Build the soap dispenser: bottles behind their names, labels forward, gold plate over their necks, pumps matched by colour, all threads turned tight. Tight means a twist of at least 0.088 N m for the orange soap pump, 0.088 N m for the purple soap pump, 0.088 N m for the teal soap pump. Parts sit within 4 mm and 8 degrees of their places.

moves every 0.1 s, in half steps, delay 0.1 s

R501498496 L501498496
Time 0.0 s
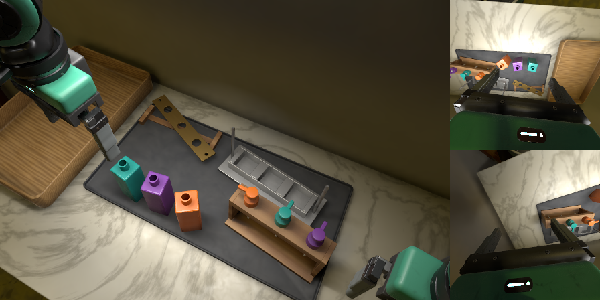C557 R550612261500600499418501557110e529591177 L447600320500600499418500557110e359545288

B501503495
B504512482
B508524465
R499500502 L499500502 B512535449
B515543438
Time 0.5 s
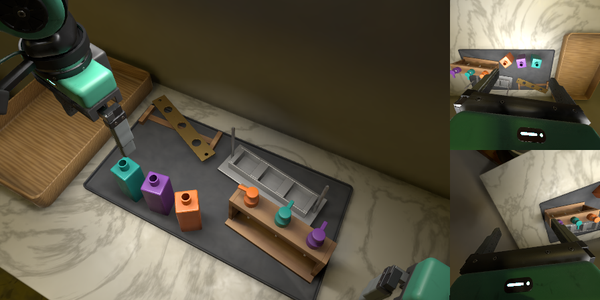C557 R555612256500600499424501564110e526590176 L457599325500600500424500565110e366545302

B517546432
B517546432
B515542438
B512535448
B509524462
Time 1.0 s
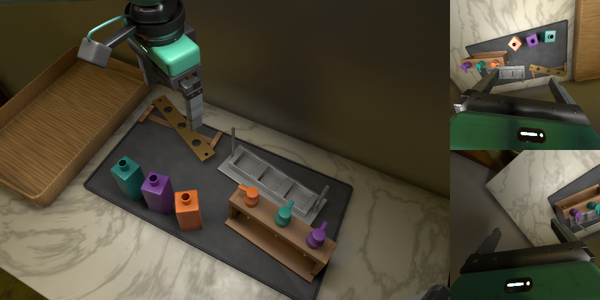C557 R562612249500600499440501580110e516591175 L482600338500600499440500580110e389545334

B504512480
hold
hold
hold
hold
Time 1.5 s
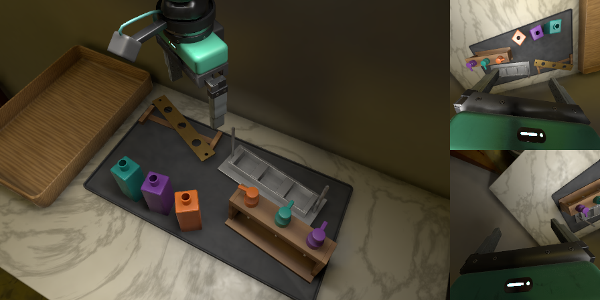C557 R563611245500600499443501582110e515591174 L487599337500600500443500582110e393545338

hold
hold
hold
hold
hold
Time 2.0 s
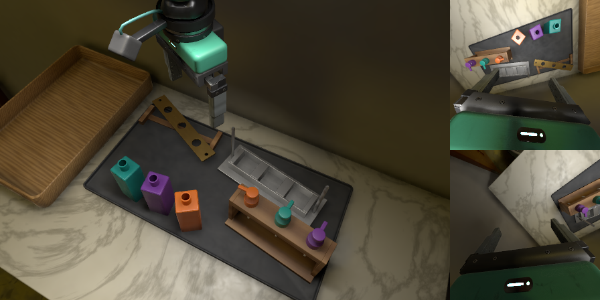C557 R563612247500600499443501582110e515591175 L487600338500600499443500582110e393545338

R499504496 L499502496
R499516498e504514505 L499516498e506520498
R499532498e504532505 L499534498e506538500
R499546498e503544503 L499548498e506550498
R499552498e501544502 L499552498e506548498
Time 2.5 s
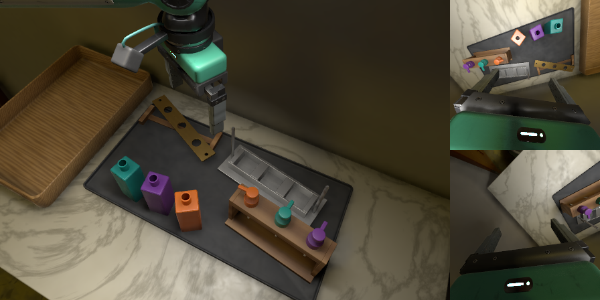C557 R563618247500600499443501582110e515596175 L486606338499600499443500582110e393551338

R499550496e500542500 L499548496e506548498
R499544496e501540502 L499540496e506544498
R499536496e503538503 L499536496e506542500
R499538498e504538505 L499536496e506542500
R499538498e503540503 L499538496e504544501
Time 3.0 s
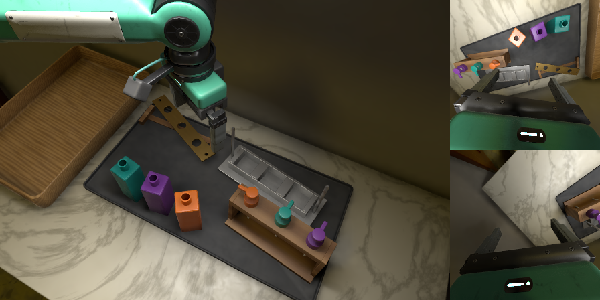C557 R563630246500600499443501582110e514608175 L486618338499600499443500582110e393563338

R499538498e503540503 L499536498e504544501
R499530496e506540505 L499530498e504542501
R499516496e506526505 L499516498e506528500
hold
L499496496
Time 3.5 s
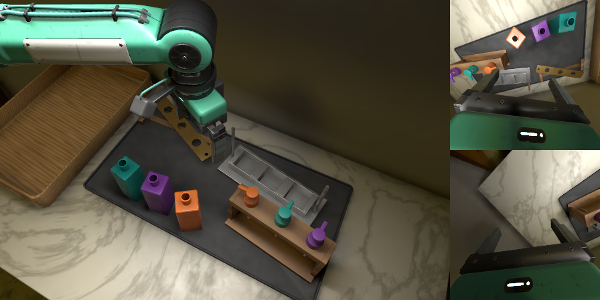C557 R563636247500600499443501582110e515616175 L487625338500600499443500582110e393570338

hold
hold
L483492492500512500463
L463486486500526500500
L438500481500548500500
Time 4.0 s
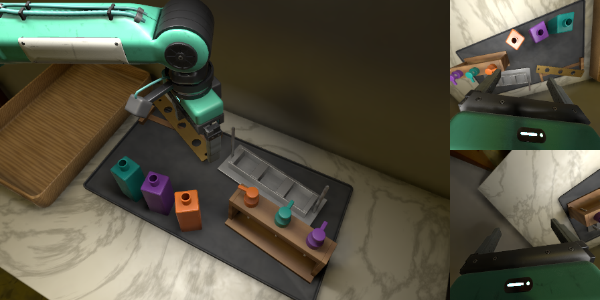C557 R563637247500600499443501582110e515616175 L483623337499600499450500587080e390569338

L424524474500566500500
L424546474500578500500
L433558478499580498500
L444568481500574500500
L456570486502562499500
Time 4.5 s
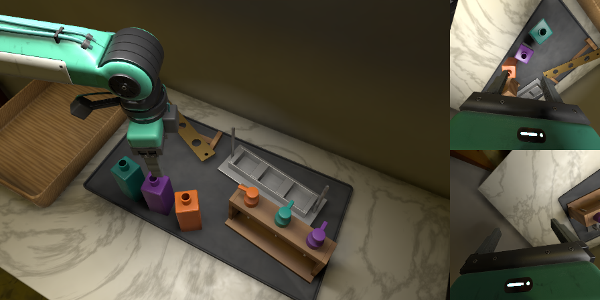C557 R563636246500600499443501582110e515615175 L465635332500600499513501599073e374565337

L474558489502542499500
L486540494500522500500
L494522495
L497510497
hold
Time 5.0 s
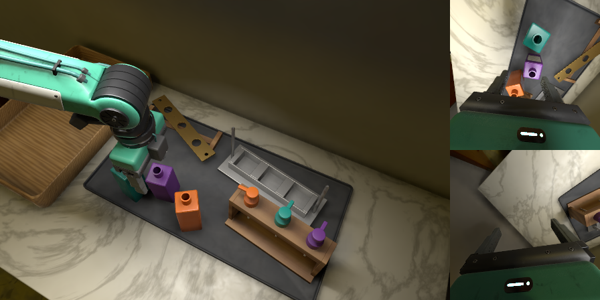C557 R563637247500600499443501582110e515615175 L462646331500600499533501595073e372566336

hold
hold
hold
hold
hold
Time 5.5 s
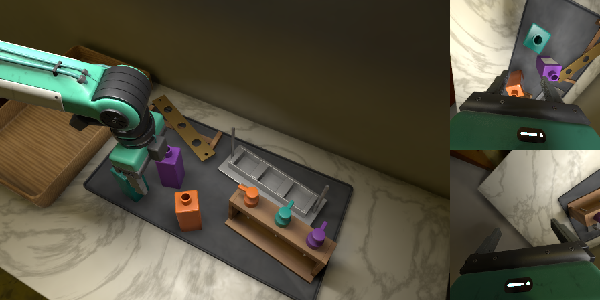C557 R563637246500600499443501582110e515616175 L462646331500600499532501595073e372566336

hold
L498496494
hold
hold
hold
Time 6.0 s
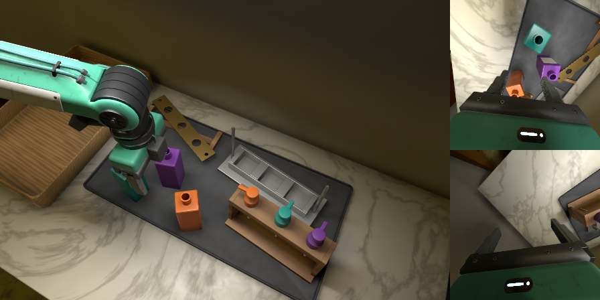C557 R563637246500600499443501582110e515616175 L461645330500600499532501595073e371566336

L505488517500494500500
L514482540502488499500
L522490560502480499500
L524508568500476500500
L521516556500480500500e530510504
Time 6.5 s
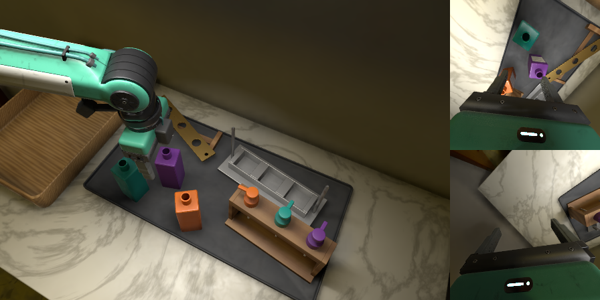C557 R563637246500600499443501582110e515616175 L465645342500600500520500598073e375567336

L512516534
L504510513502496499500
L501504502
hold
hold
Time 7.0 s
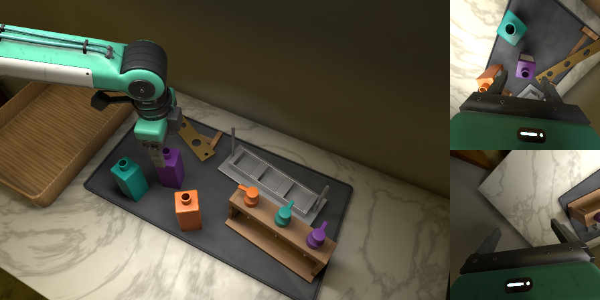C557 R563637246500600499443501582110e515616175 L467647347500600500515500599073e377568337

hold
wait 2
L499518498500502500500
L499540498
L499556498498502501500
L499558498
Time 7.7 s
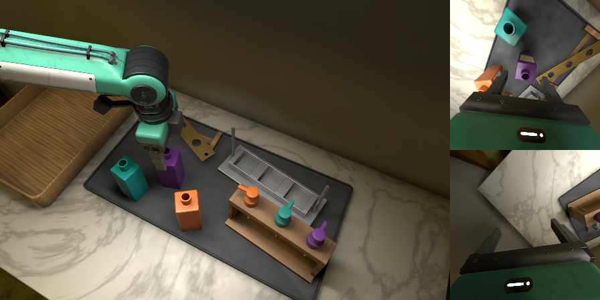C557 R563637246500600499443501582110e515615175 L467653347500600500516500599073e379571336

L499554498
L499540498
L501520496
L499504496
hold
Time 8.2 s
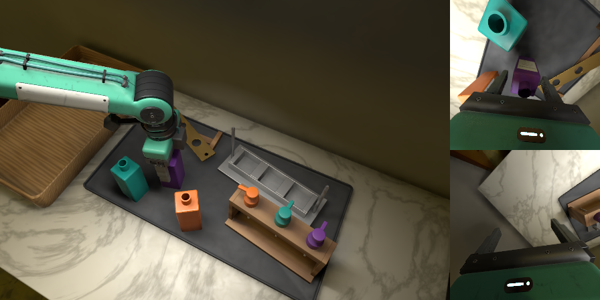C557 R563637247500600499443501582110e515615175 L467664347500600499516501599073e381575334

L499496498502500499468
hold
hold
hold
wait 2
L501472498500506500500
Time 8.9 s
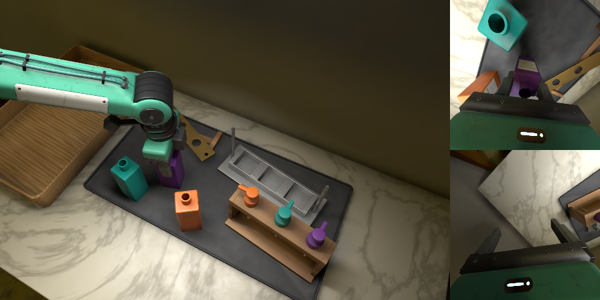C557 R563637246500600499443501582110e515615175 L467664347500600500516500599047e381575334

L510446497498516499500
L532434497498540499500
L554440493496564499500
L571454492496578499500
L573468493497580497500
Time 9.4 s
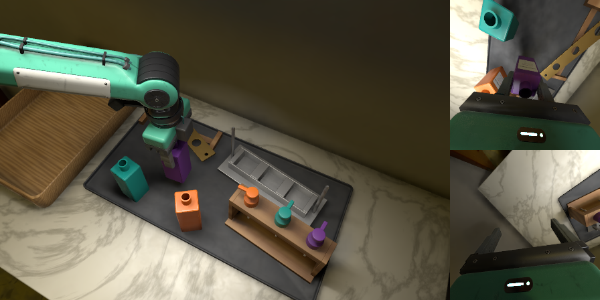C557 R563636246500600499443501582110e515615175 L475651346501600497549502587047e387572337

L571480494496580495500
L569484493496582495500
L567488493496582495500e573500500
L567490493498582492500
L569492494497582490500
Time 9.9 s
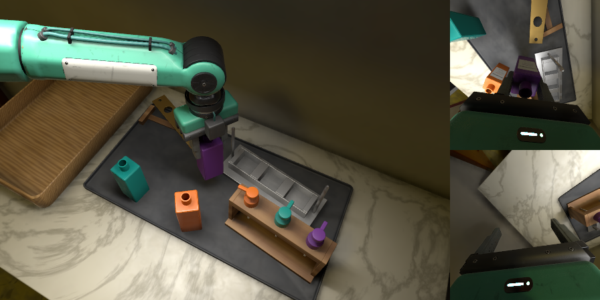C557 R563636247500600499443501582110e515615175 L493647346501600492594502533047e404573337

L571496492497582490500
L575498493497582490500
L577502492497582490500
L579504492497576490500
L575508493499566490500
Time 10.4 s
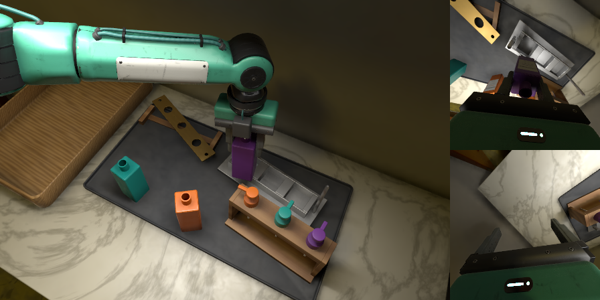C557 R563637247500600499443501582110e515615175 L513648344502599487592493461047e424574333

L561510495500544494500
L541510497501520498500
L522508496501506498500
L508504498
L501500498500500500500
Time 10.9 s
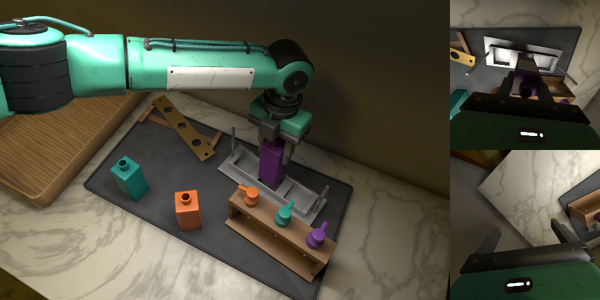C557 R563637246500600499443501582110e515616175 L525651344502599486578490438047e435575328

hold
hold
hold
hold
hold
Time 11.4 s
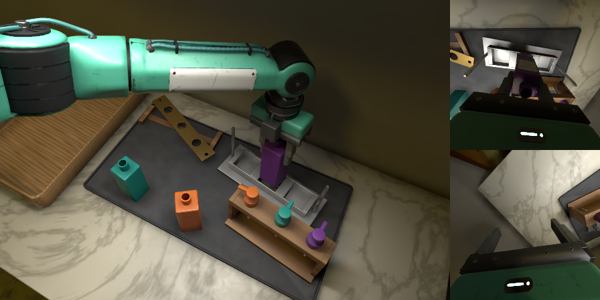C557 R563637246500600499443501582110e515615175 L525651344502599486578490438047e436575328

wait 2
L500500500
L501502504
L501504502
L500506500
L499506502
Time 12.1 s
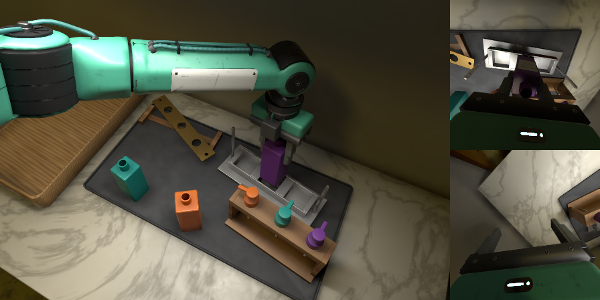C557 R563637246500600499443501582110e515615175 L525652345502599486578490438047e437575327

L498502507
L498502507
L498504501502500499500
L498508494504500501500
L498512492504500501500
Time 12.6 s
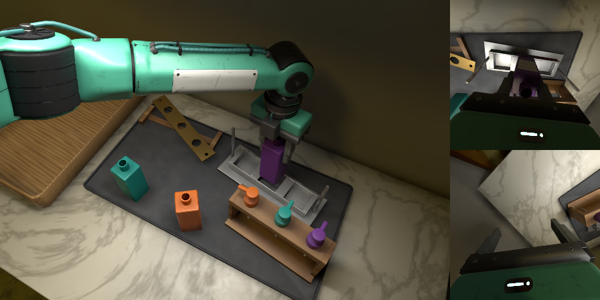C557 R563636246500600499443501582110e515615175 L525653346502599488578491438047e437575327

L498516492504500501500
L499518490504500501500
L499520488506500500500
L500500500500500500500
hold
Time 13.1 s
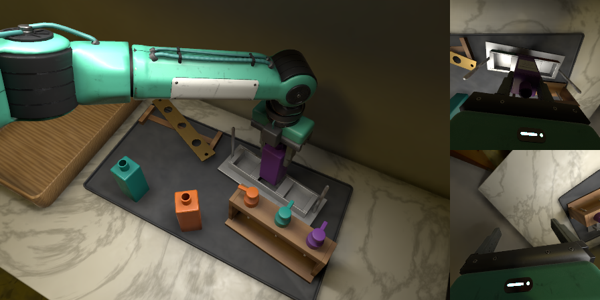C557 R563637246500600499443501582110e515615175 L526653345501600494578495438047e437575327

hold
hold
hold
hold
L499484496
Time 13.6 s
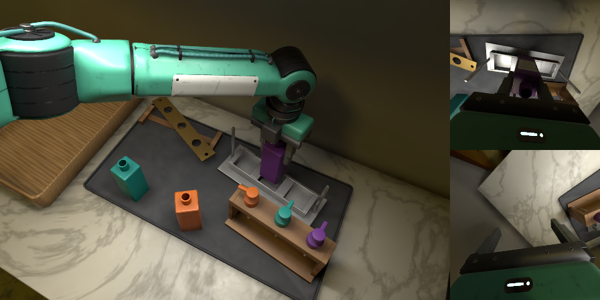C557 R563636246500600499443501582110e515615175 L526653346501600492578494438047e437575327

L499470496498500501500
L499474496496500499500
L496490493494500500500
L495502491491500498500
L498504492493500498500
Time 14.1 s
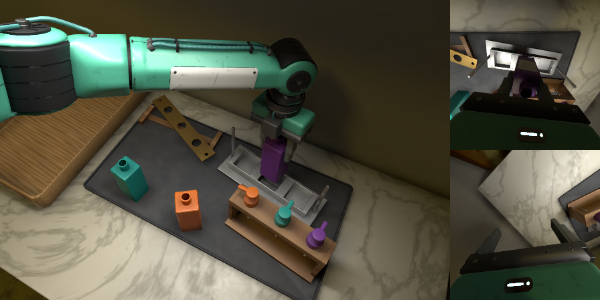C557 R563636246500600499443501582110e515615175 L525650345502599487578491438047e436574328

L498502494496500499500
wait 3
L499498496
hold
hold
L499498498
L499502498502500501500
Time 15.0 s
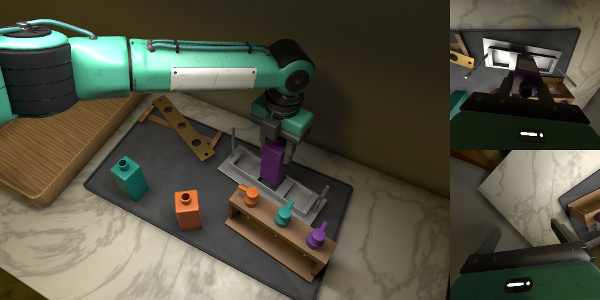C557 R563637246500600499443501582110e515615175 L525651345502599485578489438047e436575328

L499504498
L499506498
L500504500
L499504504
L498502507
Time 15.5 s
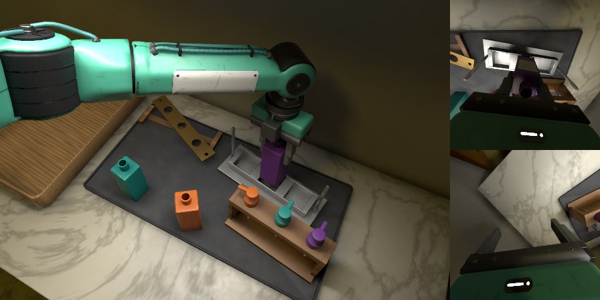C557 R563637246500600499443501582110e515615175 L526653345501599486578490438047e438575327

L497502505502500499500
L498506499504500499500
L498510494504500501500
L498514492504500501500
L499518490504500501500
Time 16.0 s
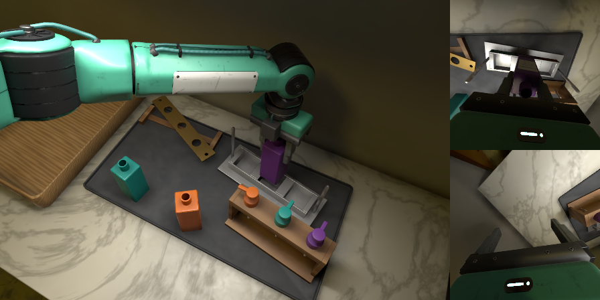C557 R563636246500600499443501582110e515615175 L526653346502599489578492438047e438575327

L499520490506500500500
L500500500500500500500
hold
hold
hold
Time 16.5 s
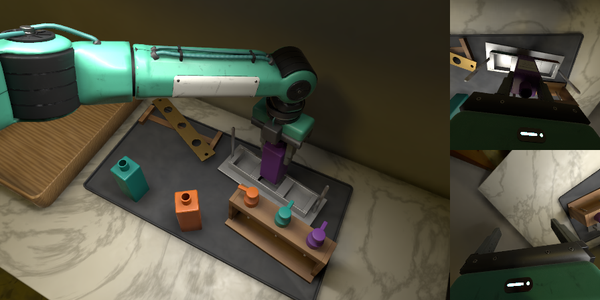C557 R563637247500600499443501582110e515615175 L526653346501600491578494438047e438575327

hold
hold
L499496496
L499484496
L499470496
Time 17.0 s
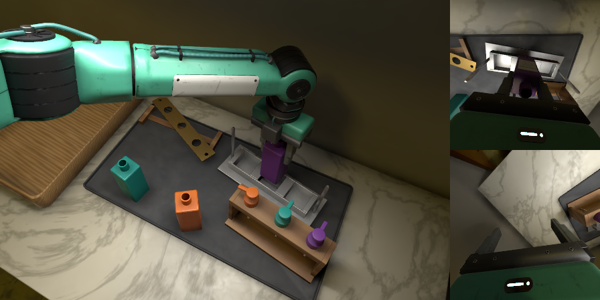C557 R563637246500600499443501582110e515616175 L526653346501600491578493438047e437575327

L496476495498500499500
L496492493494500500500
L495502491494500500500
L497504490494500500500
hold
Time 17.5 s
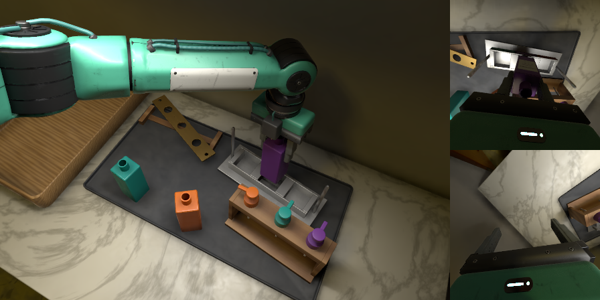C557 R563637246500600499443501582110e515615175 L526650345502599487578491438047e436575328

hold
L499496496
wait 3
L499500498
L501502498
L501504498
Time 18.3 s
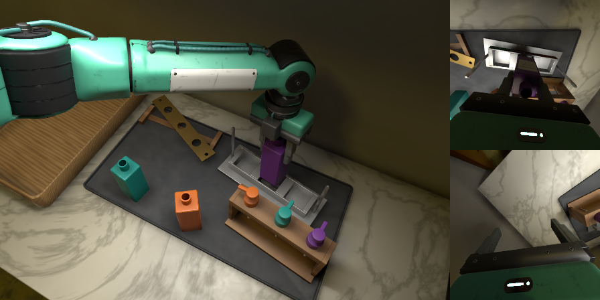C557 R563637246500600499443501582110e515615175 L525651345502599486578490439047e437575327

L499504498
L499504502
L497504505
L498502507
L498504501502500499500
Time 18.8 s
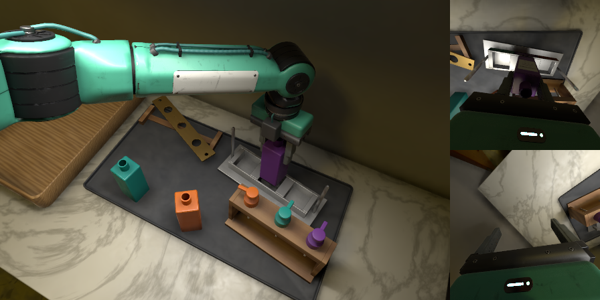C557 R563637246500600499443501582110e515615175 L526653346502599486578490439047e438576327

L499508496504500499500
L498512492504500501500
L498514492504500501500
L499518490506500500500
L499520490506500500500
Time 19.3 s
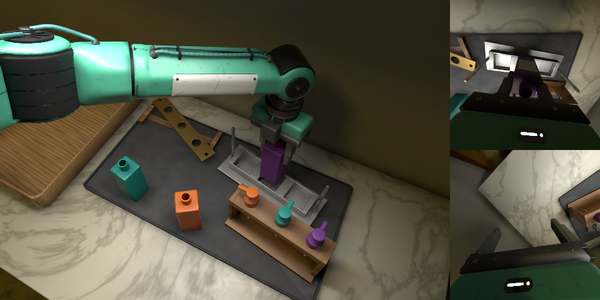C557 R563636246500600499443501582110e515615175 L526653346502600491578493438047e437576327

L500500500500500500500
L499498502
hold
hold
hold
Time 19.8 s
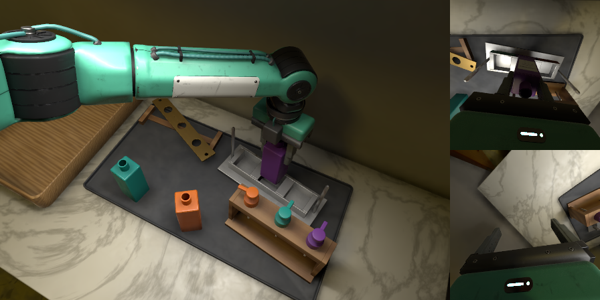C557 R563637247500600499443501582110e515615175 L526653346501600492578494438047e437576327

hold
hold
L499496498
L499492496498500501500
L498488492494500500500
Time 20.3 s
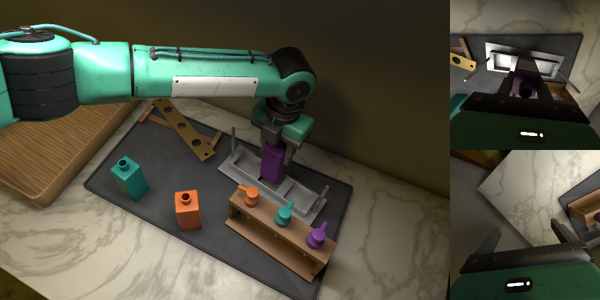C557 R563637246500600499443501582110e515615175 L526653346501600492578494438047e437576327

L494488487490500501500
L492492486488500501500
L495498489
L497504497496500501500
L499506498
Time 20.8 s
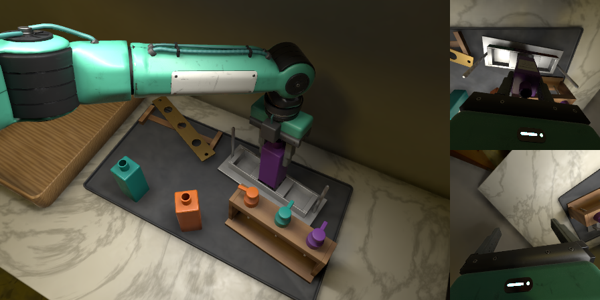C557 R563637246500600499443501582110e515615175 L525652344501599484579490439047e437576327

L499506498
L498502501
L498500507
L498500507502500499500
L497504503504500501500
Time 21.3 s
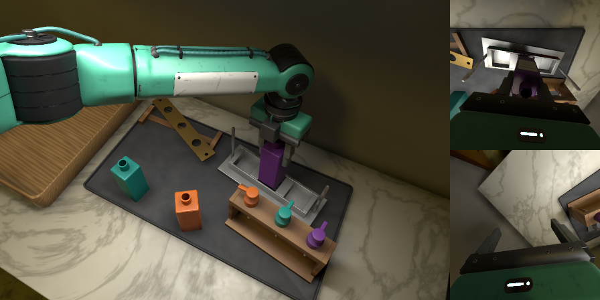C557 R563637246500600499443501582110e515615175 L525654345501599484579489439047e438576326

L496508499
L495510497507502502500
L496510495509502502500
L496508495511500503500
L496506495509500502500
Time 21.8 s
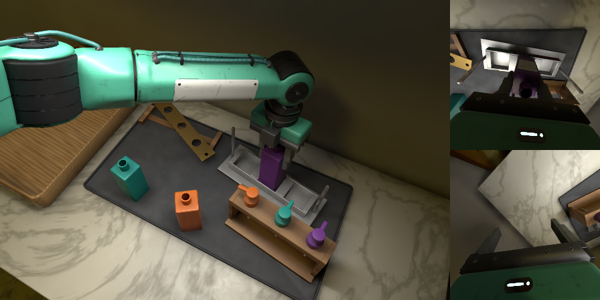C557 R563637246500600499443501582110e515615175 L525656344501599488578492438047e438577326

L496506493509500502500
L496506493509500502500
L497506490511500503500
L497506490509500504500
L498506492507500502500
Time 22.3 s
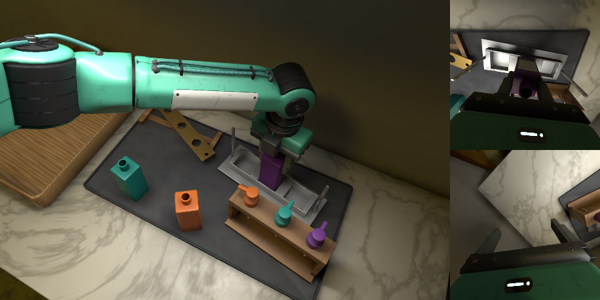C557 R563637246500600499443501582110e515615175 L525658342500600497579498438047e437578326

L498508494
L496510495
L496508495
L497502497501502502500
hold
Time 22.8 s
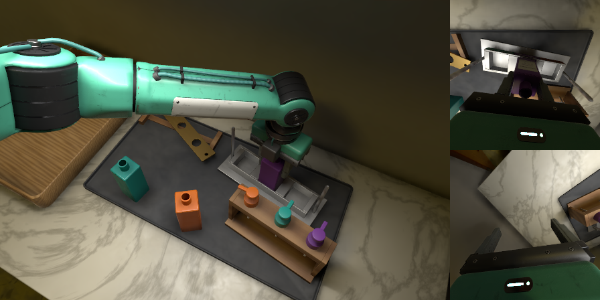C557 R563637246500600499443501582110e515615175 L525660342500600498579499438047e437579325

hold
hold
L497498497498500501516
L499498496
hold
L501496498500500500500
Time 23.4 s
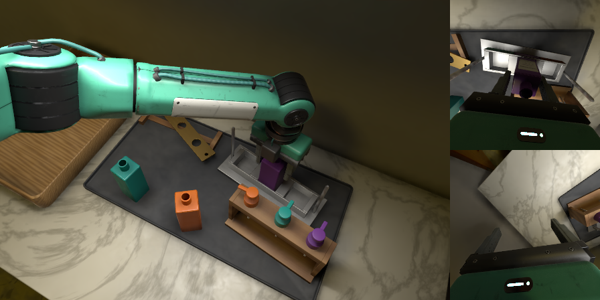C557 R563637246500600499443501582110e515616175 L525661342499600498578499438063e438579325

hold
hold
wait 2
L499468496
L497438497500498500510
L492412494500490500500
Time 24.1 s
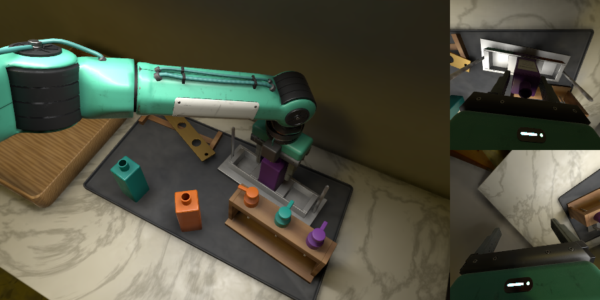C557 R563637246500600499443501582110e515615175 L526657342499600498579499438063e436577327

L482408489500478500500e473466529
L466428483500456500500
L449460475500434500500
L444484471501422502500
L446492472501420502500
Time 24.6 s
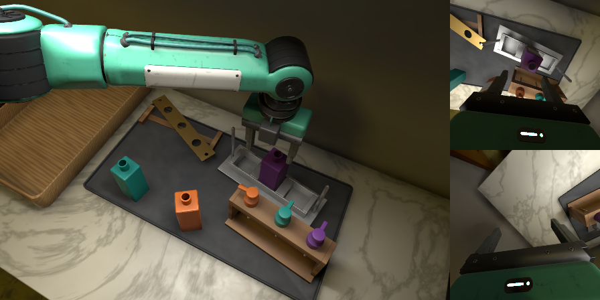C557 R563637246500600499443501582110e515615175 L518640338500600498596499471073e423574333

L450496473499420502500
L453498474499418502500
L453500474501418502500
L453502476501420502500e459510502
L453502476500420500500
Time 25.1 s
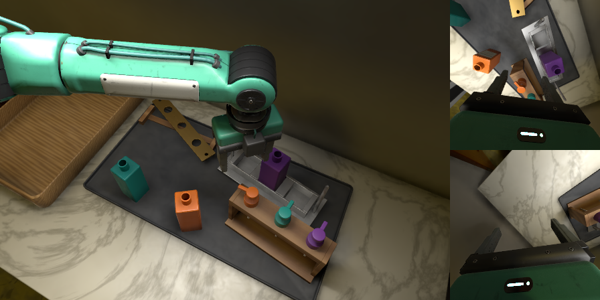C557 R563637246500600499443501582110e515615175 L505640332500600499591500542073e411577334

L453502476500420500500
L453504476500420500500
L453506476501420502500
L448510473501420502500
L448512471500420500500
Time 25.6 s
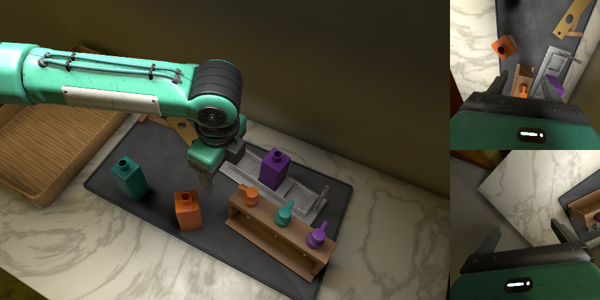C557 R563637246500600499443501582110e515615175 L493641327500600500541500591073e399581333

L446514472500424500500
L448516471500432500500
L456518477500454500500
L470518482
L483512490500496500500
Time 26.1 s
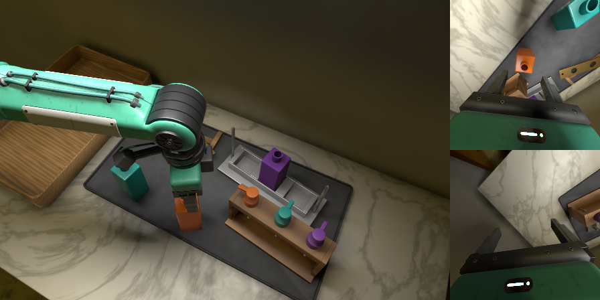C557 R563636246500600499443501582110e515615175 L480646320500600500487500599073e387584331

L492506494
hold
hold
hold
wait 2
L499518498498500501500
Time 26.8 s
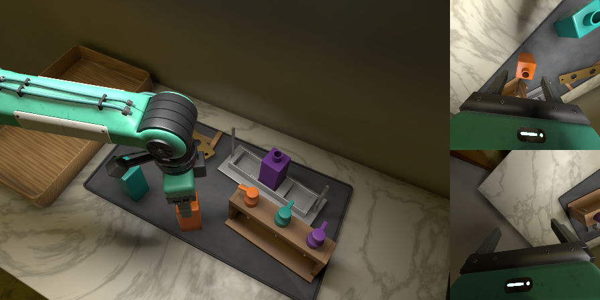C557 R563637246500600499443501582110e515615175 L479648320500600500487500599073e387584330

L498538499
L498554499
L500556500
L499550498501500502500
L499538496
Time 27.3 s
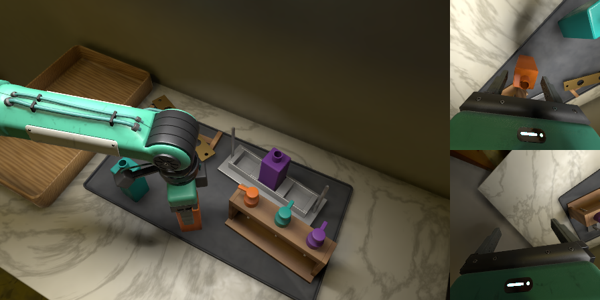C557 R563637247500600499443501582110e515615175 L479660320500600499487501599073e388588328

L499518496
Le505498503
L499498498
L499498498500500500468
L499498498
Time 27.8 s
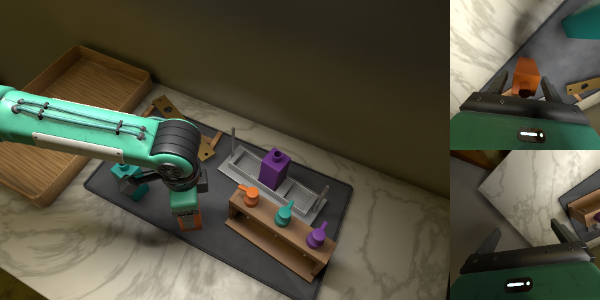C557 R563637246500600499443501582110e515615175 L479663320499600499487501599067e388588328

hold
hold
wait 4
L499468498
L499434498501500498500
L499402498
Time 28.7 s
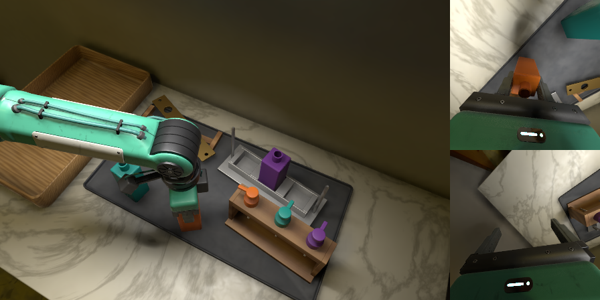C557 R563637247500600499443501582110e515615175 L479659320499600499487501599047e387586329

L499386496500504500500
L508376498500514500500
L523380502501524498500
L554400507503532495500
L586424515502534493500
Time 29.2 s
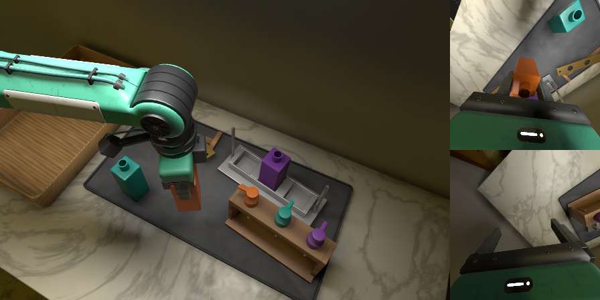C557 R563637246500600499443501582110e515615175 L482630321502600500499500600047e391578334

L609448518502538493500
L618466520502540493500
L622484519505540494500
L622496519506540492500
L620512519506538492500
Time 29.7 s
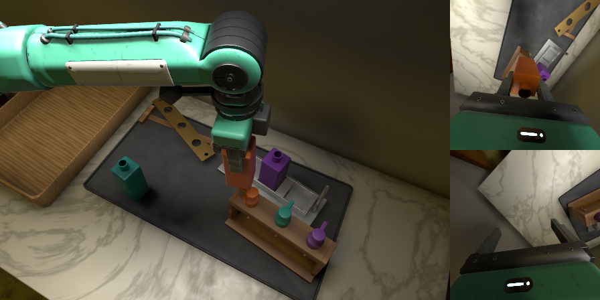C557 R563637247500600499443501582110e515616175 L511621326507600500533498594047e418577333

L614528521506536492500e600492473
L601554517507534494500e589500468
L581578514507530494500e573510464
L546598507505520494500
L518602503503512497500
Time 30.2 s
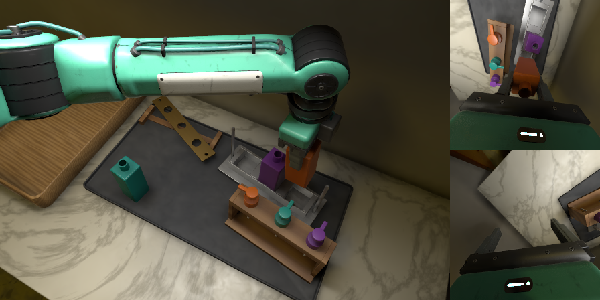C557 R563637246500600499443501582110e515615175 L537633331512599501559492580047e437578325

L498584499
L495554497
L498528499
L499514498
hold
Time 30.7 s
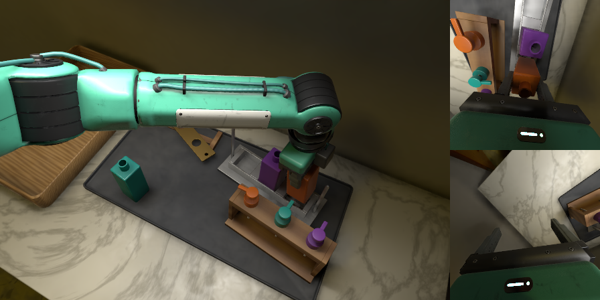C557 R563637246500600499443501582110e515615175 L538649331513599501562491578047e438583322

hold
hold
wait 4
L498502499
L497506497
L497510497
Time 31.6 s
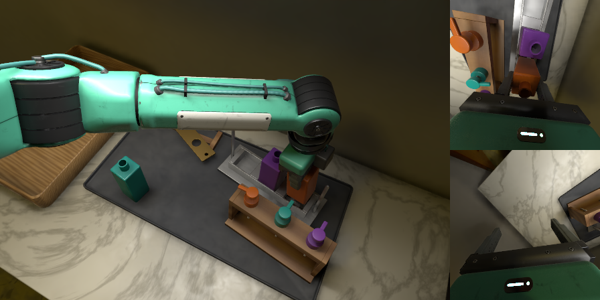C557 R563637246500600499443501582110e515615175 L538651331513599501562491578047e438583322

L497508497
L497506497
L494504495
L491502496
L489502497
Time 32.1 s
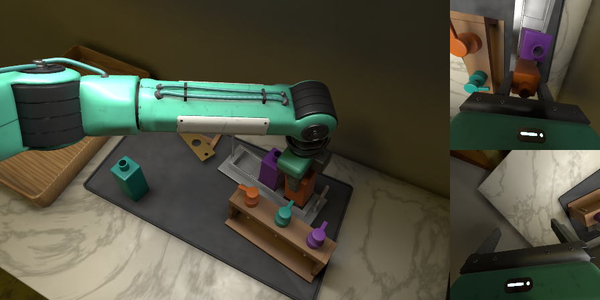C557 R563637246500600499443501582110e515615175 L537653331513599501562491578047e437584321

L494506500501500502500
L496510499502500506500
L498510501500500508500
L498510501501500510500
L501508502499500511500
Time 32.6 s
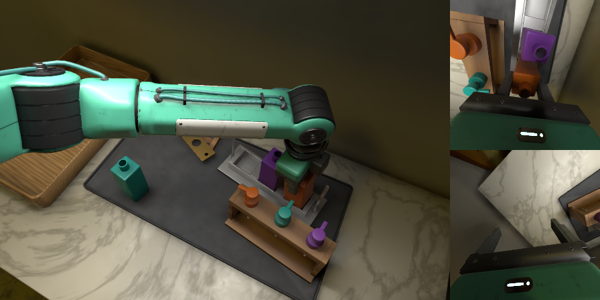C557 R563637246500600499443501582110e515615175 L537655331512599501562492578047e439585320

L501508502500500513500
L502506501501500510500
L502508501503500510500
L502506501501500510500
L502504501501500510500
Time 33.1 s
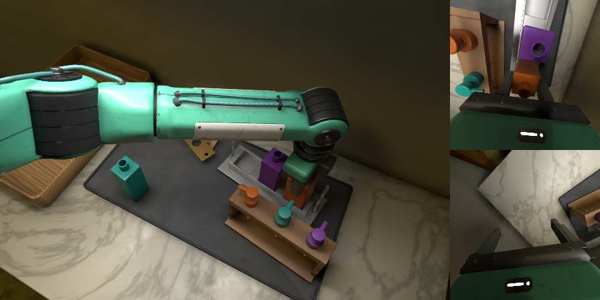C557 R563637246500600499443501582110e515615175 L539657331504600500562497578047e447583317

L502504501500500508500
L500508500
L498508499
L498506499
L498502499
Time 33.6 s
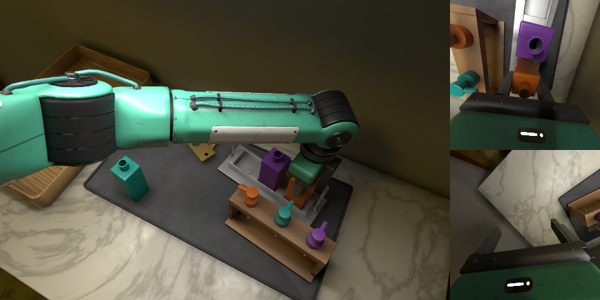C557 R563637246500600499443501582110e515615175 L540660331500600500562500578047e450583314

hold
hold
L498498499500500500516
hold
hold
hold
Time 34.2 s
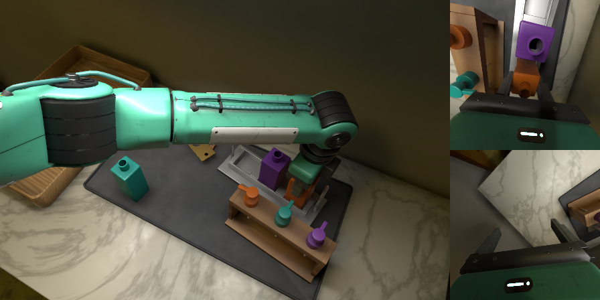C557 R563637246500600499443501582110e515615175 L540660331500600500562501578047e450583314

hold
hold
hold
hold
L499468496501500498500
L495436497501498498510
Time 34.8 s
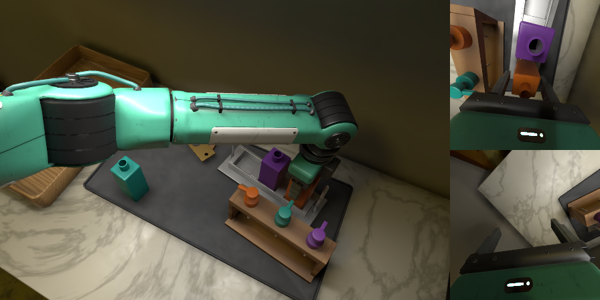C557 R563637246500600499443501582110e515615175 L540658331500600500562500578063e449583315

L483410499499494498500
L463408500498488501500e460474543
L428430504500472500500
L394462508500456500500
L376486509498444501500
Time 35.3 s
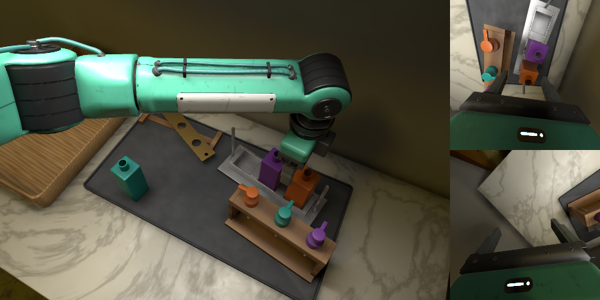C557 R563637246500600499443501582110e515616175 L526640332501600501546499589073e432580327

L372492510498438501500
L373498508498434501500
L375502507498430501500
L375504507498428501500
L374506510498428501500
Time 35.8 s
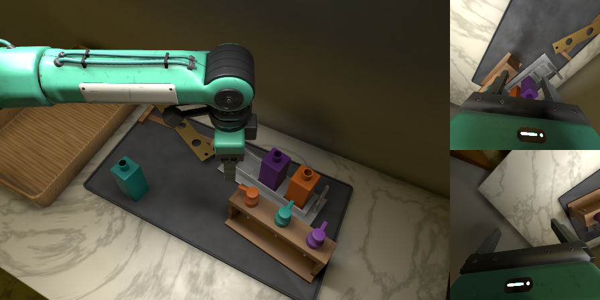C557 R563637246500600499443501582110e515616175 L494640335501600500489500599073e400582332

L374508510498430501500
L375510507498432501500e388470501
L377512507498434501500
L379514508498438501500
L387518506498448501500
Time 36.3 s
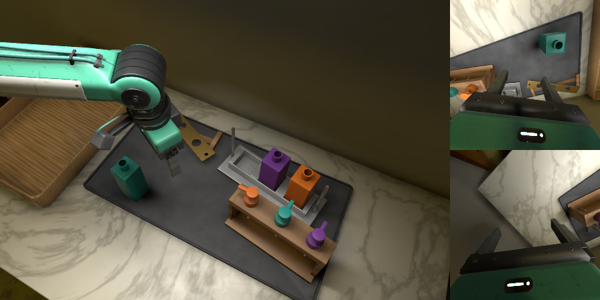C557 R563637247500600499443501582110e515615175 L462643338501600500434501575073e369573332

L398520507500458500500
L424520503501474502500
L452514501
L477510498500498500500
L489504499
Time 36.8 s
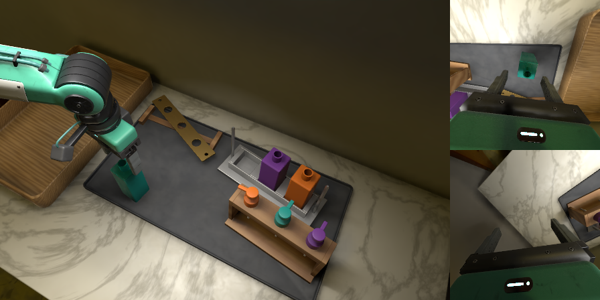C557 R563637246500600499443501582110e515615175 L445647339501600500420501560073e356563331

L495500497
hold
hold
L499498498
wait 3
L502516499498500501500
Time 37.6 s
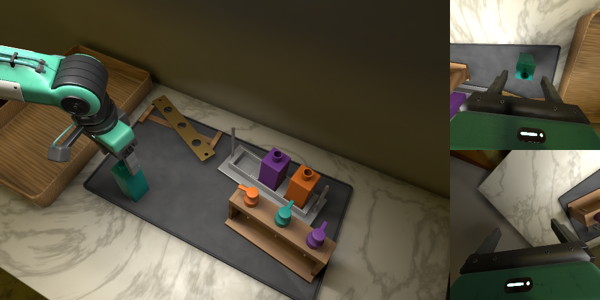C557 R563637247500600499443501582110e515615175 L444648339501600500420501560073e356563331

L502538501
L502556501499500502500
L500558500
L499550498
L497538497
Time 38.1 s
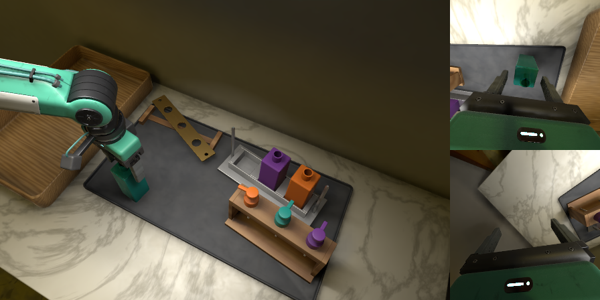C557 R563637247500600499443501582110e515615175 L445659340500600499420501560073e359571329

L499520496
hold
hold
L499496498500500500468
hold
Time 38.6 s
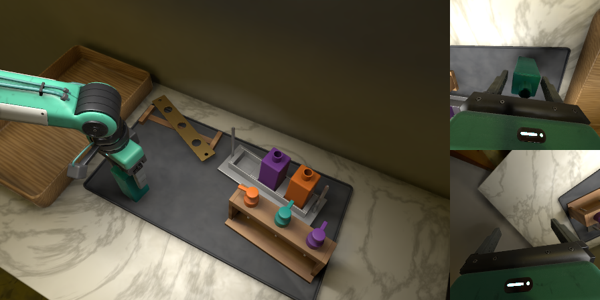C557 R563637246500600499443501582110e515615175 L445664340500600499420500560071e360573328

hold
hold
hold
hold
L503472497502504499500
L512446497502510499500
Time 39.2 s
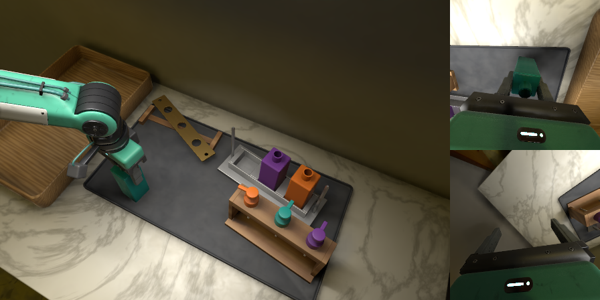C557 R563637247500600499443501582110e515615175 L445662340500600499421500561047e359572329

L544432493501530498500
L578436488501552496500
L602450487502568493500
L610466491504576493500
L610478493505580494500
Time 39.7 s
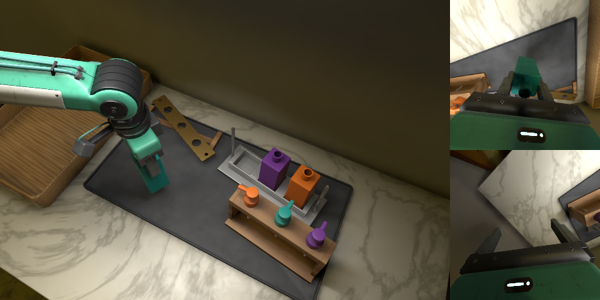C557 R563637246500600499443501582110e515615175 L465648338504600500457502590047e371576331

L608484498507580494500e594526508
L607490502508580493500
L607494509508580493500
L609498516508578493500
L608502529508576493500
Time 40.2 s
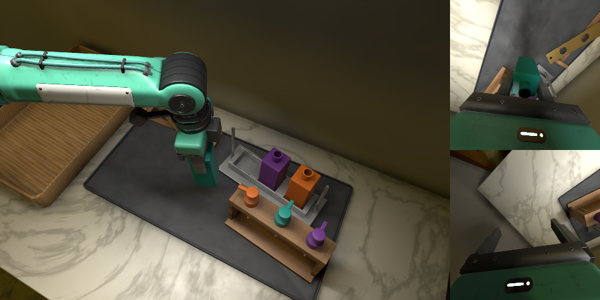C557 R563637246500600499443501582110e515615175 L493647341509600500527497596047e395581333

L595508541508568493500
L575512551509554495500
L544510550507532496500
L519506538
L502504522502502499500
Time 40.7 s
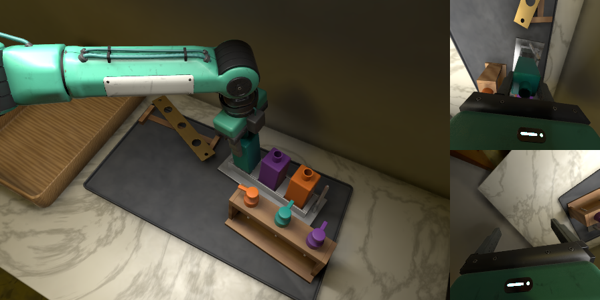C557 R563637247500600499443501582110e515615175 L510650352513599501562491578047e412581331

L501500510
L499498502
hold
hold
hold
hold
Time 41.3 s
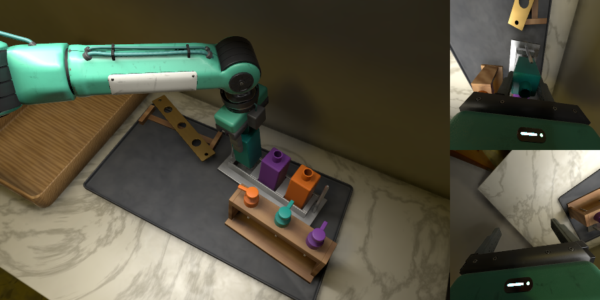C557 R563637246500600499443501582110e515615175 L510650354513599501562491578047e413581331

hold
L499498496
L499502496
L498506494
L496508495
L497508497
L497506497
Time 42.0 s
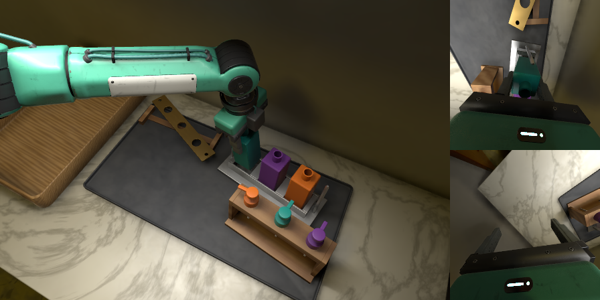C557 R563637246500600499443501582110e515615175 L510652353513599501562491578047e413582331

L494504495
L491502496
L491502496
L493506498501500504500
L496510499500500508500
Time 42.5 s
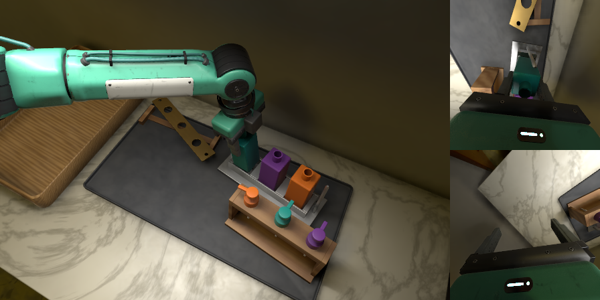C557 R563637246500600499443501582110e515615175 L509653353514599501562490578047e411583331

L498512499
L498510499499500511500
L499508498499500511500
L500508500500500513500
L502508499500500513500
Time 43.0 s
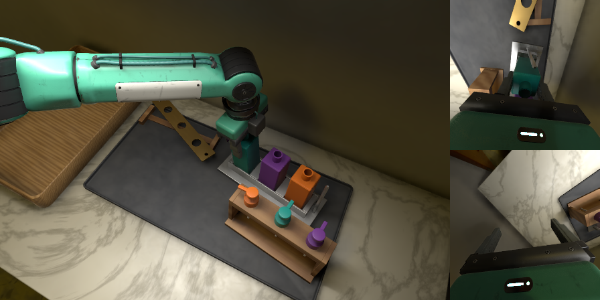C557 R563637246500600499443501582110e515615175 L510656353509600500562494578047e417583330

L502508499500500513500
L502508499501500510500
L502506499500500508500
L502504499500500508500
L500506500
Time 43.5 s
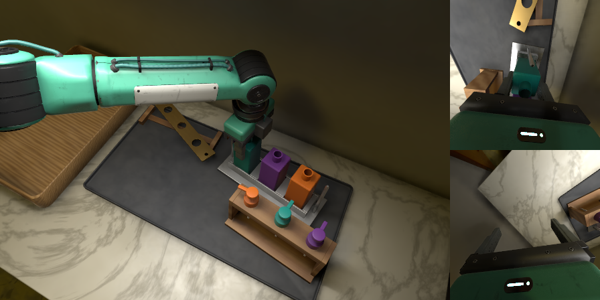C557 R563637246500600499443501582110e515615175 L511658353501600499562500578047e424583328

L499510498
L498508499
hold
hold
hold
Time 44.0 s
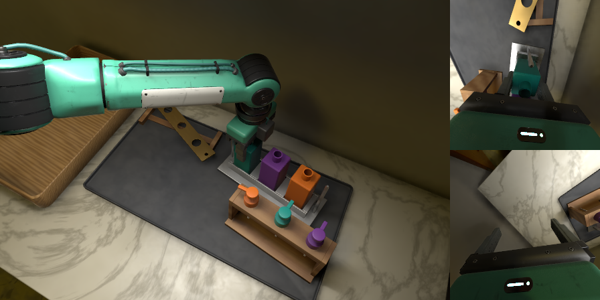C557 R563637246500600499443501582110e515615175 L512660354500600499562501578047e425584327

L499498498500500500516
hold
hold
hold
hold
hold
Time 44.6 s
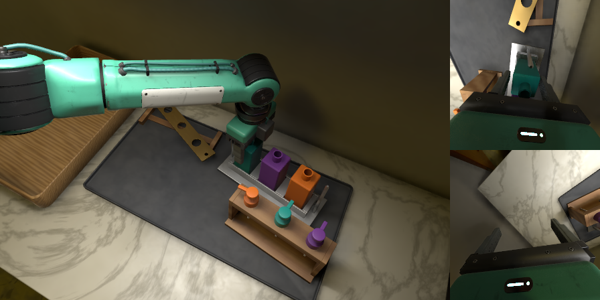C557 R563637247500600499443501582110e515615175 L512660354500600499562501578063e425584327

L499468496
L497436497
L488408508499502498500
L471408521500504500500e470460532
L443438546500506500500
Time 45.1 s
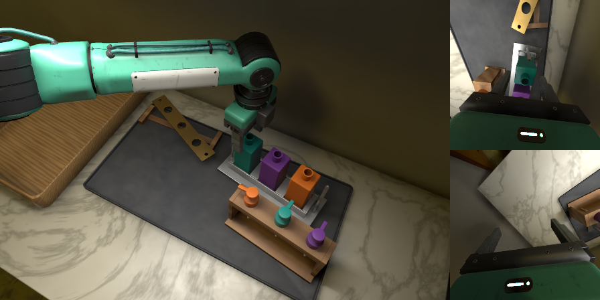C557 R563637246500600499443501582110e515615175 L509645356500600499563500577063e419578332

L419480565500510500500
L405512575500514500500
L404524578500514500500
L407534573500514500500
L411540572502514499500
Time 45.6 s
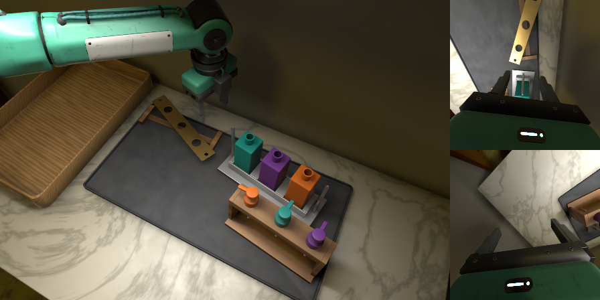C557 R563636247500600499443501582110e515616175 L487647375500600499572501570063e403574336

L414552569502516499500
L420560567502514499500
L427570559500512500500
L441574546500510500500
L460562528
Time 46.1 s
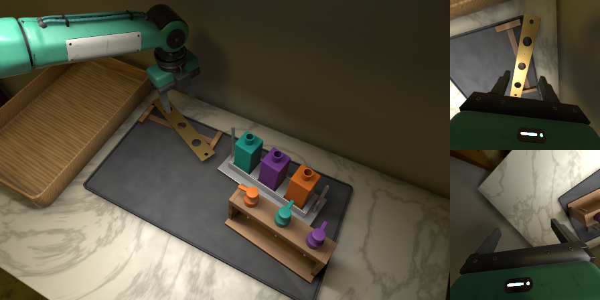C557 R563637247500600499443501582110e515616175 L467664391501600498579500561063e399578335

L479542514502502501500
L491522505
L496510499
hold
L499498496
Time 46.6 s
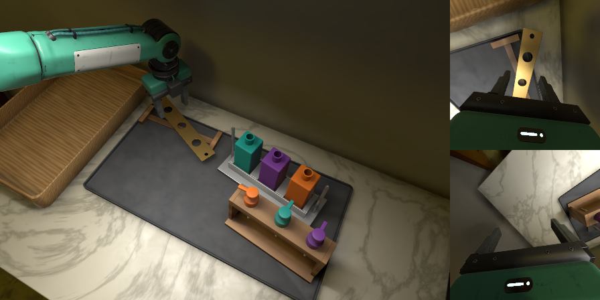C557 R563637246500600499443501582110e515616175 L464671394500600499580500560063e402580333

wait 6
L499496496
hold
hold
L499514496500502500500
L499534496499504498500
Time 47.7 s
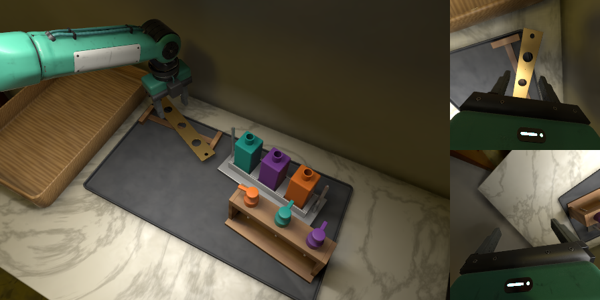C557 R563637246500600499443501582110e515616175 L464672394500600499580500560063e402580333

L501544496
L499538496
L499522496
hold
hold
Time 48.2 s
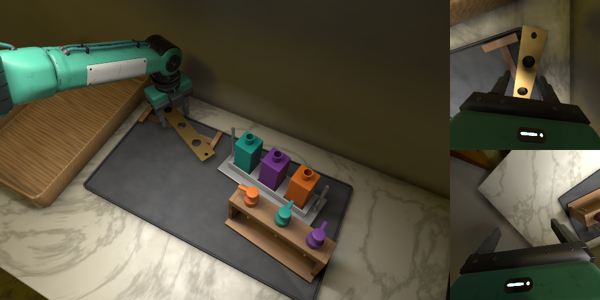C557 R563637247500600499443501582110e515616175 L464680393501600499581500559063e407584331

L499494498502500501468
hold
hold
hold
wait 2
L499468496e491482511
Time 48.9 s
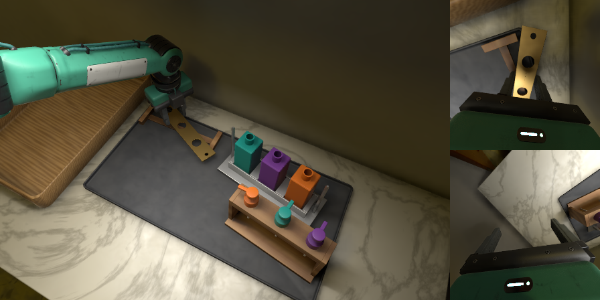C557 R563637247500600499443501582110e515616175 L464680394500600500581500559041e407584331

L498436492500498500500
L492406479499496498500
L492394459499494498500
L505390444500492500500
L529394433498490501500
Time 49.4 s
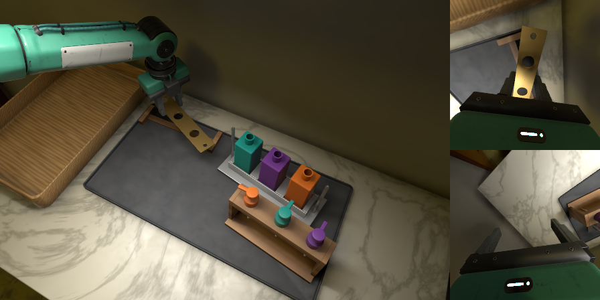C557 R563637247500600499443501582110e515615175 L463661389501600501579499561041e390574336

L553410431498488501500
L571424429498488501500
L585440427498488501500
L594452429498488499500e563506501
L599466432499488498500e576510497
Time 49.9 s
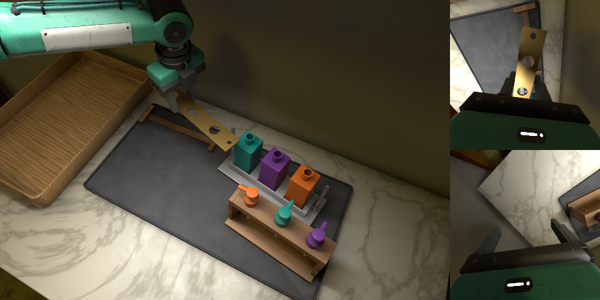C557 R563637246500600499443501582110e515615175 L479642371500600500572500569041e395572337

L603476432500488500500e587514491
L606490434500488500500
L605500438500490500500
L600512442499490498500
L591520447499492498500
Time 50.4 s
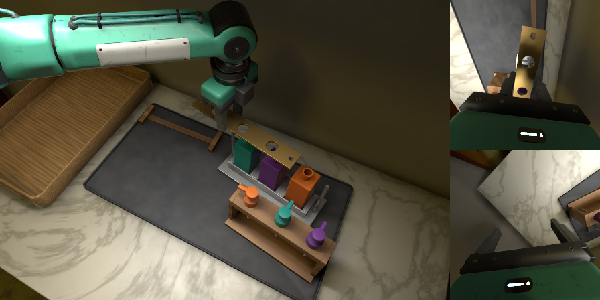C557 R563637247500600499443501582110e515615175 L506639355500600499565501576041e418576333

L563522459
L536520475
L515512487
L504506493
L499500496
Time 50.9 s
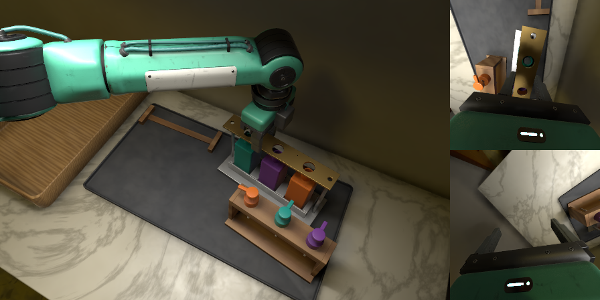C557 R563637246500600499443501582110e515615175 L519644348500600499563500578041e427579329

hold
hold
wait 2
L499498498501500502500
L499502498504500505500
L499504498504502505500
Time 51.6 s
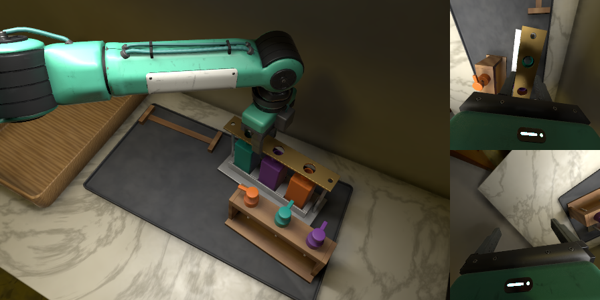C557 R563637246500600499443501582110e515615175 L519645348499600499563501578041e428579329

L499506496
L499506496
L499508496
L499508498
L499510496
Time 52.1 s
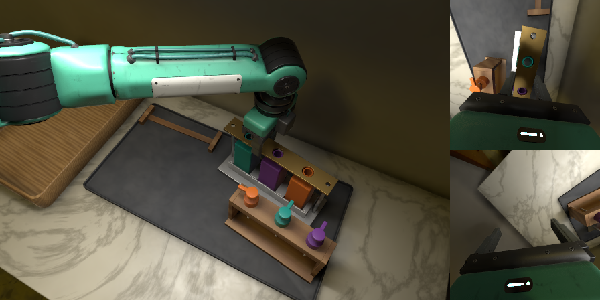C557 R563637247500600499443501582110e515615175 L519648348498600501563501577041e429580328

L499510496
L499508496
L499508498
L499508498
L499508498
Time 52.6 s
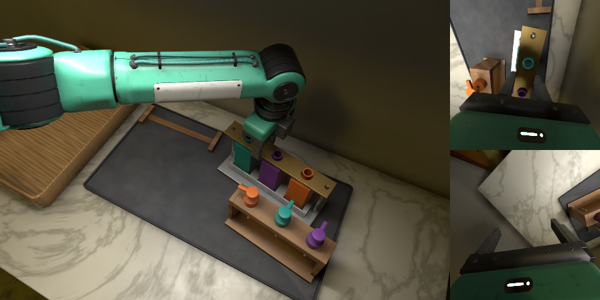C557 R563637246500600499443501582110e515615175 L519651348498600501563501577041e430581327

hold
L499500496
hold
hold
L499498498500498500517
hold
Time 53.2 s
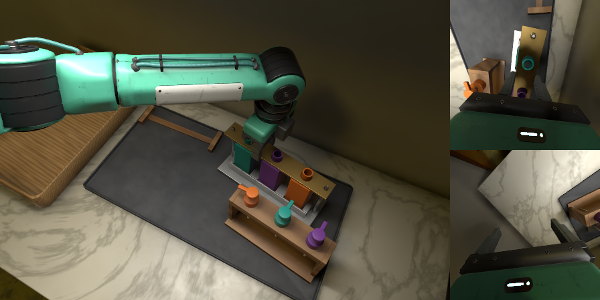C557 R563637246500600499443501582110e515615175 L519652348497600501563501578041e430581327

hold
hold
hold
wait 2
L499470498
L500444494502496499492
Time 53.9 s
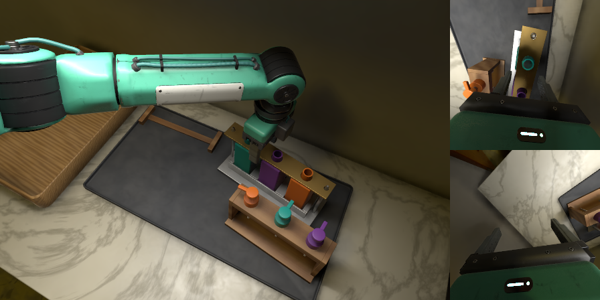C557 R563637246500600499443501582110e515615175 L519651348497600501563501578058e430581327

L502428479502476499500
L504432457499450498500e500488506
L511448436499422498500e505502496
L513472423501402498500
L513492417501394498500
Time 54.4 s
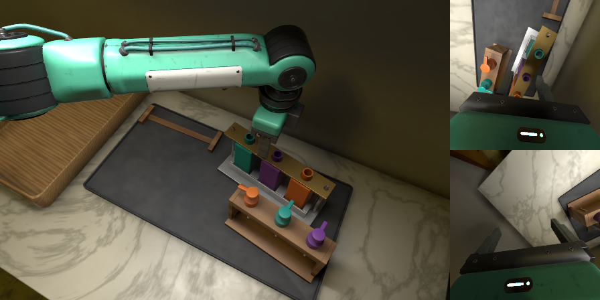C557 R563637246500600499443501582110e515615175 L520637339498600501526500597050e429580328

L514500419499392498500
L513506421499392498500
L513510421499396498500
L512514428499412498500
L511516436499432498500
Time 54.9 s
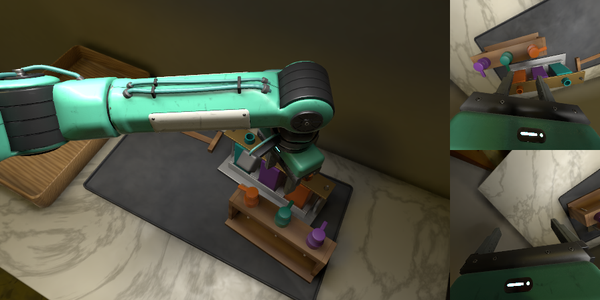C557 R563637246500600499443501582110e515615175 L524638319499600500437499578050e432592318

L507518452499462498500
L503514468499486498500e509510487
L501510483
L500504492500500500500
L499502496
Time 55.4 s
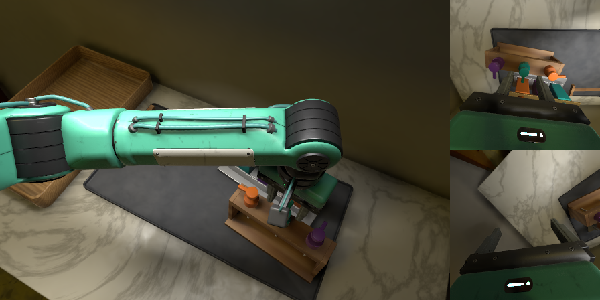C557 R563637246500600499443501582110e515615175 L526642310500600500420500561050e433595315

hold
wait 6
L498500499
hold
hold
hold
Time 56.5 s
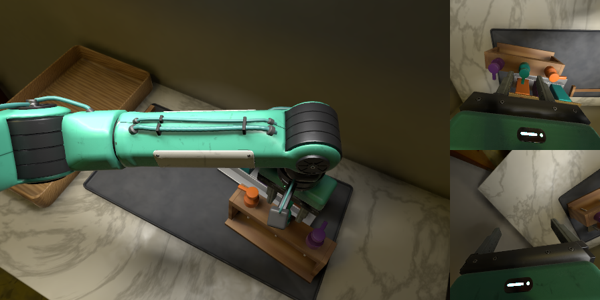C557 R563637246500600499443501582110e515615175 L526642310500600500421500561050e433596315

L499522496
L500546494500498500500
L500558494
L499550496
L498530499
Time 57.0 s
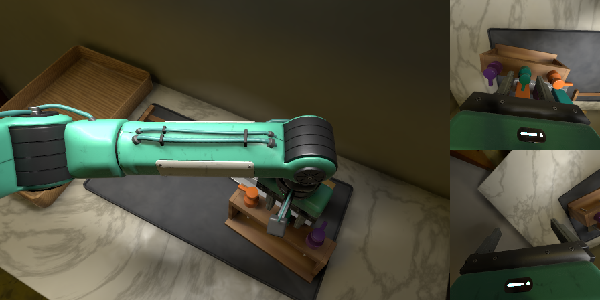C557 R563637246500600499443501582110e515615175 L526652310500600500420500560050e432599312

L498510499
hold
L499498498500500500472
hold
hold
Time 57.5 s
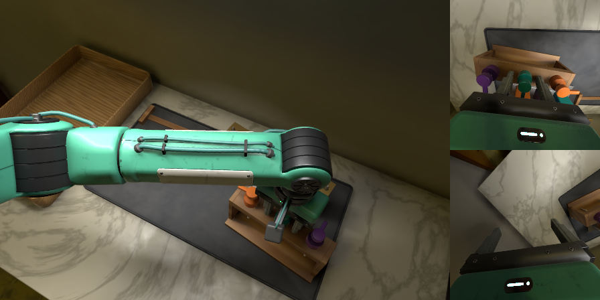C557 R563637246500600499443501582110e515615175 L526655310500600500420500560037e433599311

hold
hold
hold
L498470499
L498440499
L499408498
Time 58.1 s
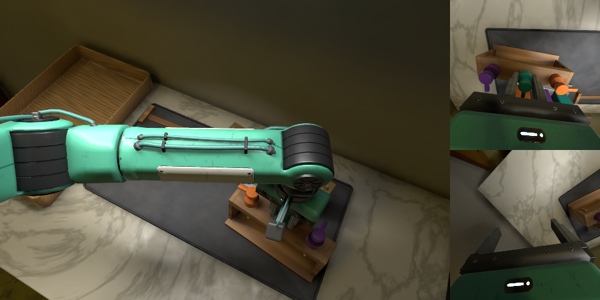C557 R563637246500600499443501582110e515615175 L526649310500600500420500560029e432598313

L497394497500498500500e513468523
L494388508500482500500e514466525
L491394526500462500500e511470522
L480416554498436501500e497462532
L472438577498414501500e482448547
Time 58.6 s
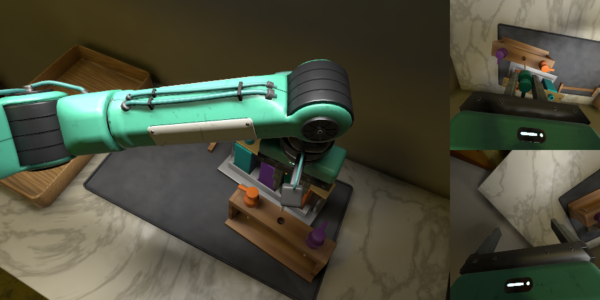C557 R563637246500600499443501582110e515615175 L524623315500600500407501538029e433590320

L469460592500404500500e474458541
L467476595500402500500e478482523
L466490597500402500500e480496510
L468498597500406500500
L469504588500420500500
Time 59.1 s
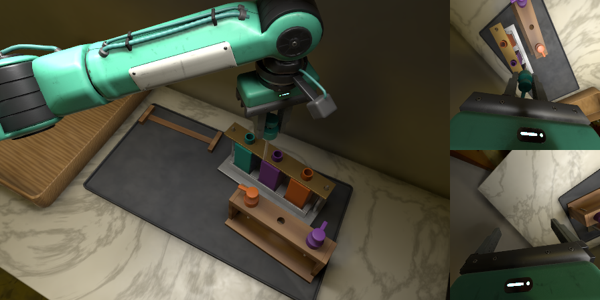C557 R563636247500600499443501582110e515615175 L516618341500600499411500454029e426584326

L474510574502440499500
L482512551502466501500
L488512531
L494508514502498499500
L497502505
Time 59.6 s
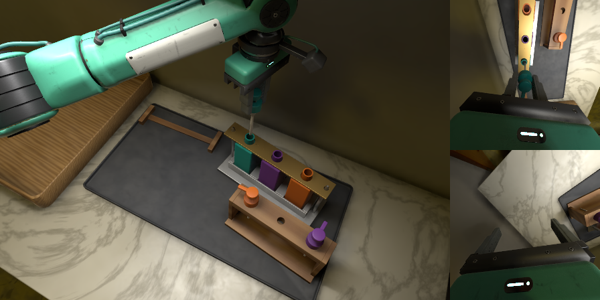C557 R563637247500600499443501582110e515615175 L512621354500600500428500430029e424584327

hold
L499498498
hold
L499498496
hold
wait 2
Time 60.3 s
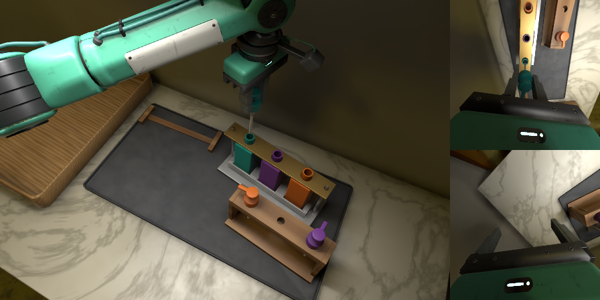C557 R563637246500600499443501582110e515615175 L511621354500600500428500430029e424585327

hold
L501502496498500501500
L501506496
L501514498
L499524498
L499532496
L499536496
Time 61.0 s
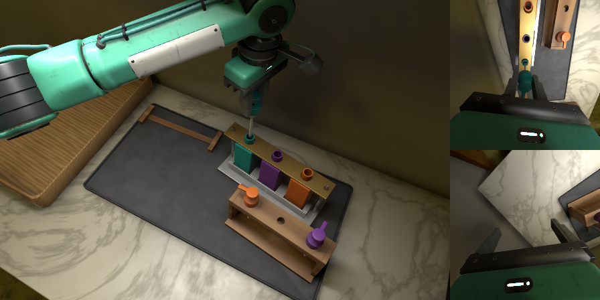C557 R563637246500600499443501582110e515615175 L512626354500600499428499430029e424586326

L499536496
L499538496498500501500
L499544496495500504500
L499550496492500509500
L496546495489500512500
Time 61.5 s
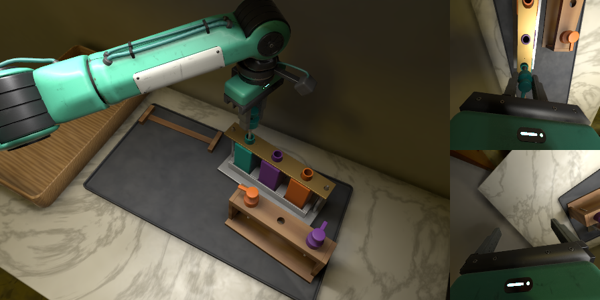C557 R563637246500600499443501582110e515615175 L511637354498600496428496430029e426589323

L496536493489500512500e536492494
L494524493492500509500
L496516493
L494510493
L494508493
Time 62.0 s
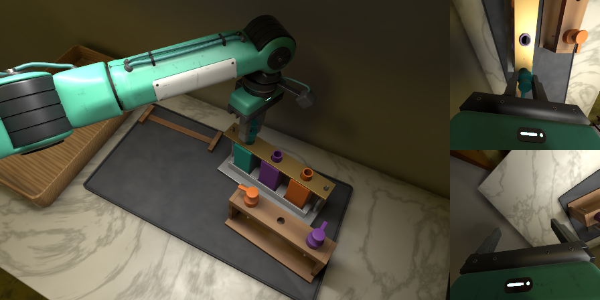C557 R563637247500600499443501582110e515615175 L511645353491599490429487431029e430589322

L496506493502500499500
L498504492503500497500
L499502496508500491500
L500502500511500488500
L502502501509500489500
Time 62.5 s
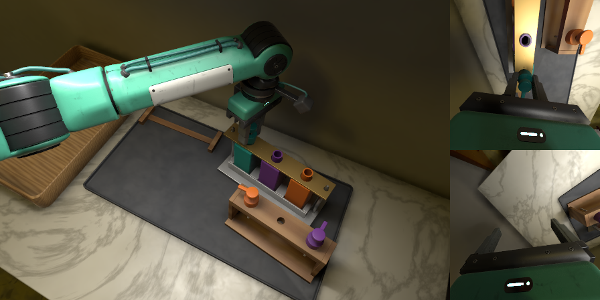C557 R563637246500600499443501582110e515615175 L511647353496600494429493430029e426591322

L502504501506500492500
hold
L499500496502500499500
hold
hold
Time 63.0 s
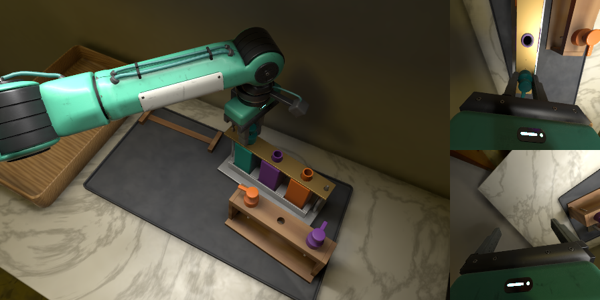C557 R563637246500600499443501582110e515615175 L512648354500600499428499430029e424592321

L499500498500544500500
L499500498500588500500
L499500498499610498500
L499500496499612498500e499476517
L499500496499612498500
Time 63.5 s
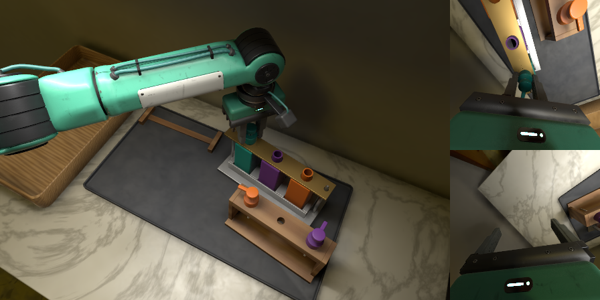C557 R563637246500600499443501582110e515615175 L512648354500600499402500482029e423588324

L499500498499610498500
L499500498501610498500
L499500496501610498500
L499500496501612498500
L499500496500612500500
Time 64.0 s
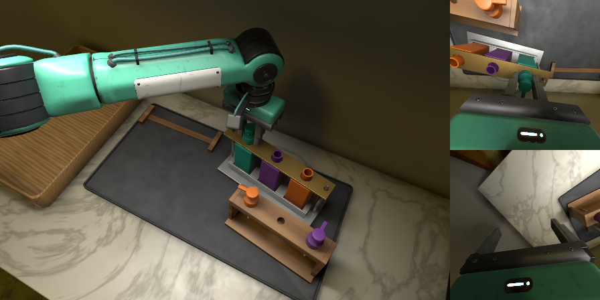C557 R563637246500600499443501582110e515615175 L512648354500600499431501572029e422584328

L499500498500612500500e507480510
L499500498499610498500
L499500498499610498500
L499500496501610498500
L499500496501612498500
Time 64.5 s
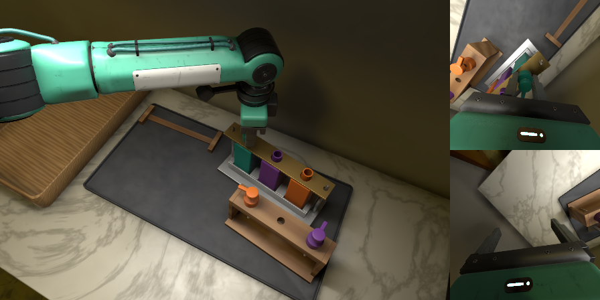C557 R563637246500600499443501582110e515615175 L512648354500600499523501597029e422579330

L499500496499612498500
L499500498500610500500e510482507
L499500498500610500500
L499500496499612498500
L499500496499612498500
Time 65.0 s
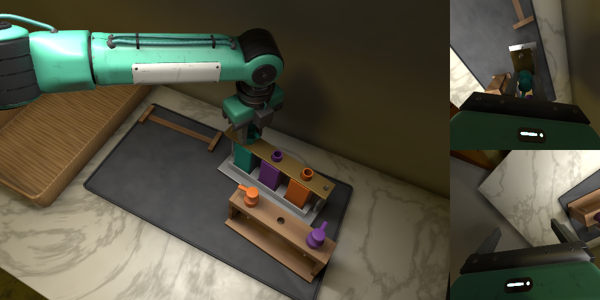C557 R563637246500600499443501582110e515616175 L512648354500600499594501534029e422575333

L499500496499610498500
L499500496499610498500
L499500496499610498500e509486504
L499500496500612500500
L499500496500612500500
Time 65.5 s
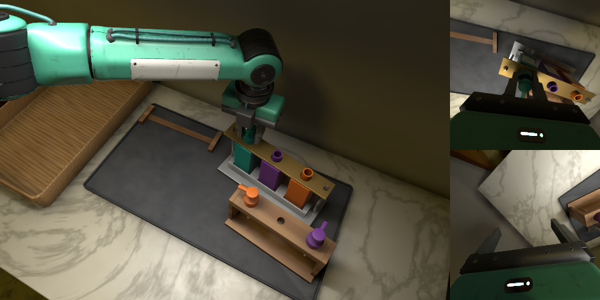C557 R563636246500600499443501582110e515615175 L512648354500600499580499440029e423572334

L499500496499604498500
L499500498499566498500
L499500498500526500500
hold
L499500496500500500500
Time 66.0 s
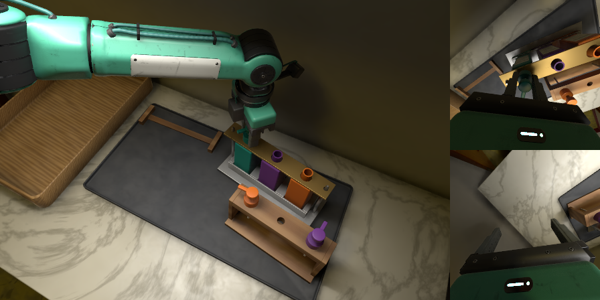C557 R563637246500600499443501582110e515615175 L512648354500600499532499405029e423571334

L499500496500500500514
hold
hold
hold
L499492496
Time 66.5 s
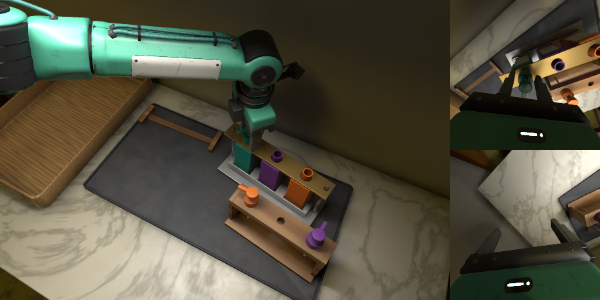C557 R563637247500600499443501582110e515615175 L512649354500600499532499405043e423571334

L499468496500494500500
L499444498500486500500
L499436498500474500500
L499446498500460500500
L499468498500430500500e503492503
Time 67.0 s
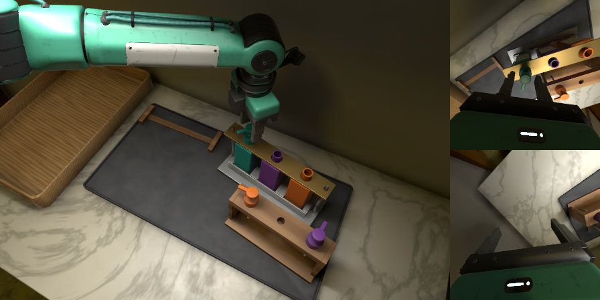C557 R563637246500600499443501582110e515615175 L512639354500600499544499410043e421568336

L499488498500402500500e504500499
L499498496498388501500
L499498496499384502500
L499498496499384502500
L499496498501384502500
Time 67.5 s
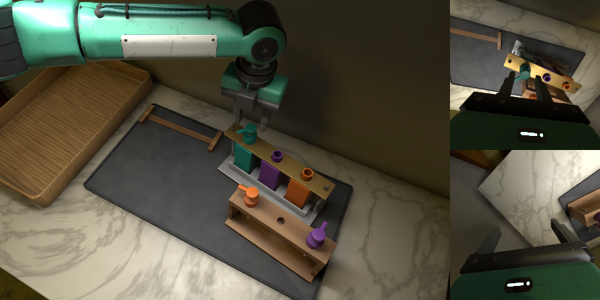C557 R563637247500600499443501582110e515615175 L512636354500600498598500479043e421569336

L499498498501384502500
L499498496501384502500e508512493
L499498496500382500500
L499496496500382500500
L499498496500384500500
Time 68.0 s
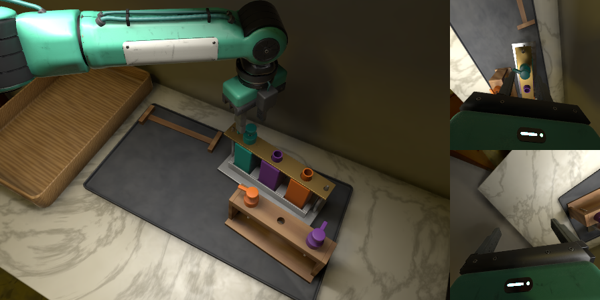C557 R563637246500600499443501582110e515616175 L512636354500600499567501574043e420573334

L501496496501384502500
L499498498499384502500e512512490
L499498498498384501500
L499498498500384500500
L499498496501384502500
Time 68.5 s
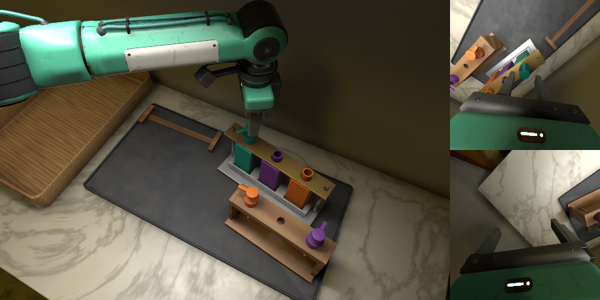C557 R563637247500600499443501582110e515615175 L512636354500600499471501596043e421577332

L499498496499384502500
L499496496500384500500
L499498496500384500500e507516490
L499498496500384500500
L499498498499384502500
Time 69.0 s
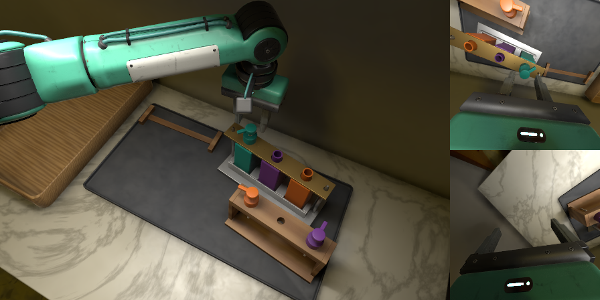C557 R563637246500600499443501582110e515616175 L512636354500600499403501523043e421582329

L499498496499384502500
L499496498500382500500
L499498496501384502500e511518482
L499496498501384502500
L499496496501384502500
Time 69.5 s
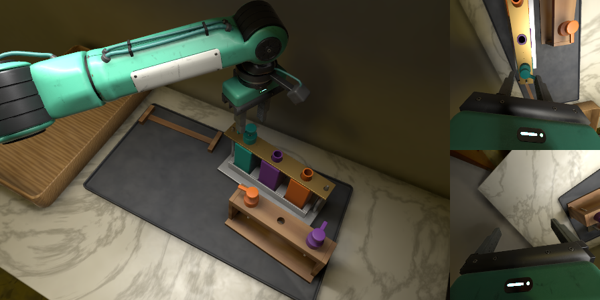C557 R563636247500600499443501582110e515615175 L512636354500600498431499428043e424588325

L499500496500384500500
L499498498500388500500e515520479
L499504496501414502500
L499510496501444502500
L499534496500472500500
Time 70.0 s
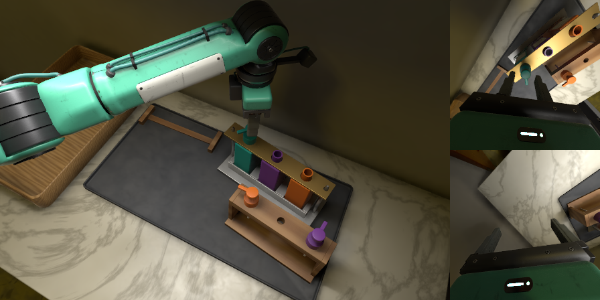C557 R563637246500600499443501582110e515615175 L512637354500600498514498401043e426593319

L499552498
L499550498
L499536496
L499518496
hold
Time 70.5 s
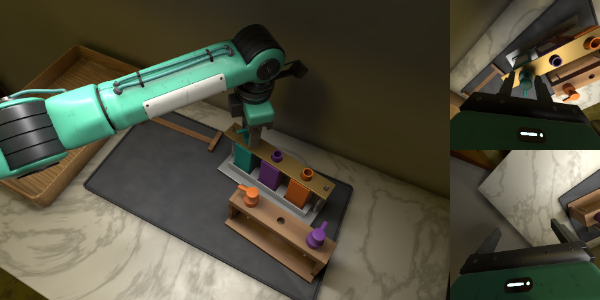C557 R563637247500600499443501582110e515615175 L512648354500600498522498402043e426597317

hold
L499496496502500499481
hold
hold
hold
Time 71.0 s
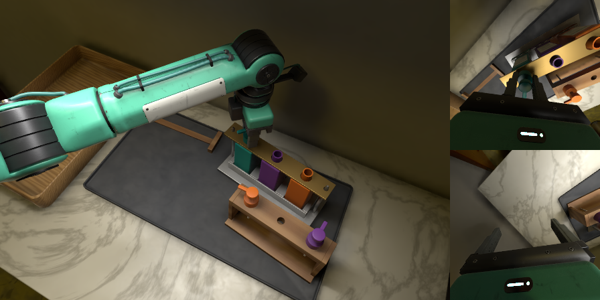C557 R563637246500600499443501582110e515615175 L512648354501600499522499402029e426597317

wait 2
L499498498500546500500e504484513
L499498498500592500500
L499498498500612500500
L499498498502614499500
L499498498501614498500
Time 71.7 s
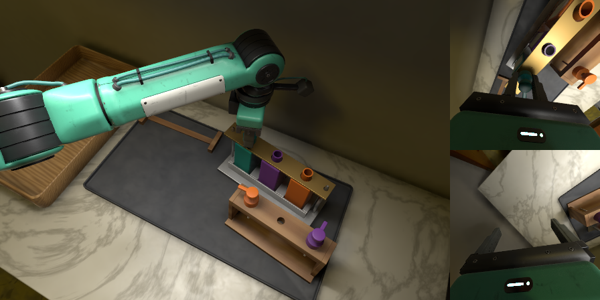C557 R563637246500600499443501582110e515615175 L512648354500600498462498408029e425592321

L499498498501616498500e498474521
L499498498501616498500
L499498498501616498500
L499498498501614498500
L501498498501614498500
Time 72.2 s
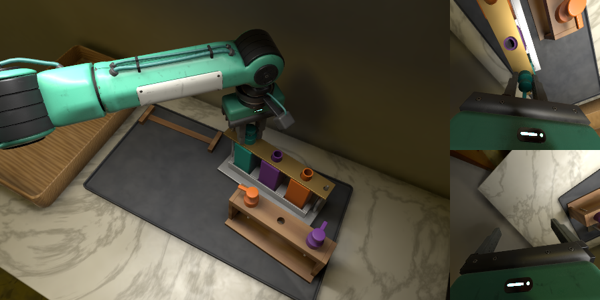C557 R563637246500600499443501582110e515615175 L512648354500600499401500486029e423587325

L501498496501616498500
L501498496499616498500e504478513
L499498496499614498500
L499498496499614498500
L501498496499616498500
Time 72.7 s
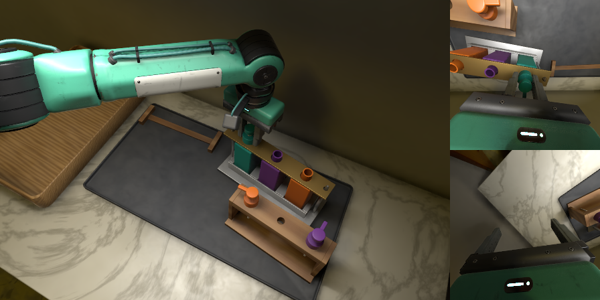C557 R563637247500600499443501582110e515615175 L512648354500600499436500577029e422582329

L501498496499616498500
L499498496499614498500
L499498496499614498500e507480510
L499498496498614499500
L499498496498616501500
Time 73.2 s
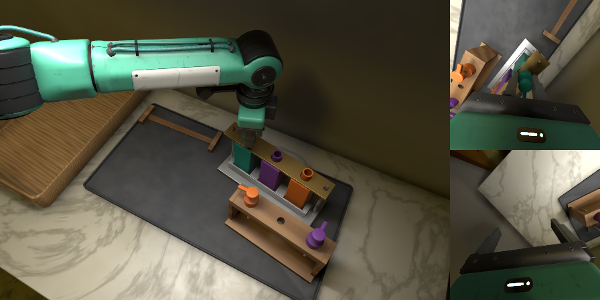C557 R563637247500600499443501582110e515615175 L512649354500600500533500594029e422578331

L499498496500616500500
L499498496500616500500
L499498496500616500500
L499498496500614500500
L497498497500614500500
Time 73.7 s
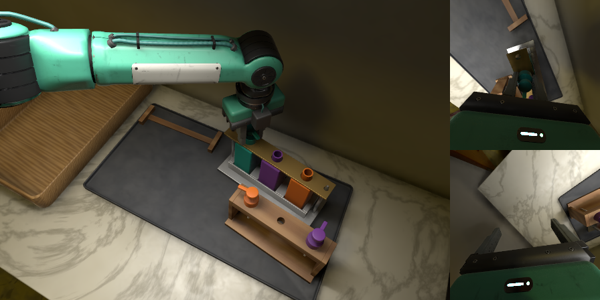C557 R563637246500600499443501582110e515615175 L512649354500600499598500519029e422575333

L498498499500616500500e510484505
L499498498500616500500
L499498498500614500500
L499498496500614500500
L499498496500608500500
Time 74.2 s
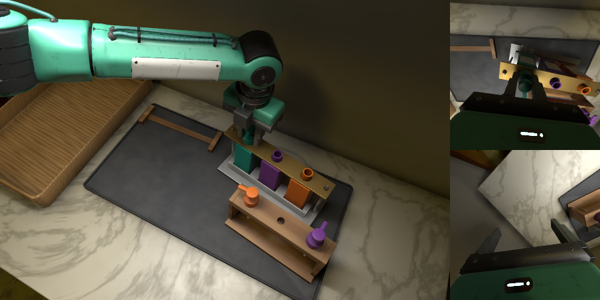C557 R563637246500600499443501582110e515616175 L512649354500600499568499426029e423572334

L499498496500570500500
L499498498500528500500
hold
hold
L499498496500500500514
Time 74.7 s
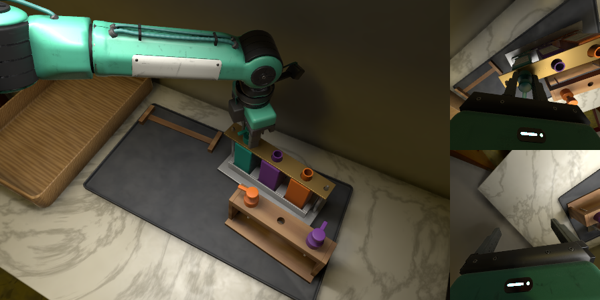C557 R563637246500600499443501582110e515616175 L512649354500600498532499405029e423571334

hold
hold
hold
L499492498
L499468498502494499500
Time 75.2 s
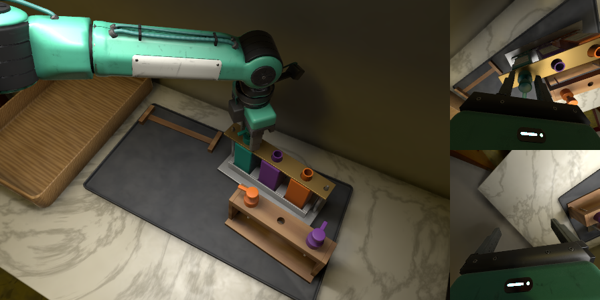C557 R563637247500600499443501582110e515616175 L512649354500600498532498405043e423571335

L499444498502486499500
L498436499500474500500e497472511
L499446496498460501500
L499468498500434500500
L499488496500410500500
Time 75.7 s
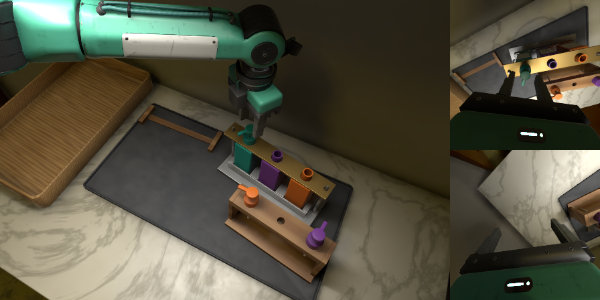C557 R563637246500600499443501582110e515615175 L512637354501600499560499420043e421566337

L499498496499396502500
L499498498499392502500
L499498496501392502500
L499498496501392502500e505508494
L499498496500392500500
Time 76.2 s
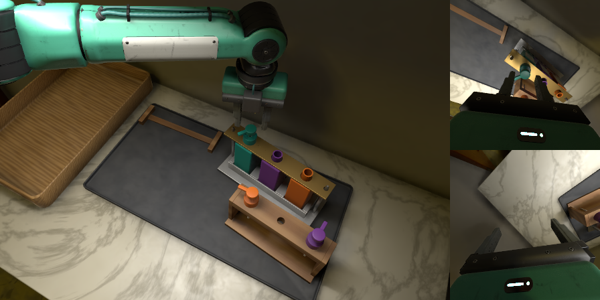C557 R563637246500600499443501582110e515615175 L512637354500600499600500502043e421569336

L499496498500392500500
L499498496500392500500
L499498496501394502500
L499498496499392502500
L499498498498392501500e510510493
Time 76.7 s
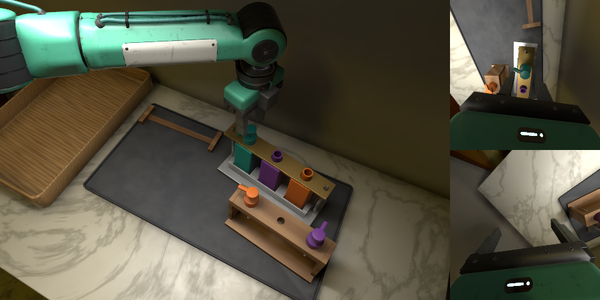C557 R563637246500600499443501582110e515615175 L512637354500600499556501583043e421573334

L501498498500392500500
L499496498501392502500
L499498496501392502500
L497498497500392500500
L499496496500392500500e508514491
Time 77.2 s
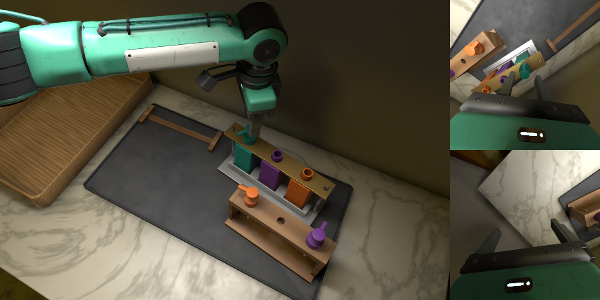C557 R563637246500600499443501582110e515615175 L512637354500600499463501593043e421577332

L499498496498398501500
L501502498500420500500
L499512498500446500500
L499532496500472500500
L499552496
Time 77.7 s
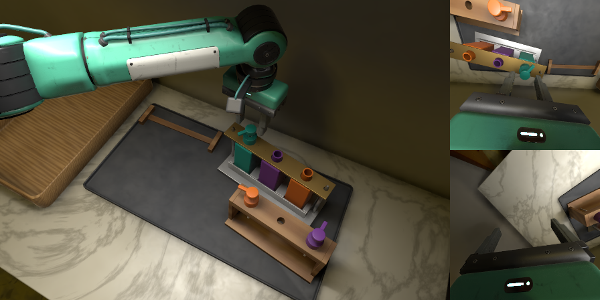C557 R563637246500600499443501582110e515615175 L512640354500600499416501554043e421581330

L499552496
L499538496
L499518496
hold
hold
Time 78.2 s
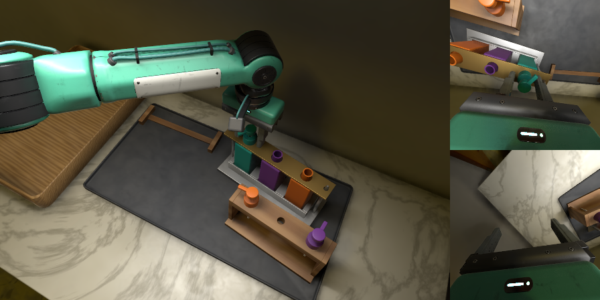C557 R563637247500600499443501582110e515615175 L512649354500600499416501554043e422584328

L499498498500500500481
L499498498
hold
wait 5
L501496496
hold
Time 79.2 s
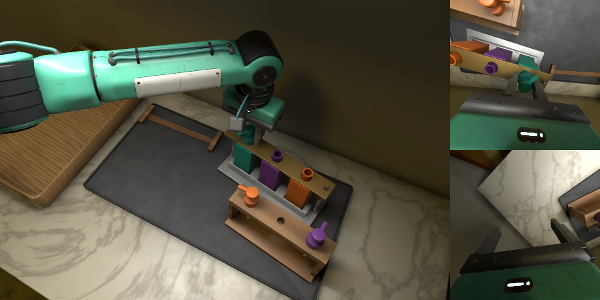C557 R563637247500600499443501582110e515615175 L512649354500600498416501554030e422584328

hold
hold
L499496496502542499500
L499496496502584499500e505482511
L499496498500606500500
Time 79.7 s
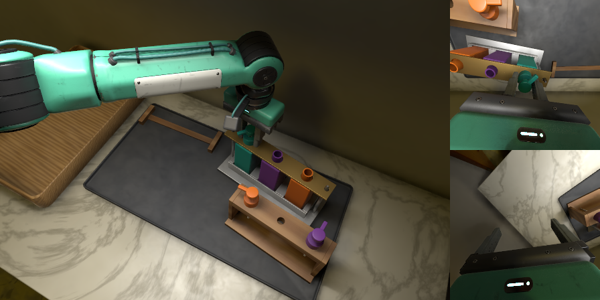C557 R563637246500600499443501582110e515615175 L512649354500600499434501575030e422582329

L499496498499606498500
L499496498499606498500
L499498496501606498500
L499498496501606498500
L499496496501606498500
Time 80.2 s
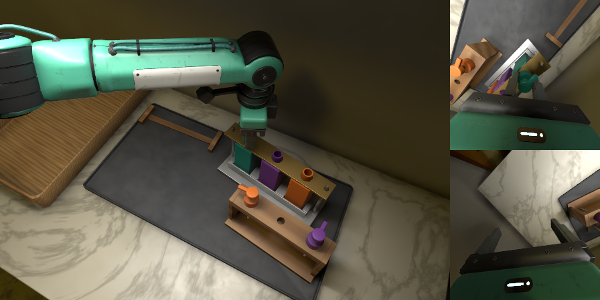C557 R563637247500600499443501582110e515616175 L512649354500600499523501597030e422579331

L501498496499608498500e508482506
L501498496499606498500
L501498498499606498500
L499498496499606498500
L499498496499608498500
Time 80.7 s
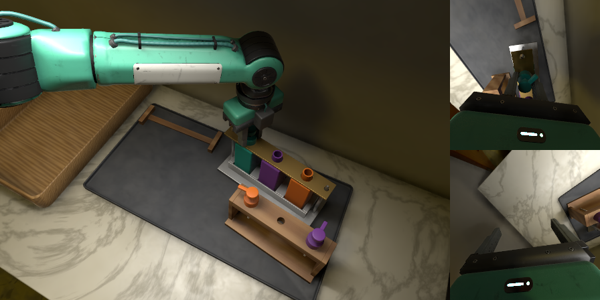C557 R563637247500600499443501582110e515615175 L512649354499600499593501538030e423575333

L499498496499608498500
L501498496499608498500
L501498496499602498500e507486504
L499496498500480500500
hold
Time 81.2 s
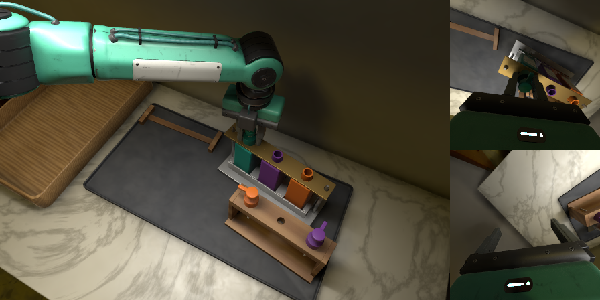C557 R563637246500600499443501582110e515616175 L512649354500600499597500475030e423573334

hold
hold
hold
L497498497502510501500
L497498497502522501500
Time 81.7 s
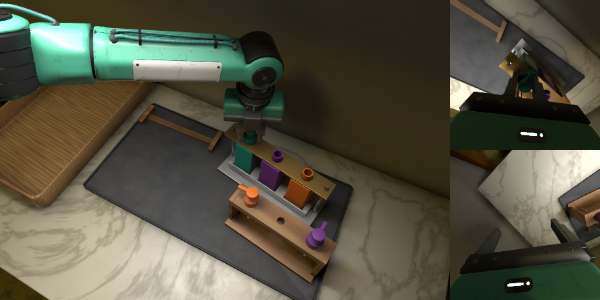C557 R563637246500600499443501582110e515616175 L512649354500600499599500488029e423573333

L499498498500528500500
L498496499500530500500
L498496499501530502500
L499496498502528501500
L499496498502522501500
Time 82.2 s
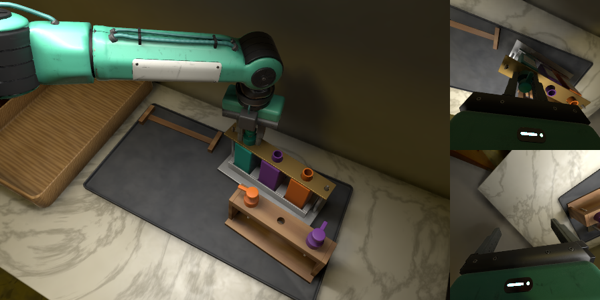C557 R563637246500600499443501582110e515616175 L512649354500600499593500464029e423573334

L498496499502516499500
L499496496500500500500
L499498496500496500500
hold
hold
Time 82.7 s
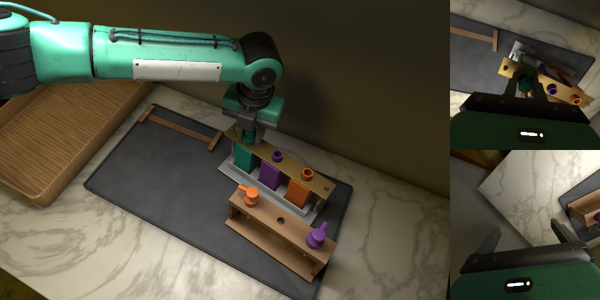C557 R563637247500600499443501582110e515616175 L512649354500600499592500462029e423573334

hold
L499496496500504500500
L499496496500508500514
L499496496500508500500
hold
L499498498
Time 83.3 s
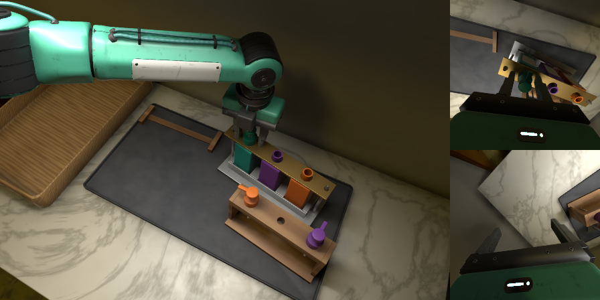C557 R563637247500600499443501582110e515616175 L512649354500600499591500458043e423573334

L499498498
hold
hold
L499470496
L498440494500496500507
L499420484500478500500
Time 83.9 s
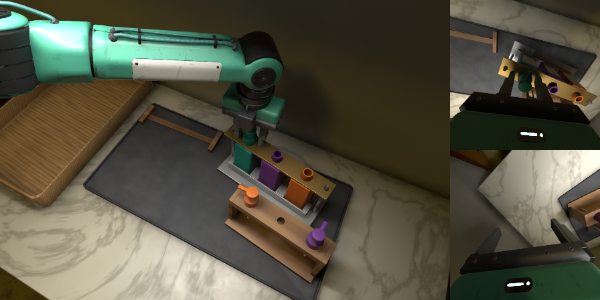C557 R563637247500600499443501582110e515616175 L512646354500600499591500458043e422571335

L499424467500456500500
L499448446500426500500
L497476432500402500500
L497498426499390502500e502520491
L500506429499388502500
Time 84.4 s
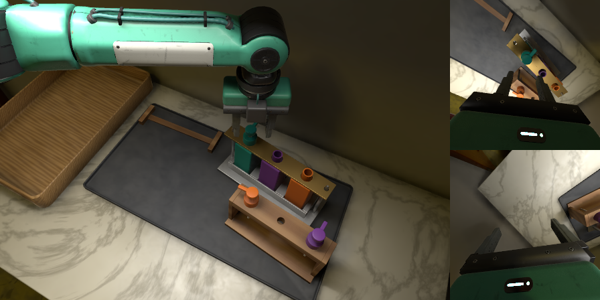C557 R563637246500600499443501582110e515616175 L511633342500600500599500516050e418571336

L501510431500386500500
L498516430500388500500
L497520434500402500500
L497524440498420501500
L498524457500450500500
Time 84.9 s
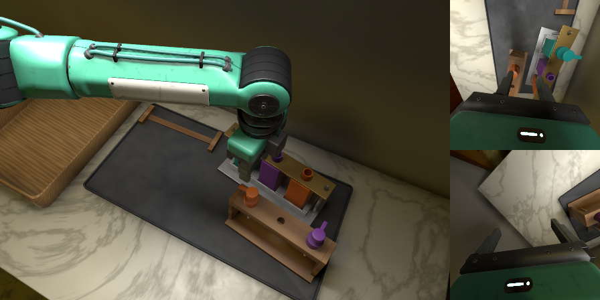C557 R563637246500600499443501582110e515616175 L511637325500600500546500589050e418580331

L500522471500476500500
L501514481
L499508490
hold
hold
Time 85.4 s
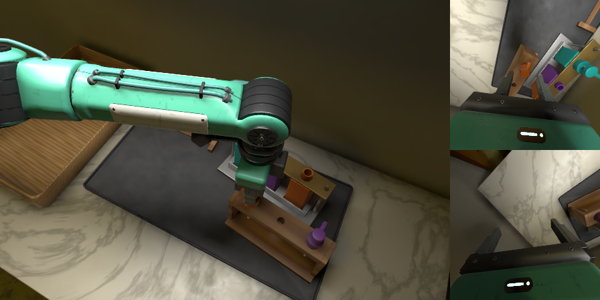C557 R563637246500600499443501582110e515615175 L511642320500600500530500595050e419583329

hold
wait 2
L497522497
L497546497
L497558497
L499550498
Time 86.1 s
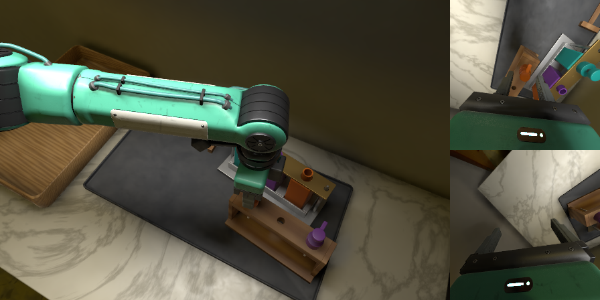C557 R563637246500600499443501582110e515616175 L511648320500600499530501595050e419586328

L499530496
L499510496
hold
L499498498502500499472
hold
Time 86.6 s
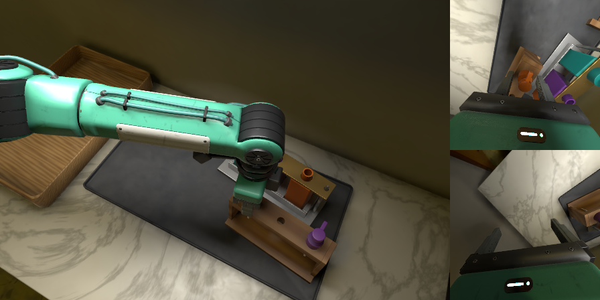C557 R563637246500600499443501582110e515616175 L511654320500600500530500595050e419587327

hold
hold
hold
L499496496500500500493
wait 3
L499470498e505484509
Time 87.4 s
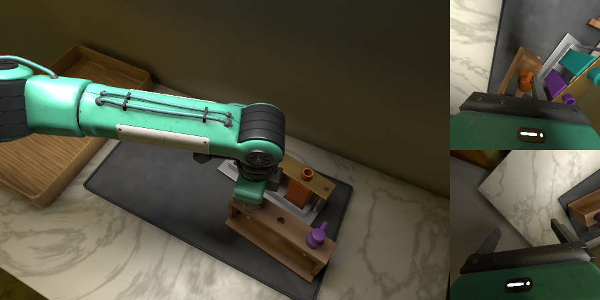C557 R563637246500600499443501582110e515616175 L511654320500600500530500595029e419587327

L499440498498500501500
L499406498
L499392496500496500500
L504396499500474500500
L509414502500448500500
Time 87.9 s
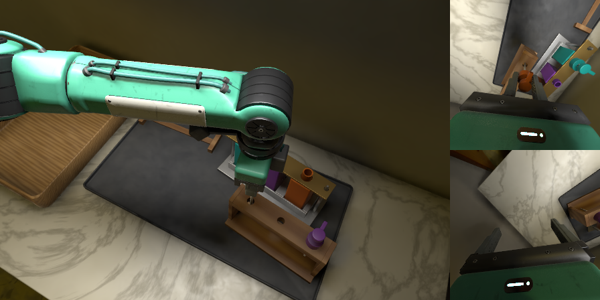C557 R563637246500600499443501582110e515615175 L512632320501600500524500597029e419580331

L519436507498422501500
L528454509498406501500
L534468511501400502500
L535476513501398502500e543504483
L537482512500398500500
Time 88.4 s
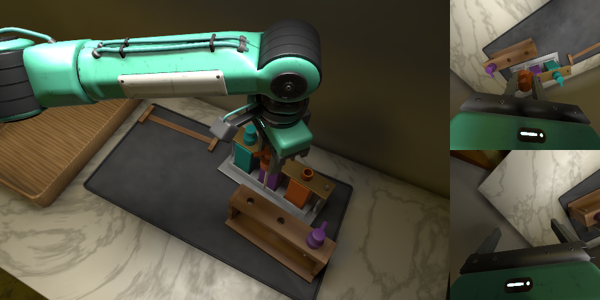C557 R563637246500600499443501582110e515615175 L519621323500600499446501584029e427580329

L537486512500398500500
L537490514500398500500
L539492514500398500500
L542496515502398499500
L542498515502400499500e550502473
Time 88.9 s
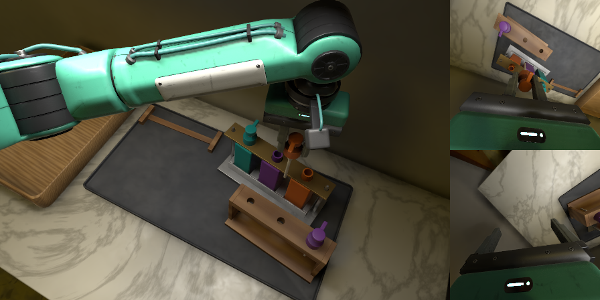C557 R563637246500600499443501582110e515615175 L529619327500600499400500509029e438583322

L542502517500408500500e551496475
L542506515500420500500
L534510511502448499500
L525508507502476499500
L512506505
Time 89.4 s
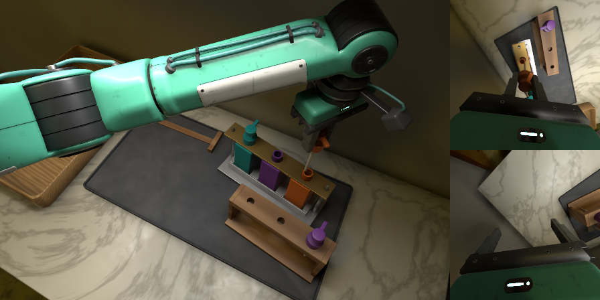C557 R563637246500600499443501582110e515616175 L539621331500600499412499452029e448582317

L504504501
L500502500
hold
hold
hold
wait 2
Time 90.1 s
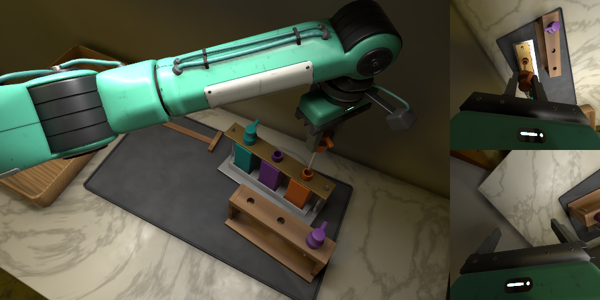C557 R563637246500600499443501582110e515616175 L540622332500600499412500452029e449582316

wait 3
L497500497
L497502497
L497512497
L499524496
L499534496
L499536498
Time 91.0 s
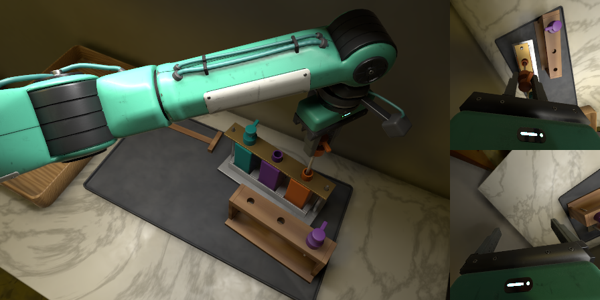C557 R563637246500600499443501582110e515616175 L540627332500600499412499452029e449584315

L499536498
L499538496499500498500
L499544496502500493500
L501548498507500488500
L502546501510500485500
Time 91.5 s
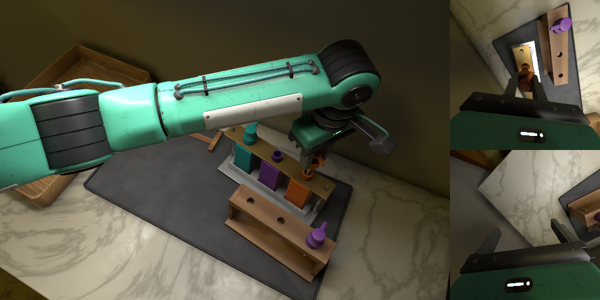C557 R563637246500600499443501582110e515616175 L540638332504600501412504452029e446589313

L502538501510500483500
L502526501
L502516501e502500499
L502512501
L502510501
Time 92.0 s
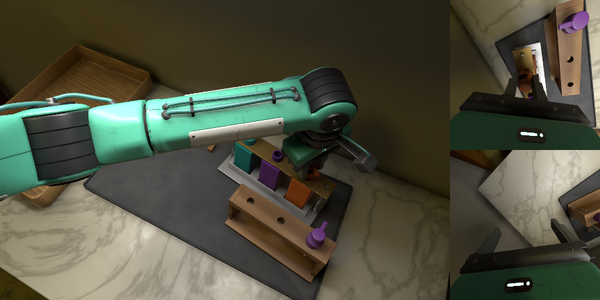C557 R563636246500600499443501582110e515616175 L540645332511599505413512453029e443592313

L501506502500500500500
L499508502499500504500
L498508501495500512500
L495510497492500517500
L496504495493500512500
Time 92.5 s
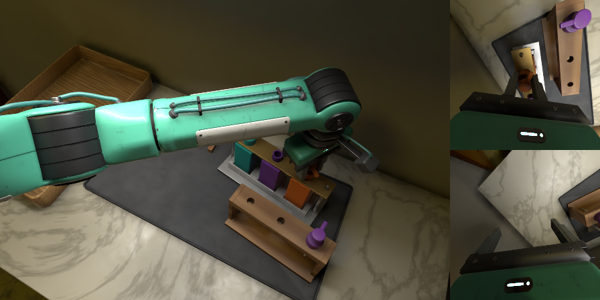C557 R563637246500600499443501582110e515616175 L540647332504600501412504453029e447590311

L494506495496500507500
hold
L495504497499500502500
hold
hold
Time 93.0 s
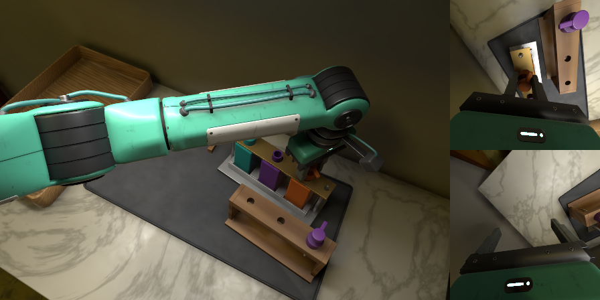C557 R563637246500600499443501582110e515616175 L540647332501600500412501453029e448589311

L495504497499546502500
L495506497499592502500
L496506499499614502500
L496506499499616502500e508476512
L496506499501618502500
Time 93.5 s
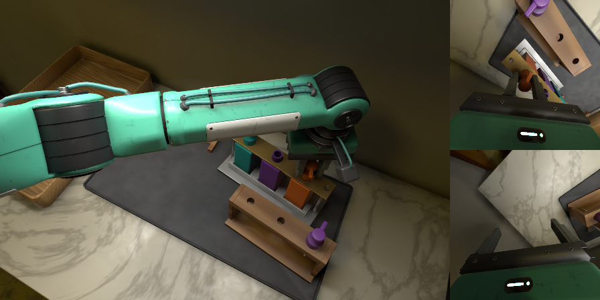C557 R563636246500600499443501582110e515616175 L540647331501600499402501522029e448586314

L496506499501618502500
L496506499501618502500
L496506499502618501500
L496506499502618499500
L496506499502618499500e507480510
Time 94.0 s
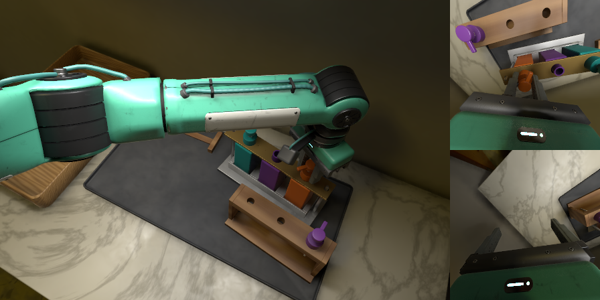C557 R563637246500600499443501582110e515616175 L540647331501600498470502595029e448582317

L498506499502618499500
L498506501502618499500
L498506499504618499500
L498506499503618497500
L499506498503618497500
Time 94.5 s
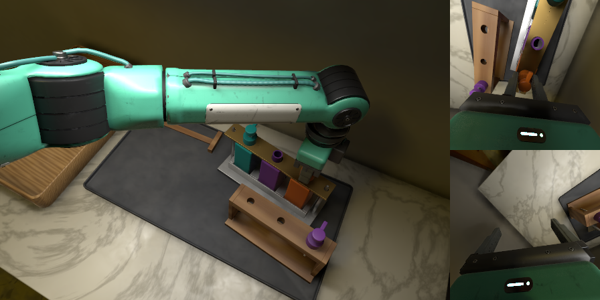C557 R563637246500600499443501582110e515615175 L540647331499600499567501574029e448578319

L500506500501618498500
L499506498501618498500e506484505
L499506498501618496500
L499506498501618496500
L499506498501618496500
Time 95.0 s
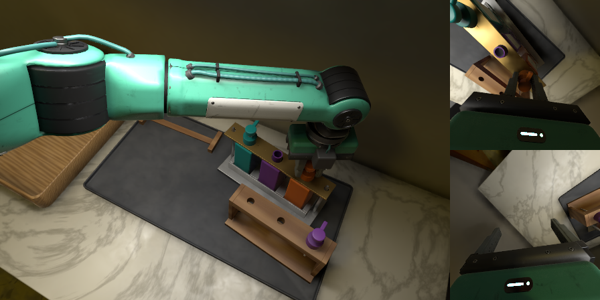C557 R563637246500600499443501582110e515615175 L540647332499600499598501479029e449574321

L499506496499618496500
L499506496499618496500
L499506496499618496500
L499506496499612496500e506490505
L499506496498572499500
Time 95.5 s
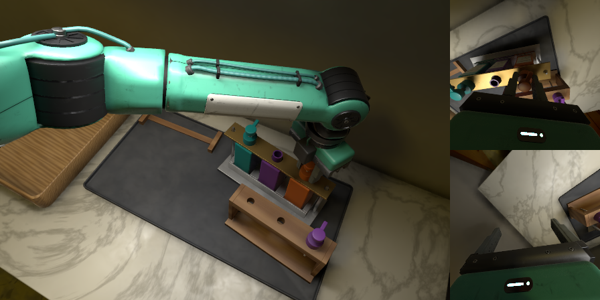C557 R563637246500600499443501582110e515615175 L540647332500600500533500405029e449571322

L499506496498530499500
hold
hold
L499498498500500500500
hold
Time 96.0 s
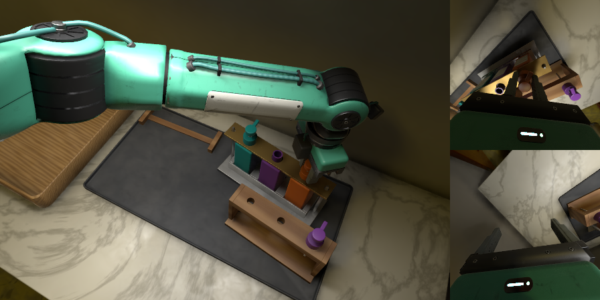C557 R563637246500600499443501582110e515616175 L540647332500600501520501402029e450571323

hold
hold
hold
L498498499500500500514
hold
hold
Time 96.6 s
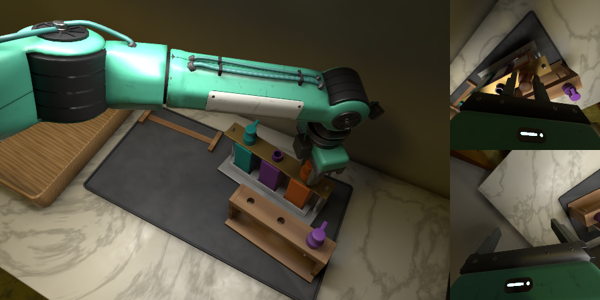C557 R563637246500600499443501582110e515616175 L540648332499600501520501402043e450571323

hold
L497490497499498498500
L497468497498494499500
L497448497498486499500
L499442496498472499500
L497454497500454500500
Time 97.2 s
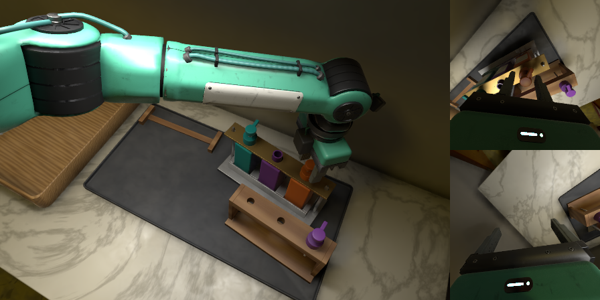C557 R563637246500600499443501582110e515616175 L540641332500600499527499404043e447568325

L498472499501424502500
L499490496499398502500
L499500496498386501500e508510491
L499498498500384500500
L498496499500384500500
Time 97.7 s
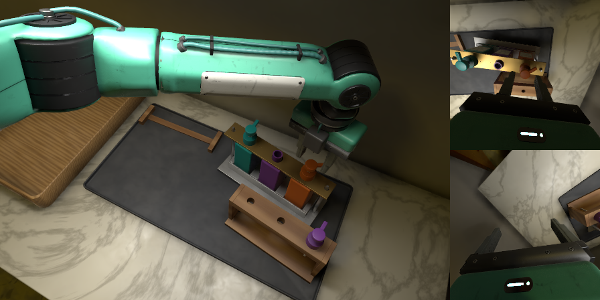C557 R563637246500600499443501582110e515616175 L540636332500600499588499452043e447569325

L497498497501384502500
L497500497501384502500
L499498498500384500500e510510491
L499498498500384500500
L499498498500384500500
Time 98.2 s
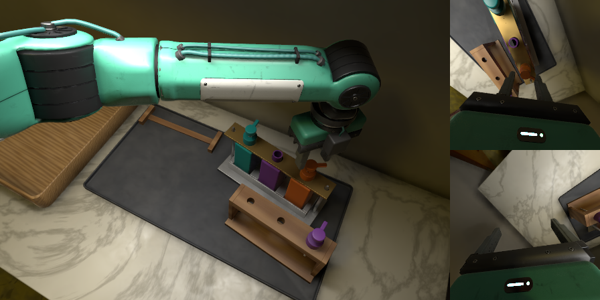C557 R563637246500600499443501582110e515616175 L540636332500600499586500551043e447573323

L499498496498382501500
L499498496498384501500
L497498497499384502500
L498498499501384502500e509510489
L498498499501384502500
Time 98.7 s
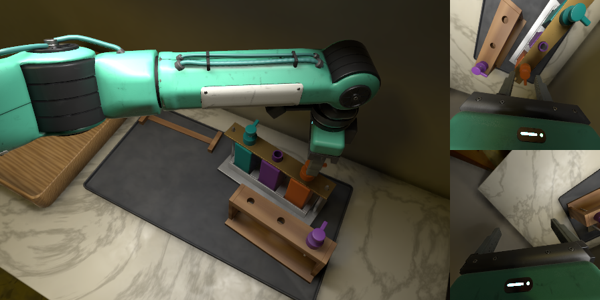C557 R563637246500600499443501582110e515616175 L540636332500600499499501600043e447577321

L499498498500384500500
L499498496500384500500
L499496496500384500500
L497498497500384500500e509512487
L498498499500384500500
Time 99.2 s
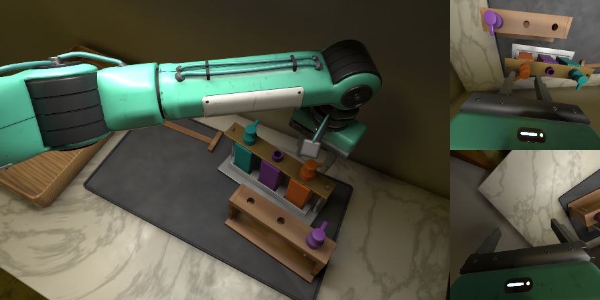C557 R563637246500600499443501582110e515616175 L540636331500600499413501550043e447582318

L498498499500382500500
L499498496498384501500
L499498498498384501500
L498498499501384502500
L499498498501384502500e513512480
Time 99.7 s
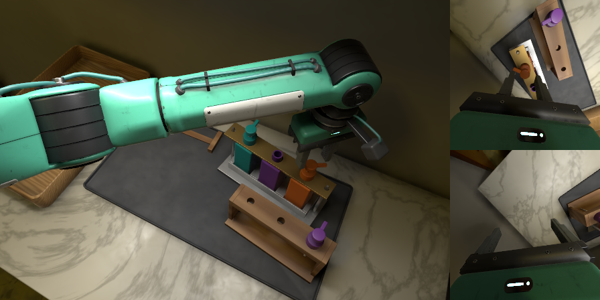C557 R563637246500600499443501582110e515616175 L540636332500600498413499450043e448587313

L499496498500384500500
L498498499500384500500
L499500496500392500500
L499504498501420502500
L499518496501450502500e509504489
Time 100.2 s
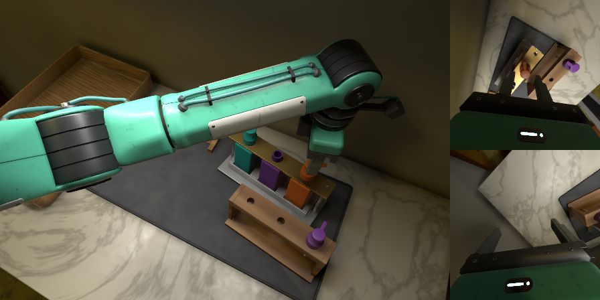C557 R563637246500600499443501582110e515616175 L540636332500600499494499400043e450592307

L498538499500476500500
L498550499
L498546499
L499532496
L499516496
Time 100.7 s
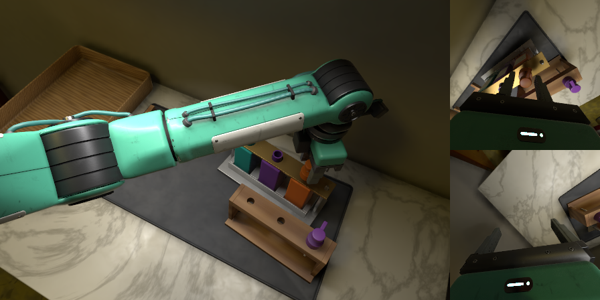C557 R563637246500600499443501582110e515616175 L540647332500600498510498401043e450594305

hold
hold
L498496499502500499481
hold
hold
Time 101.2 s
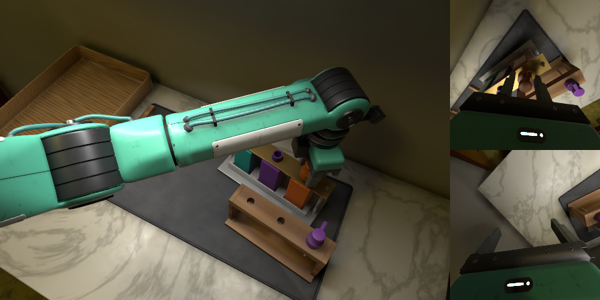C557 R563637246500600499443501582110e515616175 L540648331500600499510499400030e450594305

hold
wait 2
L499498498500546500500
L499498498500592500500
L498498499500614500500
L498498499501614498500e500478523
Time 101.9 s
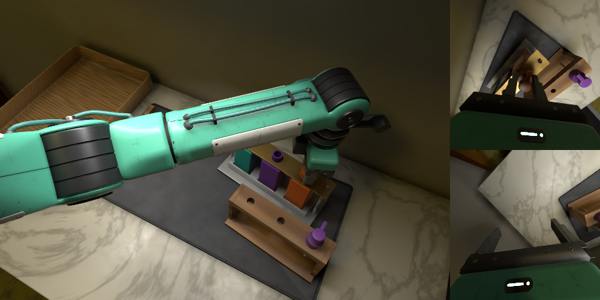C557 R563637246500600499443501582110e515616175 L540648331500600499469499405029e450592307

L498498499501614498500
L498498499501614498500
L499498498500614500500
L499498498500616500500
L499498498501616498500e504478515
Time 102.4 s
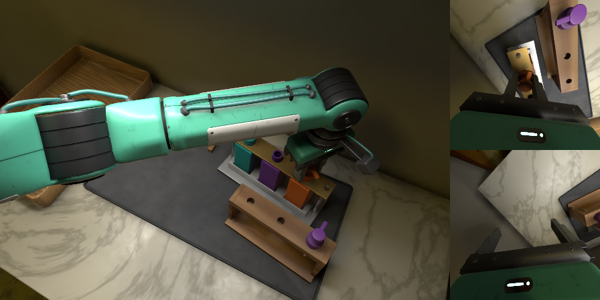C557 R563637246500600499443501582110e515616175 L540648331500600499403499477029e449588312

L498498499501614498500
L499498498499614498500
L499498498500616500500
L499498496499616498500
L499498496499616498500
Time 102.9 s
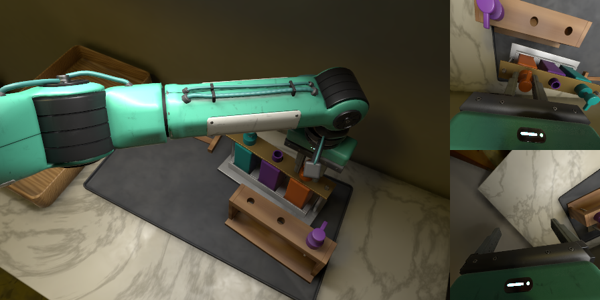C557 R563637246500600499443501582110e515615175 L540648332500600499431500572029e448583316

L499498496499614498500e505480511
L497498497499614498500
L497498497499614498500
L499498496500616500500
L499498496500616500500
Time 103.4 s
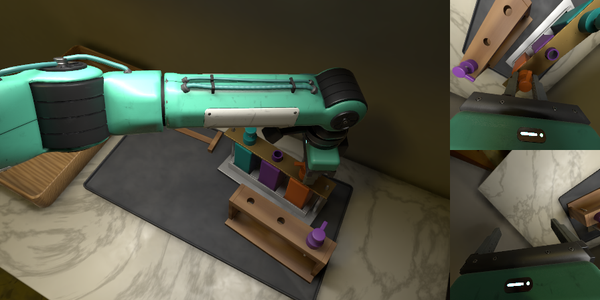C557 R563637246500600499443501582110e515616175 L540648332500600499525501597029e448580319

L498498499500616500500
L498498499500614500500e507482504
L498498499500614500500
L497498497500614500500
L497498497500616500500
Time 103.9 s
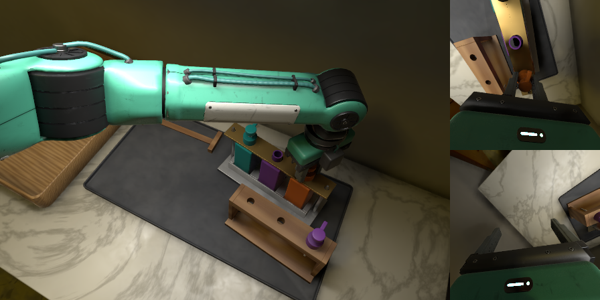C557 R563637246500600499443501582110e515616175 L540648332500600499596500528029e448576321

L497498497500616500500
L498498499500616500500e513484500
L498498499500614500500
L498498499500614500500
L498498499502616499500
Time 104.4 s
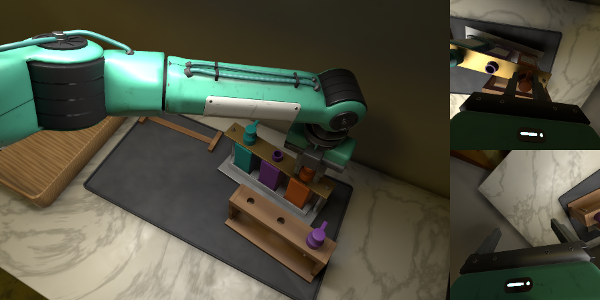C557 R563637246500600499443501582110e515616175 L540649331500600499574499432029e449573322

L498498499502608499513
L498498499500570500500
L499498498500528500500
hold
L499492496
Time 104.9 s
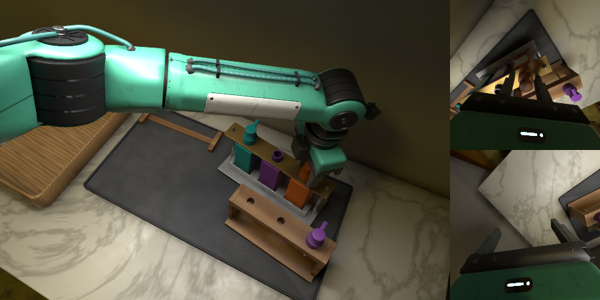C557 R563637246500600499443501582110e515616175 L540649332500600499520499402042e449572322

L497468497500492500500
L498444499500486500500e500474513
L500438500500474500500
L499448498500460500500
L497468497500432500500
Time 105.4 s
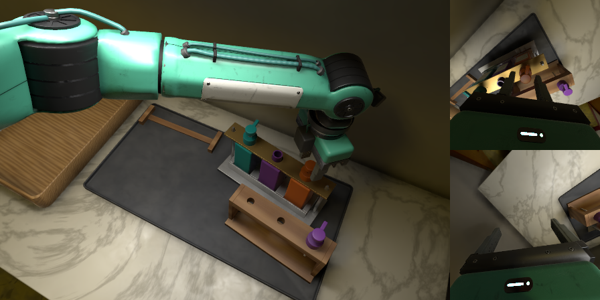C557 R563637246500600499443501582110e515615175 L540639332500600499533499406042e448567325

L497486497500406500500
L497498497499394502500
L499498498498390501500e508510491
L499498498500388500500
L499498498501388502500
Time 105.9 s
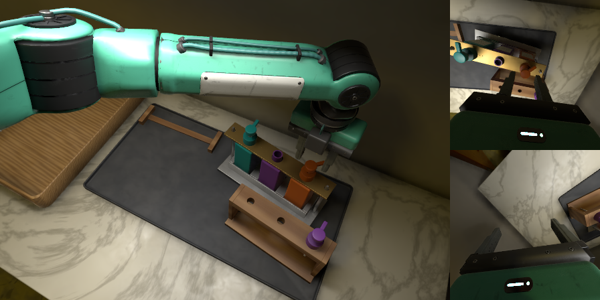C557 R563637246500600499443501582110e515616175 L540636332500600499593499464042e447570325

L499498496501390502500
L499498496500390500500
L497498497500390500500e506510492
L498500499498388501500
L499498498500388500500
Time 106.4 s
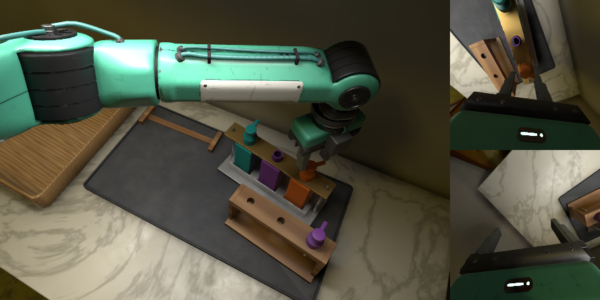C557 R563637246500600499443501582110e515616175 L540636332500600499581500558042e447573323

L499498496501390502500
L499496496501390502500
L498498499498394501500e507510490
L498504499500416500500
L498512499500444500500
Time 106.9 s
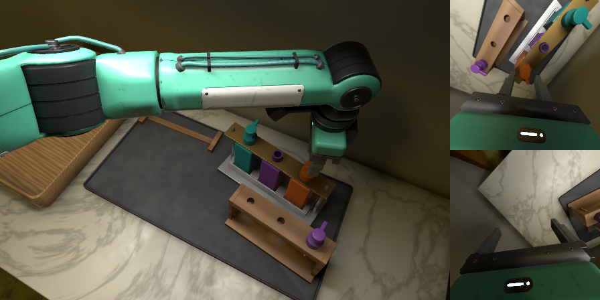C557 R563637246500600499443501582110e515615175 L540637332500600499499501600042e447577321

L499534496500472500500
L499550496
L499552496
L499538498
L498520499
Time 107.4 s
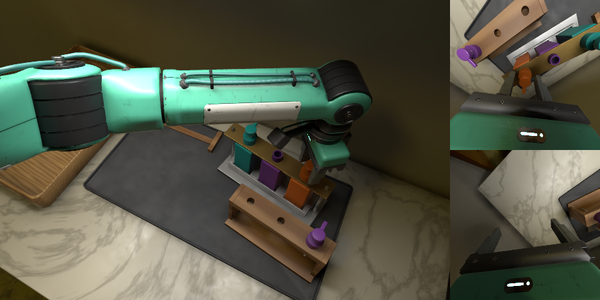C557 R563637246500600499443501582110e515616175 L540647331500600499481501598042e448581317

hold
hold
L499496498500500500482
hold
hold
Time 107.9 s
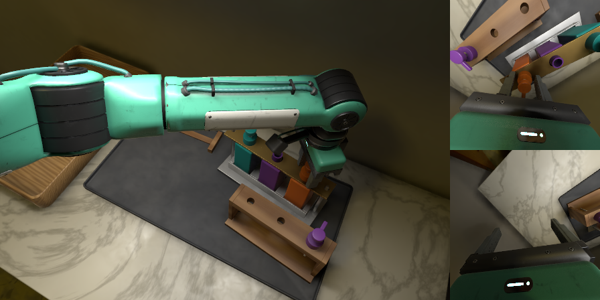C557 R563637246500600499443501582110e515616175 L540649332500600499481501598030e448581317

hold
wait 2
L499498498500544500500
L499498498501590498500
L499498498501610498500e507482508
L498498499502610499500
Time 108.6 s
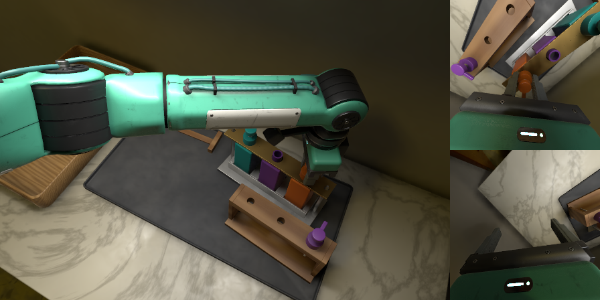C557 R563637246500600499443501582110e515616175 L540649331500600499521501598030e448579318

L498498499500612500500
L498498499499612498500
L497498497499610498500
L499498496501612498500
L499498496501612498500e512484505
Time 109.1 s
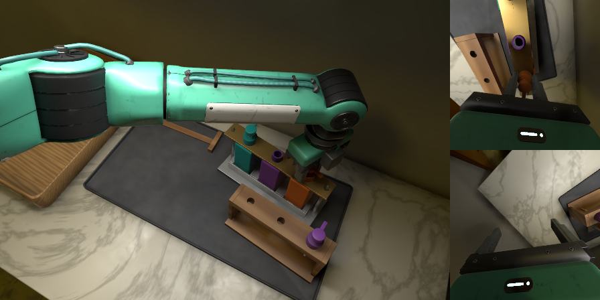C557 R563637246500600499443501582110e515616175 L540649332500600499593501536030e448576320

L499498496499612498500
L499498498499610498500
L499498496499606498500
L499498496500580500500
L499498496500554500500
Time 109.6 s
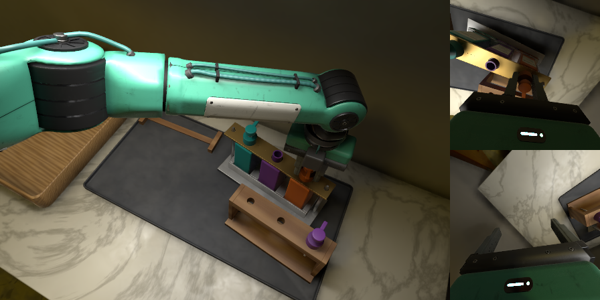C557 R563637246500600499443501582110e515616175 L540649332500600499583500444030e449573322

L497498497499538498500
L497498497499534498500
L497498497498532501500
L499498498498534501500
L499498496498534501500
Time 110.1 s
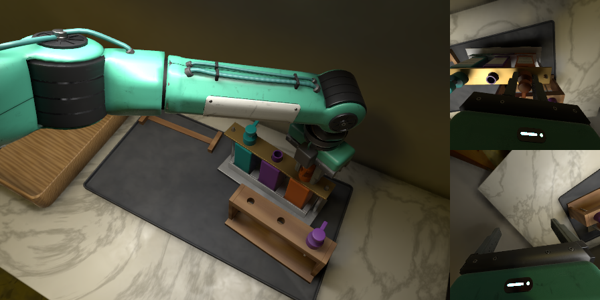C557 R563637246500600499443501582110e515616175 L540649332500600499560500420030e449573322

L497498497500532500500
L497498497500524500500
L497498497498518501500
L497498497498514501500
L497498497498512501500
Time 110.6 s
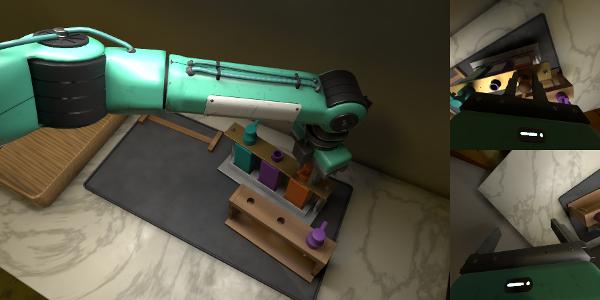C557 R563637246500600499443501582110e515616175 L540649332500600500540500409030e449572322

L498498499500500500500
hold
hold
hold
hold
L499498498502504499500
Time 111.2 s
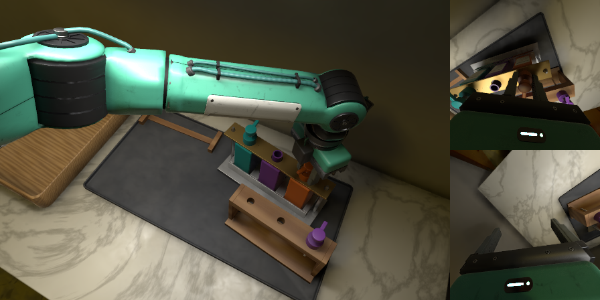C557 R563637246500600499443501582110e515616175 L540649332500600499540499408029e449573322

L499498498502508499513
hold
L498496499500504500500
hold
L499496496
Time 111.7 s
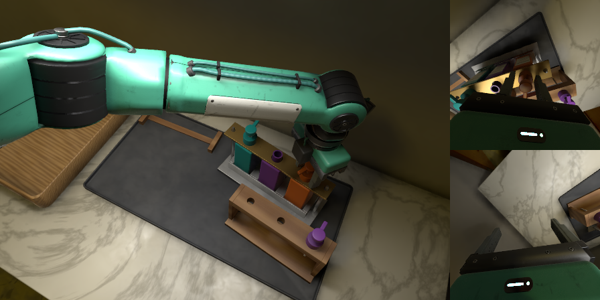C557 R563637246500600499443501582110e515616175 L540649332500600499536500407042e449572322

L499498496
hold
hold
L498470499
L499442496500496500507
L500426492499478498500
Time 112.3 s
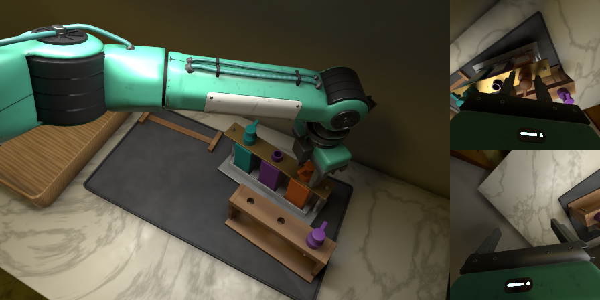C557 R563637246500600499443501582110e515616175 L540644332500600500537500407049e448570324

L497432482500454500500
L497450474500424500500
L499472467498402501500
L500490465498392501500e506510492
L500494465499388502500
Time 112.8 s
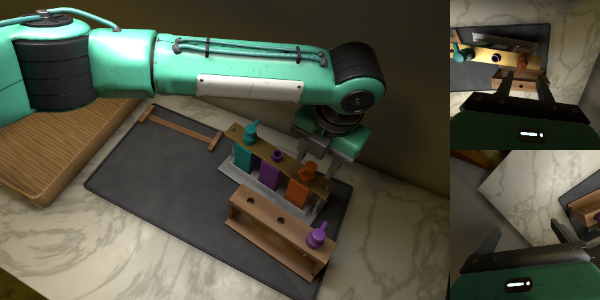C557 R563637246500600499443501582110e515616175 L540633325500600499587499451049e446570325

L498496465501388502500
L496500466500388500500
L497500468500390500500
L497502470500390500500
L499502469500388500500
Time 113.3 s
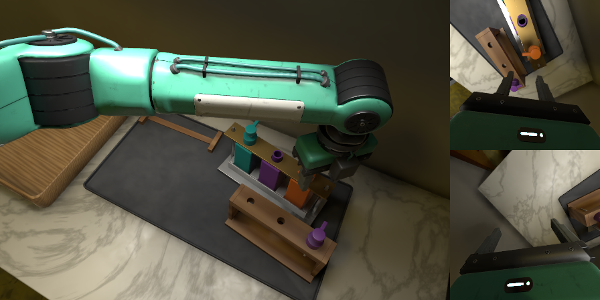C557 R563637246500600499443501582110e515616175 L540633317500600500588500547049e446576322

L499504469498388501500e507522481
L499504469498390501500
L498504471500390500500
L497508470500388500500
L499508467500388500500
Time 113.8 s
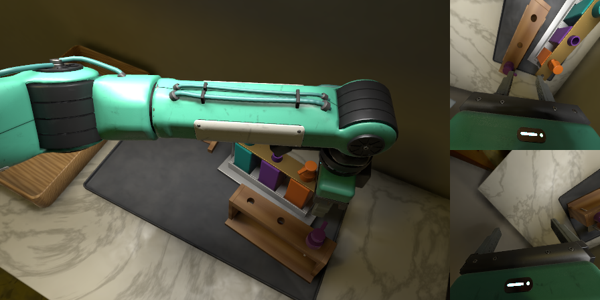C557 R563637246500600499443501582110e515616175 L540635310501600500509500600049e446583317

L499510467498390501500
L499512467498392501500
L499516469500400500500e506530469
L497516470500414500500
L498516473500444500500
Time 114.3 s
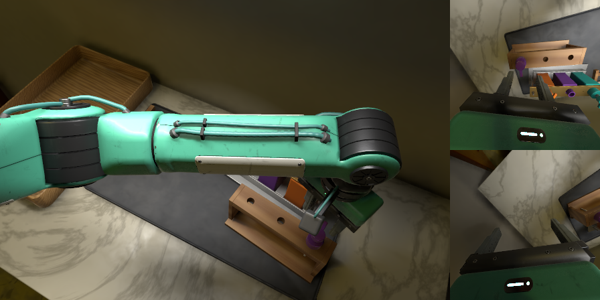C557 R563637246500600499443501582110e515615175 L540639302500600500427501568049e447592309

L498518478500474500500
L498514486
L498508492
hold
hold
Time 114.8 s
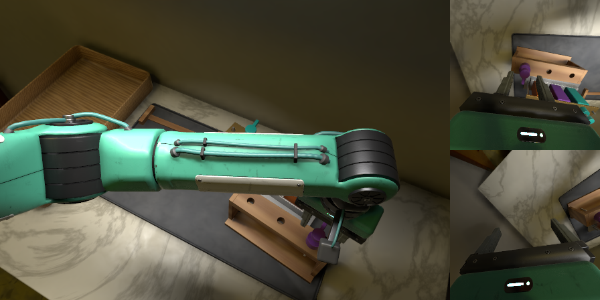C557 R563637246500600499443501582110e515615175 L540642299500600500420500559049e447595307

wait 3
L500522500
L500546500
L499558498
L499550496
L497530497
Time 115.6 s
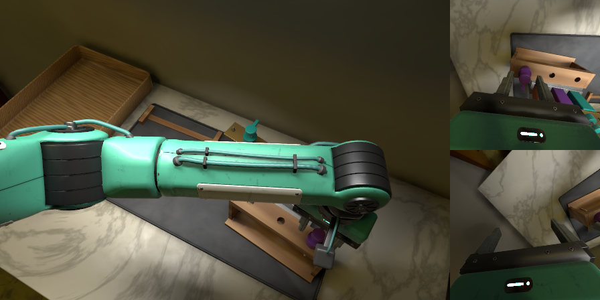C557 R563637246500600499443501582110e515615175 L540651299500600500420500559049e447597304

hold
L498498501
L499498498500500500473
hold
hold
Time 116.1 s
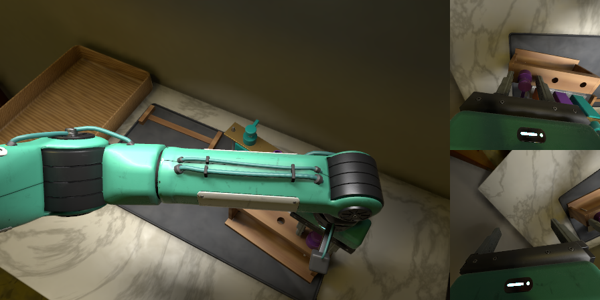C557 R563637246500600499443501582110e515615175 L540654299500600499420500560037e447598304

hold
hold
L498498499500500500492
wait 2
L498466499
L498432499
L499398498e511468524
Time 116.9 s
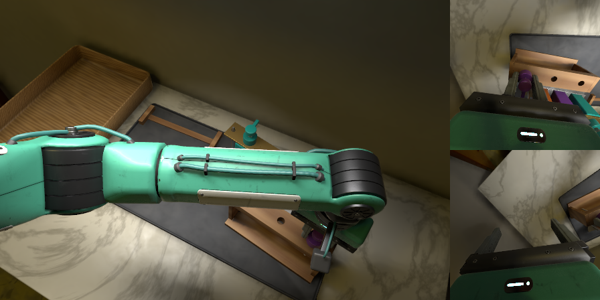C557 R563637246500600499443501582110e515615175 L540648299500600500420501559029e446596305

L498382499500494500500e516464527
L495374510500470500500e516466520
L488382524498440501500e514470519
L481402549498414501500e500450542
L475426570501400502500e483434563
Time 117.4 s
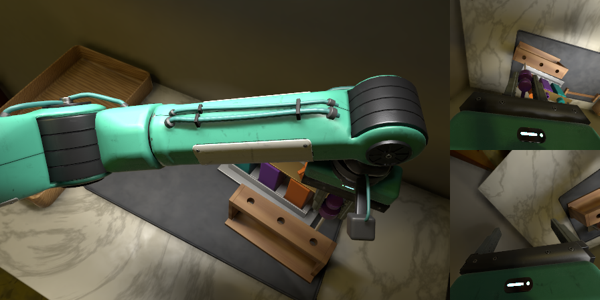C557 R563637246500600499443501582110e515616175 L538619304501600499403501526029e448587313

L469450588500392500500e473436564
L467472593498390501500e468460547
L466492597498390501500e468488526
L466506599500394500500e472504512
L466524591500406500500e474512505
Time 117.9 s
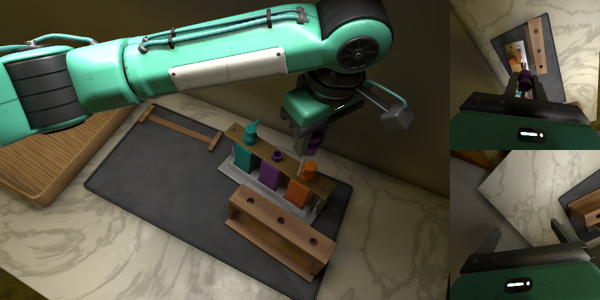C557 R563637246500600499443501582110e515616175 L530613329500600499424499435029e439579324

L472532581502422499500e480510504
L479536556502450499500
L487530533502478499500
L494518514
L497508503
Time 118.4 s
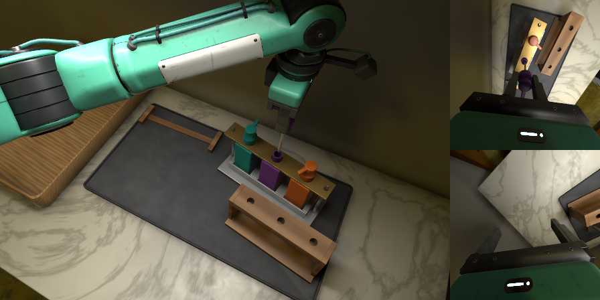C557 R563637247500600499443501582110e515616175 L525621343500600500455500411029e435582325

L499502498500500500500
hold
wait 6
L499496496
hold
hold
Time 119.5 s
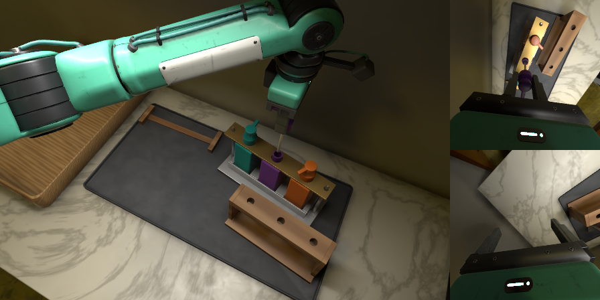C557 R563637246500600499443501582110e515616175 L526621343500600500455500411029e435582325

hold
L501500496
L501506496
L501516496
L499524496
L499530496
L499534498
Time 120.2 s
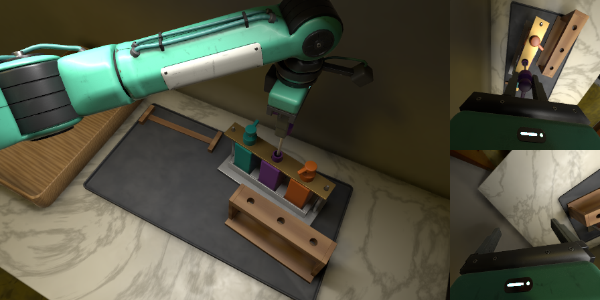C557 R563637246500600499443501582110e515616175 L526626343500600499455500411029e435583323

L499536498
L499538496
L498544494495500504500
L498550494490500507500
L496548495486500508500
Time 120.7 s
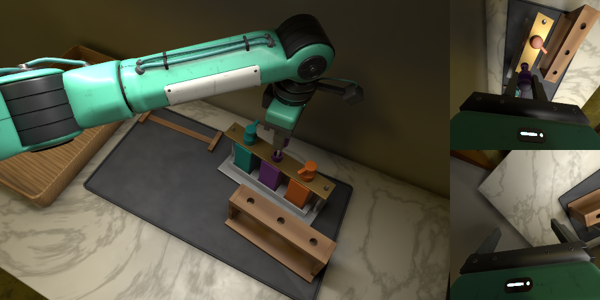C557 R563637246500600499443501582110e515616175 L526637342499600497455497411029e437587320

L496538493485500506500
L496526493491500505500
L498516492
L498510492498500501500
L496508493
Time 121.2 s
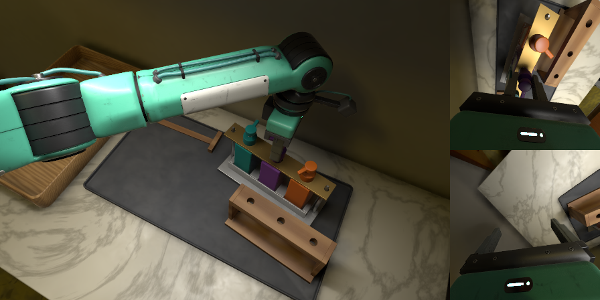C557 R563637247500600499443501582110e515616175 L526645342494599489455488411029e440587318

L498506492500500500500
L500504492506500498500
L501502496511500495500
L498502501514500492500e483504507
L499502502512500492500
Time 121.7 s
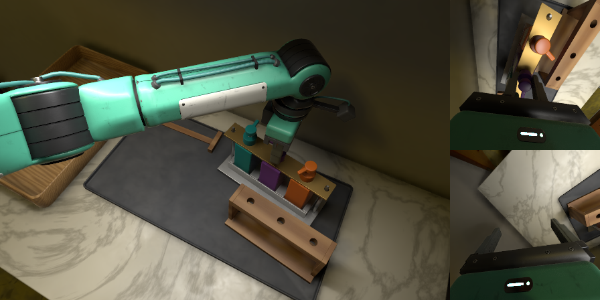C557 R563637246500600499443501582110e515616175 L526647342497600494455494411029e437589319

L501502502509500495500
hold
hold
L499500498
hold
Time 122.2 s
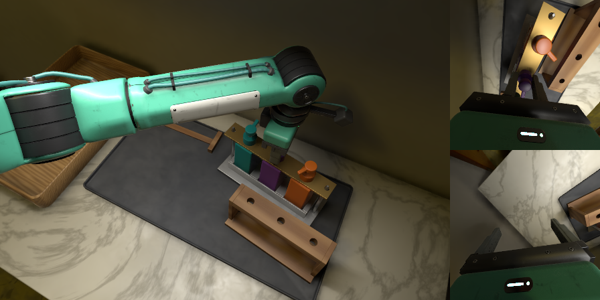C557 R563637246500600499443501582110e515616175 L526647342500600500455499411029e436589319

L499500498499508498500
L499500498502544499500
L499500498502584499500
L498500499500606500500
L498500499500612500500
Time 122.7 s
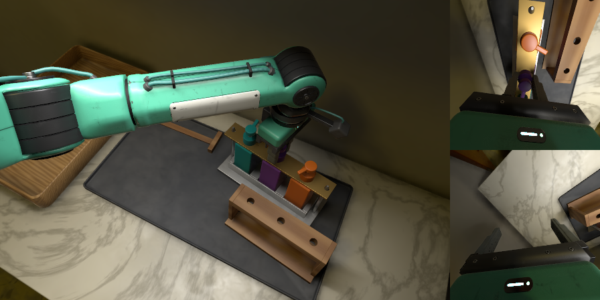C557 R563637246500600499443501582110e515616175 L526647343500600500418500443029e435587321

L497500497500612500500e502478514
L497500497500612500500
L499500498500612500500
L499500498500612500500
L499500498500610500500
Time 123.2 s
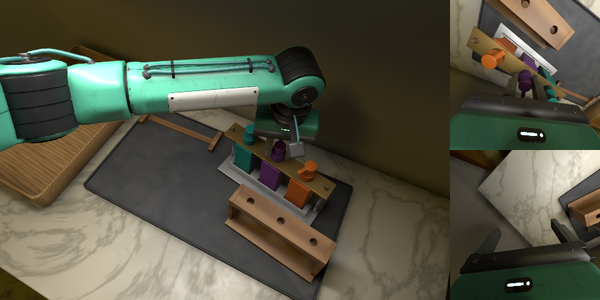C557 R563637246500600499443501582110e515616175 L526647342500600500408500538029e435582324

L498500499500610500500e505480509
L498500499500612500500
L499502498500612500500
L499502496500612500500
L499500496502612499500
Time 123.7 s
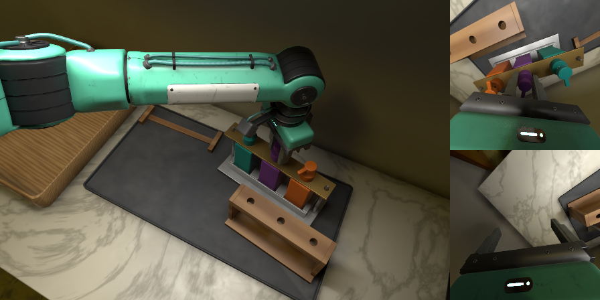C557 R563637246500600499443501582110e515616175 L526647343500600500482500598029e435578326

L499502496500612500500e506482507
L499502498500610500500
L498502499500610500500
L499502496500612500500
L499502496502612499500
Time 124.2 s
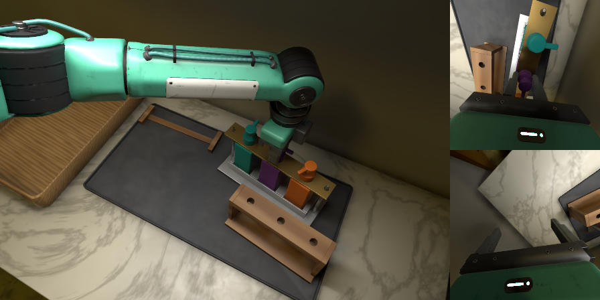C557 R563637246500600499443501582110e515616175 L526648343500600500572500569029e435574329

L499502498502612499500
L499502498500612500500e511484503
L499502498500612500500
L499502498502612499500
L499502496502612499500
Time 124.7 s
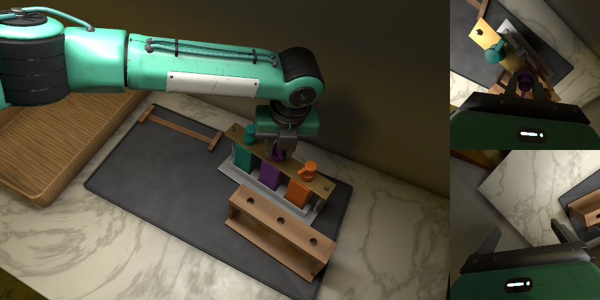C557 R563637246500600499443501582110e515616175 L526648342500600500597500476029e436571330

L499502498500610500500
L499502498500610500500
L499502498502612499500
L499502496501606498514e507488502
L499502498500568500500
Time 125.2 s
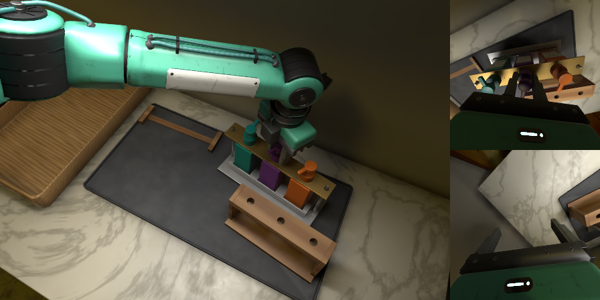C557 R563637246500600499443501582110e515615175 L526648342500600500534500406042e436569331

L499498498500526500500
hold
L499490496
L499468496502494499500
L499444498500486500500
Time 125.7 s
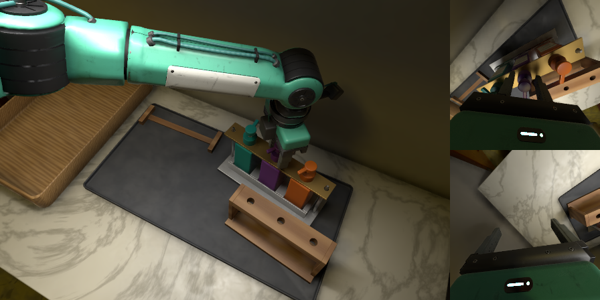C557 R563637246500600499443501582110e515615175 L526646342500600500525500403043e436567331

L498438499500474500500
L499448498500460500500
L499468496500432500500
L499486498500404500500
L499498496500390500500
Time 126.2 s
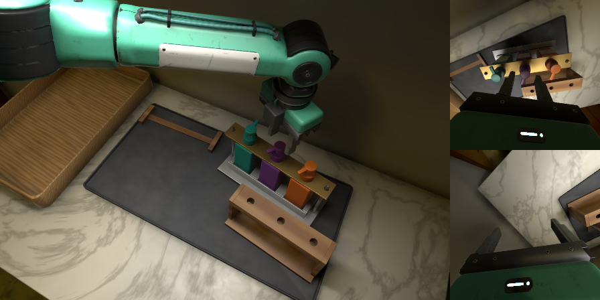C557 R563637246500600499443501582110e515615175 L526636343500600500568500426043e434565333

L499500496500386500500e507508494
L499498496500386500500
L498496499500386500500
L499498496500386500500
L499498496500386500500
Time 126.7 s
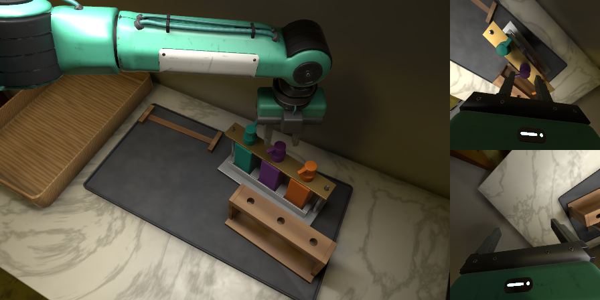C557 R563637246500600499443501582110e515615175 L526636343500600500598500519043e434568332

L499498498500386500500e507510494
L499498498500386500500
L499498498500386500500
L499498496500386500500
L499498496500386500500
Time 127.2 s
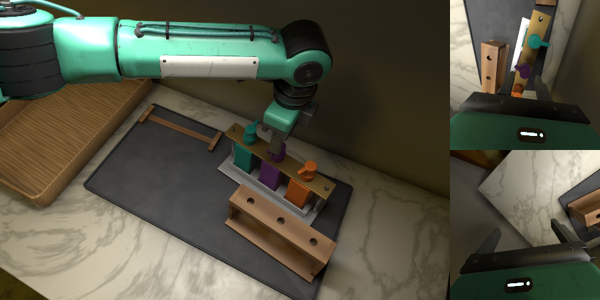C557 R563637246500600499443501582110e515616175 L526636343500600500535500594043e433571331

L499496496500386500500e505512490
L499498496500386500500
L499496498500386500500
L497498497500388500500
L498498499500386500500e505514490
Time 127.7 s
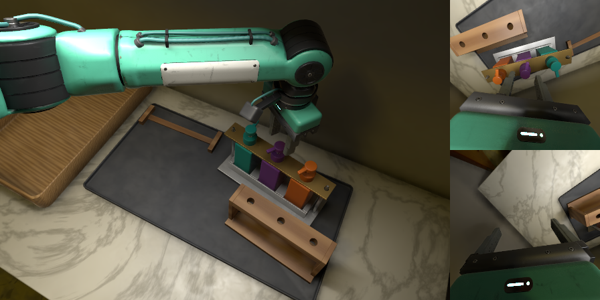C557 R563637246500600499443501582110e515616175 L526636343500600500439500579043e433576329

L499498498499386498500
L499498498500386500500
L499498496500388500500
L501496496500386500500e509514487
L499498496500386500500
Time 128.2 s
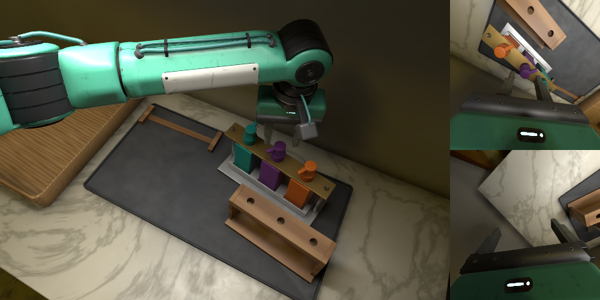C557 R563637246500600499443501582110e515616175 L526636342500600499401500489043e434580326

L499496498500386500500
L499498496500386500500
L497498497500386500500
L499498498502386499500e508516485
L499500498500392500500
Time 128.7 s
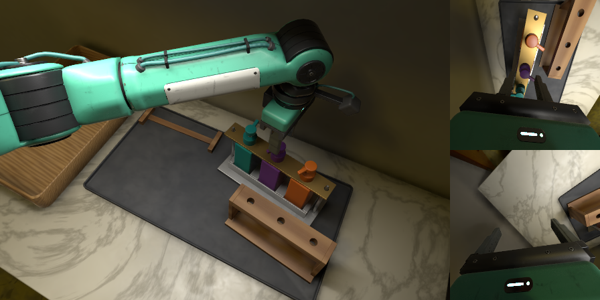C557 R563637246500600499443501582110e515616175 L526636343500600500457500410043e435585322

L499502498500416500500
L499512496500444500500
L497534497502472499500
L499552496
L499550498
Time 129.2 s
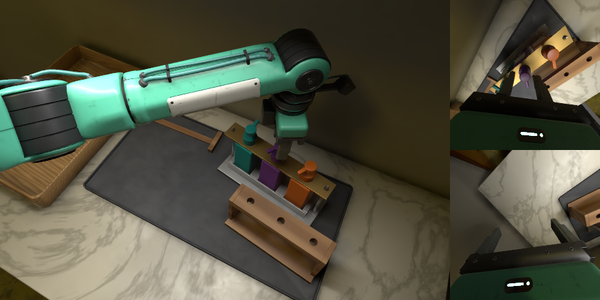C557 R563637246500600499443501582110e515616175 L526643342500600500501500400043e435590319

L499536498
L498518499500500500500
hold
hold
L499496498500500500481
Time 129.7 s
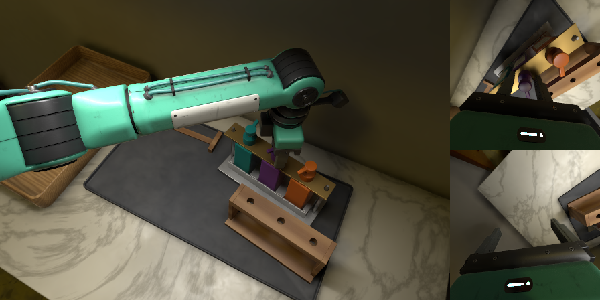C557 R563637246500600499443501582110e515616175 L526648342500600500501500400043e436591317

hold
hold
hold
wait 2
L499498496500546500500e505486509
L499498496502590499500
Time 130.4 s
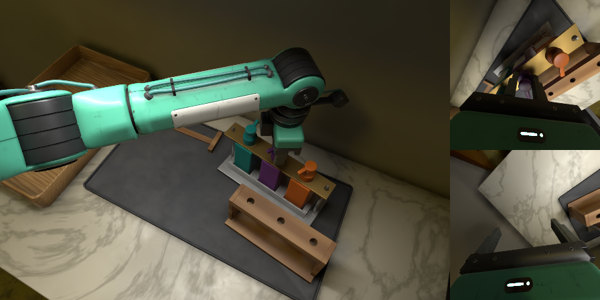C557 R563637246500600499443501582110e515616175 L526648342500600500490500400029e436590318

L499498498500612500500
L499498498500612500500
L499498498500612500500e504476515
L499498496500612500500
L499498498500612500500
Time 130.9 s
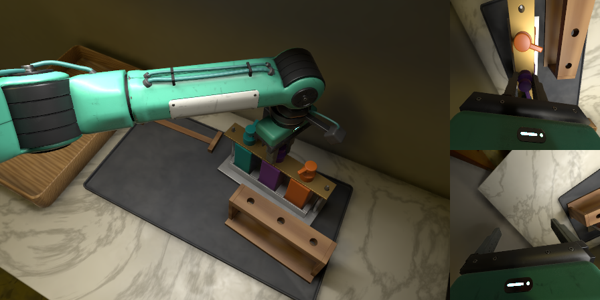C557 R563637246500600499443501582110e515616175 L526648343500600500411500455029e435585322

L499498496502614499500
L499498496502614499500
L499498498500612500500e507478510
L499498498500612500500
L499498498500614500500
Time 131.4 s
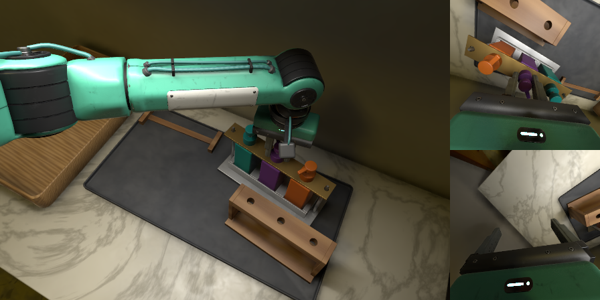C557 R563637246500600499443501582110e515616175 L526648343500600500414500551029e435581325

L499498496502614499500
L499498496500612500500
L499498496500612500500e508482506
L499498498500612500500
L498498499500614500500
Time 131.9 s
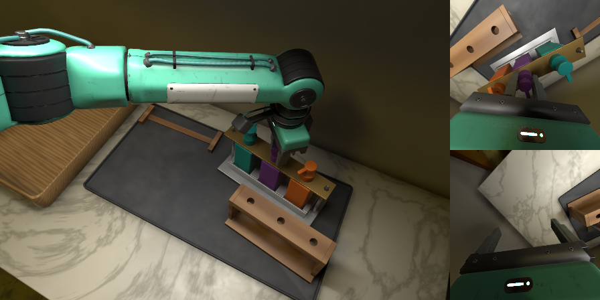C557 R563637246500600499443501582110e515616175 L526648342500600500498500600029e435577328

L498498499500614500500
L499498498502612499500
L499498496502612499500e509484504
L499498496500612500500
L499498498500614500500
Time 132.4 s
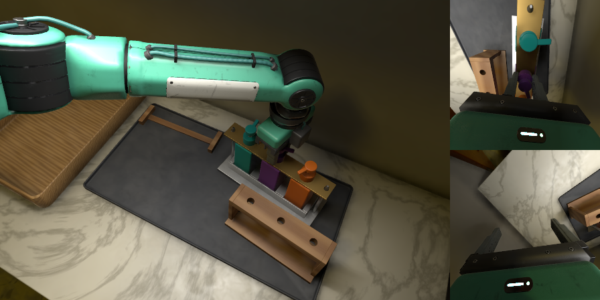C557 R563636246500600499443501582110e515616175 L526648342500600500583500555029e435573329

L499498498500614500500
L499498496502614499500
L499498496500612500500e507486502
L499498498500612500500
L499498498500612500500
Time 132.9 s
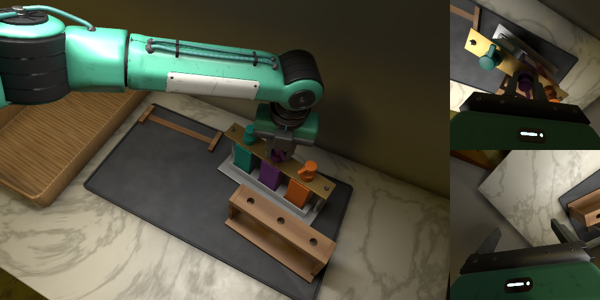C557 R563637246500600499443501582110e515616175 L526648342500600500591500458029e436570330

L499498498500612500500
L499498498500614500500
L499498498500606500514e508488500
L499498496499568498500
hold
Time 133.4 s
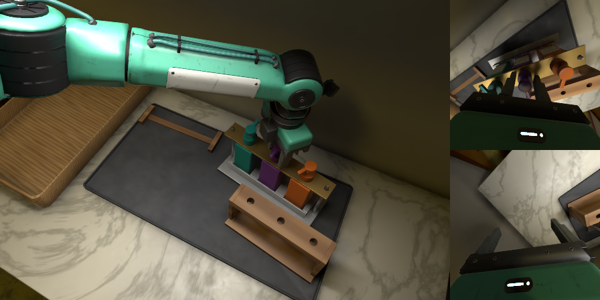C557 R563637246500600499443501582110e515616175 L526649343500600500525500403043e436568331

L497498497500504500500
L498492499
L499470498500494500500
L499444498500486500500
L499436498500474500500
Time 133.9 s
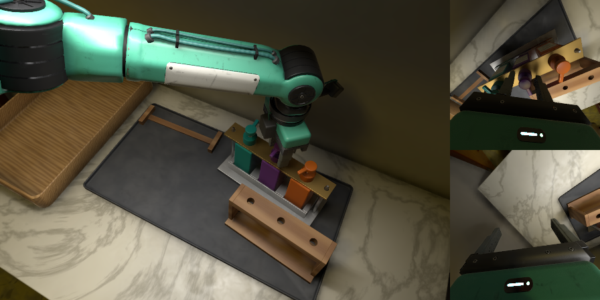C557 R563637246500600499443501582110e515616175 L526643343500600500527500404043e435566332

L499446496500460500500
L497470497500432500500
L499488498500404500500
L499498496500390500500e505508494
L499498496500388500500
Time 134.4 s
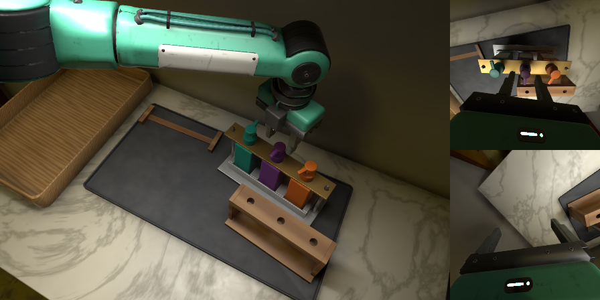C557 R563637246500600499443501582110e515616175 L526636343500600500581500441043e434565333

L499498496500386500500
L499498496500386500500
L499496498500386500500e508508493
L499498498500388500500
L499498498500386500500
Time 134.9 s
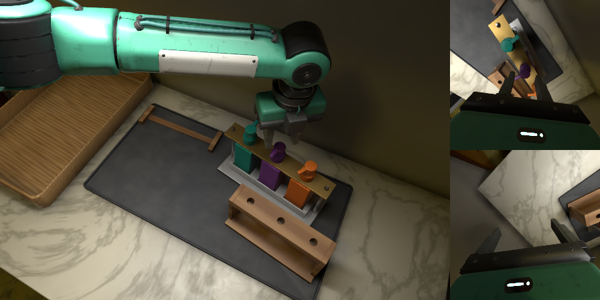C557 R563637246500600499443501582110e515616175 L526636343500600500593500537043e434567332

L499498496500386500500
L499496496500386500500
L499498496500388500500e506510492
L499498496500388500500
L499498498499392498500
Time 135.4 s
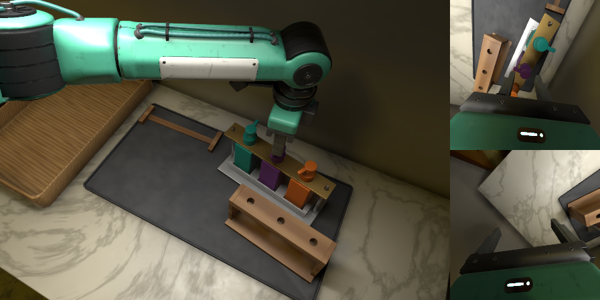C557 R563637246500600499443501582110e515616175 L526636343500600500517500599043e434571331

L499504496499414498500
L497512497500444500500
L499532498500472500500
L499552498
L499552498
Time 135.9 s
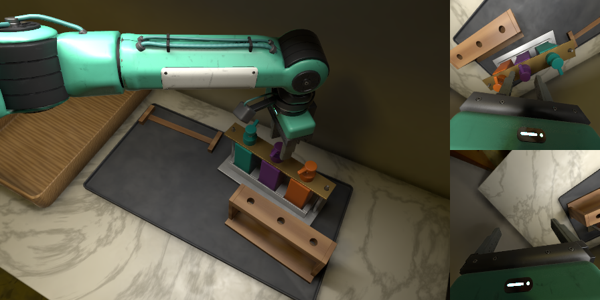C557 R563637246500600499443501582110e515616175 L526643343500600500472500596043e434576328

L499538498
L499518496
L497506497
hold
L498498499500500500481
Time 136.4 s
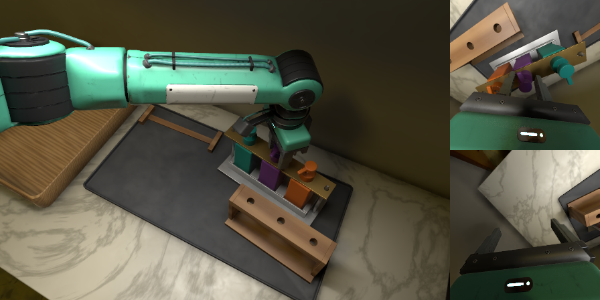C557 R563637246500600499443501582110e515616175 L526649342500600500472500596043e435578327

hold
L499496498
hold
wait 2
L499496496500546500500e511488503
L499496496502590499500
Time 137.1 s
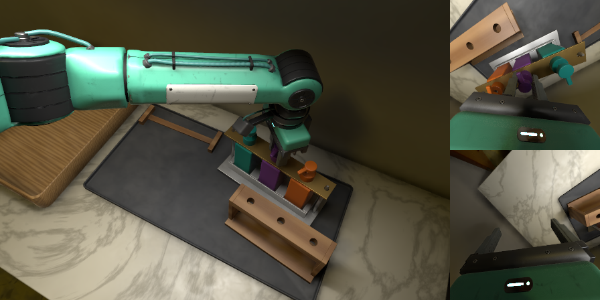C557 R563637246500600499443501582110e515616175 L526649343500600500474500597030e435577327

L499498498502612499500
L499498498500614500500
L499498498501614502500
L499498496502614499500e509484504
L499498496502614499500
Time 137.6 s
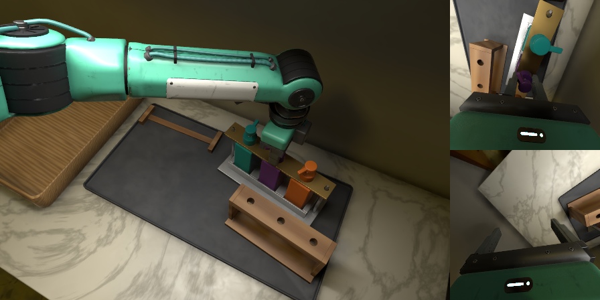C557 R563637246500600499443501582110e515616175 L526649343500600499567501574030e435574329

L499498496502614499500
L499498496502614499500
L499498498500610500500
L499498498500582500500
L499498498500554500500e508490500
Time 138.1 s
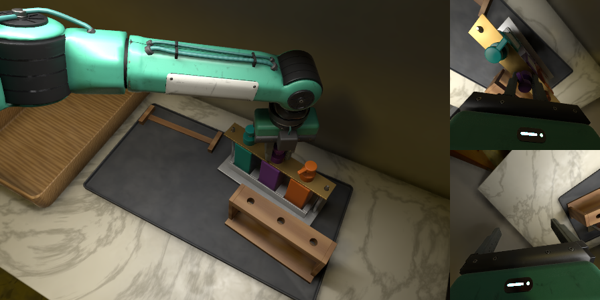C557 R563637246500600499443501582110e515616175 L526649343500600499599500485030e436571330

L499498496502540499500
L499498496502536499500
L499498496500534500500
L499498498500534500500
L499498498500536500500
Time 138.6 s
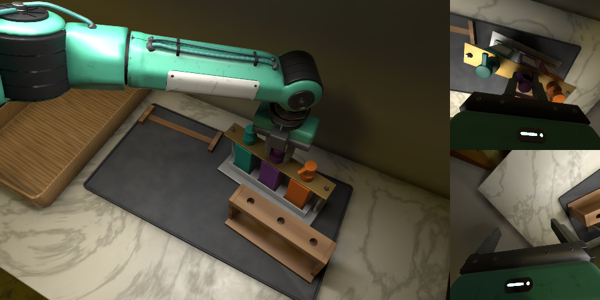C557 R563637246500600499443501582110e515616175 L526649343500600500588500452030e436570330

L499498496499536498500
L499498496499536498500
L499498496500534500500
L499498498500526500500
L499498498499518498500
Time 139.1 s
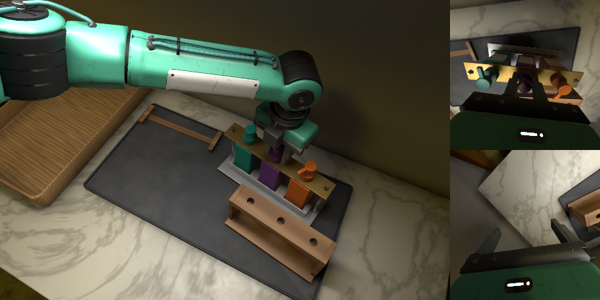C557 R563637246500600499443501582110e515616175 L526649343499600500569500427030e436569330

L499498496500500500500
hold
hold
hold
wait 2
L498498499500504500500
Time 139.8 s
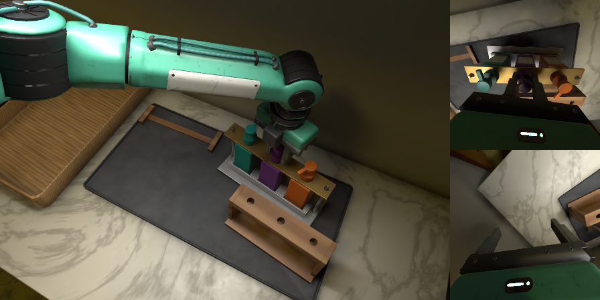C557 R563637246500600499443501582110e515616175 L526649343500600500568500427030e436569330

L498498499500508500514
L499498496500508500500
L499496496
hold
hold
hold
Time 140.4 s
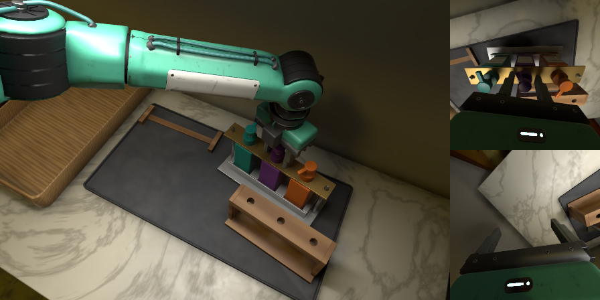C557 R563637246500600499443501582110e515616175 L526649342500600500565500424044e436569331

L499472498
L499442496500500500537
L496410495
L491398484
L481398462
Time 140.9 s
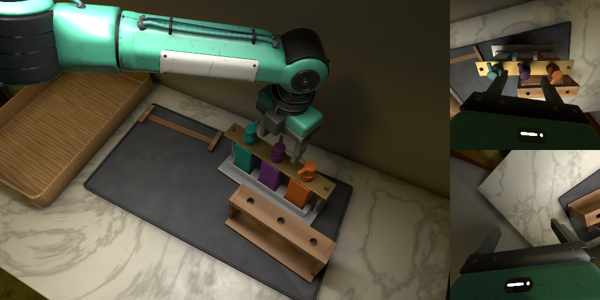C557 R563637246500600499443501582110e515616175 L525633342500600500565500424081e433563334

L469414438e471468521
L461442424e470478517
L458470421
L467492437
L480502460
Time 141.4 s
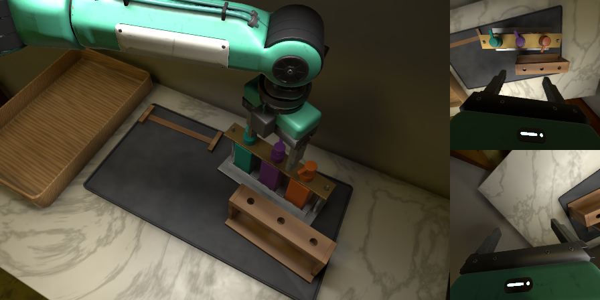C557 R563636246500600499443501582110e515616175 L517620325500600500565500424081e424559339

L490506480
L495506489
hold
hold
hold
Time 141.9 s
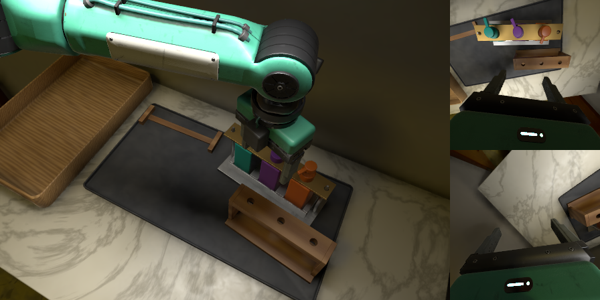C557 R563637247500600499443501582110e515616175 L515622323500600500565500424081e424560339

hold
hold
hold
hold
hold
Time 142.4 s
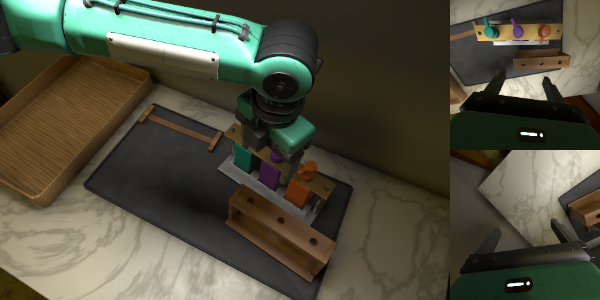C557 R563637246500600499443501582110e515616175 L515622323500600500565500424081e424560338

hold
hold
hold
hold
hold
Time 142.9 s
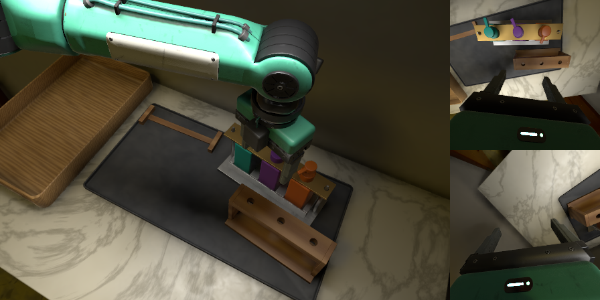C557 R563637246500600499443501582110e515616175 L515622323500600500565500424081e424560338

done
